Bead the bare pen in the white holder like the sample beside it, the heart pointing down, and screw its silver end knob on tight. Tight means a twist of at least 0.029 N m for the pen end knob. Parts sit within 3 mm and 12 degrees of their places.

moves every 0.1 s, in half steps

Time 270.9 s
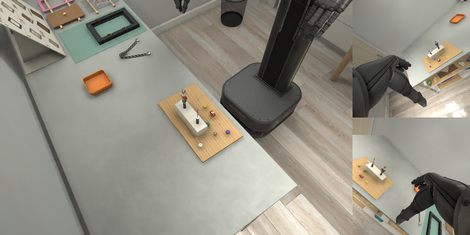C558 R509617435500600500422500438081t513490603i518589604m503590605r489590602l476588586e509578525 L584606388500600500578500562081t513510603i518411604m503410605r489410602l476412586e674585397

R501498504 L501498504
B503501500
B511503500
R498500501 B521505500
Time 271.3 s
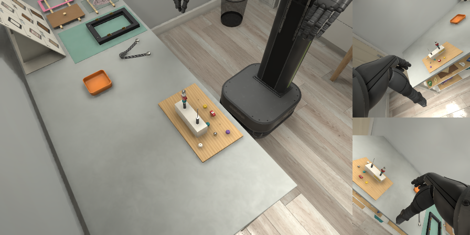C558 R508616435500600500422500438081t513490603i518589604m503590605r489590602l476588586e508578523 L583605388500600500578500562081t513510603i518411604m503410605r489410602l476412586e673585395

B531508500
B540510500
B547512500
B552513500
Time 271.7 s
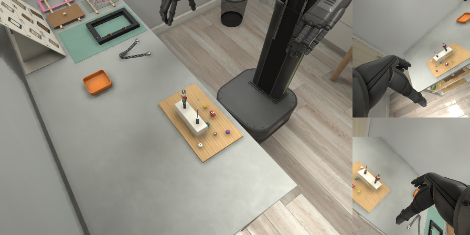C558 R496617419500600500422500438081t513490603i518589604m503590605r489590602l476588586e498578510 L571606372500600500578500562081t513510603i518411604m503410605r489410602l476412586e663585383

B553513499
B552513499
B549512500
B544511500
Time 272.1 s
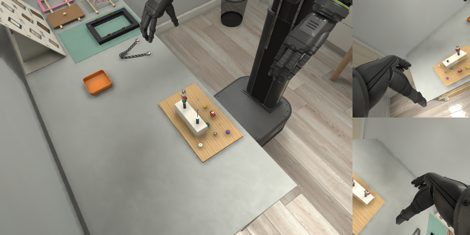C558 R483617402500600500422500438081t513490603i518589604m503590605r489590602l476588586e485578493 L558606355500600500578500562081t513510603i518411604m503410605r489410602l476412586e650585365

B536509500
B526507500
B516504500
hold
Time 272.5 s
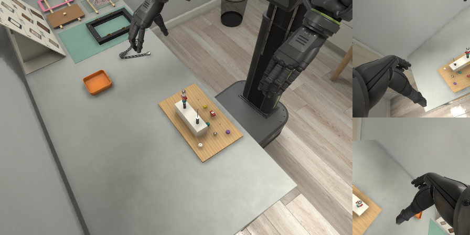C558 R477617394500600500422500438081t513490603i518589604m503590605r489590602l476588586e477578484 L552606346500600501578500562081t513510603i518411604m503410605r489410602l476412586e643585356

L503496508
hold
hold
hold
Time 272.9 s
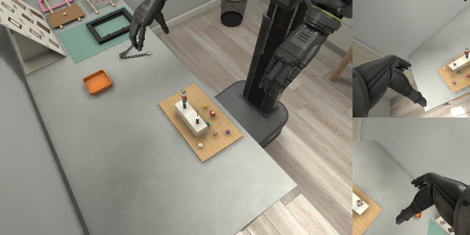C558 R477617395500600500422500438081t513490603i518589604m503590605r489590602l476588586e477578484 L552606348500600500578500562081t513510603i518411604m503410605r489410602l476412586e643585355

hold
hold
hold
E500501
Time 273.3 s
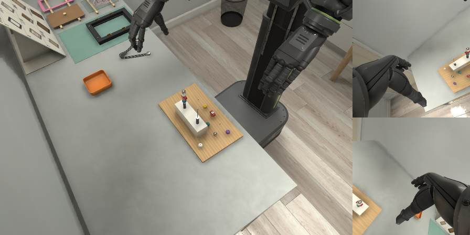C558 R477617394500600500422500438081t513490603i518589604m503590605r489590602l476588586e477578483 L552606347500600500578500562081t513510603i518411604m503410605r489410602l476412586e643585355

E499514
E498542
E497576
E497603
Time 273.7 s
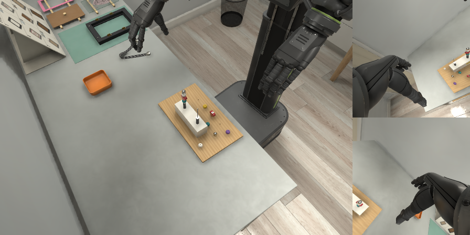C558 R477617394500600500422500438081t513490603i518589604m503590605r489590602l476588586e477578483 L552606347500600500578500562081t513510603i518411604m503410605r489410602l476412586e643585355

E496614
E496604
E497575
hold
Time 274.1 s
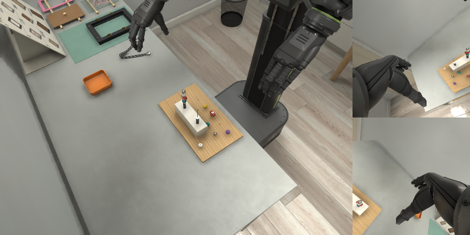C558 R477617394500600500422500438081t513490603i518589604m503590605r489590602l476588586e477578483 L552606347500600500578500562081t513510603i518411604m503410605r489410602l476412586e643585355

hold
hold
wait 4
Lm500501500
Li498500500m500516499r500509501l500502501
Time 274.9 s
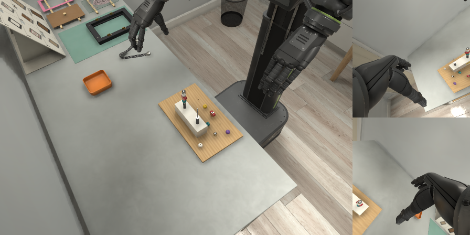C558 R477617394500600500422500438081t513490603i518589604m503590605r489590602l476588586e477578483 L552606347500600500578500562081t513510603i518411604m503411605r489410602l476412586e643585355

Li497500500m500537488r500536496l502520506
Li496500500m501547468r502554473l505545497
Li497500500m502535463r502543457l506551473
Lm501515474r502520462l503532461
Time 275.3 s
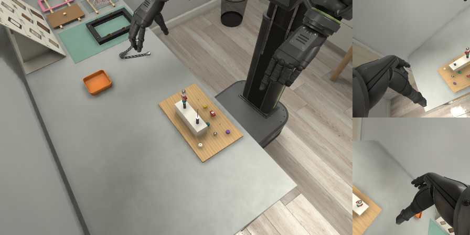C558 R477617394500600500422500438081t513490603i518589604m503590605r489590602l476588586e477578483 L552606347500600500578500562062t513510603i514411604m504460577r491464577l481458582e643585355

Lm501504489r501503481l501510471
Lm500501495l501500488
Li500501500m500500496r500499496l501499495
L497488505497502500500t500494501i500506501
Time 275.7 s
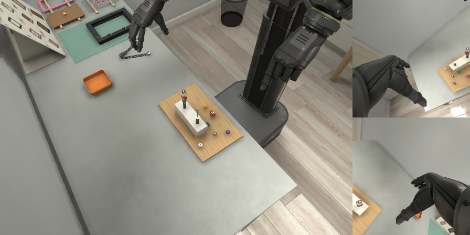C558 R477617394500600500422500438081t513490603i518589604m503590605r489590602l476588586e477578483 L552606347500600500578500562060t513511603i513412604m505464564r492467558l482468552e643585355

L492474512494506499500t500489501i500511501e490484498
L474482526487516500500t500488501i500511500l500500499e479476496
L455510544482524499500t500488500e468478492
L444544555476530499500t500488500i500508499
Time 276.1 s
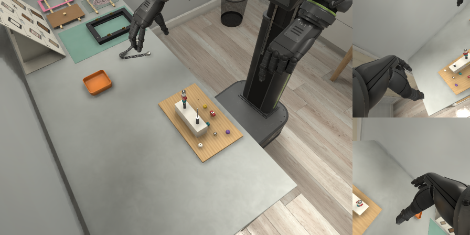C558 R477617394500600500422500438081t513490603i518589604m503590605r489590602l476588586e477578483 L548604350500600494583503556040t513497605i513426606m505463563r492466556l482467550e640582355

L443566556474534500500t500488500i500511500
L451578550472536500500t500488500i500512500
L457580545470536501500t500497500i500504500
L463580540470536501500t500492499i500509499m500500499r500500499l500500499
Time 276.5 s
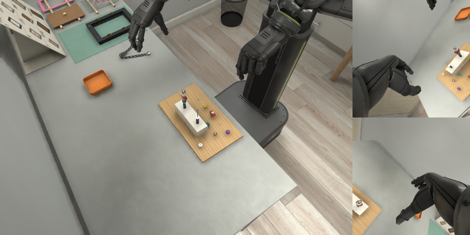C558 R477617394500600500422500438081t513490603i518589604m503590605r489590602l476588586e477578483 L539616358498597478592510537021t513485605i513438606m505463563r492466556l482467550e633582353

L467578539473538501500t500501500i499503500m501500500r500501500l500501500
L469578535473538501500t500497500r500500501e468518492
L471578534472538500500t501492498i501508498m500500499r500499500l501500500
L472580533470538501500t502480495i503519494m500500497r500500498l500500498
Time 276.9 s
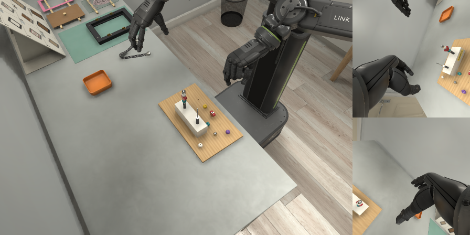C558 R477617394500600500422500438081t513490603i518589604m503590605r489590602l476588586e477578483 L533630363491592463598515513015t513481604i513443605m506463562r492466556l482468550e628586351

L475580530470538501500t500499500i500501500m499500500r500500499l500499500
L477582529470538501500t499506502i499491502r500500501l500500501
L479582528472538500500i498488503m500500502
L480584526472536500500
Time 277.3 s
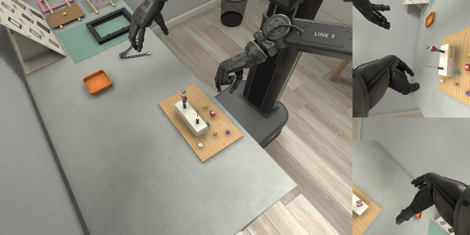C558 R477617394500600500422500438081t513490603i518589604m503590605r489590602l476588586e477578483 L528644367481584450598515488013t513479604i513443605m505463562r492466556l482467550e622591349

L482586525472536500500e465538498
L482588522470536501500e465538498
L482592522470536501500
L485598520472536500500
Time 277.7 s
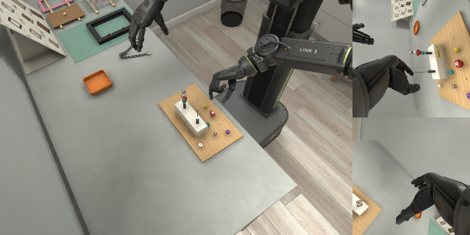C558 R477617394500600500422500438081t513490603i518589604m503590605r489590602l476588586e477578483 L524657370471576442594511468015t513480605i513441605m505463562r492466556l482467550e616598349

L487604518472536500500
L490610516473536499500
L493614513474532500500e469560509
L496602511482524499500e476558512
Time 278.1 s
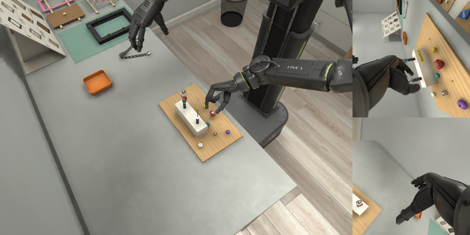C558 R477617394500600500422500438081t513490603i518589604m503590605r489590602l476588586e477578483 L521677373457565437584502445015t513480605i513441605m505463562r492466556l482467550e611609350

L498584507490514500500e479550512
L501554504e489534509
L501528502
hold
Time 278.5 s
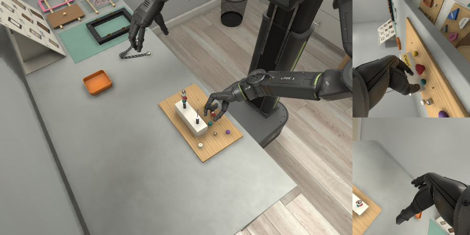C558 R477617394500600500422500438081t513490603i518589604m503590605r489590602l476588586e477578483 L521689374453562437580500440015t513480605i513441605m505463562r492466556l482467550e608616352

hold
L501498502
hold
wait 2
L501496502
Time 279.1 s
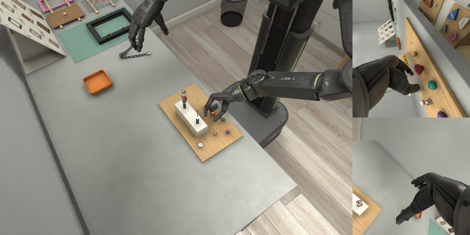C558 R477617394500600500422500438081t513490603i518589604m503590605r489590602l476588586e477578483 L521689374453562437580500440015t513480605i513441605m505463562r492466556l482467550e608616352

hold
hold
hold
L505486509507494497500
L510476515516490495500
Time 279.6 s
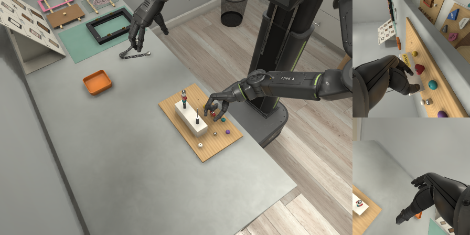C558 R477617394500600500422500438081t513490603i518589604m503590605r489590602l476588586e477578483 L521688374454563437581500441015t513480605i513441605m505463562r492466556l482467550e609615352

L514464517527484491500
L517462515532480492500
L518460509535476490500
L518462506537476488500
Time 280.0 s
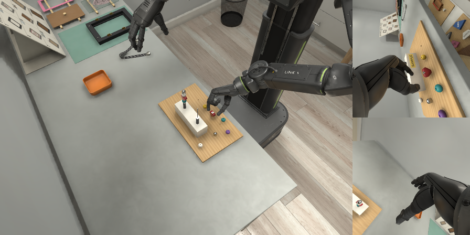C558 R477617394500600500422500438081t513490603i518589604m503590605r489590602l476588586e477578483 L524683377464575445587506451015t513480605i513441605m505463562r492466556l482467550e611611350

L517464499537478488500
L516466495537478488500
L517470489537478488500
L517472486537476488500e519458495
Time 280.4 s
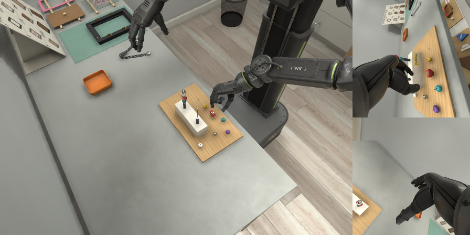C558 R477617394500600500422500438081t513490603i518589604m503590605r489590602l476588586e477578483 L527678376475587457592509463015t513480605i513441605m505463562r492466556l482467550e615605349

L518478481537476488500
L517484476537476488500
L516496472537476488500
L514506473538478490500
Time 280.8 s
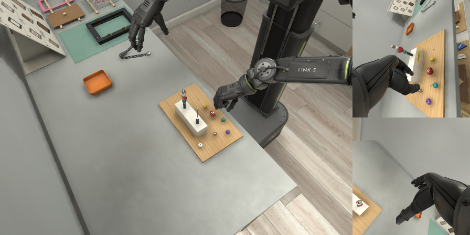C558 R477617394500600500422500438081t513490603i518589604m503590605r489590602l476588586e477578483 L531675372487597478598508480015t513480605i513441605m505463562r492466556l482467550e619599349

L512518477538478490500
L507528484537478488500
L504536492535476490500
L502540499535478490500e482516499
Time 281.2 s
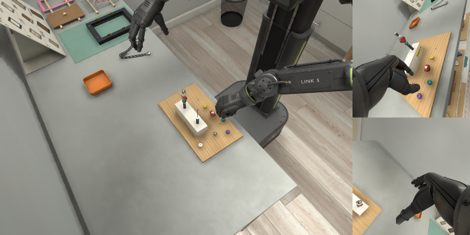C558 R477617394500600500422500438081t513490603i518589604m503590605r489590602l476588586e477578483 L532679369495600499600504495015t513480605i513441605m505463562r492466556l482467550e618598349

L502542506529482492500
L502538509521488494500
L502526509
hold
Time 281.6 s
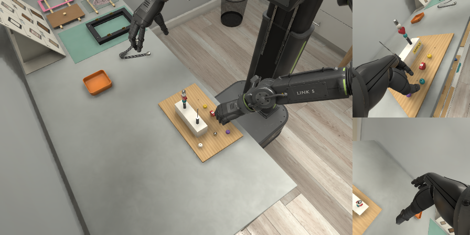C558 R477617394500600500422500438081t513490603i518589604m503590605r489590602l476588586e477578483 L533686371499599514600500505015t513480605i513441605m505463562r492466556l482467550e616601349

L501502504500498500500
hold
hold
hold
hold
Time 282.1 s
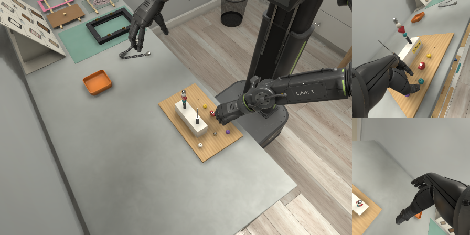C558 R477617394500600500422500438081t513490603i518589604m503590605r489590602l476588586e477578483 L533687371499599514600500505015t513480605i513441605m505463562r492466556l482467550e616602349

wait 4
L501508507
L500516510
L500526513
L499528511
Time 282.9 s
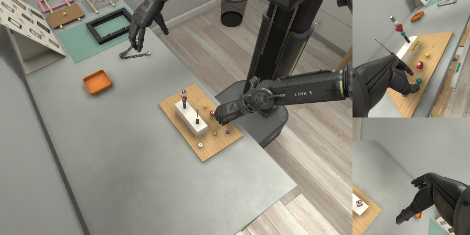C558 R477617394500600500422500438081t513490603i518589604m503590605r489590602l476588586e477578483 L533689372499599514600500505015t513480605i513441605m505463562r492466556l482467550e616604349

L499526511
L500518510
L501510507500500500500
hold
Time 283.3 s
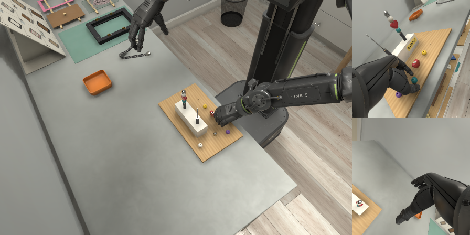C558 R477617394500600500422500438081t513490603i518589604m503590605r489590602l476588586e477578483 L532693373499599514600500505015t513480605i513441605m505463562r492466556l482467550e615607350

hold
Lt500496500i500502500
Lt500494500i500505500
Lt500494500
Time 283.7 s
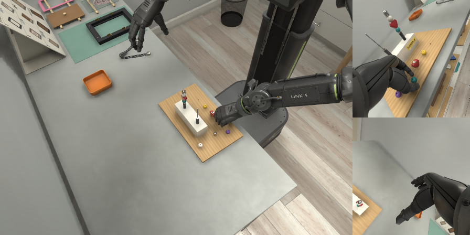C558 R477617394500600500422500438081t513490603i518589604m503590605r489590602l476588586e477578483 L532693373499599514600500505010t513476605i513444605m505463562r492466556l482467550e615607350

Lt500495500i500505500
Lt500495500i500505500
Lt500495500i501505500
Lt500499499i500502499
Lt500494498i501506498m500500499r500500499l500500499
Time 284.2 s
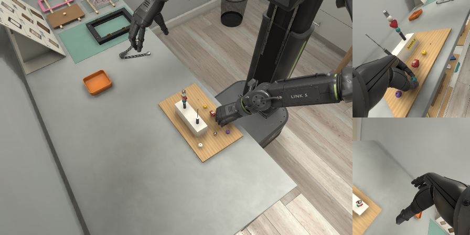C558 R477617394500600500422500438081t513490603i518589604m503590605r489590602l476588586e477578483 L532693373499599514600500505004t513473605i513448606m505463562r492466556l482467550e615607350

Lt501490496i502510496m500500497r500500497l500500498
Lt501489497l501500498
Lt501489497i501510497m500500497l501500498
Lm500500497r500500498l501500498
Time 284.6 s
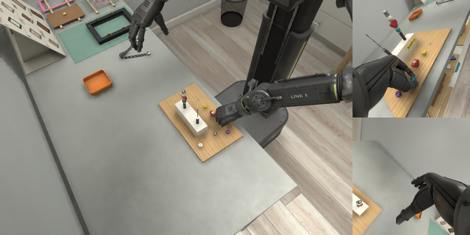C558 R477617394500600500422500438081t513490603i518589604m503590605r489590602l476588586e477578483 L532693373499599514600500505002t513471604i514449605m505463559r492466553l483467548e615607350

Lr500500498l500500498
Lm500500497r500500498l500500498
Li502511496r500500498l500500498
Lt501489496m500500497r500500498
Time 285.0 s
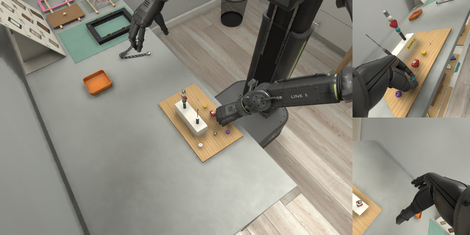C558 R477617394500600500422500438081t513490603i518589604m503590605r489590602l476588586e477578483 L532693373499599514600500505002t513471604i513449605m506463556r492466550l482467545e615607350

L501496502r500500498l500499498
L501486502
L501474502m500499498r500499498
L500460500
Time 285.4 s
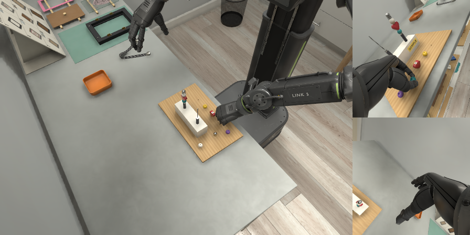C558 R477617394500600500422500438081t513490603i518589604m503590605r489590602l476588586e477578483 L533691373499599514600500505002t513471604i513450605m506463553r492466548l482466544e615606350

L499448496
L490428485
L481410477e505444496
Re500500497 L466398474t502489497r499499499l500499499e493442498
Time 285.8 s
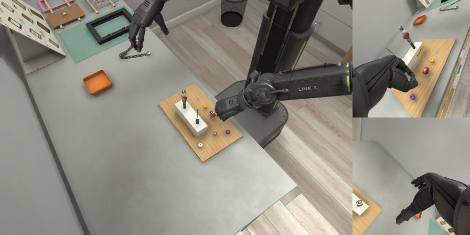C558 R477617394500600500422500438081t513490603i518589604m503590605r489590602l476588586e477578483 L531680370499599514600500505003t513471604i513450605m506462552r492466548l482466544e617599349

L453394474
L439396475
L430402477
L419414483
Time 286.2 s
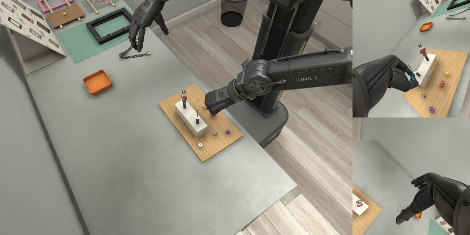C558 R477617394500600500422500438081t513490603i518589604m503590605r489590602l476588586e477578483 L520661365499599514600500505003t513471604i513450605m506462552r491465547l482465543e613590349

L420430490
L433464500
L455496508
L479510509
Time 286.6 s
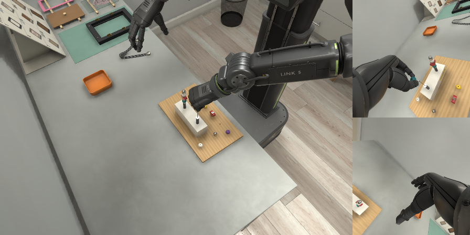C558 R477617394500600500422500438081t513490603i518589604m503590605r489590602l476588586e477578483 L509655364500599514600499505003t514471604i513450605m506462552r491465547l482465543e603587350

L492508506
hold
L503500503
hold
hold
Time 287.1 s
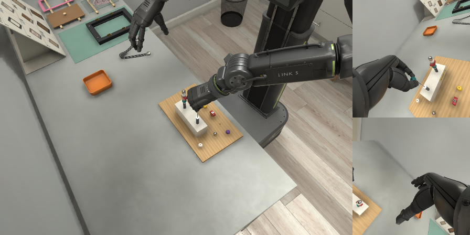C558 R477617394500600500422500438081t513490603i518589604m503590605r489590602l476588586e477578484 L508656365499599514600500505003t514471604i513450605m506462552r491465547l482465543e602587350

L501502504
L501506507
L502510509
L502510509e488500502
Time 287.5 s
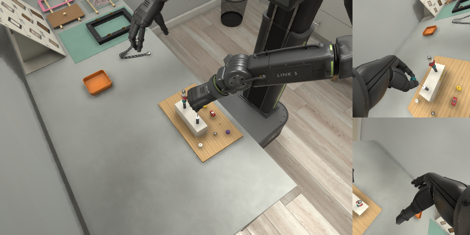C558 R477617394500600500422500438081t513490603i518589604m503590605r489590602l476588586e477578484 L508657365499599514600500505003t514471604i513450605m506462552r491465547l482465543e602588350

L501510507
L501510504
L500512503
L501512502
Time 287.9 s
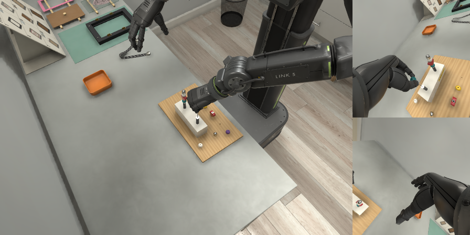C558 R477617394500600500422500438081t513490603i518589604m503590605r489590602l476588586e477578484 L508659366499599514600500505003t514471604i513450605m506462552r491465547l482465543e601588350

L501512502
L503512503
L501512504
L501512504
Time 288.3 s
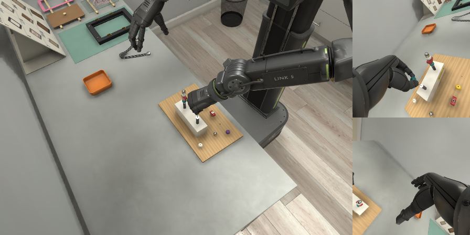C558 R477617394500600500422500438081t513490603i518589604m503590605r489590602l476588586e477578484 L508662366499599514600500505003t514471604i513450605m506462552r491465547l482465543e600589350

L500512503
L501512502
L501512502
L503512503
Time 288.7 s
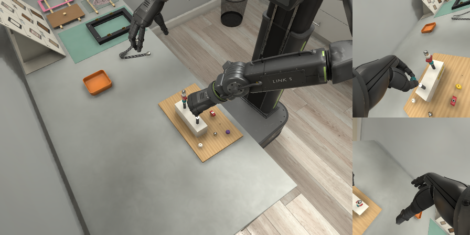C558 R477617394500600500422500438081t513490603i518589604m503590605r489590602l476588586e477578484 L508664366499599514600500505003t514471604i513450605m506462552r491465547l482465543e600590350

L503512503
L503512503
L501512502
L500512503
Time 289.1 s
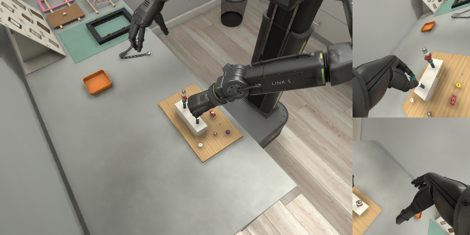C558 R477617394500600500422500438081t513490603i518589604m503590605r489590602l476588586e477578484 L508667366499599514600500505003t514471604i513450605m506462552r491465547l482465543e599591350

L500512503
L501512504
L503514503
L503514503
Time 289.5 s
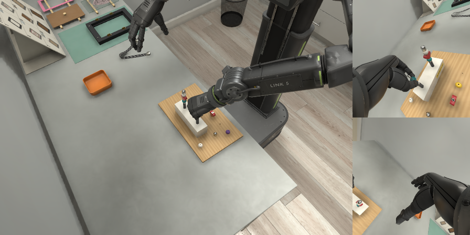C558 R477617394500600500422500438081t513490603i518589604m503590605r489590602l476588586e477578484 L508669366499599514600500505003t514471604i513450605m506462552r491465547l482465543e599593350

L501512502
L500512503
L500512503
L501512504
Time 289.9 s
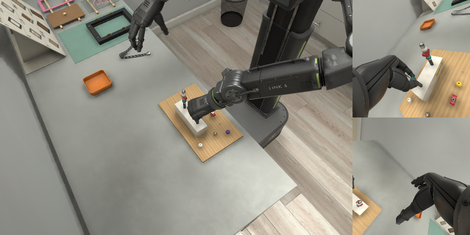C558 R477617394500600500422500438081t513490603i518589604m503590605r489590602l476588586e477578484 L508671366499599514600500505003t514471604i513450605m506462552r491465547l482465543e598594350

L503512503
L503512503e490502500
hold
hold
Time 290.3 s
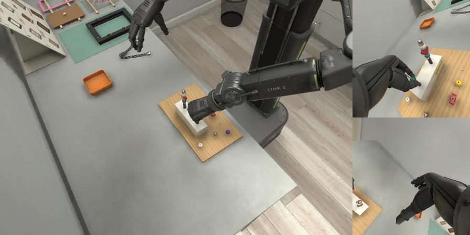C558 R477617394500600500422500438081t513490603i518589604m503590605r489590602l476588586e477578484 L508674366499599514600500505003t514471604i513450605m506462552r491465547l482465543e597594351

hold
Lt500491497i501507498r500499500
Lt500497499i500503499
Lt500501500i500499500r500501500
Lt500501500i500499500r500501500
Lt500502500i500499500
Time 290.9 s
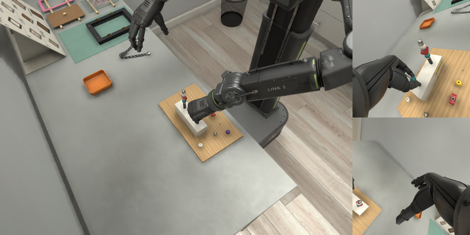C558 R477617394500600500422500438081t513490603i518589604m503590605r489590602l476588586e477578484 L508674366499599514600500505005t513473605i513448605m506462552r491465547l482465543e597594351

Lt500502500i500498500
Lt500506500i500495500m500500501r500500501l500500501
Lm500500502r500500503l501502502
Lm500502506r500501503l500502504
Lm500501507r500501505l500501503
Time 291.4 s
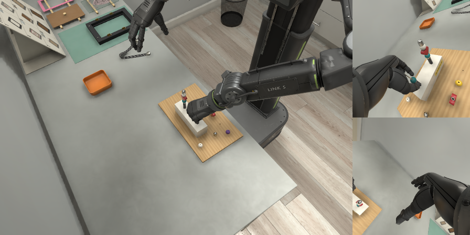C558 R477617394500600500422500438081t513490603i518589604m503590605r489590602l476588586e477578484 L508674366499599514600500505013t513479605i513443605m506463555r492466550l482467545e597594351

L501496502m500501506
L503480503500496500500m500500504r500500503l500500501
L504460505500490500500t499499500i499502500r500500503l501500503
L510430510500480500500t500495499i500504499r500500502
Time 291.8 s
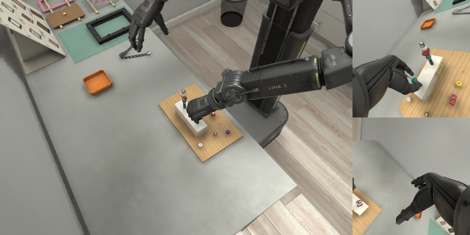C558 R477617394500600500422500438081t513490603i518589604m503590605r489590602l476588586e477578484 L509671366499599514600500508013t513479605i513443605m506464562r492466554l482467548e598593350

L521414519500472500500t500499500i500501500
L543440535499464498500l500500501
L562484548499458498500
L566540550500456500500e532538495
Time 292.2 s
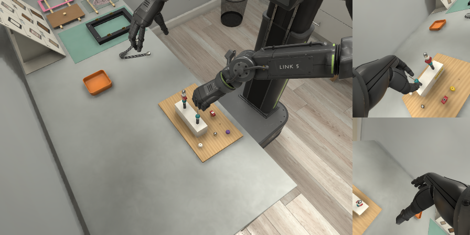C558 R477617395500600500422500438081t513490603i518589604m503590605r489590602l476588586e477578484 L515661370497599513596499527011t513477604i513444605m506464562r492466555l482467550e606590349

Re500506497 L558576543501456502500e514560499
L543602535501458502500e494574502
L531606526500464500500e482578507
L519592518500474500500e481566508
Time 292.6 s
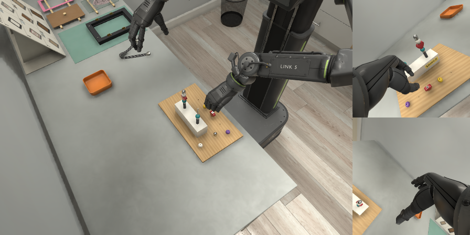C558 R477617394500600500422500438081t513490603i518589604m503590605r489590602l476588586e477578483 L523676376493599512586500550011t513478604i513444605m506464562r492466555l482467550e607601349

L512568511500486500500e485546507
L507540505
L504518505500498500500
hold
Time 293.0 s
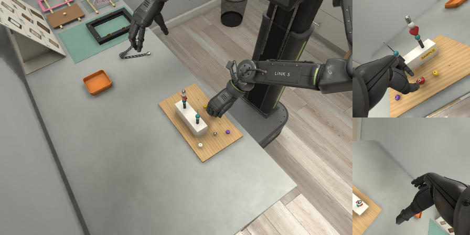C558 R477617394500600500422500438081t513490603i518589604m503590605r489590602l476588586e477578483 L524685377492599512583500556011t513478604i513444605m506464562r492466555l482467550e605608350

hold
hold
L498506504
L498514507
L496524511
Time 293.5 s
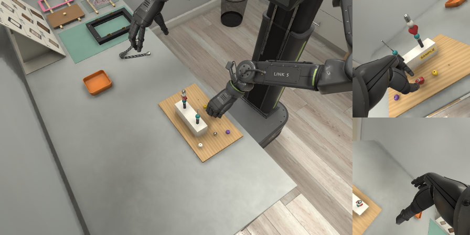C558 R477617394500600500422500438081t513490603i518589604m503590605r489590602l476588586e477578483 L524687378493599512583500556011t513478604i513444605m506464562r492466555l482467550e605608351

L496528511
L496526511
L498520507
L499510506
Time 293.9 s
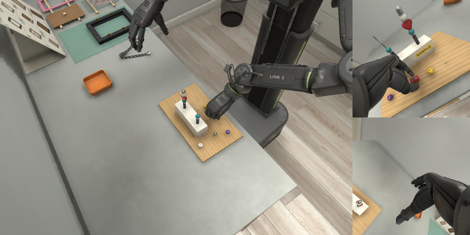C558 R477617394500600500422500438081t513490603i518589604m503590605r489590602l476588586e477578483 L523691379493599512583499556011t513478604i513444605m506464562r492466555l482467550e603612351

hold
hold
Lt500497500i500502500
Lt500495500i500505500
hold
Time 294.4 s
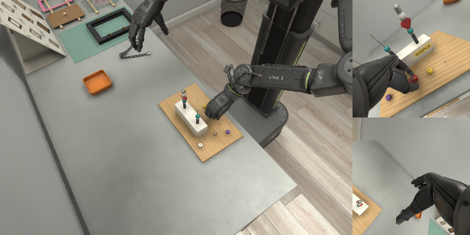C558 R477617394500600500422500438081t513490603i518589604m503590605r489590602l476588586e477578483 L523692379493599512583500556010t513476604i513444605m506464562r492466555l482467550e603612352

Lt500495500i500505500
Lt499496500i500505500
Lt500496500i501505500
Lt500496500i501505500
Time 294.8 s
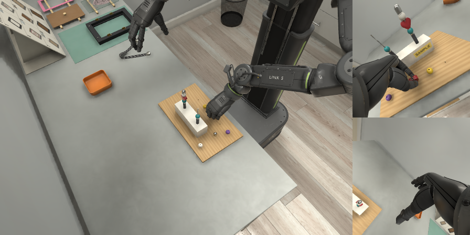C558 R477617394500600500422500438081t513490603i518589604m503590605r489590602l476588586e477578483 L523692379493599512583500556001t513471605i513451606m506464562r492466555l482467550e603612352

Lt500498499i500503499
Lt501493497i501507497m500500499r500500499l500500499
L501500502t501489496i502511496m500500497r500500497l500500498
Lt501488496i502512496l501500498
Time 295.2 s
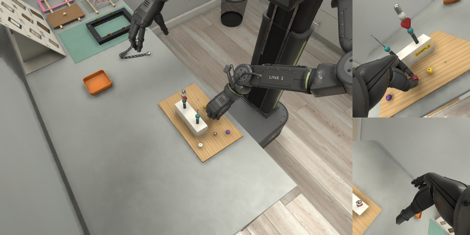C558 R477617394500600500422500438081t513490603i518589604m503590605r489590602l476588586e477578483 L523692379493599512583500556000t513470604i514452605m506464561r492466554l482467549e603612352

Lm500500497l501499498
Lm500500497r500500498l501499498
Li502511495r500500498
Lt502489496m500500497r500500498l500500498
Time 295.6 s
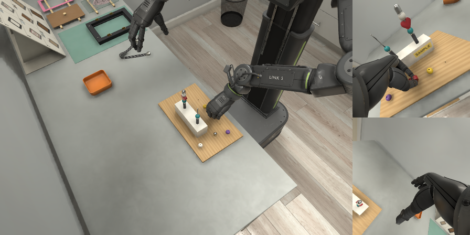C558 R477617394500600500422500438081t513490603i518589604m503590605r489590602l476588586e477578483 L523692379493599512583500556000t512469604i513453605m506464557r492466551l483466546e603612352

hold
L501496502i502511496m500500497r500500498l500500498
L501486502
L501474502
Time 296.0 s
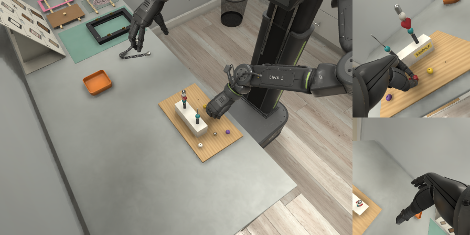C558 R477617394500600500422500438081t513490603i518589604m503590605r489590602l476588586e477578483 L523691379493599512583500556000t513469604i514452605m506464554r492466549l482466544e603612351

L500462503m500499499r500499499l500499499
L500454503e505472493
L496436498e502460493
L493420495500498500500e504448492
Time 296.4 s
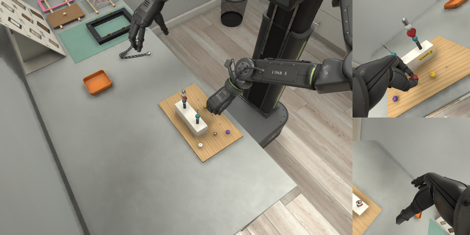C558 R477617394500600500422500438081t513490603i518589604m503590605r489590602l476588586e477578483 L523684379492599512583500556000t513469604i514452605m506463553r492466548l482465543e604608350

L484402487500496500500r500499499
L475392479500496500500
L464388468500496500500
L457392460500496500500
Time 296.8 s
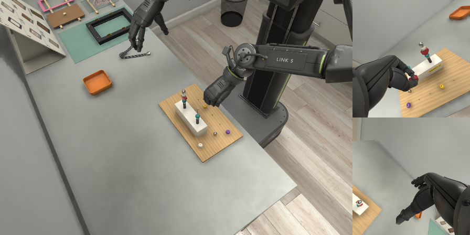C558 R477617394500600500422500438081t513490603i518589604m503590605r489590602l476588586e477578483 L519666375492599512582500558000t513469604i514452605m506463553r492465547l482465543e605598349

L448406452500496500500e480448504
L447424450500496500500e475458504
L455462460e471476505
L470496473
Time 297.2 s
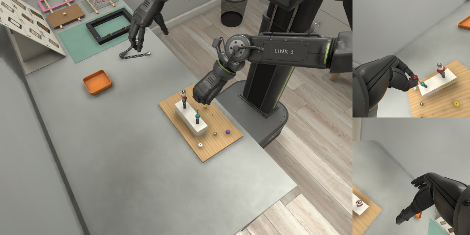C558 R477617394500600500422500438081t513490603i518589604m503590605r489590602l476588586e477578483 L511653368492599512580499560000t513469604i514452605m506463553r492465547l482465543e602590350

L487514487
hold
hold
hold
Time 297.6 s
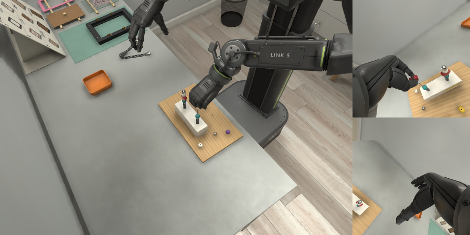C558 R477617394500600500422500438081t513490603i518589604m503590605r489590602l476588586e477578483 L508655365492599512580499560000t513469604i514452605m506463553r492465547l482465543e601591350

L501498504498498501500
L501502504498492501500
L501506504500486500500
L503508503500482500500
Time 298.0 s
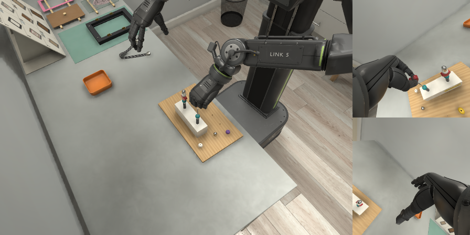C558 R477617394500600500422500438081t513490603i518589604m503590605r489590602l476588586e477578483 L508655365491599511578500563000t513469604i514452605m506463553r492465547l482465543e600591350

L503508503500480500500
L503510503t503490497r499499499l500500499
L501512502
L501512502
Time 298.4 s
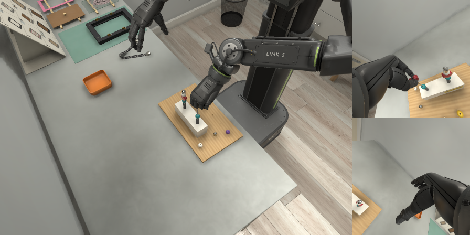C558 R477617394500600500422500438081t513490603i518589604m503590605r489590602l476588586e477578483 L508657365490599510572500569000t513469604i514452605m506463553r491464547l482465543e598593350

L501512502
L503512503
L503514503
L500514503
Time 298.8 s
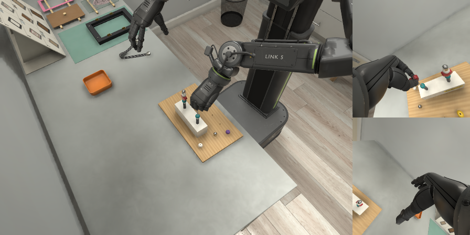C558 R477617394500600500422500438081t513490603i518589604m503590605r489590602l476588586e477578483 L509659365490599510572500569000t514469604i514453605m506463553r491464547l482465542e598594350

L500512503
L500512503
L501512502
L501512502
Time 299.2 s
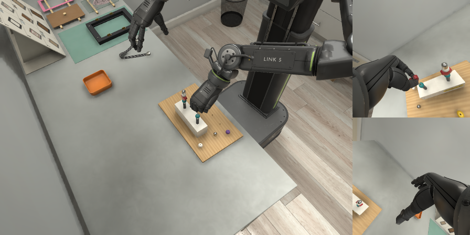C558 R477617394500600500422500438081t513490603i518589604m503590605r489590602l476588586e477578483 L508662365490599510572500569000t514469604i514453605m506463553r491464547l482465542e598595350

L501512502
L501512502
L501512502
L501512502
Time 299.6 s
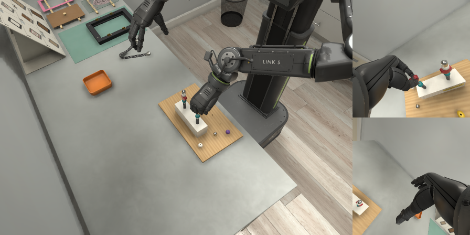C558 R477617394500600500422500438081t513490603i518589604m503590605r489590602l476588586e477578483 L508664365490599510572500569000t514469604i514453605m506463553r491464547l482465542e597597351

L501512502
L501512502
L501512502e491500502
L500512503t500489496
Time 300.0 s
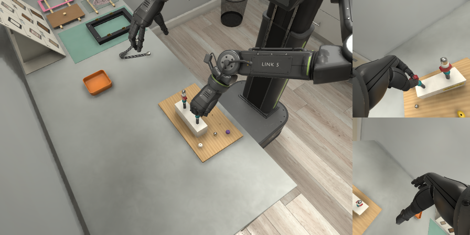C558 R477617394500600500422500438081t513490603i518589604m503590605r489590602l476588586e477578483 L508667365490599511572500569000t514469604i514453605m506463553r491464547l482465542e597598351

L500510503
hold
L503504503
hold
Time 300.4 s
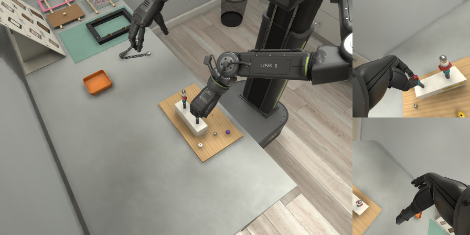C558 R477617394500600500422500438081t513490603i518589604m503590605r489590602l476588586e477578483 L508668365490599510572500569000t513469604i514452605m506463553r491464547l482465542e596598351

hold
hold
Lt502492498i501509497
Lt500497499i500503499
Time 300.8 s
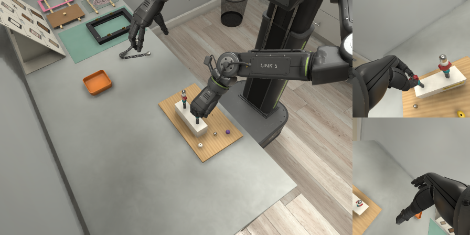C558 R477617394500600500422500438081t513490603i518589604m503590605r489590602l476588586e477578483 L508668365490599510572500569000t513469604i514452605m506463553r491464547l482465542e596598351

Lt500501500i500499500
Lt500501500
Lt500502500i500498500
Lt500502500i500498500
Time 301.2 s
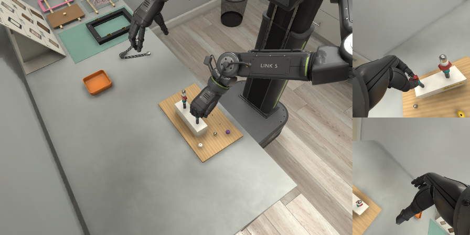C558 R477617394500600500422500438081t513490603i518589604m503590605r489590602l476588586e477578483 L508668365490599510572500569003t513472604i514450605m506463553r491464547l482465542e596598351

Lt500504500i500496500
Lm500500502r500501502l500501502
Li499497500m500501506r500501503l500501503
Lm500502506r500502506l501501505
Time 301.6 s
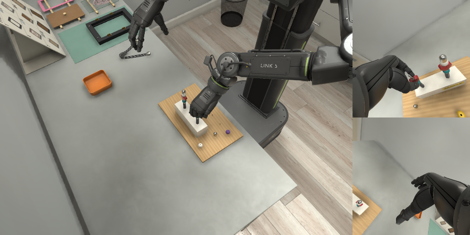C558 R477617394500600500422500438081t513490603i518589604m503590605r489590602l476588586e477578483 L508668365490599510572500569008t513475604i514447606m506463555r491465548l481466544e596598351

L501494502t500502500i499498500m499501506r500500504l500500503
L500482500500504500500t499505500i499495500m500500502r500500502l500500501
L502466496500510500500m500500502r500500502l500500501
L504456476500520500500t500504500m500500502
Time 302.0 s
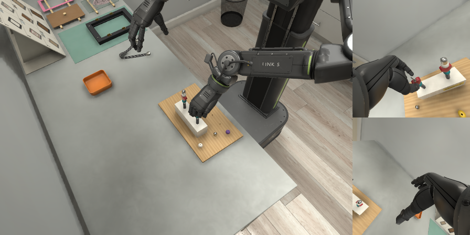C558 R477617394500600500422500438081t513490603i518589604m503590605r489590602l476588586e477578483 L508665365490599511574500567014t512479604i513442606m506464561r491466553l481466547e597597351

L508458452500528500500
L509490434500536500500m500499501r500500502l500500501
L508528430500540500500
L508562437499544498500l501500501
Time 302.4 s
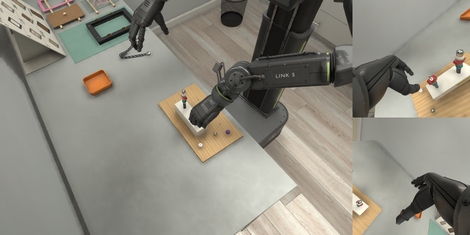C558 R477617394500600500422500438081t513490603i518589604m503590605r489590602l476588586e477578483 L510665354493599513587499549016t513481604i512441606m506464562r491466555l481466549e603594350

Re500502497 L506578447500544500500e486520501
L506588459498540501500e475526504
L503592469498536501500l500500501
L503580482498526501500
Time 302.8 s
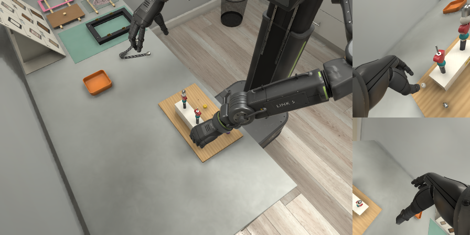C558 R477617394500600500422500438081t513490603i518589604m503590605r489590602l476588586e477578483 L510680346497599514596499527016t513481604i512441606m506463562r491466555l482467549e600598350

L502562490498516501500
L502536499l500501500
hold
hold
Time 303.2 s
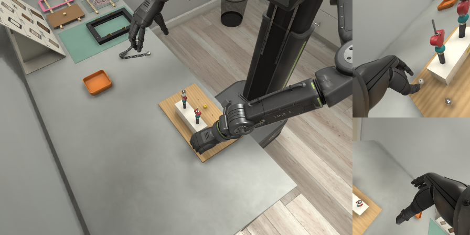C558 R477617394500600500422500438081t513490603i518589604m503590605r489590602l476588586e477578483 L510687345497599514597500523016t513481604i512441606m506463562r491466555l482467550e598604351

hold
L502506506
L502516509
L502526512
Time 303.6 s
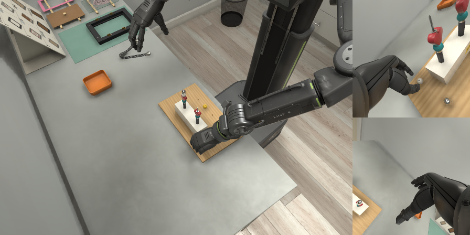C558 R477617394500600500422500438081t513490603i518589604m503590605r489590602l476588586e477578483 L510689346497599514597500523016t513481604i512441606m506463562r491466555l482467550e597604351

L500528513
L500524513
L499518511
L501510507
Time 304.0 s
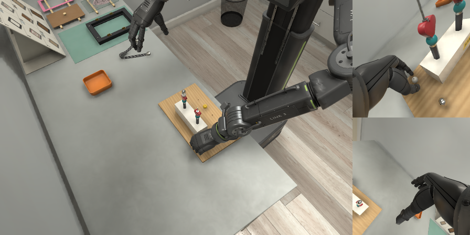C558 R477617394500600500422500438081t513490603i518589604m503590605r489590602l476588586e477578483 L510693347497599514597500523016t513481604i512441606m506463562r491466555l482467550e596607352

hold
hold
L501498504t500497500i500504500
Lt500495500i500506500
Li501506500
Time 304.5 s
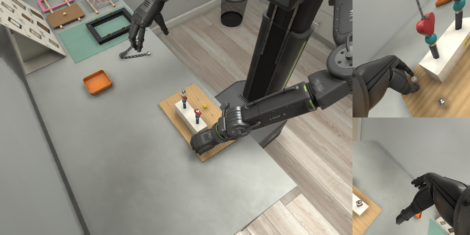C558 R477617394500600500422500438081t513490603i518589604m503590605r489590602l476588586e477578483 L510693347497599514597500523012t513478604i512444606m506463562r491466555l482467550e595607352

Lt500496500i501506500
Lt500496500i501506500
Li501506500
Lt500499500i500503499
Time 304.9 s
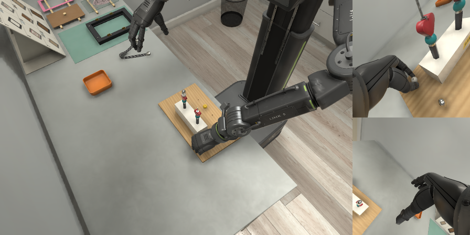C558 R477617394500600500422500438081t513490603i518589604m503590605r489590602l476588586e477578483 L510693347497599514597500523006t513475605i513449606m506463562r491466555l482467550e595607352

Lt500494498i500507497m500500499r500500499
Lt501489497i501510496m500500497r500500498l501499498
Lt501487496i502511496
Lt501487496i502511496m500500497r500500498
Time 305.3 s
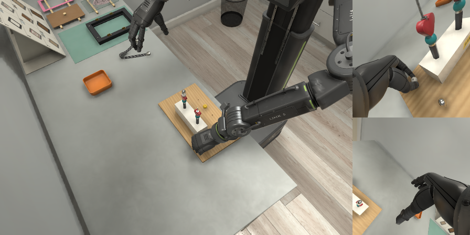C558 R477617394500600500422500438081t513490603i518589604m503590605r489590602l476588586e477578483 L510693347497599514597500523004t513474604i513451605m506463560r491466554l482467548e595607352

Li502512496m500500497r500500498l501500498
Lt500492498i501508498r500500498
Lt500496499i501505499m500500497r500500498l500500498
Lr500500498
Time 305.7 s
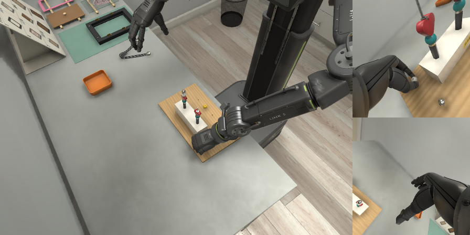C558 R477617394500600500422500438081t513490603i518589604m503590605r489590602l476588586e477578483 L510693347497599514597500523004t513474604i513450606m506463557r492466551l483467546e595607352

Li501506498r500499498
L503496503t500495499l500499499
L503484503
L501470504e500480497
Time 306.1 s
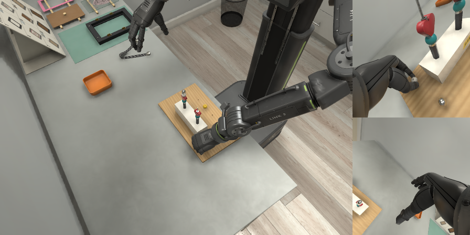C558 R477617394500600500422500438081t513490603i518589604m503590605r489590602l476588586e477578483 L510693347497599514597500523005t513475604i513451605m506463555r492465550l482466545e596607352

L501452504
L501436507
L500412516
L497390525t500493498m500500501
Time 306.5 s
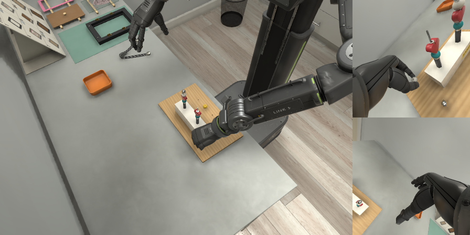C558 R477617394500600500422500438081t513490603i518589604m503590605r489590602l476588586e477578483 L510685348497599514597500523005t513475605i513451605m506463555r492465550l482466545e598601351

Re500504497 L496378539t500492498i501507498e523436494
L495374551t500491497i501508497m500500499r500500499e519434498
L493382565t500490497i501509497r500499498l500500499e511438501
L491398572t501489497i502511496m500500498
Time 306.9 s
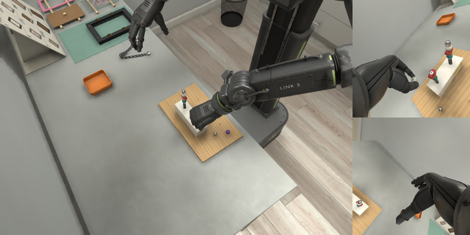C558 R477617394500600500422500438081t513490603i518589604m503590605r489590602l476588586e477578483 L509662355497599513597500523004t513474604i513451605m506463555r492465549l482466544e603590350

L492440563t501488497i502512496m500499498l500499499
L495482548
L497506528r500500499l500500499
Lt501490497i502510497
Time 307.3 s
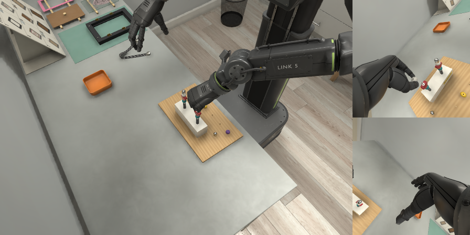C558 R477617395500600500422500438081t513490603i518589604m503590605r489590602l476588586e477579483 L508655364497599513597500523004t513473604i513451606m506462553r492464548l482465543e602586350

Lt500494498i501506498
Lt500495498i501505498m500501501r500500501l501500501
L503498503t500495499m500501502r500500502
L503500503l501501502
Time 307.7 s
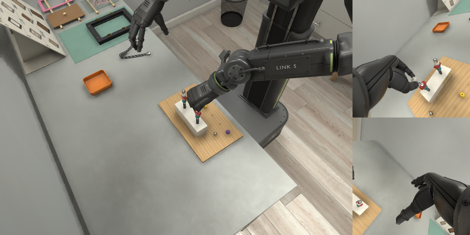C558 R477617394500600500422500438081t513490603i518589604m503590605r489590602l476588586e477579483 L508656364497599514597500523005t513474604i513450605m506463554r492464548l482465544e602587350

L501502504r500501501
L502506506
L502508506
L502510506
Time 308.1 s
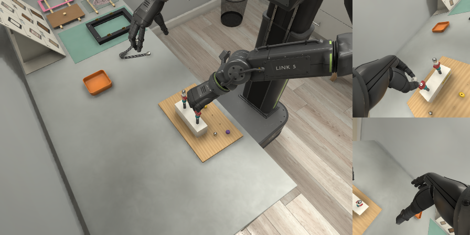C558 R477617394500600500422500438081t513490603i518589604m503590605r489590602l476588586e477579483 L508656365497599514597500523005t513474605i514450605m506463555r492465549l482466545e602587350

L502512506
L501512504
L501512504
L501510502
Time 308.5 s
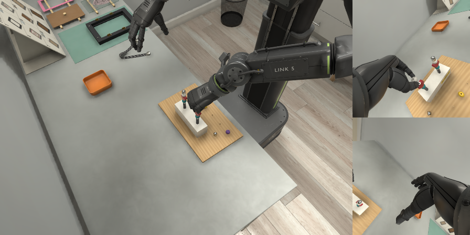C558 R477617394500600500422500438081t513490603i518589604m503590605r489590602l476588586e477579483 L508659365497599514597500523005t513474605i514450605m506463555r492465549l482466545e601588350

L503510503
L501510502
L500512503
L500512503
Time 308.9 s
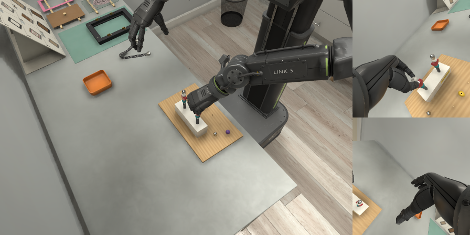C558 R477617394500600500422500438081t513490603i518589604m503590605r489590602l476588586e477579483 L508661365497599514597500523005t513474605i514450605m506463555r492465549l482466545e601589350

L500512503
L501510502
L501510502
L503510503
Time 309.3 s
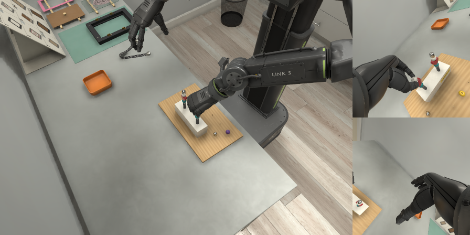C558 R477617394500600500422500438081t513490603i518589604m503590605r489590602l476588586e477579483 L508663365497599514597500523005t513474605i514450605m506463555r492465549l482466545e600591350

hold
hold
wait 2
Lt500497499i500502499
Lt500501500i500501500
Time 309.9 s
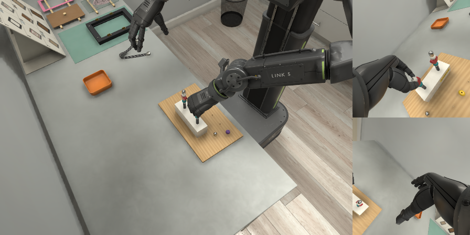C558 R477617394500600500422500438081t513490603i518589604m503590605r489590602l476588586e477579483 L508664365497599514597500523005t513474605i513450605m506463555r492465549l482466545e600591350

Li500499500
Lt500502500i500499500
Lt500502500i500498500
Lt500503500i500497500
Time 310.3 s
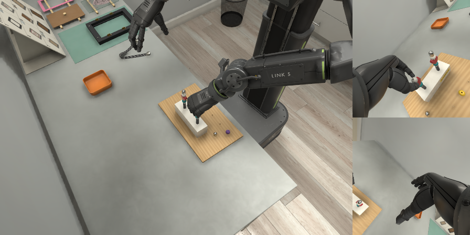C558 R477617394500600500422500438081t513490603i518589604m503590605r489590602l476588586e477579483 L508664365497599514597500523009t513477605i513448605m506463555r492465549l482466545e600591350

Lt500503500i499494500m500500502r500500502l500500501
Lm500499503l500500503
Lt500501500m499500504
Lm499499503r500500502l500500502
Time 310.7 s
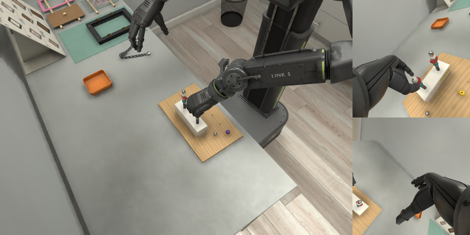C558 R477617394500600500422500438081t513490603i518589604m503590605r489590602l476588586e477579483 L508664365497599514597500523014t513479605i513443605m505463559r492465551l482466547e600591350

L504492499499498498500m500500502
L511480491497494500500m500500502r500500502l500500501
L528482480494488499500t500499500l500500501e526486497
L555500469493480498500r500500502l500500501
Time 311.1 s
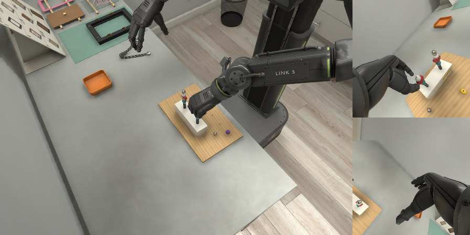C558 R477617394500600500422500438081t513490603i518589604m503590605r489590602l476588586e477579483 L510662363497599512597500526014t512479605i513442605m505463561r492465553l482466548e602590350

L572532465489472496500m500500501
L576564470488466494500m500500501
L562588481487464493500m500500501r500501501
L542600492487466493500m500500501
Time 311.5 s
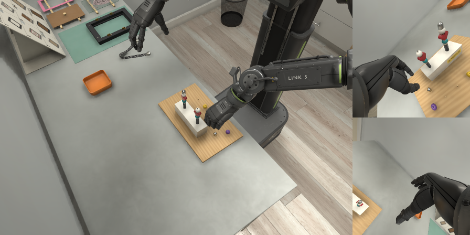C558 R477617394500600500422500438081t513490603i518589604m503590605r489590602l476588586e477579483 L523673357499600504589499545013t513478605i513442605m505463562r492466555l482466549e611595349

L524592501489472496500l501501501e475556504
L509576508493482498500
L502548509
L501526507497498500500
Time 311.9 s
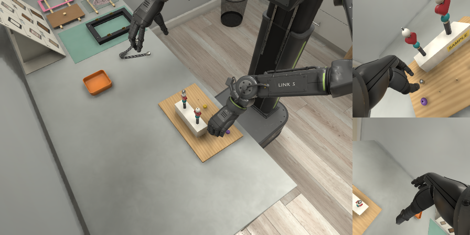C558 R477617394500600500422500438081t513490603i518589604m503590605r489590602l476588586e477579483 L524686358500600501584500555013t513478605i513442605m505463562r492466555l483467550e607603350

hold
hold
hold
L501506504
L499516506
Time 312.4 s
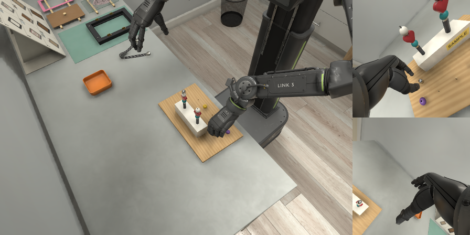C558 R477617394500600500422500438081t513490603i518589604m503590605r489590602l476588586e477579483 L525687358500600500584500554013t513478605i513442605m505463562r492466555l483467550e607604350

L498526507
L498530507
L498526507
L499520506
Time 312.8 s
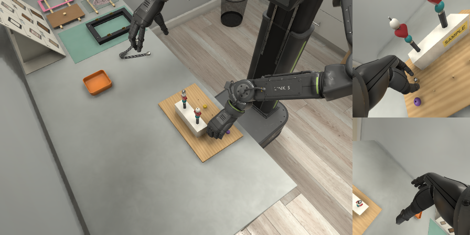C558 R477617394500600500422500438081t513490603i518589604m503590605r489590602l476588586e477579483 L524692359500600500584500554013t513478605i513442605m505463562r492466555l483467550e605608350

hold
hold
hold
Lt500497500i500503500
Lt500495500i500506500
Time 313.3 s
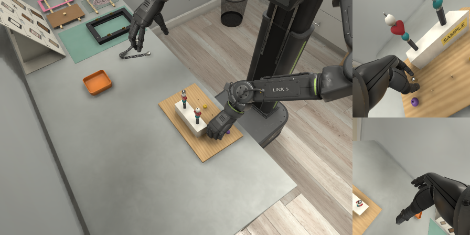C558 R477617394500600500422500438081t513490603i518589604m503590605r489590602l476588586e477579483 L524693359500600500584500554013t513478605i513442605m505463562r492466555l483467550e605609351

Lt500495500
Lt500495500i501506500
Lt500495500i501506500
Lt500495500i501506500
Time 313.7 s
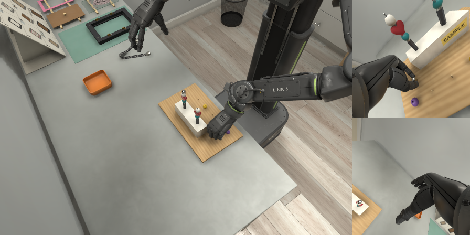C558 R477617394500600500422500438081t513490603i518589604m503590605r489590602l476588586e477579483 L524693359500600500584500554003t513472605i513449606m505463562r492466555l483467550e605609351

Lt500498499i500503499
Lt501494497i501507497m500500499r500500499l500500499
Lt501489496i502511496m500500497r500500497l500500498
Lt501487496i502512496
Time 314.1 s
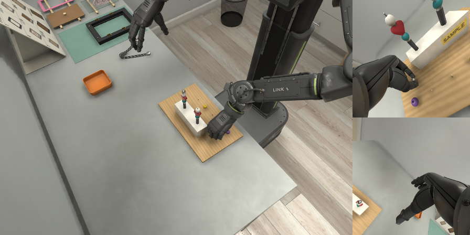C558 R477617394500600500422500438081t513490603i518589604m503590605r489590602l476588586e477579483 L524693359500600500584500554002t513472604i513451605m505463561r492466554l482467549e605609351

Lm500500497l501500498
Lm500500497r500500498l501500498
Li502512495r500500498
Lm500500497r500500498l500500498
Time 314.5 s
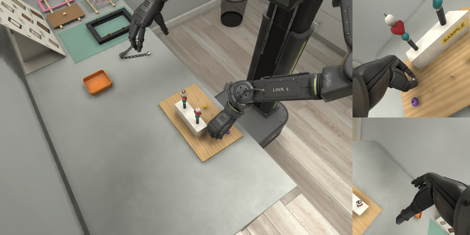C558 R477617394500600500422500438081t513490603i518589604m503590605r489590602l476588586e477579483 L524693359500600500584500554001t513471604i513451606m505463557r492466552l483467547e605609351

hold
Li502511496m500500498r500500498l500500498
Lm500500498r500500498
L501486502
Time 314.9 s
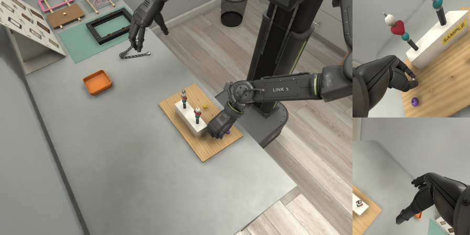C558 R477617394500600500422500438081t513490603i518589604m503590605r489590602l476588586e477579483 L524693359500600500584500554001t512471604i514451605m505463555r492467550l483467545e605609351

L500470503
L500452503t502492497i501508497m500499499r499499499l500499499e503468495
L498436504t502495499i500505499l500499500
L491412508m500500501r499498500l500499500
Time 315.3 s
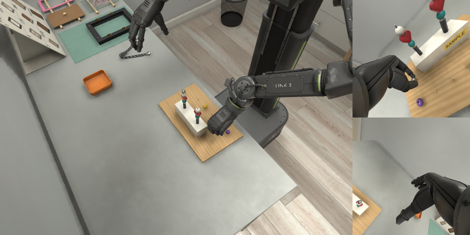C558 R477617394500600500422500438081t513490603i518589604m503590605r489590602l476588586e477579483 L524688359500600500584500554002t512471604i514451605m506462553r492466548l482467544e606604350

L480392511m500501502l500499501
L467378516t501493498i501508497
Re500502497 L455376521t501491497i502509497e473436501
L442382526t501490497i502510497m500500499r500499499l500500499e458438505
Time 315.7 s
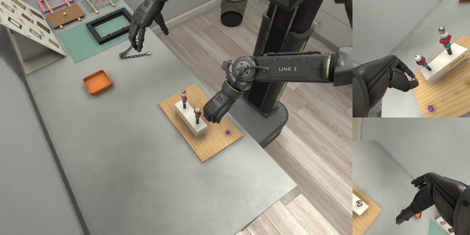C558 R477617394500600500422500438081t513490603i518589604m503590605r489590602l476588586e477579483 L519667361500600500584500555002t513471605i513451606m506463555r491465549l482465545e605595349

L437400530t501489496i502510496m500499498e446444510
L446442525i501511496
L461482519r500500499
L479506512l500499499
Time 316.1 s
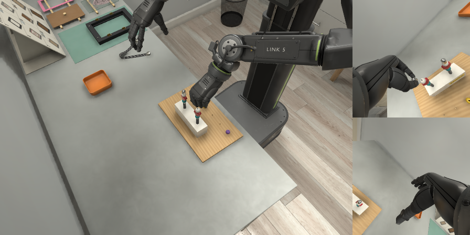C558 R477617395500600500422500438081t513490603i518589604m503590605r489590602l476588586e477579483 L509655365500600500584500554002t513471604i513451605m506462553r491464548l482465543e597588351

hold
hold
hold
hold
L501500502
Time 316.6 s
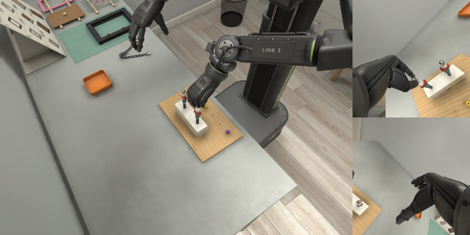C558 R477617394500600500422500438081t513490603i518589604m503590605r489590602l476588586e477579483 L508656365500600500584500554002t513471604i513451605m506462553r491464547l481465543e596589351

L501504502
L501508502
L503508503
L503510503
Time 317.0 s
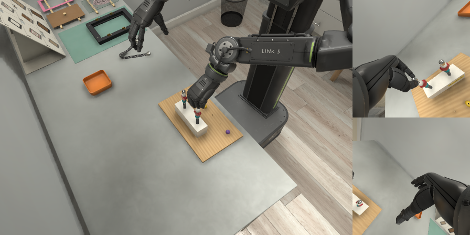C558 R477617394500600500422500438081t513490603i518589604m503590605r489590602l476588586e477579483 L508657365500600500584500554002t513471604i513451605m506462553r491464547l481465543e595589351

L503510503
L503510503
L500510503
L500510503
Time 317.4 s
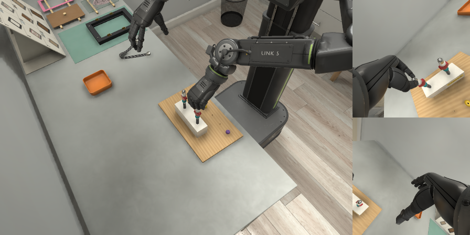C558 R477617394500600500422500438081t513490603i518589604m503590605r489590602l476588586e477579483 L508659365500600500584500554002t513471604i513451605m506462553r491464547l481465543e595591351

L501510502
hold
L503504500t500490497i502511496m500500499
hold
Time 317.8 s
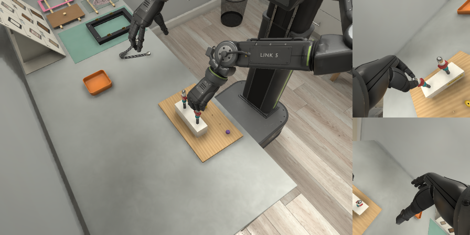C558 R477617394500600500422500438081t513490603i518589604m503590605r489590602l476588586e477579483 L508660365500600500584500554002t513471604i513451605m506462553r491464547l481465543e595591351

L501500502t500489497
Li502511496
Lt500488496
Li502512496
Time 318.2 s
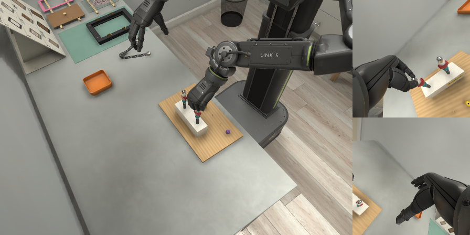C558 R477617395500600500422500438081t513490603i518589604m503590605r489590602l476588586e477579483 L508660365500600500584500554002t513471604i514451605m506462552r491464547l481465543e595591351

hold
Lt501494498i501506498
Lt501500500i500500499
Lt501501500i500499500
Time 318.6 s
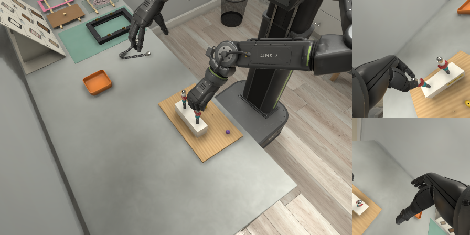C558 R477617395500600500422500438081t513490603i518589604m503590605r489590602l476588586e477579483 L508660365500600500584500554003t512472604i514451605m506462552r491464547l481465543e595591351

Lt500502500i499498500
Lt500502500i500498500
Lt500503500i500498500
Li500497500m500500501r500500501l500500501
Li499497500m500501504l501502502
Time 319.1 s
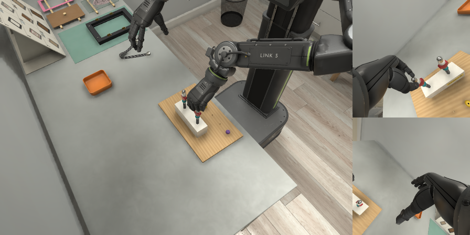C558 R477617394500600500422500438081t513490603i518589604m503590605r489590602l476588586e477579483 L508661365500600500584500554009t512476604i514447605m506462553r491464548l481465543e595591351

Lm500503505r500502505l501502505
Lm500500504r500501503l500501503
Lm500500502r500502504
Lm500500502r500501503l500500501
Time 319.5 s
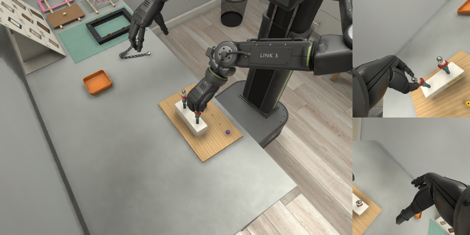C558 R477617394500600500422500438081t513490603i518589604m503590605r489590602l476588586e477579483 L508661365500600500584500554009t513476604i513445605m506463558r491466552l481466547e595591351

Lm500500502
Lr500500502l501500501
Lm500500502l500500501
Lr500500501l500500501
Lt500501500i500499500m500500502l500500501
Lt500508502i500490502m499499511
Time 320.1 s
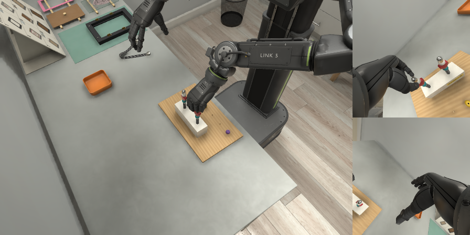C558 R477617394500600500422500438081t513490603i518589604m503590605r489590602l476588586e477579483 L508661365500600500584500554010t512476605i513444606m506464561r492467555l482466549e595591351

Lt500520502i502479502m498488531
Lt500529499i505472499m497466540l501500501
Lt500526497i506477497m499451531r500500501
Li505486497m501463514
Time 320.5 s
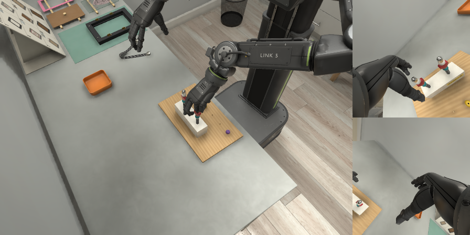C558 R477617394500600500422500438081t513490603i518589604m503590605r489590602l476588586e477579483 L508661365500600500584500554074t512506604i518414605m503425605r492467555l482467549e595591351

Lm502479502l500501501
Lm502490499
Lm501494500
hold
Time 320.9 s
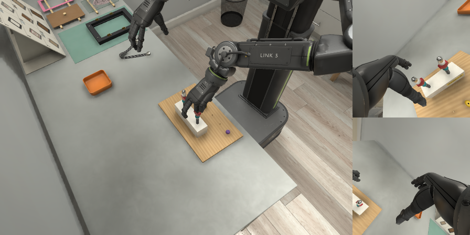C558 R477617394500600500422500438081t513490603i518589604m503590605r489590602l476588586e477579483 L508661365500600500584500554081t512510603i520411604m505410605r492467556l482467550e595591351

hold
L503498500500496500500t500491501i500505501m500507500
L504496502500492500500t500485501i500511501m500512500
L504496502500476500500t500486501i500513501m500511500
L503498503500454500500t500489500i500511500m500512500
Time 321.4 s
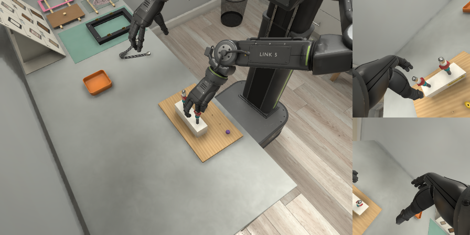C558 R477617394500600500422500438081t513490603i518589604m503590605r489590602l476588586e477579483 L509660365500600500579500561061t512496605i519423606m505422605r492467556l482467550e595592351

L501498504500424500500t500489500i500511500m500512500e437490520
L498498504500402500500t500487500i500511500m500512500e410464534
L500496503498404501500t500488500i500511500m500512500e406446542
L500496503497420500500t500490500i500512500m500512500e417450544
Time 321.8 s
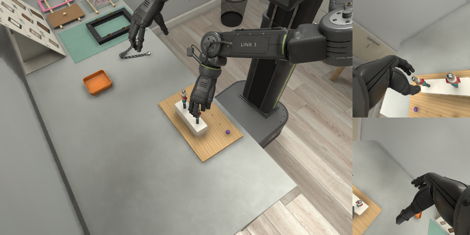C558 R477617394500600500422500438081t513490603i518589604m503590605r489590602l476588586e477579483 L509661365500600501543499590036t512483605i519435606m505435606r492467556l482467550e583587356

L501496502497450500500t500500499i500502499m500502499
Lt501494499i500504499m500504499r500499498l500500499
Lt500497500i500505500m500505500r500499500
Lt500497500i500504500m500504500
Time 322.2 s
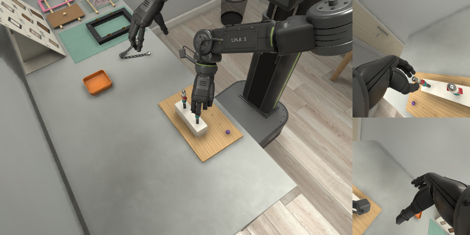C558 R477617395500600500422500438081t513490603i518589604m503590605r489590602l476588586e477579483 L509660365500600500522500598021t513477604i520443605m505444605r492466555l482467550e577584359

Lt500497500i500504500m500504500r500500501
Lt500498500i500501500m500501500
Lt500494498i500503499m500503499r500500498
Lt500501500i501500500m500500501r500501500l500500501
Lt500497500i500501500m500502500r500500499l501500500
Lt500502501r500500501
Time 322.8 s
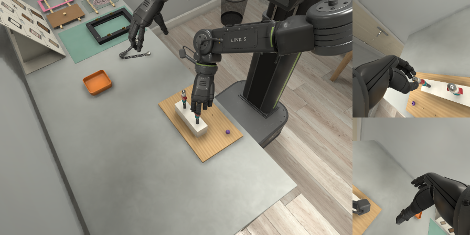C558 R477617395500600500422500438081t513490603i518589604m503590605r489590602l476588586e477579483 L509660365500600500522500598015t513474604i520446605m505446605r492466555l482467550e576584359

Lt500499500
Lt500494499i500503500m500504499r500500499l500499499
L501498502500502500500t500496500i500504500m500504500r500500501l500500501e495492504
Li500504500m500504500r500500501l500500501e492488506
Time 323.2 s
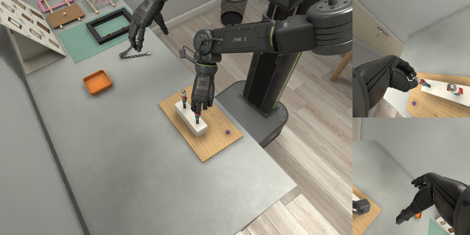C558 R477617395500600500422500438081t513490603i518589604m503590605r489590602l476588586e477579483 L509660365500600500523500597008t513470604i520449605m505450605r492466555l482467550e576583359

L501498502500504500500t500503501i500501500m500504501r500500501e495480507
L503500503500506500500i500499500m500504500e497484505
L501500502500518500500m500505500e509486498
L501500502500536500500t500498500i500501500m500502500
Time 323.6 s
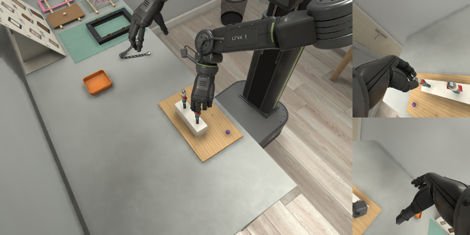C558 R477617395500600500422500438081t513490603i518589604m503590605r489590602l476588586e477579483 L508660365500600500529500596009t513473605i520449605m505455606r492466556l482467550e576580360

L501498502500570500500t500493498i500503499m500502498r500500499l500500499
L503498500500600500500r500500497l500500498e580512462
L504498502500620500500t500494498i500503499e594524458
L504498502500626500500t500494498m500503499l501500498
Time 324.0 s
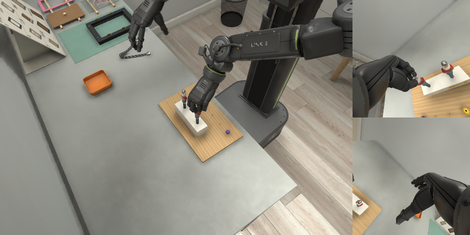C558 R477617394500600500422500438081t513490603i518589604m503590605r489590602l476588586e477579483 L509661365501600500577499564005t513470604i520450605m505454604r492466553l482467548e587581355

L504498502500626500500t501493498i499504499r500500498l501500498e572520475
L503500503503622500500t501492498i499505499m499505499r500500498e550508485
L501498502501610502500t501491498m499505498r500500498l500500498
L499498498503598503500t501491497i499506498r500500498l500500498
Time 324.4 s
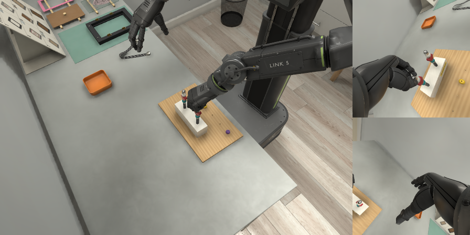C558 R477617394500600500422500438081t513490603i518589604m503590605r489590602l476588586e477579483 L509661365502600500600498498003t513469604i520450605m505455605r492466551l482467546e597583352

L497496500501590504500i498507498m500505498r500500498
L498498501501598502500t500491497i498508498r500500498l500499498
L500498503501612502500e479580499
L503498503501624502500
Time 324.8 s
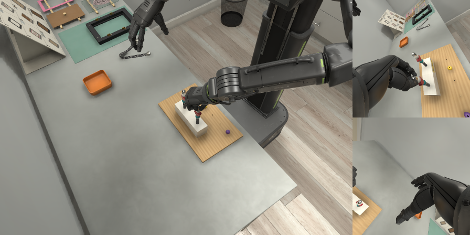C558 R477617394500600500422500438081t513490603i518589604m503590605r489590602l476588586e477579483 L509661365502600499581498442003t513469604i520450606m505457605r492466549l482466544e597592351

L501496504503628503500m500502499r500499499l500499499
L501496507503614503500
L501496507503590500500e421524530
L502498506500558500500i499508497r500499499l500499499
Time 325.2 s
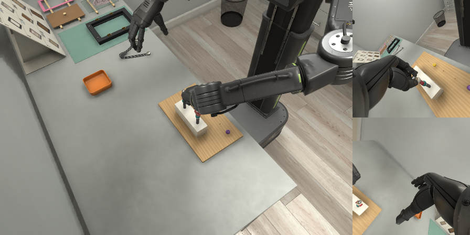C558 R477617394500600500422500438081t513490603i518589604m503590605r489590602l476588586e477579483 L508660365500600501530501405003t513469604i520450606m505457605r492466548l482465543e586600354

hold
L503498503t500492498i499507498m500502499
Lt500493498i499505498m500501499r499499499
Lr499499500
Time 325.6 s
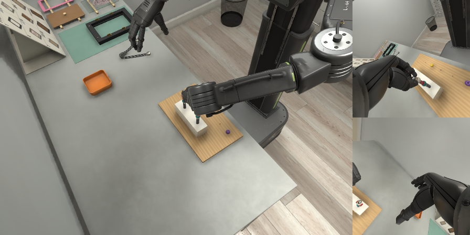C558 R477617394500600500422500438081t513490603i518589604m503590605r489590602l476588586e477579483 L509660365500600500523500403003t513470604i520451606m505456605r492464547l482465543e582600356

Lt500494498l500500501
Lt500498500i499502500m500501500l500500501
L503498503500496500500t500501500i500500501m500500501r501501500l500500499
L503498503500480500500t500501500i500499500m500499500l500500499
L503498503500458500500t500502500i500498500m500498500
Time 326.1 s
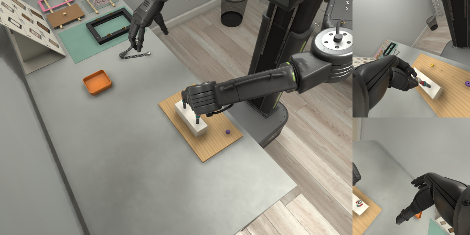C558 R477617394500600500422500438081t513490603i518589604m503590605r489590602l476588586e477579483 L508660365500600500526500403006t513471605i520450606m505456605r492465547l481465542e583600355

L501498502499426498500t500502500i500497500m500497500e555482479
L504498502500400500500t500504500i500496500m500495500
Re500504497 L504498502498382501500i500498500e572452478
L503498503500376503500t500501500
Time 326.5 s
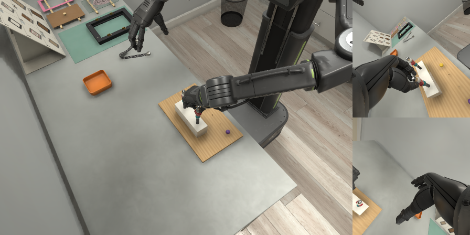C558 R477617394500600500422500438081t513490603i518589604m503590605r489590602l476588586e477579483 L509661365501600499571498430013t512475605i520446606m505451605r492465547l481465542e594596351

L501496504500384503500l500500501
R500500503 L499494506503400503500i500501499m500497500r500501503l501501503
L501496507503412503500l501502505e490438510
L502498506501410502500r499501506l501503504e497486503
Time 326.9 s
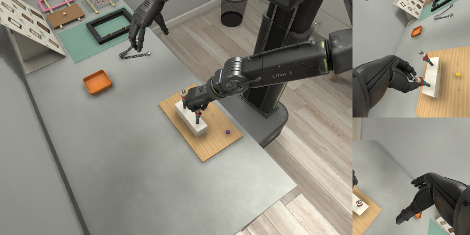C558 R477617394500600500422500438081t513490603i518589604m503590605r489590602l476588586e477579483 L509661365501600500599499486014t512475605i520447605m505449605r492466550l482466545e597582352

L501498504500396500500l500501503
L500496500498382504500l500500503
L497494500498376504500r500500502e455526508
L496494501498372504500e428512519
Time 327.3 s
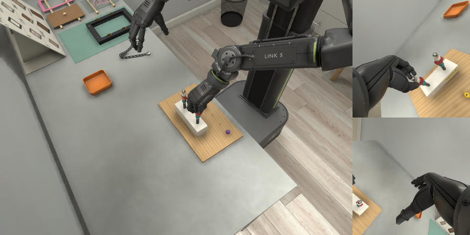C558 R477617394500600500422500438081t513490603i518589604m503590605r489590602l476588586e477579483 L509661365501600501587499549015t512475605i520447605m505448605r491466554l482467549e595586352

L497496503498372501500r500500501e404492534
L498498504497386500500e396472546
L501498504496406498500t500498499e406460550
L501496502497438497500t500494499i500505500m501504500e431460542
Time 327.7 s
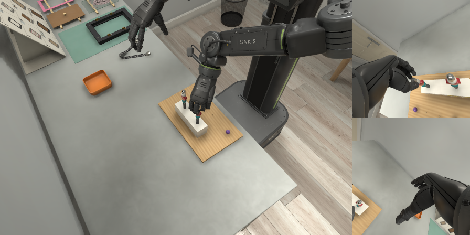C558 R477617394500600500422500438081t513490603i518589604m503590605r489590602l476588586e477579483 L508660365499600501536500593014t512474605i520447605m505448605r491466555l482467550e579582358

L504498502499468498500t500494500
L503498500499490498500t500496500i500505500m500504500e481482515
L503498500499502498500t500502500i500505500m499500500
L503500500499514498500i500505500
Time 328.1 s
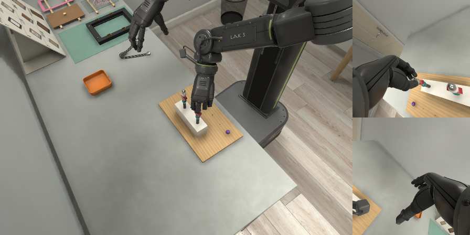C558 R477617395500600500422500438081t513490603i518589604m503590605r489590602l476588586e477579483 L508660365499600500523500597007t513471605i520452605m505450606r491466555l482467550e575578361

L504500502500528500500i499505500
L503500503500556500500t500495499i499501499m500503499
L501500502502588499500t501490497i499502498m500505498r500499498l500500498e571518461
L503498500502612499500t501491498r500500497e598540449
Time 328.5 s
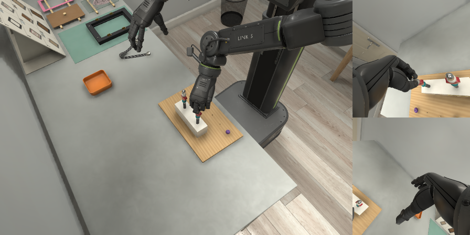C558 R477617395500600500422500438081t513490603i518589604m503590605r489590602l476588586e477579483 L508661365500600500544500590006t513471604i520456605m505451605r491466555l482467550e580578358

L504498499500626500500l501500498
L504498499500626503500t500492498i499503499m500505498r500500498l501499498e585530468
L504500502501622502500t499491498i499504499r500500498
L501498502501612502500t499491497m500506498r500500498l500500498e531496493
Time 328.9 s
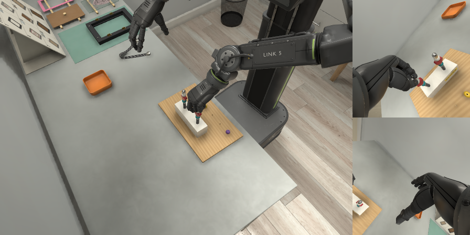C558 R477617394500600500422500438081t513490603i518589604m503590605r489590602l476588586e477579483 L509661366502600500595498530003t514469604i520456605m505451605r492466551l482466547e595583352

L500498500501602502500m500507497r500500498l500500498
L497498497501592504500t499491496r500500498
L499498498503592503500r500499498l500500498
L500498500501604502500
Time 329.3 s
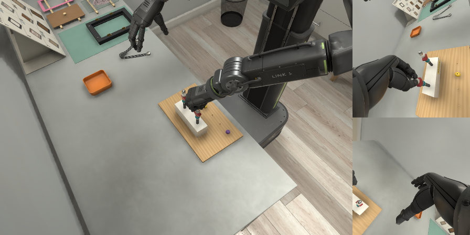C558 R477617394500600500422500438081t513490603i518589604m503590605r489590602l476588586e477579483 L509661365502600499596498472003t514469604i520456605m505451605r492466549l482466544e598586351

L501498502503618500500
L501498504504628502500
L499498506504622502500r500499499l500499499e413548526
L499498506504602502500
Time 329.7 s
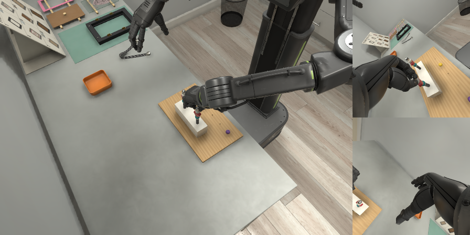C558 R477617394500600500422500438081t513490603i518589604m503590605r489590602l476588586e477579483 L509661365500600499554499416003t514469604i520456605m505451605r492465548l482466543e590599352

L499496506503574500500
L502498506502542499500
hold
Lt498492498i499502499m500506497r500499499
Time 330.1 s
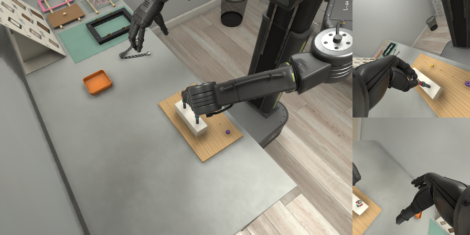C558 R477617394500600500422500438081t513490603i518589604m503590605r489590602l476588586e477579483 L509661365500600500523500403003t514469604i520456605m505451605r492465547l482465543e582601356

Lt497494499i499501500m500505498
hold
Lt499496499i500501500m500503499
L501498502500498500500t501499499i500501499m500501499
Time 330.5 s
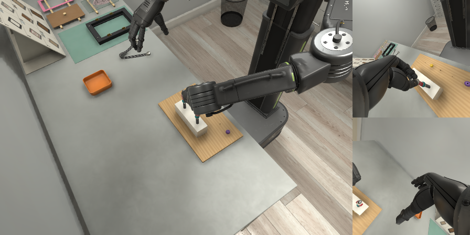C558 R477617394500600500422500438081t513490603i518589604m503590605r489590602l476588586e477579483 L509660365500600500523500403004t512470605i519456605m505450605r492464547l482465543e582601356

L501498502500488500500t501500500i500499500m500499500
L501498502498470501500t501501500i500498500
L501498502498444501500t500502500i500497500m500498500e546490481
Re502498499 L503498500498414501500t500502500m500498500
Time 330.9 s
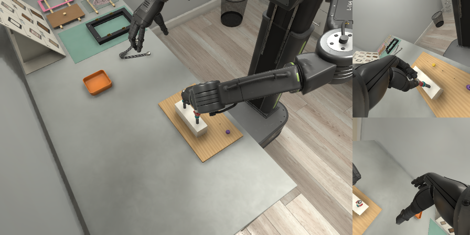C558 R477617394500600500422500438081t513490603i518589604m503590605r489590602l476588586e477579483 L508661365500600500538499407008t513472605i520454605m505449606r492464547l482465543e586600354

L503498500500390500500i500498500
L501496502501378502500
L501498504501378502500e542432492
L501496504500390503500m500501500
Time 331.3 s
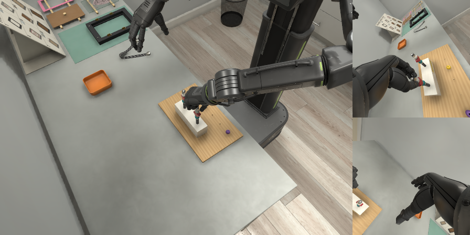C558 R477617394500600500422500438081t513490603i518589604m503590605r489590602l476588586e477578483 L509661365502600499583498445011t513473605i520452605m505447606r492464547l482465543e597592351

L502496506501404502500t500500499e496428508
L502498506501406502500e500476503
L501500504501394502500i500500499
L498496501500380503500i500498500r500501501l500500501
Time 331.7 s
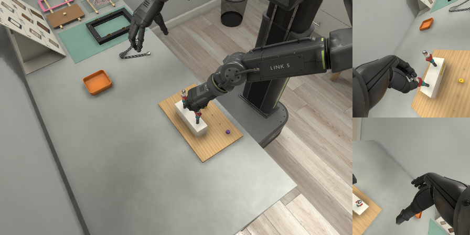C558 R477617394500600500422500438081t513490603i518589604m503590605r489590602l476588586e477578483 L509661366502600501600498509010t513473604i520452605m505448606r492464547l482465543e598585351

L497494500498372504500
L497494500497372503500e430516518
L498498501497372503500i500498500r500501503l500500501e409498530
L500498503497382500500t500501501r500501504l501502504e397476542
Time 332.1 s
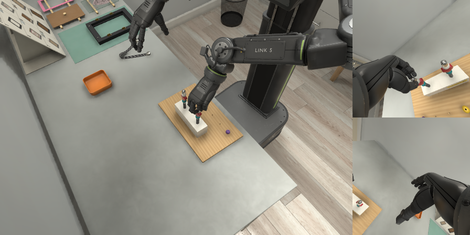C558 R477617394500600500422500438081t513490603i518589604m503590605r489590602l476588586e477578483 L509660365500600502566499575011t513473604i520450605m505448606r492465548l481465544e589588353

L501498504497402500500i500498501m500499500r500501502e404464547
L503496503497430497500t500497501i500503501m500506500r500501505l501501505e426460542
Lt500495500i500504500e453470530
L503498500499486498500t500495500i500507500
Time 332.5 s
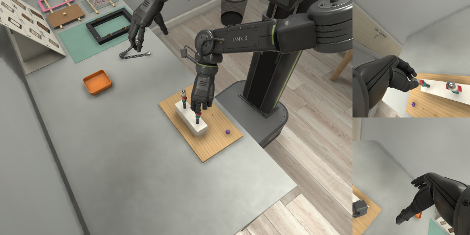C558 R477617395500600500422500438081t513490603i518589604m503590605r489590602l476588586e477578483 L509660365500600501524500597008t513472605i520451606m505451606r492467554l482467549e576581360

Lt500499500i500506500m500501499
L503500500500510500500i500506500m500500499
L501500502499524498500t500493498i499502499m500505498e513492494
L501500502499550498500t501488497i499502498m500507498r500500498l500500498
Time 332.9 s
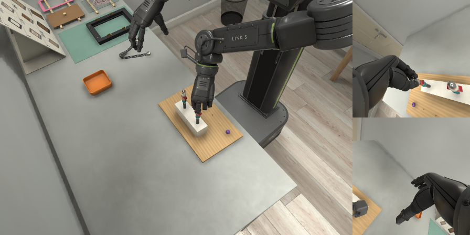C558 R477617394500600500422500438081t513490603i518589604m503590605r489590602l476588586e477578483 L508660365500600500528500596006t513472605i520456606m505451606r492467555l482467550e576580360

L501500502500582500500i499501498e560504470
L504500502500610500500t501487496i500502498m500507497r500500497e589522457
L506500501500624500500t500487496i499504498m499508497l501500498
L504498499500626500500t499487496i499505498r500500498e590528466
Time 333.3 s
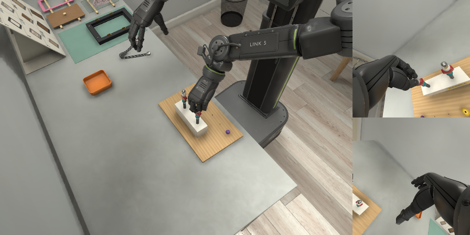C558 R477617395500600500422500438081t513490603i518589604m503590605r489590602l476588586e477578483 L508661366501600500569499572004t514470605i520455605m506452606r492467552l482467548e589582354

L503498500503624500500i499506498r500500498l500500498e571524476
L503500500503618500500m500509496r500500498l500500498
L501500502503608503500r500500498
L499498498501596504500i498504498r500499498l500499498
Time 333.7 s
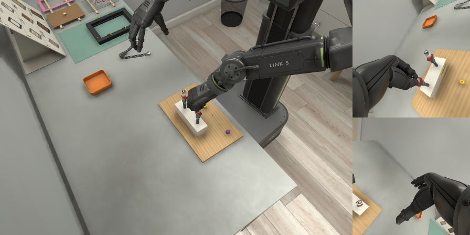C558 R477617394500600500422500438081t513490603i518589604m503590605r489590602l476588586e477578483 L509661366502600500600498499002t515469605i520456605m505452607r492467550l482467545e597583351

L496498498500594503500
L500498500501606502500
L501498502503620500500t498487495r499499499l500499499e461578506
L503498503504628502500
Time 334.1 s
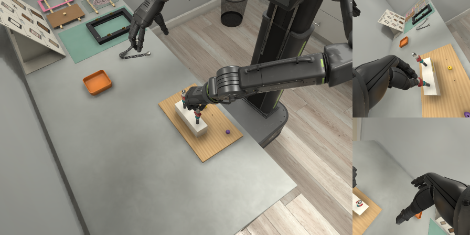C558 R477617394500600500422500438081t513490603i518589604m503590605r489590602l476588586e477578483 L509661365502600498581498442003t515469605i520456605m505452607r492466548l482466544e596594351

L499498506504622502500
L499498506504602502500
L499498506503574500500t497488496i499504499r500499499
L502498506502542499500
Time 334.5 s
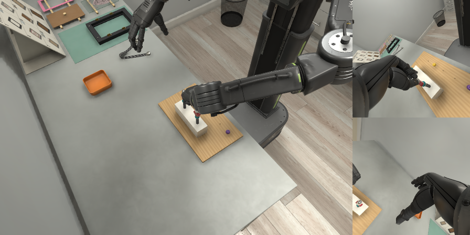C558 R477617394500600500422500438081t513490603i518589604m503590605r489590602l476588586e477578483 L508661365499600500530501405003t514469605i520456605m505452607r491465547l482465543e584601355

hold
Lt497489496i500502499m499508496
L501498502t497491497i500501499
Lt498491497m500508496
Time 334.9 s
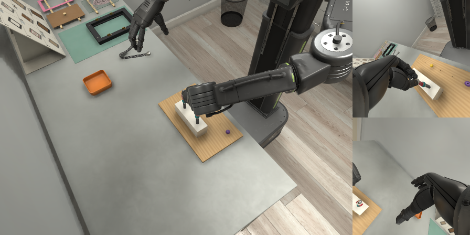C558 R477617394500600500422500438081t513490603i518589604m503590605r489590602l476588586e477578483 L509661365500600501523501403003t513469605i520456605m505451607r492464547l482465543e582601356

Lm500509496r500500501
hold
Lt499495498i500501500m500505498
L503498503498498501500t500499500i500501500m500501500r500500499
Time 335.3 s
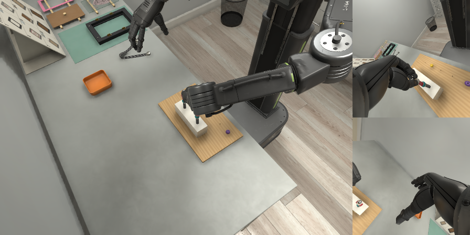C558 R477617394500600500422500438081t513490603i518589604m503590605r489590602l476588586e477578483 L508661365500600501523500403003t513470605i520456605m505451607r492464548l482465543e582601356

L503498503498488501500t500501500i500499500m500499500e506494495
L503498503500470500500t500501500i500498500m500498500
L503498500500444500500t500502500i500497500
L501498502500412500500t500502500i500497500m500498500e565480476
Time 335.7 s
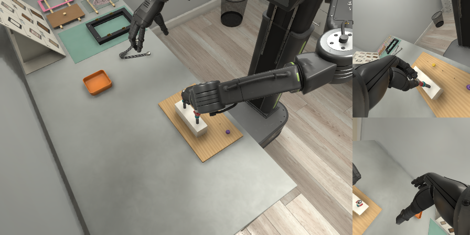C558 R477617394500600500422500438081t513490603i518589604m503590605r489590602l476588586e477578483 L508661365500600500538500407008t513472605i520454605m505449607r492465547l482465543e586600354

L503498500500390500500t500504500i500494500m500496499r500500501l500500501
Re500500497 L501498502500378500500t500502499m500498498r500501503l500501503e565444481
L503496503500378503500r500501506l501502504
L501496504500392503500m500501499r500501505l500502504
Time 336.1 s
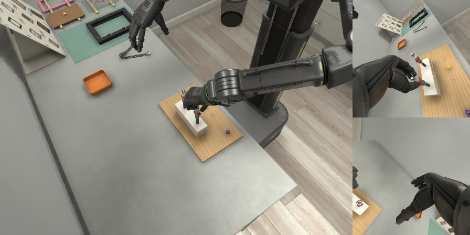C558 R477617394500600500422500438081t513490603i518589604m503590605r489590602l476588586e477578483 L509661365502600499588498452014t513474604i520448605m505447605r492466550l482466546e597591351

L502496506501406504500i500499500l500500503e495426509
L501498507501410502500r500500502l500500502e500476503
L501498507501400502500r500500502
L500498503500386503500l500500501
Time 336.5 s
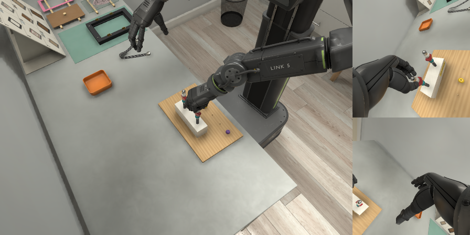C558 R477617395500600500422500438081t513490603i518589604m503590605r489590602l476588586e477578483 L509661366502600501600498508014t513474604i520447605m505447605r492466554l482467549e598584351

L499496498498378504500l500500501e459526507
L497496500497374503500r500500501
L497496503498372501500e412502527
L498496504497378500500e400478539
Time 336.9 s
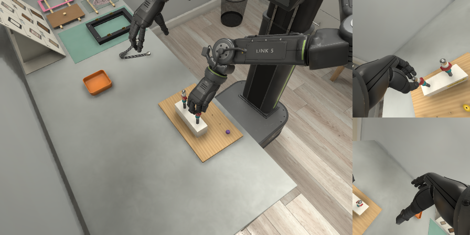C558 R477617394500600500422500438081t513490603i518589604m503590605r489590602l476588586e477578483 L509661365500600501575499566014t513474604i520447605m505447605r492466555l482467550e590588353

L500498503497396500500e404458547
L503498503496424498500t499498500i500503500m500504500e423456544
L504498502499456498500t499497500i500504500m500505500e450466533
L504496502499482498500t500497500i500504500m500505500
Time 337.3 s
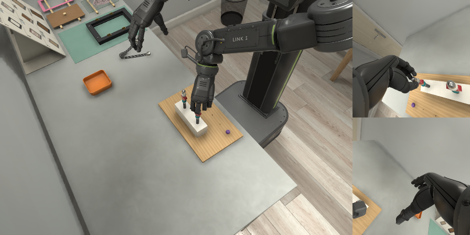C558 R477617395500600500422500438081t513490603i518589604m503590605r489590602l476588586e477578483 L508661365499600500527500596012t513473604i520449605m505449605r492466555l482467550e576581360

L503498500499498498500t500497500i500505500m500505500
L503498500499508498500t500501500i500505500m500503500
L501500502499522498500i500505500m500500499
L501500502500542500500t500496499i499501499m500502499e526494487
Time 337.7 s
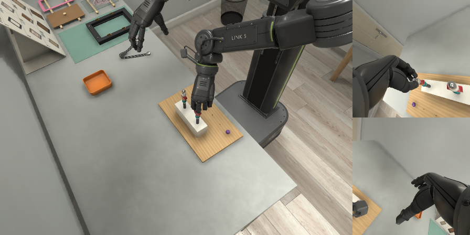C558 R477617394500600500422500438081t513490603i518589604m503590605r489590602l476588586e477578483 L509660365500600500528500596008t512474604i521454606m505453606r492466555l482467550e576580360

L501500502502576499500t501490498i499501499m500504499r500500498l501500499
L504498502502604499500i499501499m500504499l501500498e584520458
L504498502500622500500t501490497i499504498m500505498r500500497e599534454
L504500499501626502500i498506498l500500498e597534461
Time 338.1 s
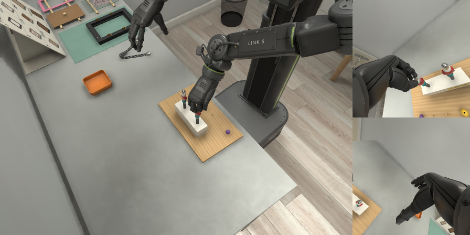C558 R477617395500600500422500438081t513490603i518589604m503590605r489590602l476588586e477578483 L508661366501600500566499575005t513471604i520453606m505453606r492466554l482467548e588581355

L504500499501626502500t500490497m500506497r500500498l500500498e572526475
L503500500501620502500r500500498
L501498502501608502500r500500498l501499498
L500498500500596503500r500500498
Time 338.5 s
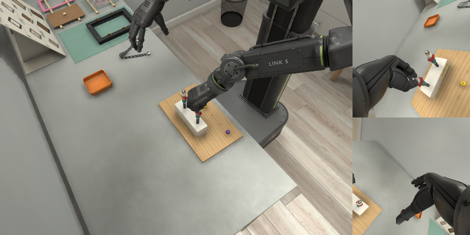C558 R477617394500600500422500438081t513490603i518589604m503590605r489590602l476588586e477578483 L509661366502600500599498510005t513471604i520453606m506453605r492466551l482467546e597583352

L497498500500590503500
L500500500501600502500r500500498l500500498
L501498502503614500500
L503498503506626501500e443576512
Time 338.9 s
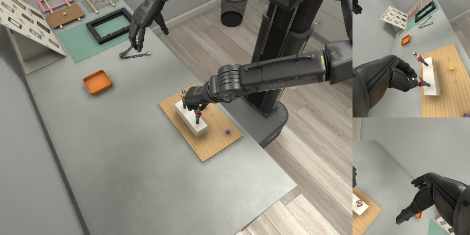C558 R477617395500600500422500438081t513490603i518589604m503590605r489590602l476588586e477578483 L509661365502600498589498454005t513471604i520453605m506454605r492466549l482466544e597593351

L501498504506626501500i499505498m499505498r500499499l500499499
L501498507504608502500
L501498507503584500500
L502498506500550500500
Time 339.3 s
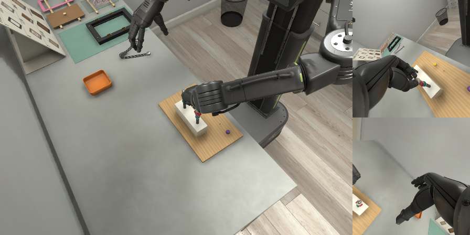C558 R477617394500600500422500438081t513490603i518589604m503590605r489590602l476588586e477578483 L508661365500600500538500408005t513471604i520453605m505454605r492465548l482465543e585600354

Lt499490497r499499499
L503498503499508498500
hold
hold
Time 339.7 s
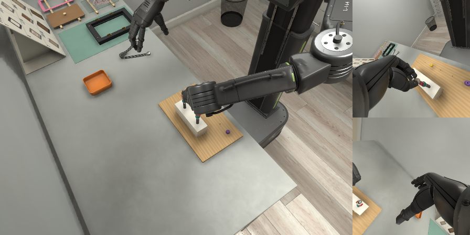C558 R477617394500600500422500438081t513490603i518589604m503590605r489590602l476588586e477578483 L509661365500600500523500403005t513471604i520453605m505454605r491464547l482465543e582601356

hold
L501498502500498500500t499492497i500504498m500503498e494494502
L501498502500492500500t500497499i500501499m500501499
L501498502500474500500t500501500i500499500m500499500
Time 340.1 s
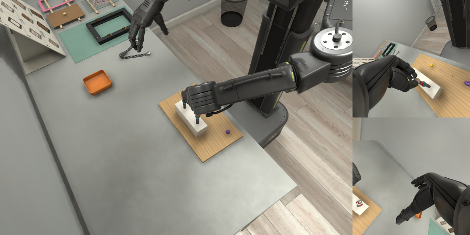C558 R477617394500600500422500438081t513490603i518589604m503590605r489590602l476588586e477578483 L509661365500600500523500403005t512471604i520453605m505453605r491464547l482465543e582600356

L503498503500452500500t500502500i499499500m500499500
L504498502500422500500t500502500i499498500m500498500
L504498502498396501500t500502500i500497500m500498500e574470474
L503498500498380501500t500502500i500497500m500497500
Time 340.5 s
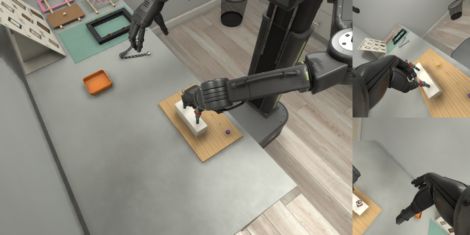C558 R477617394500600500422500438081t513490603i518589604m503590605r489590602l476588586e477578484 L509661365501600500553499415010t512473604i519451605m505451606r491464547l482465543e591598352

L501498502500376503500m500498500e548428490
L499496506501388504500t501500500i500498500m500497500r500502502l500502502
L501496507503402503500t500499500r500501505l500502505e498416510
L502496509501412502500t500499500r500501505e495456507
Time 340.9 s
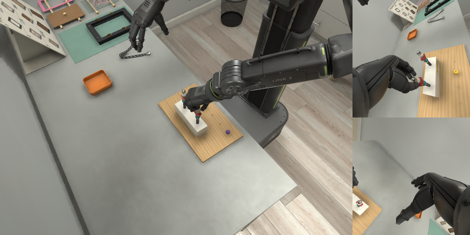C558 R477617394500600500422500438081t513490603i518589604m503590605r489590602l476588586e477578483 L509661365501600499597499477014t513474604i520448605m505448606r491466549l482467545e597584351

L502498506501404502500r500500503l500500502e496500501
L500498503500390503500r500500502l500500501
L499496498498378504500r500500502l500500501
L497496500498374504500e445526511
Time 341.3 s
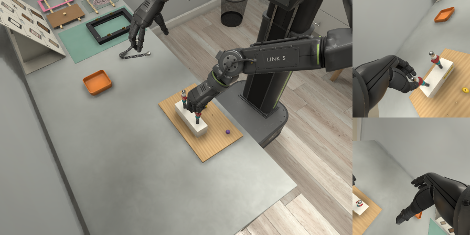C558 R477617394500600500422500438081t513490603i518589604m503590605r489590602l476588586e477578483 L509661365501600501593499537014t512474604i520447605m505447606r491466553l482467548e596586351

L498496501498372501500r500500502l501500501e421508523
L498498504497374500500l501500501e399484537
L500498503497392500500l500500501e401464546
L500498503496414498500t500498500i500502500m500503500r500500501l500500501e411460549
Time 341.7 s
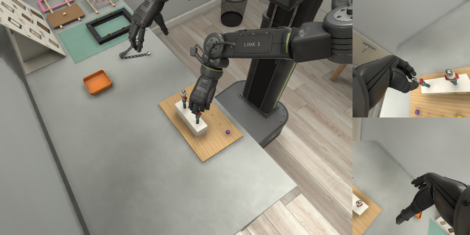C558 R477617394500600500422500438081t513490603i518589604m503590605r489590602l476588586e477578483 L508661365499600501544499590014t512474604i520447605m505447606r491466555l482467549e582584356

L503498500499448498500t500495500i500504500m500506500l500500501e442466536
Li500504500
L504498502499494498500t500495500i500505500m500506499e486484511
L504498502499504498500t500501500i500505500m500501499
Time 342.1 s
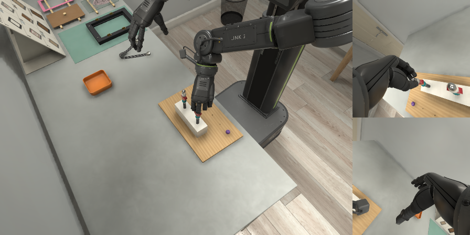C558 R477617395500600500422500438081t513490603i518589604m503590605r489590602l476588586e477578483 L509661365499600500523500597007t513471605i520452605m505451606r491466556l482467550e575580361

L501498502499518498500i500505500
L501500502500534500500t500498499i500503500m500502499
L501500502500566500500t500491498i500501499m500504499r500500499
L504500502500596500500t501487496i499501498m500505498r500500497l501500498e581520458
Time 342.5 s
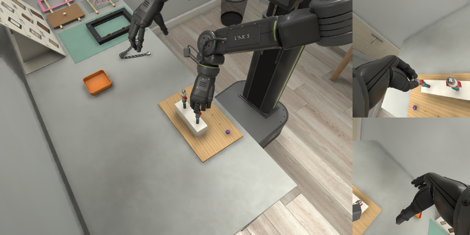C558 R477617395500600500422500438081t513490603i518589604m503590605r489590602l476588586e477578483 L508661365500600500541500591006t513472605i520455606m505452606r491466555l482467550e578578359

L504498502500618500500i499502499m500505498e598540452
L504498499500626500500i499504498m500507497
L504498499500626500500t500489497i499506498r500500498l501500498e580526472
L503500500503624500500m499508497r500500498
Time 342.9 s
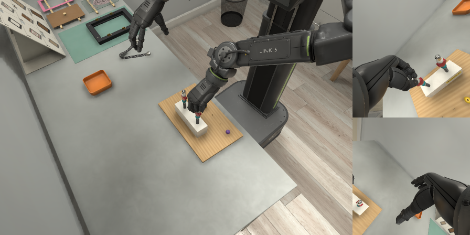C558 R477617394500600500422500438081t513490603i518589604m503590605r489590602l476588586e477578483 L509661365502600500591499542004t514470604i520454605m506451606r492466553l483467548e594583352

L501500502501614502500t499488496i499505498r500500498l500500498e528502493
L499498498501602504500r500500498l500500498
L497498497501592504500r500500498
L499498498501600502500
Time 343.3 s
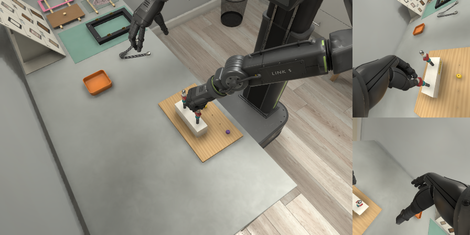C558 R477617395500600500422500438081t513490603i518589604m503590605r489590602l476588586e477578483 L509661365501600499598499479003t513469604i520455605m505451606r492466550l482467545e598585351

L501498502503612500500i499503499m500508496r500499498l500499498
L501498504503624500500
L501498504504628502500e425558522
L499498506504614502500
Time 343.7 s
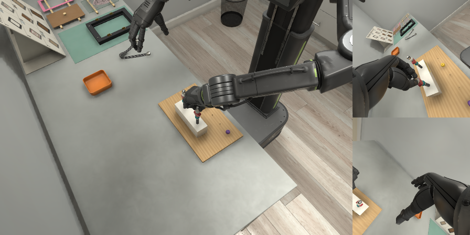C558 R477617394500600500422500438081t513490603i518589604m503590605r489590602l476588586e477578483 L509661365501600499561498421003t513469604i520455605m505451606r492465548l482466543e592598352

L499496506503590500500t499489496r500499499l500499499
L501496507502556499500
L502498506502528499500
hold
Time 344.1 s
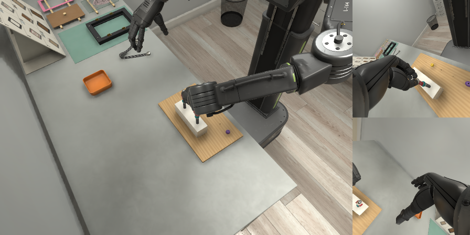C558 R477617394500600500422500438081t513490603i518589604m503590605r489590602l476588586e477579483 L508661365500600500524500403003t513469604i520455605m505451606r492465547l482465543e583601355

hold
hold
L501498502t499491497m500507497
L501498502499494498500t499496499i500501500m500503499
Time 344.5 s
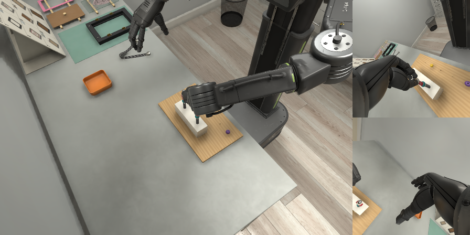C558 R477617394500600500422500438081t513490603i518589604m503590605r489590602l476588586e477579483 L509661365500600501523501403003t513469604i520455605m505451606r492465547l482465543e582601356

L501498502500476500500t500501500i500499500m500499500
L501498502498452501500t500501500i500499500m500499500e539490484
L501498502498420501500t500502500i500498500m500498500
L504498502500396500500t500502500i500497500m500498500e572468475
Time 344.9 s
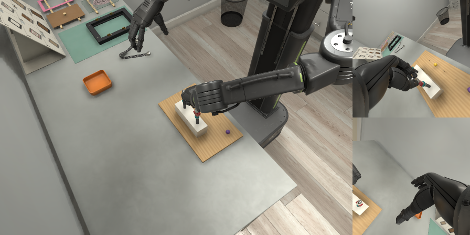C558 R477617394500600500422500438081t513490603i518589604m503590605r489590602l476588586e477578483 L508661365500600500540500408007t513471605i520453605m505449606r492465547l482465543e588600353

L504498502500380500500t500503500i500496500m500497500
L503498503500376503500e550432488
L501498504500386503500i500497500m500499499r500500501l500500501
L501496504501400504500r500501503l500501503e501422507
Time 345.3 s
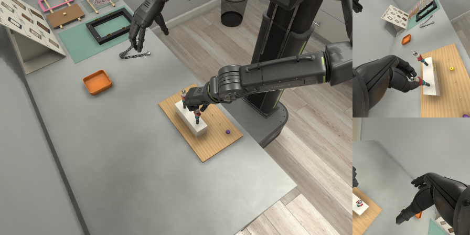C558 R477617394500600500422500438081t513490603i518589604m503590605r489590602l476588586e477578483 L509661365502600499590498456013t513474605i520449605m505446606r492465547l482465543e598589351

L501496507501408502500l500502505e498466504
L502498506501400502500r500501505l500501503
L500498503501384502500
L497494500498374504500m501501500r500500504l500500501
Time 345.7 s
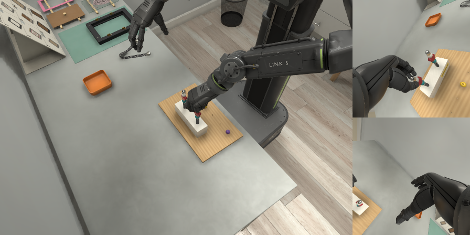C558 R477617394500600500422500438081t513490603i518589604m503590605r489590602l476588586e477578483 L509661366502600501598498522014t513474605i520448605m505447605r492466553l482467547e598586351

L497494500497372503500r500500502e437518515
L497496503497372503500r500500502l500500501e413500526
L500498503497376500500l501500501e393472543
L501498504497394500500l501500502e398456549
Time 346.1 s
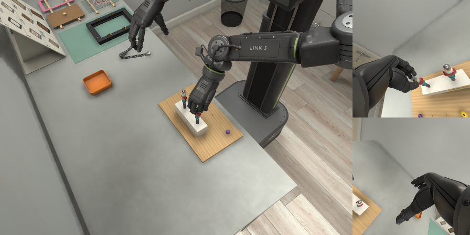C558 R477617394500600500422500438081t513490603i518589604m503590605r489590602l476588586e477578483 L509661365500600501563499578013t513474605i520448605m506448605r492466555l481467548e586587354

L503498503497420500500t500496500i500503500m500504500e415456548
L504498502499454498500t500494500i500504500m500505500e450464533
L503498500i500504500m500506500
L503498500499498498500t500498500i500505500
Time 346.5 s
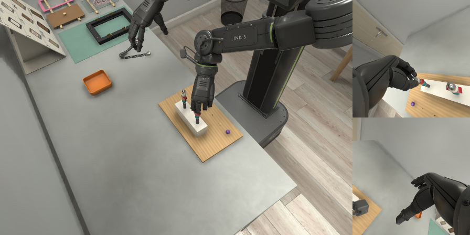C558 R477617395500600500422500438081t513490603i518589604m503590605r489590602l476588586e477578483 L509661365499600501523500597007t513471605i520451605m506451606r492466555l482467550e575580360

L501498502499506498500t500496499i499501500m499502499
L501500502499520498500t500490497i499502499m499503498r500500499l500500499
L501500502500540500500t501486495i498504498m499505497r500500497l500500498e522492490
L504500502500574500500e554504472
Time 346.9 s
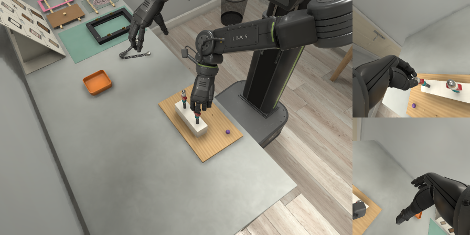C558 R477617394500600500422500438081t513490603i518589604m503590605r489590602l476588586e477578483 L508661365500600500533500594005t513469605i520451605m505452605r492466554l482467549e577579360

L504498502500602500500t501488496i499507498m500506497l500500498e584518458
L504498502500620500500r500500498l501500498e599534454
L504498499500626500500r500500498
L504500499500626500500e572522475
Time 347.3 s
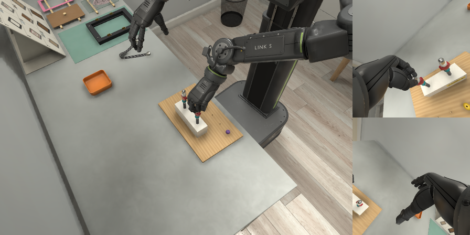C558 R477617394500600500422500438081t513490603i518589604m503590605r489590602l476588586e477578483 L509661366501600500584499555004t513469605i520451606m505453605r492466552l483467546e591582353

L503500500503622500500r500500498l500500498e544504488
L501500502501610502500
L499498498501596504500
L497498500501590504500t500488496r499499498l500499499
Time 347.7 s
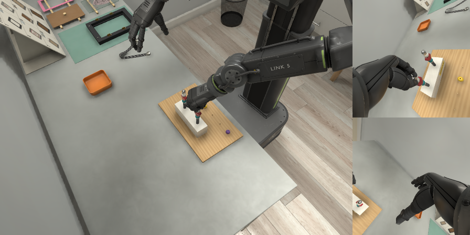C558 R477617394500600500422500438081t513490603i518589604m503590605r489590602l476588586e477578483 L509661365502600499599498490004t513469605i520452606m505453605r492466550l482467544e597583352

L497498500501598502500
L501498502503614500500
L503498503503624500500e448574511
L501498504504628502500t500489496i498507497m500505498r500499499l500499499
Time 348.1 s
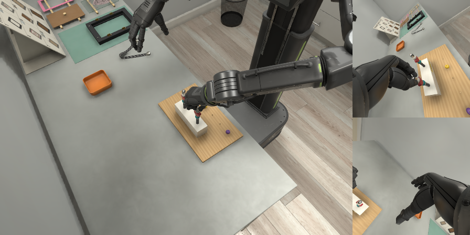C558 R477617394500600500422500438081t513490603i518589604m503590605r489590602l476588586e477578483 L509661365501600499574498433004t513469605i521451606m505453605r491465548l482466544e595596351

L499498506501612502500
L501498507501588502500e426520529
L502498506500554500500
hold
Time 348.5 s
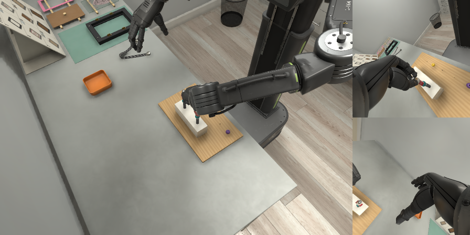C558 R477617394500600500422500438081t513490603i518589604m503590605r489590602l476588586e477578483 L508661365499600500530501404004t513469605i520452605m505453605r491465548l482465543e583600355

hold
hold
hold
L501498502499498498500t500493498i499503499m500503499
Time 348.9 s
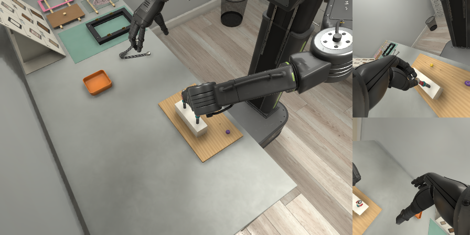C558 R477617394500600500422500438081t513490603i518589604m503590605r489590602l476588586e477578483 L509661365500600500523500403004t513469605i520452605m505453605r491465547l482465543e582600356

L501498502499494498500t500499500i500501500m500501500
L503498503500476500500t500501500i500499500m500499500
L503498503500454500500t500502500i500499500m500498500
L501498502498422501500t500502500i500498500m500497500e561486477
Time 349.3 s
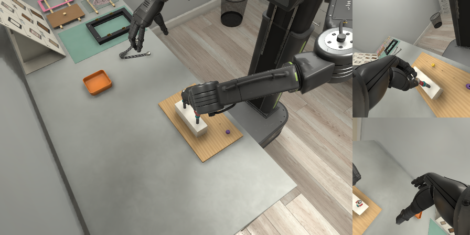C558 R477617394500600500422500438081t513490603i518589604m503590605r489590602l476588586e477578483 L508661365501600500535500406008t513471605i520450605m505451606r491465547l482465543e585600354

L503498500498396501500t500502500i500497500m500497500
Re500500497 L503498500498380501500t500502500m500497500e571450479
L503498503501376502500i500499500r500501503l500500502
L501496504501388504500l500501503
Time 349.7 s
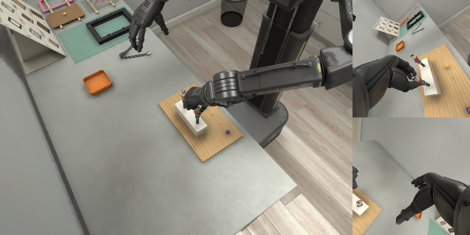C558 R477617394500600500422500438081t513490603i518589604m503590605r489590602l476588586e477578484 L509661365502600499585498448013t512473605i520448605m505448606r492465548l482465543e597592351

L501496507501402504500r500502504l500501504
L502496506501414502500r500501505l501502504e492446509
L502498506503408500500l500501502e494496502
L503498503501394502500l500500501
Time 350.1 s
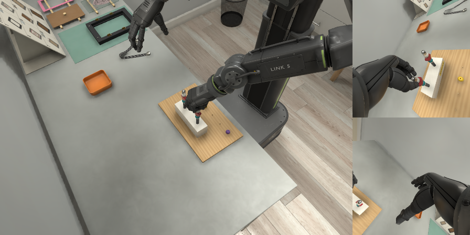C558 R477617395500600500422500438081t513490603i518589604m503590605r489590602l476588586e477578483 L509661366502600501600498501013t512474605i520448605m505447606r492467554l482467548e597582352

L498496501498380504500r500500501l500500501
L497494500497374503500r500500501e445528511
L496496501497372503500e422510521
L497498503497374500500l500500501e399484537
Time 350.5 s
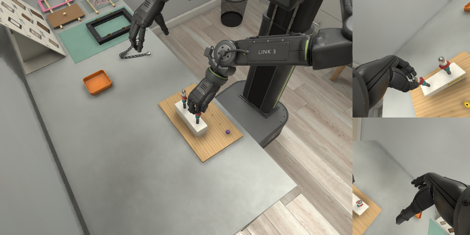C558 R477617394500600500422500438081t513490603i518589604m503590605r489590602l476588586e477578483 L509661365500600502574499568013t512474605i520448605m505447606r492467555l482467549e591587353

L500498503497390500500e397468547
L503498503497412500500t500497500i500502500m500502500e411458549
L504498502497444500500t500494500i500506500m500506500e439464539
Lt500494500
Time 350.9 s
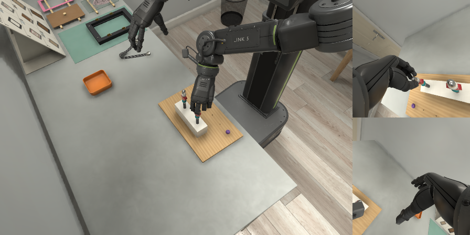C558 R477617395500600500422500438081t513490603i518589604m503590605r489590602l476588586e477578483 L508661365499600500526500596009t512471605i520450606m505449606r492467555l482467550e576581360

L503496500500494497500t500494500i499506500m500506500
L503498500500504497500t501495498i499502499m500502498e494492505
L501498502499516498500t501490496i499504498m500504497r500499499l501500499
L501500502500530500500t502486494i499505497m500505496r500500497l501500498
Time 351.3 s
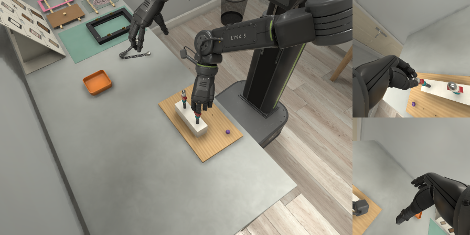C558 R477617394500600500422500438081t513490603i518589604m503590605r489590602l476588586e477578483 L509661365500600500526500597006t513470605i520452606m505452605r492466555l482467549e575578361

L503500503500562500500t501487495
L503500503500594500500t501488496i498506498r500500498l500500498e577522459
L504498502500618500500r500500498l500500498e599538451
L504498499500626500500r500500498
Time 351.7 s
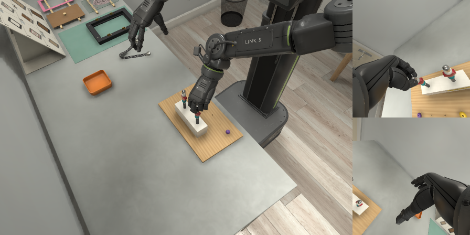C558 R477617395500600500422500438081t513490603i518589604m503590605r489590602l476588586e477578484 L508661366501600500567499574005t513469604i520452606m506452605r492466552l482467547e586581355

L504498499500626500500e581526470
L503500500501624502500r500500498l500499498
L501498502501614502500e528500493
L499496498503600503500
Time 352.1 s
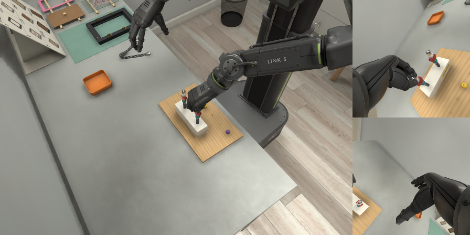C558 R477617394500600500422500438081t513490603i518589604m503590605r489590602l476588586e477578483 L509661366502600500600498509005t513469604i520452606m506451605r492467550l482466545e597582352

L497496500501590504500t500489496m499506498r500499498l500499498
L497498500501596502500
L500498503501610502500
L503498503503622500500
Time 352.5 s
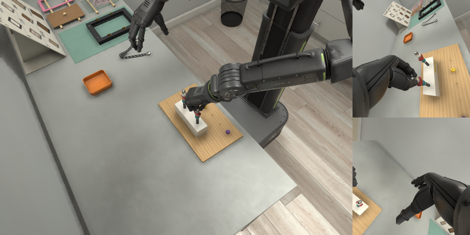C558 R477617394500600500422500438081t513490603i518589604m503590605r489590602l476588586e477578483 L509661365502600499588498453004t513469604i520452606m505452605r492466548l482465543e597592351

L501496504504628502500m500505498r500499499e427560521
L499496506504616502500
L499496506501596502500
L502498506500564500500
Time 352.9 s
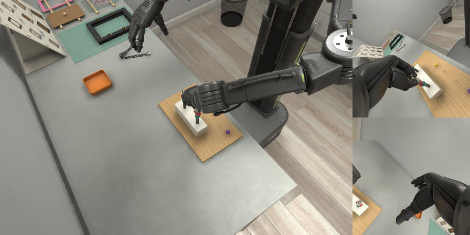C558 R477617394500600500422500438081t513490603i518589604m503590605r489590602l476588586e477578483 L509661365500600500543500410004t513469604i520452606m505452605r492465547l482465543e586600354

hold
L503498503499512498500
hold
hold
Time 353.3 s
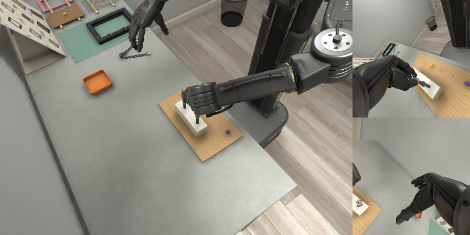C558 R477617394500600500422500438081t513490603i518589604m503590605r489590602l476588586e477578484 L509661365500600500523500403004t513469604i520452606m505452605r492465547l482465543e582601356

Lt499490497r499499500
L501498502500498500500t500495499i500503499m500502499
L501498502500492500500t501500500i500499500m500499500r500501500
L501498502500476500500t500501500r501501500
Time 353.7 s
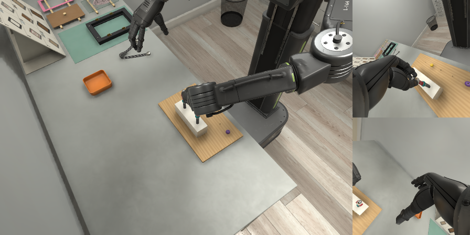C558 R477617394500600500422500438081t513490603i518589604m503590605r489590602l476588586e477578484 L508661365500600500526500403007t513470605i520451606m505451606r491465547l482465543e582601356

L503498503500454500500t500501500i499498500m500498500
L501498502498422501500t500502500i500498500m500498500e558482476
L504498502498396501500t500503500i500497500m500497500
Re502500499 L503498500498380501500e572450478
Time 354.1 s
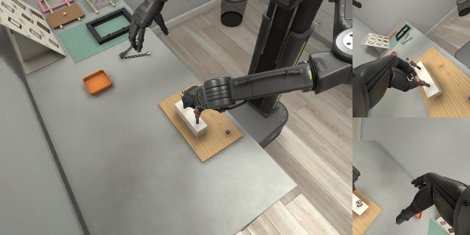C558 R477617394500600500422500438081t513490603i518589604m503590605r489590602l476588586e477578484 L509661365501600499567498426012t513473605i520448606m505448606r492465547l482465543e591598352

L503498503500376503500r499500503l500501503
L501496504500386503500r500501503
L499494506503402503500r500501506l500502505
L501496507503412503500l500500503e497460505
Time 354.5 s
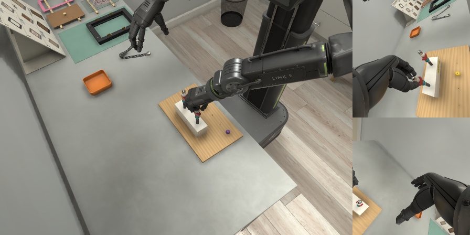C558 R477617394500600500422500438081t513490603i518589604m503590605r489590602l476588586e477577484 L509661365501600500599499483014t513474605i520447606m505447606r492466552l482467547e598586351

L502498506501402502500l500500502
L501498504498386501500r500500502l501501502
L500496500498376504500l501501502
L497494500498372504500
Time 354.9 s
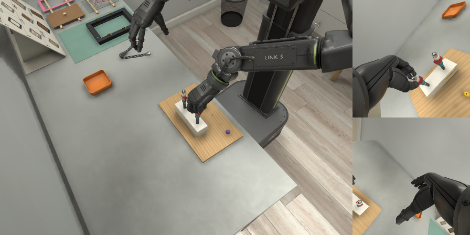C558 R477617394500600500422500438081t513490603i518589604m503590605r489590602l476588586e477578483 L509661365501600501592498539014t513474605i520447606m505447606r492466555l482467549e596587351

L497496500497372503500e421510523
L498498501497374500500e401484536
L500498503497392500500e398462546
L501498504499416498500t500496500i500505500m500503500r500500501e416458545
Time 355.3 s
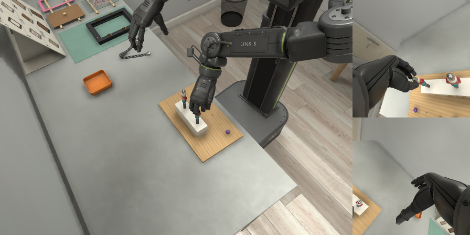C558 R477617394500600500422500438081t513490603i518589604m503590605r489590602l476588586e477578483 L508661365499600501537499593014t513474605i520447606m505447606r492466555l482467550e582586356

L503496503499452498500t500494500i500507500m500506500e444464535
Lt500494500i500507500
L503498500499496498500t500497499i500508499m500506499e484482513
L503500500499504498500t501494497i499504498m500502498r499500499e493482508
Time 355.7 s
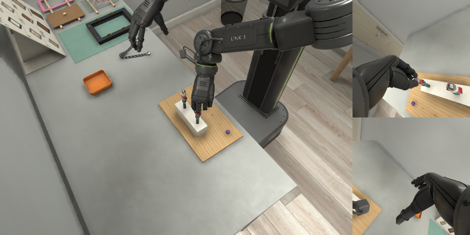C558 R477617394500600500422500438081t513490603i518589604m503590605r489590602l476588586e477578484 L509661365500600500523500597006t512471605i521454606m505452606r492466556l482467550e575581360

L501500502499518498500t501488495i498505497m500504497r500500498l500500498e500488503
L503500503500538500500t502483494i498505497m500505497r500500497
L501498502500570500500t501489497i499504499m500504499e553508470
L504498502500600500500i499505498m500504498r500500498l501500498e586530454
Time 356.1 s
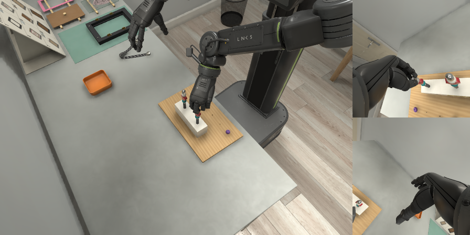C558 R477617395500600500422500438081t513490603i518589604m503590605r489590602l476588586e477578484 L508661366500600500549500587004t513469604i520453606m505451606r492466553l482467548e579579359

L503498500500620500500t501490497m500505498r500500498
L504498499500626500500t501488496i498507497m500506497r500500498l501500498e597532461
L503498500501626502500t501486495r500500498l500500498e578526473
L504500502501622502500r500500498e551516484
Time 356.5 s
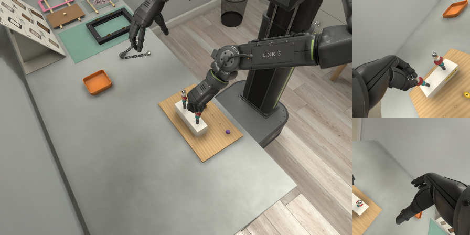C558 R477617394500600500422500438081t513490603i518589604m503590605r489590602l476588586e477577484 L509661366502600500595498531004t513469604i520453605m505451605r492467550l483467545e594584352

L503498500501612502500r500500498l500500498
L499498498500600503500m500507497r500499498
L496498498500592503500
L497498500501600502500
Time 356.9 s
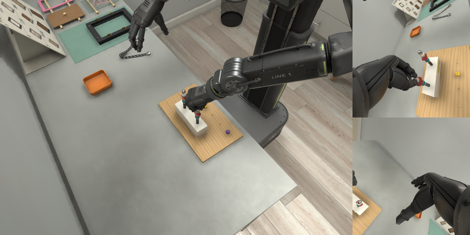C558 R477617395500600500422500438081t513490603i518589604m503590605r489590602l476588586e477578484 L509661365501600498596498471004t513469604i520453605m505451605r492466548l482467544e598585351

L501498502503614500500
L503498503506626501500r499499499l500499500e450574512
L501498504506628501500
L499496506504612502500
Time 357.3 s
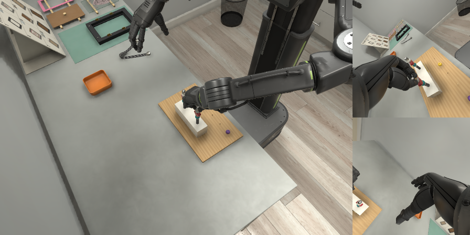C558 R477617394500600500422500438081t513490603i518589604m503590605r489590602l476588586e477578484 L509661365500600499552499415004t513469604i520453605m506451605r491465548l482466544e591598352

L501496507503588500500
L502498506502554499500
L502498506t500487495r500499499l500499499
hold
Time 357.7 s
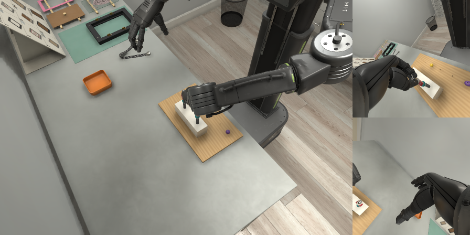C558 R477617394500600500422500438081t513490603i518589604m503590605r489590602l476588586e477578484 L509661365500600500523500403004t514469604i520453605m505452605r491464547l482466543e582601356

hold
hold
L501496502500498500500t500493498i499504499m500503499
L501496502498494501500t500499500i500501500m500501500
L501496502498478501500t500501500i500499500m500499500e515492493
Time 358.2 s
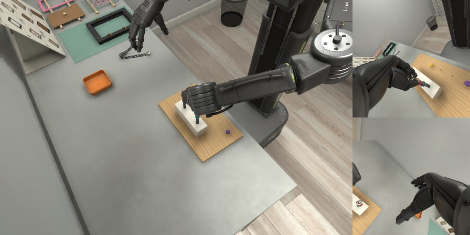C558 R477617394500600500422500438081t513490603i518589604m503590605r489590602l476588586e477578484 L508661365500600500525500403006t514470605i520452606m506451606r491464547l482465543e582601356

L503496503500460500500t500501500i500499500m500498500
L503498503500434500500t500501500i500498500m500497500
L503500503500412500500t500502500i500497500m500497500e566478477
L501498502500398500500
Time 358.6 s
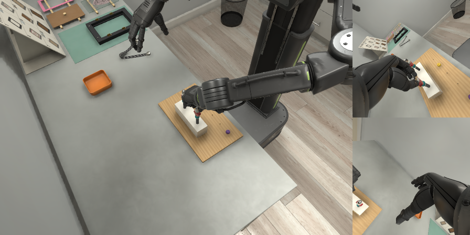C558 R477617394500600500422500438081t513490603i518589604m503590605r489590602l476588586e477577484 L508661365501600499562499421011t514472605i520449606m506448606r491464547l482465543e590599353

L501496502500394503500i500497500r500500501l500500501e556448486
L501496502500396503500t499501500r500501503l501502502
L501498504500400503500l500502504
L501496504503414503500r500501505l500501503e496430508
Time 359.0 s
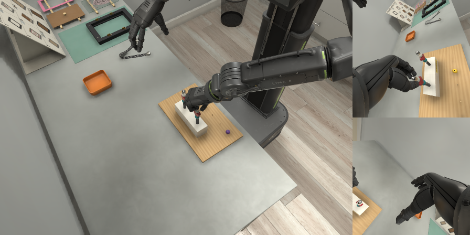C558 R477617394500600500422500438081t513490603i518589604m503590605r489590602l476588586e477578484 L509661365501600499596499472014t513473605i520447606m506447606r492465550l482467546e598588351

L502496506503432503500t499497500i500504500m500502500r500501506l500500505e497462505
L501496504501458502500t499494500i500507500m500506500
Lt500494500i500507500e503512497
Li500508499m500506499
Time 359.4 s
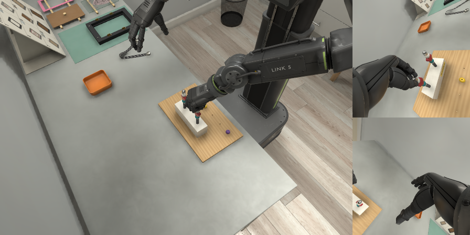C558 R477617394500600500422500438081t513490603i518589604m503590605r489590602l476588586e477578483 L508660365500600500600500496007t512471606i521452606m506451606r492466555l482467550e598583351

L501500502500502500500t501493497i499504498m500503498e505520496
L503500503500516500500t501486495i498506497m499505497r500500498l500500498e505520496
L503500503500530500500t502480492i497507497m499507496l501500498
L501500502500546500500i498508497r500500497
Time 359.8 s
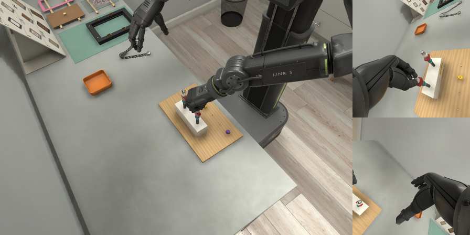C558 R477617394500600500422500438081t513490603i518589604m503590605r489590602l476588586e477577484 L509661365500600500599500485004t512469604i520453606m505452605r492466554l482467548e599586351

L501500502500558500500m500508496l501499498
L500500503500566500500i498510496r500500498
L500500503500570500500r500500498l500500498
L501498504500570500500
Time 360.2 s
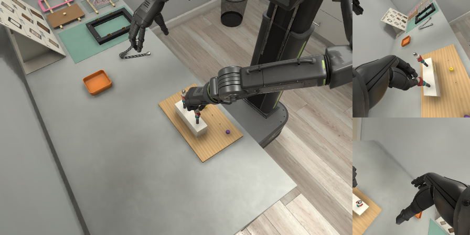C558 R477617394500600500422500438081t513490603i518589604m503590605r489590602l476588586e477577484 L509661365501600500586499449003t514468604i521454606m505452605r492466551l482466546e598594350

L501498504501570502500r500500498l500500498
L501498504501570502500e460528511
L501498504500570500500r500500498l500499498
L501498504500570500500
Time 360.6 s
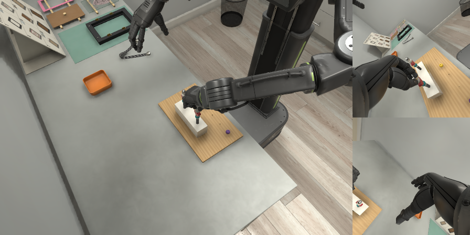C558 R477617394500600500422500438081t513490603i518589604m503590605r489590602l476588586e477578484 L509661365500600500558500418003t514469605i521453606m505452605r492466549l482466544e593599352

L501498504500568500500e434508523
L501498504498560501500t499483493r500499499l500499499
L503498503497548500500
L503498503497530500500
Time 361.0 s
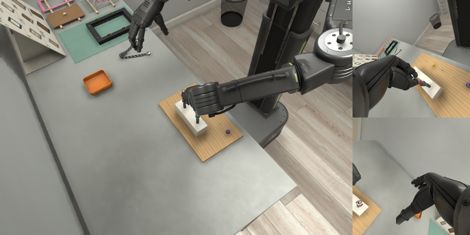C558 R477617394500600500422500438081t513490603i518589604m503590605r489590602l476588586e477577484 L508661365500600501529501404003t515469605i521453606m505453605r492465548l482465543e584600355

hold
Lm500506497r500499499
hold
hold
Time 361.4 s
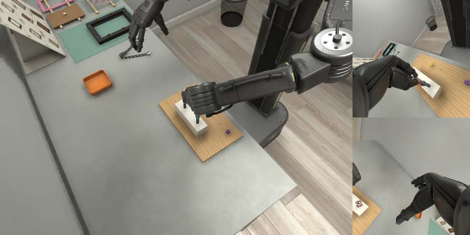C558 R477617394500600500422500438081t513490603i518589604m503590605r489590602l476588586e477577484 L508661365500600500523500403003t515468605i521453606m505453605r492465547l482465543e582601356

Lt498490497i498506498m500504499
Lt500498500i500501500m500501500
Lt500501500i500499500m500499500
Lt500501500i500499500m500498500
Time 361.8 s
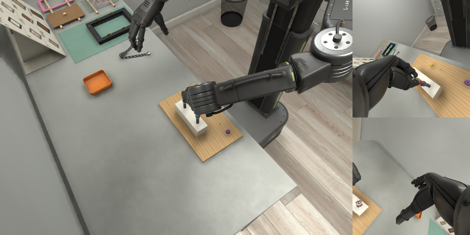C558 R477617394500600500422500438081t513490603i518589604m503590605r489590602l476588586e477577484 L509661365500600500523500403006t515471605i522452606m505452605r492464547l482465543e582600356

Lt500501499i500498499m500497499
Lt500502500i500497500m500497500
Lt499506499i500493500m500493500r500500501l500501502
Lt498505500i499494500m500495501r500502505l500501503
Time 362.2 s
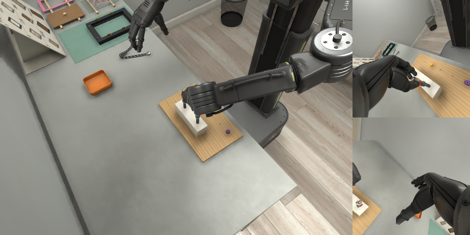C558 R477617394500600500422500438081t513490603i518589604m503590605r489590602l476588586e477577484 L509661365500600500523500403012t515473605i522449606m505448605r492464547l482465543e582601356

Lt498503500m500498501r500500504l500502505
Li499499500r500501503l500501503
Li499500500m500501500r500500502l500500502
Ll500500501
Lr500500502l500500501
Lr500500503l501501502
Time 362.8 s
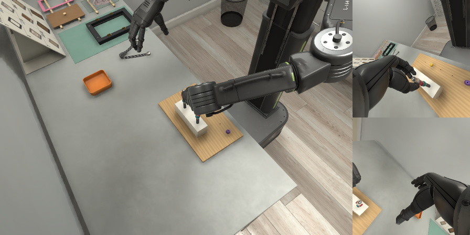C558 R477617394500600500422500438081t513490603i518589604m503590605r489590602l476588586e477577484 L509661365500600500523500403018t513476605i520445606m505446606r492466553l481467548e582601356

hold
hold
L501482502t500503500i500497500m500496500
L501462502t500509500i500491500m500490500
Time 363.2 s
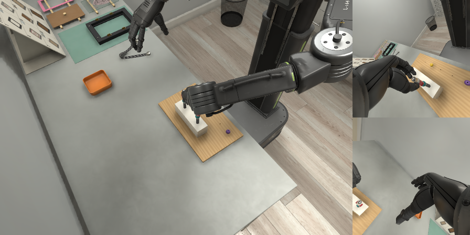C558 R477617394500600500422500438081t513490603i518589604m503590605r489590602l476588586e477577484 L509660365500600500523500403019t513477605i520445605m505445606r492466555l482467550e582600356

L503434503t500514500i500486500m500485500
Re502502499 L508416504t500513500i500488500m500488500e505452496
L522408502e519436492
L542414502
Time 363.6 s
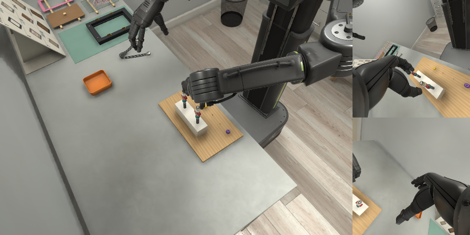C558 R477617394500600500422500438081t513490603i518589604m503590605r489590602l476588586e477577484 L510648365500600500523500403048t513491605i520431606m505430606r492466555l482467550e584593355

L565436501
L582460500
L581482502
L565492501
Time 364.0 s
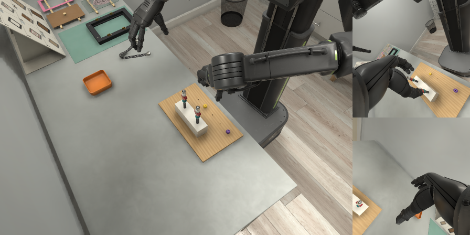C558 R477617394500600500422500438081t513490603i518589604m503590605r489590602l476588586e477577484 L522639365500600499523499403050t513492605i520430606m505430606r492466555l482467550e597587351

L540498501
hold
hold
hold
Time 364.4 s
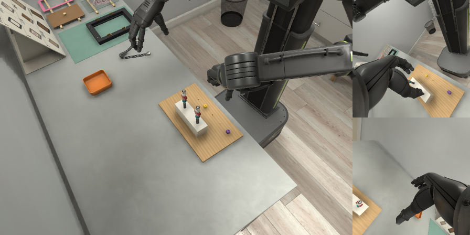C558 R477617394500600500422500438081t513490603i518589604m503590605r489590602l476588586e477577484 L527639365500600500523500403050t513492605i520430606m505430606r492466555l482467550e602588350

L501498504
hold
hold
hold
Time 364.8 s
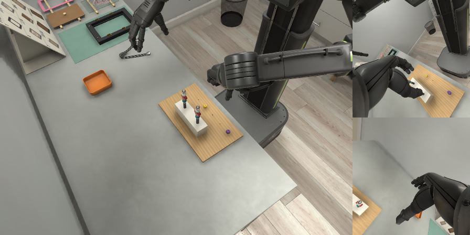C558 R477617394500600500422500438081t513490603i518589604m503590605r489590602l476588586e477577484 L527639365500600500523500403050t513492605i520430606m505430606r492466555l482467550e602588350

hold
hold
hold
hold
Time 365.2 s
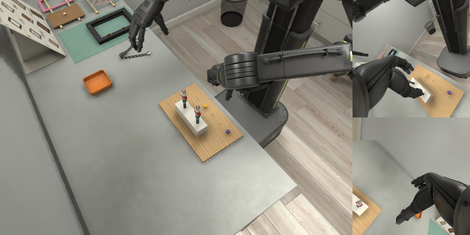C558 R477617394500600500422500438081t513490603i518589604m503590605r489590602l476588586e477577484 L527639365500600500523500403050t513492605i520430606m505430606r492466555l482467550e602588350

done
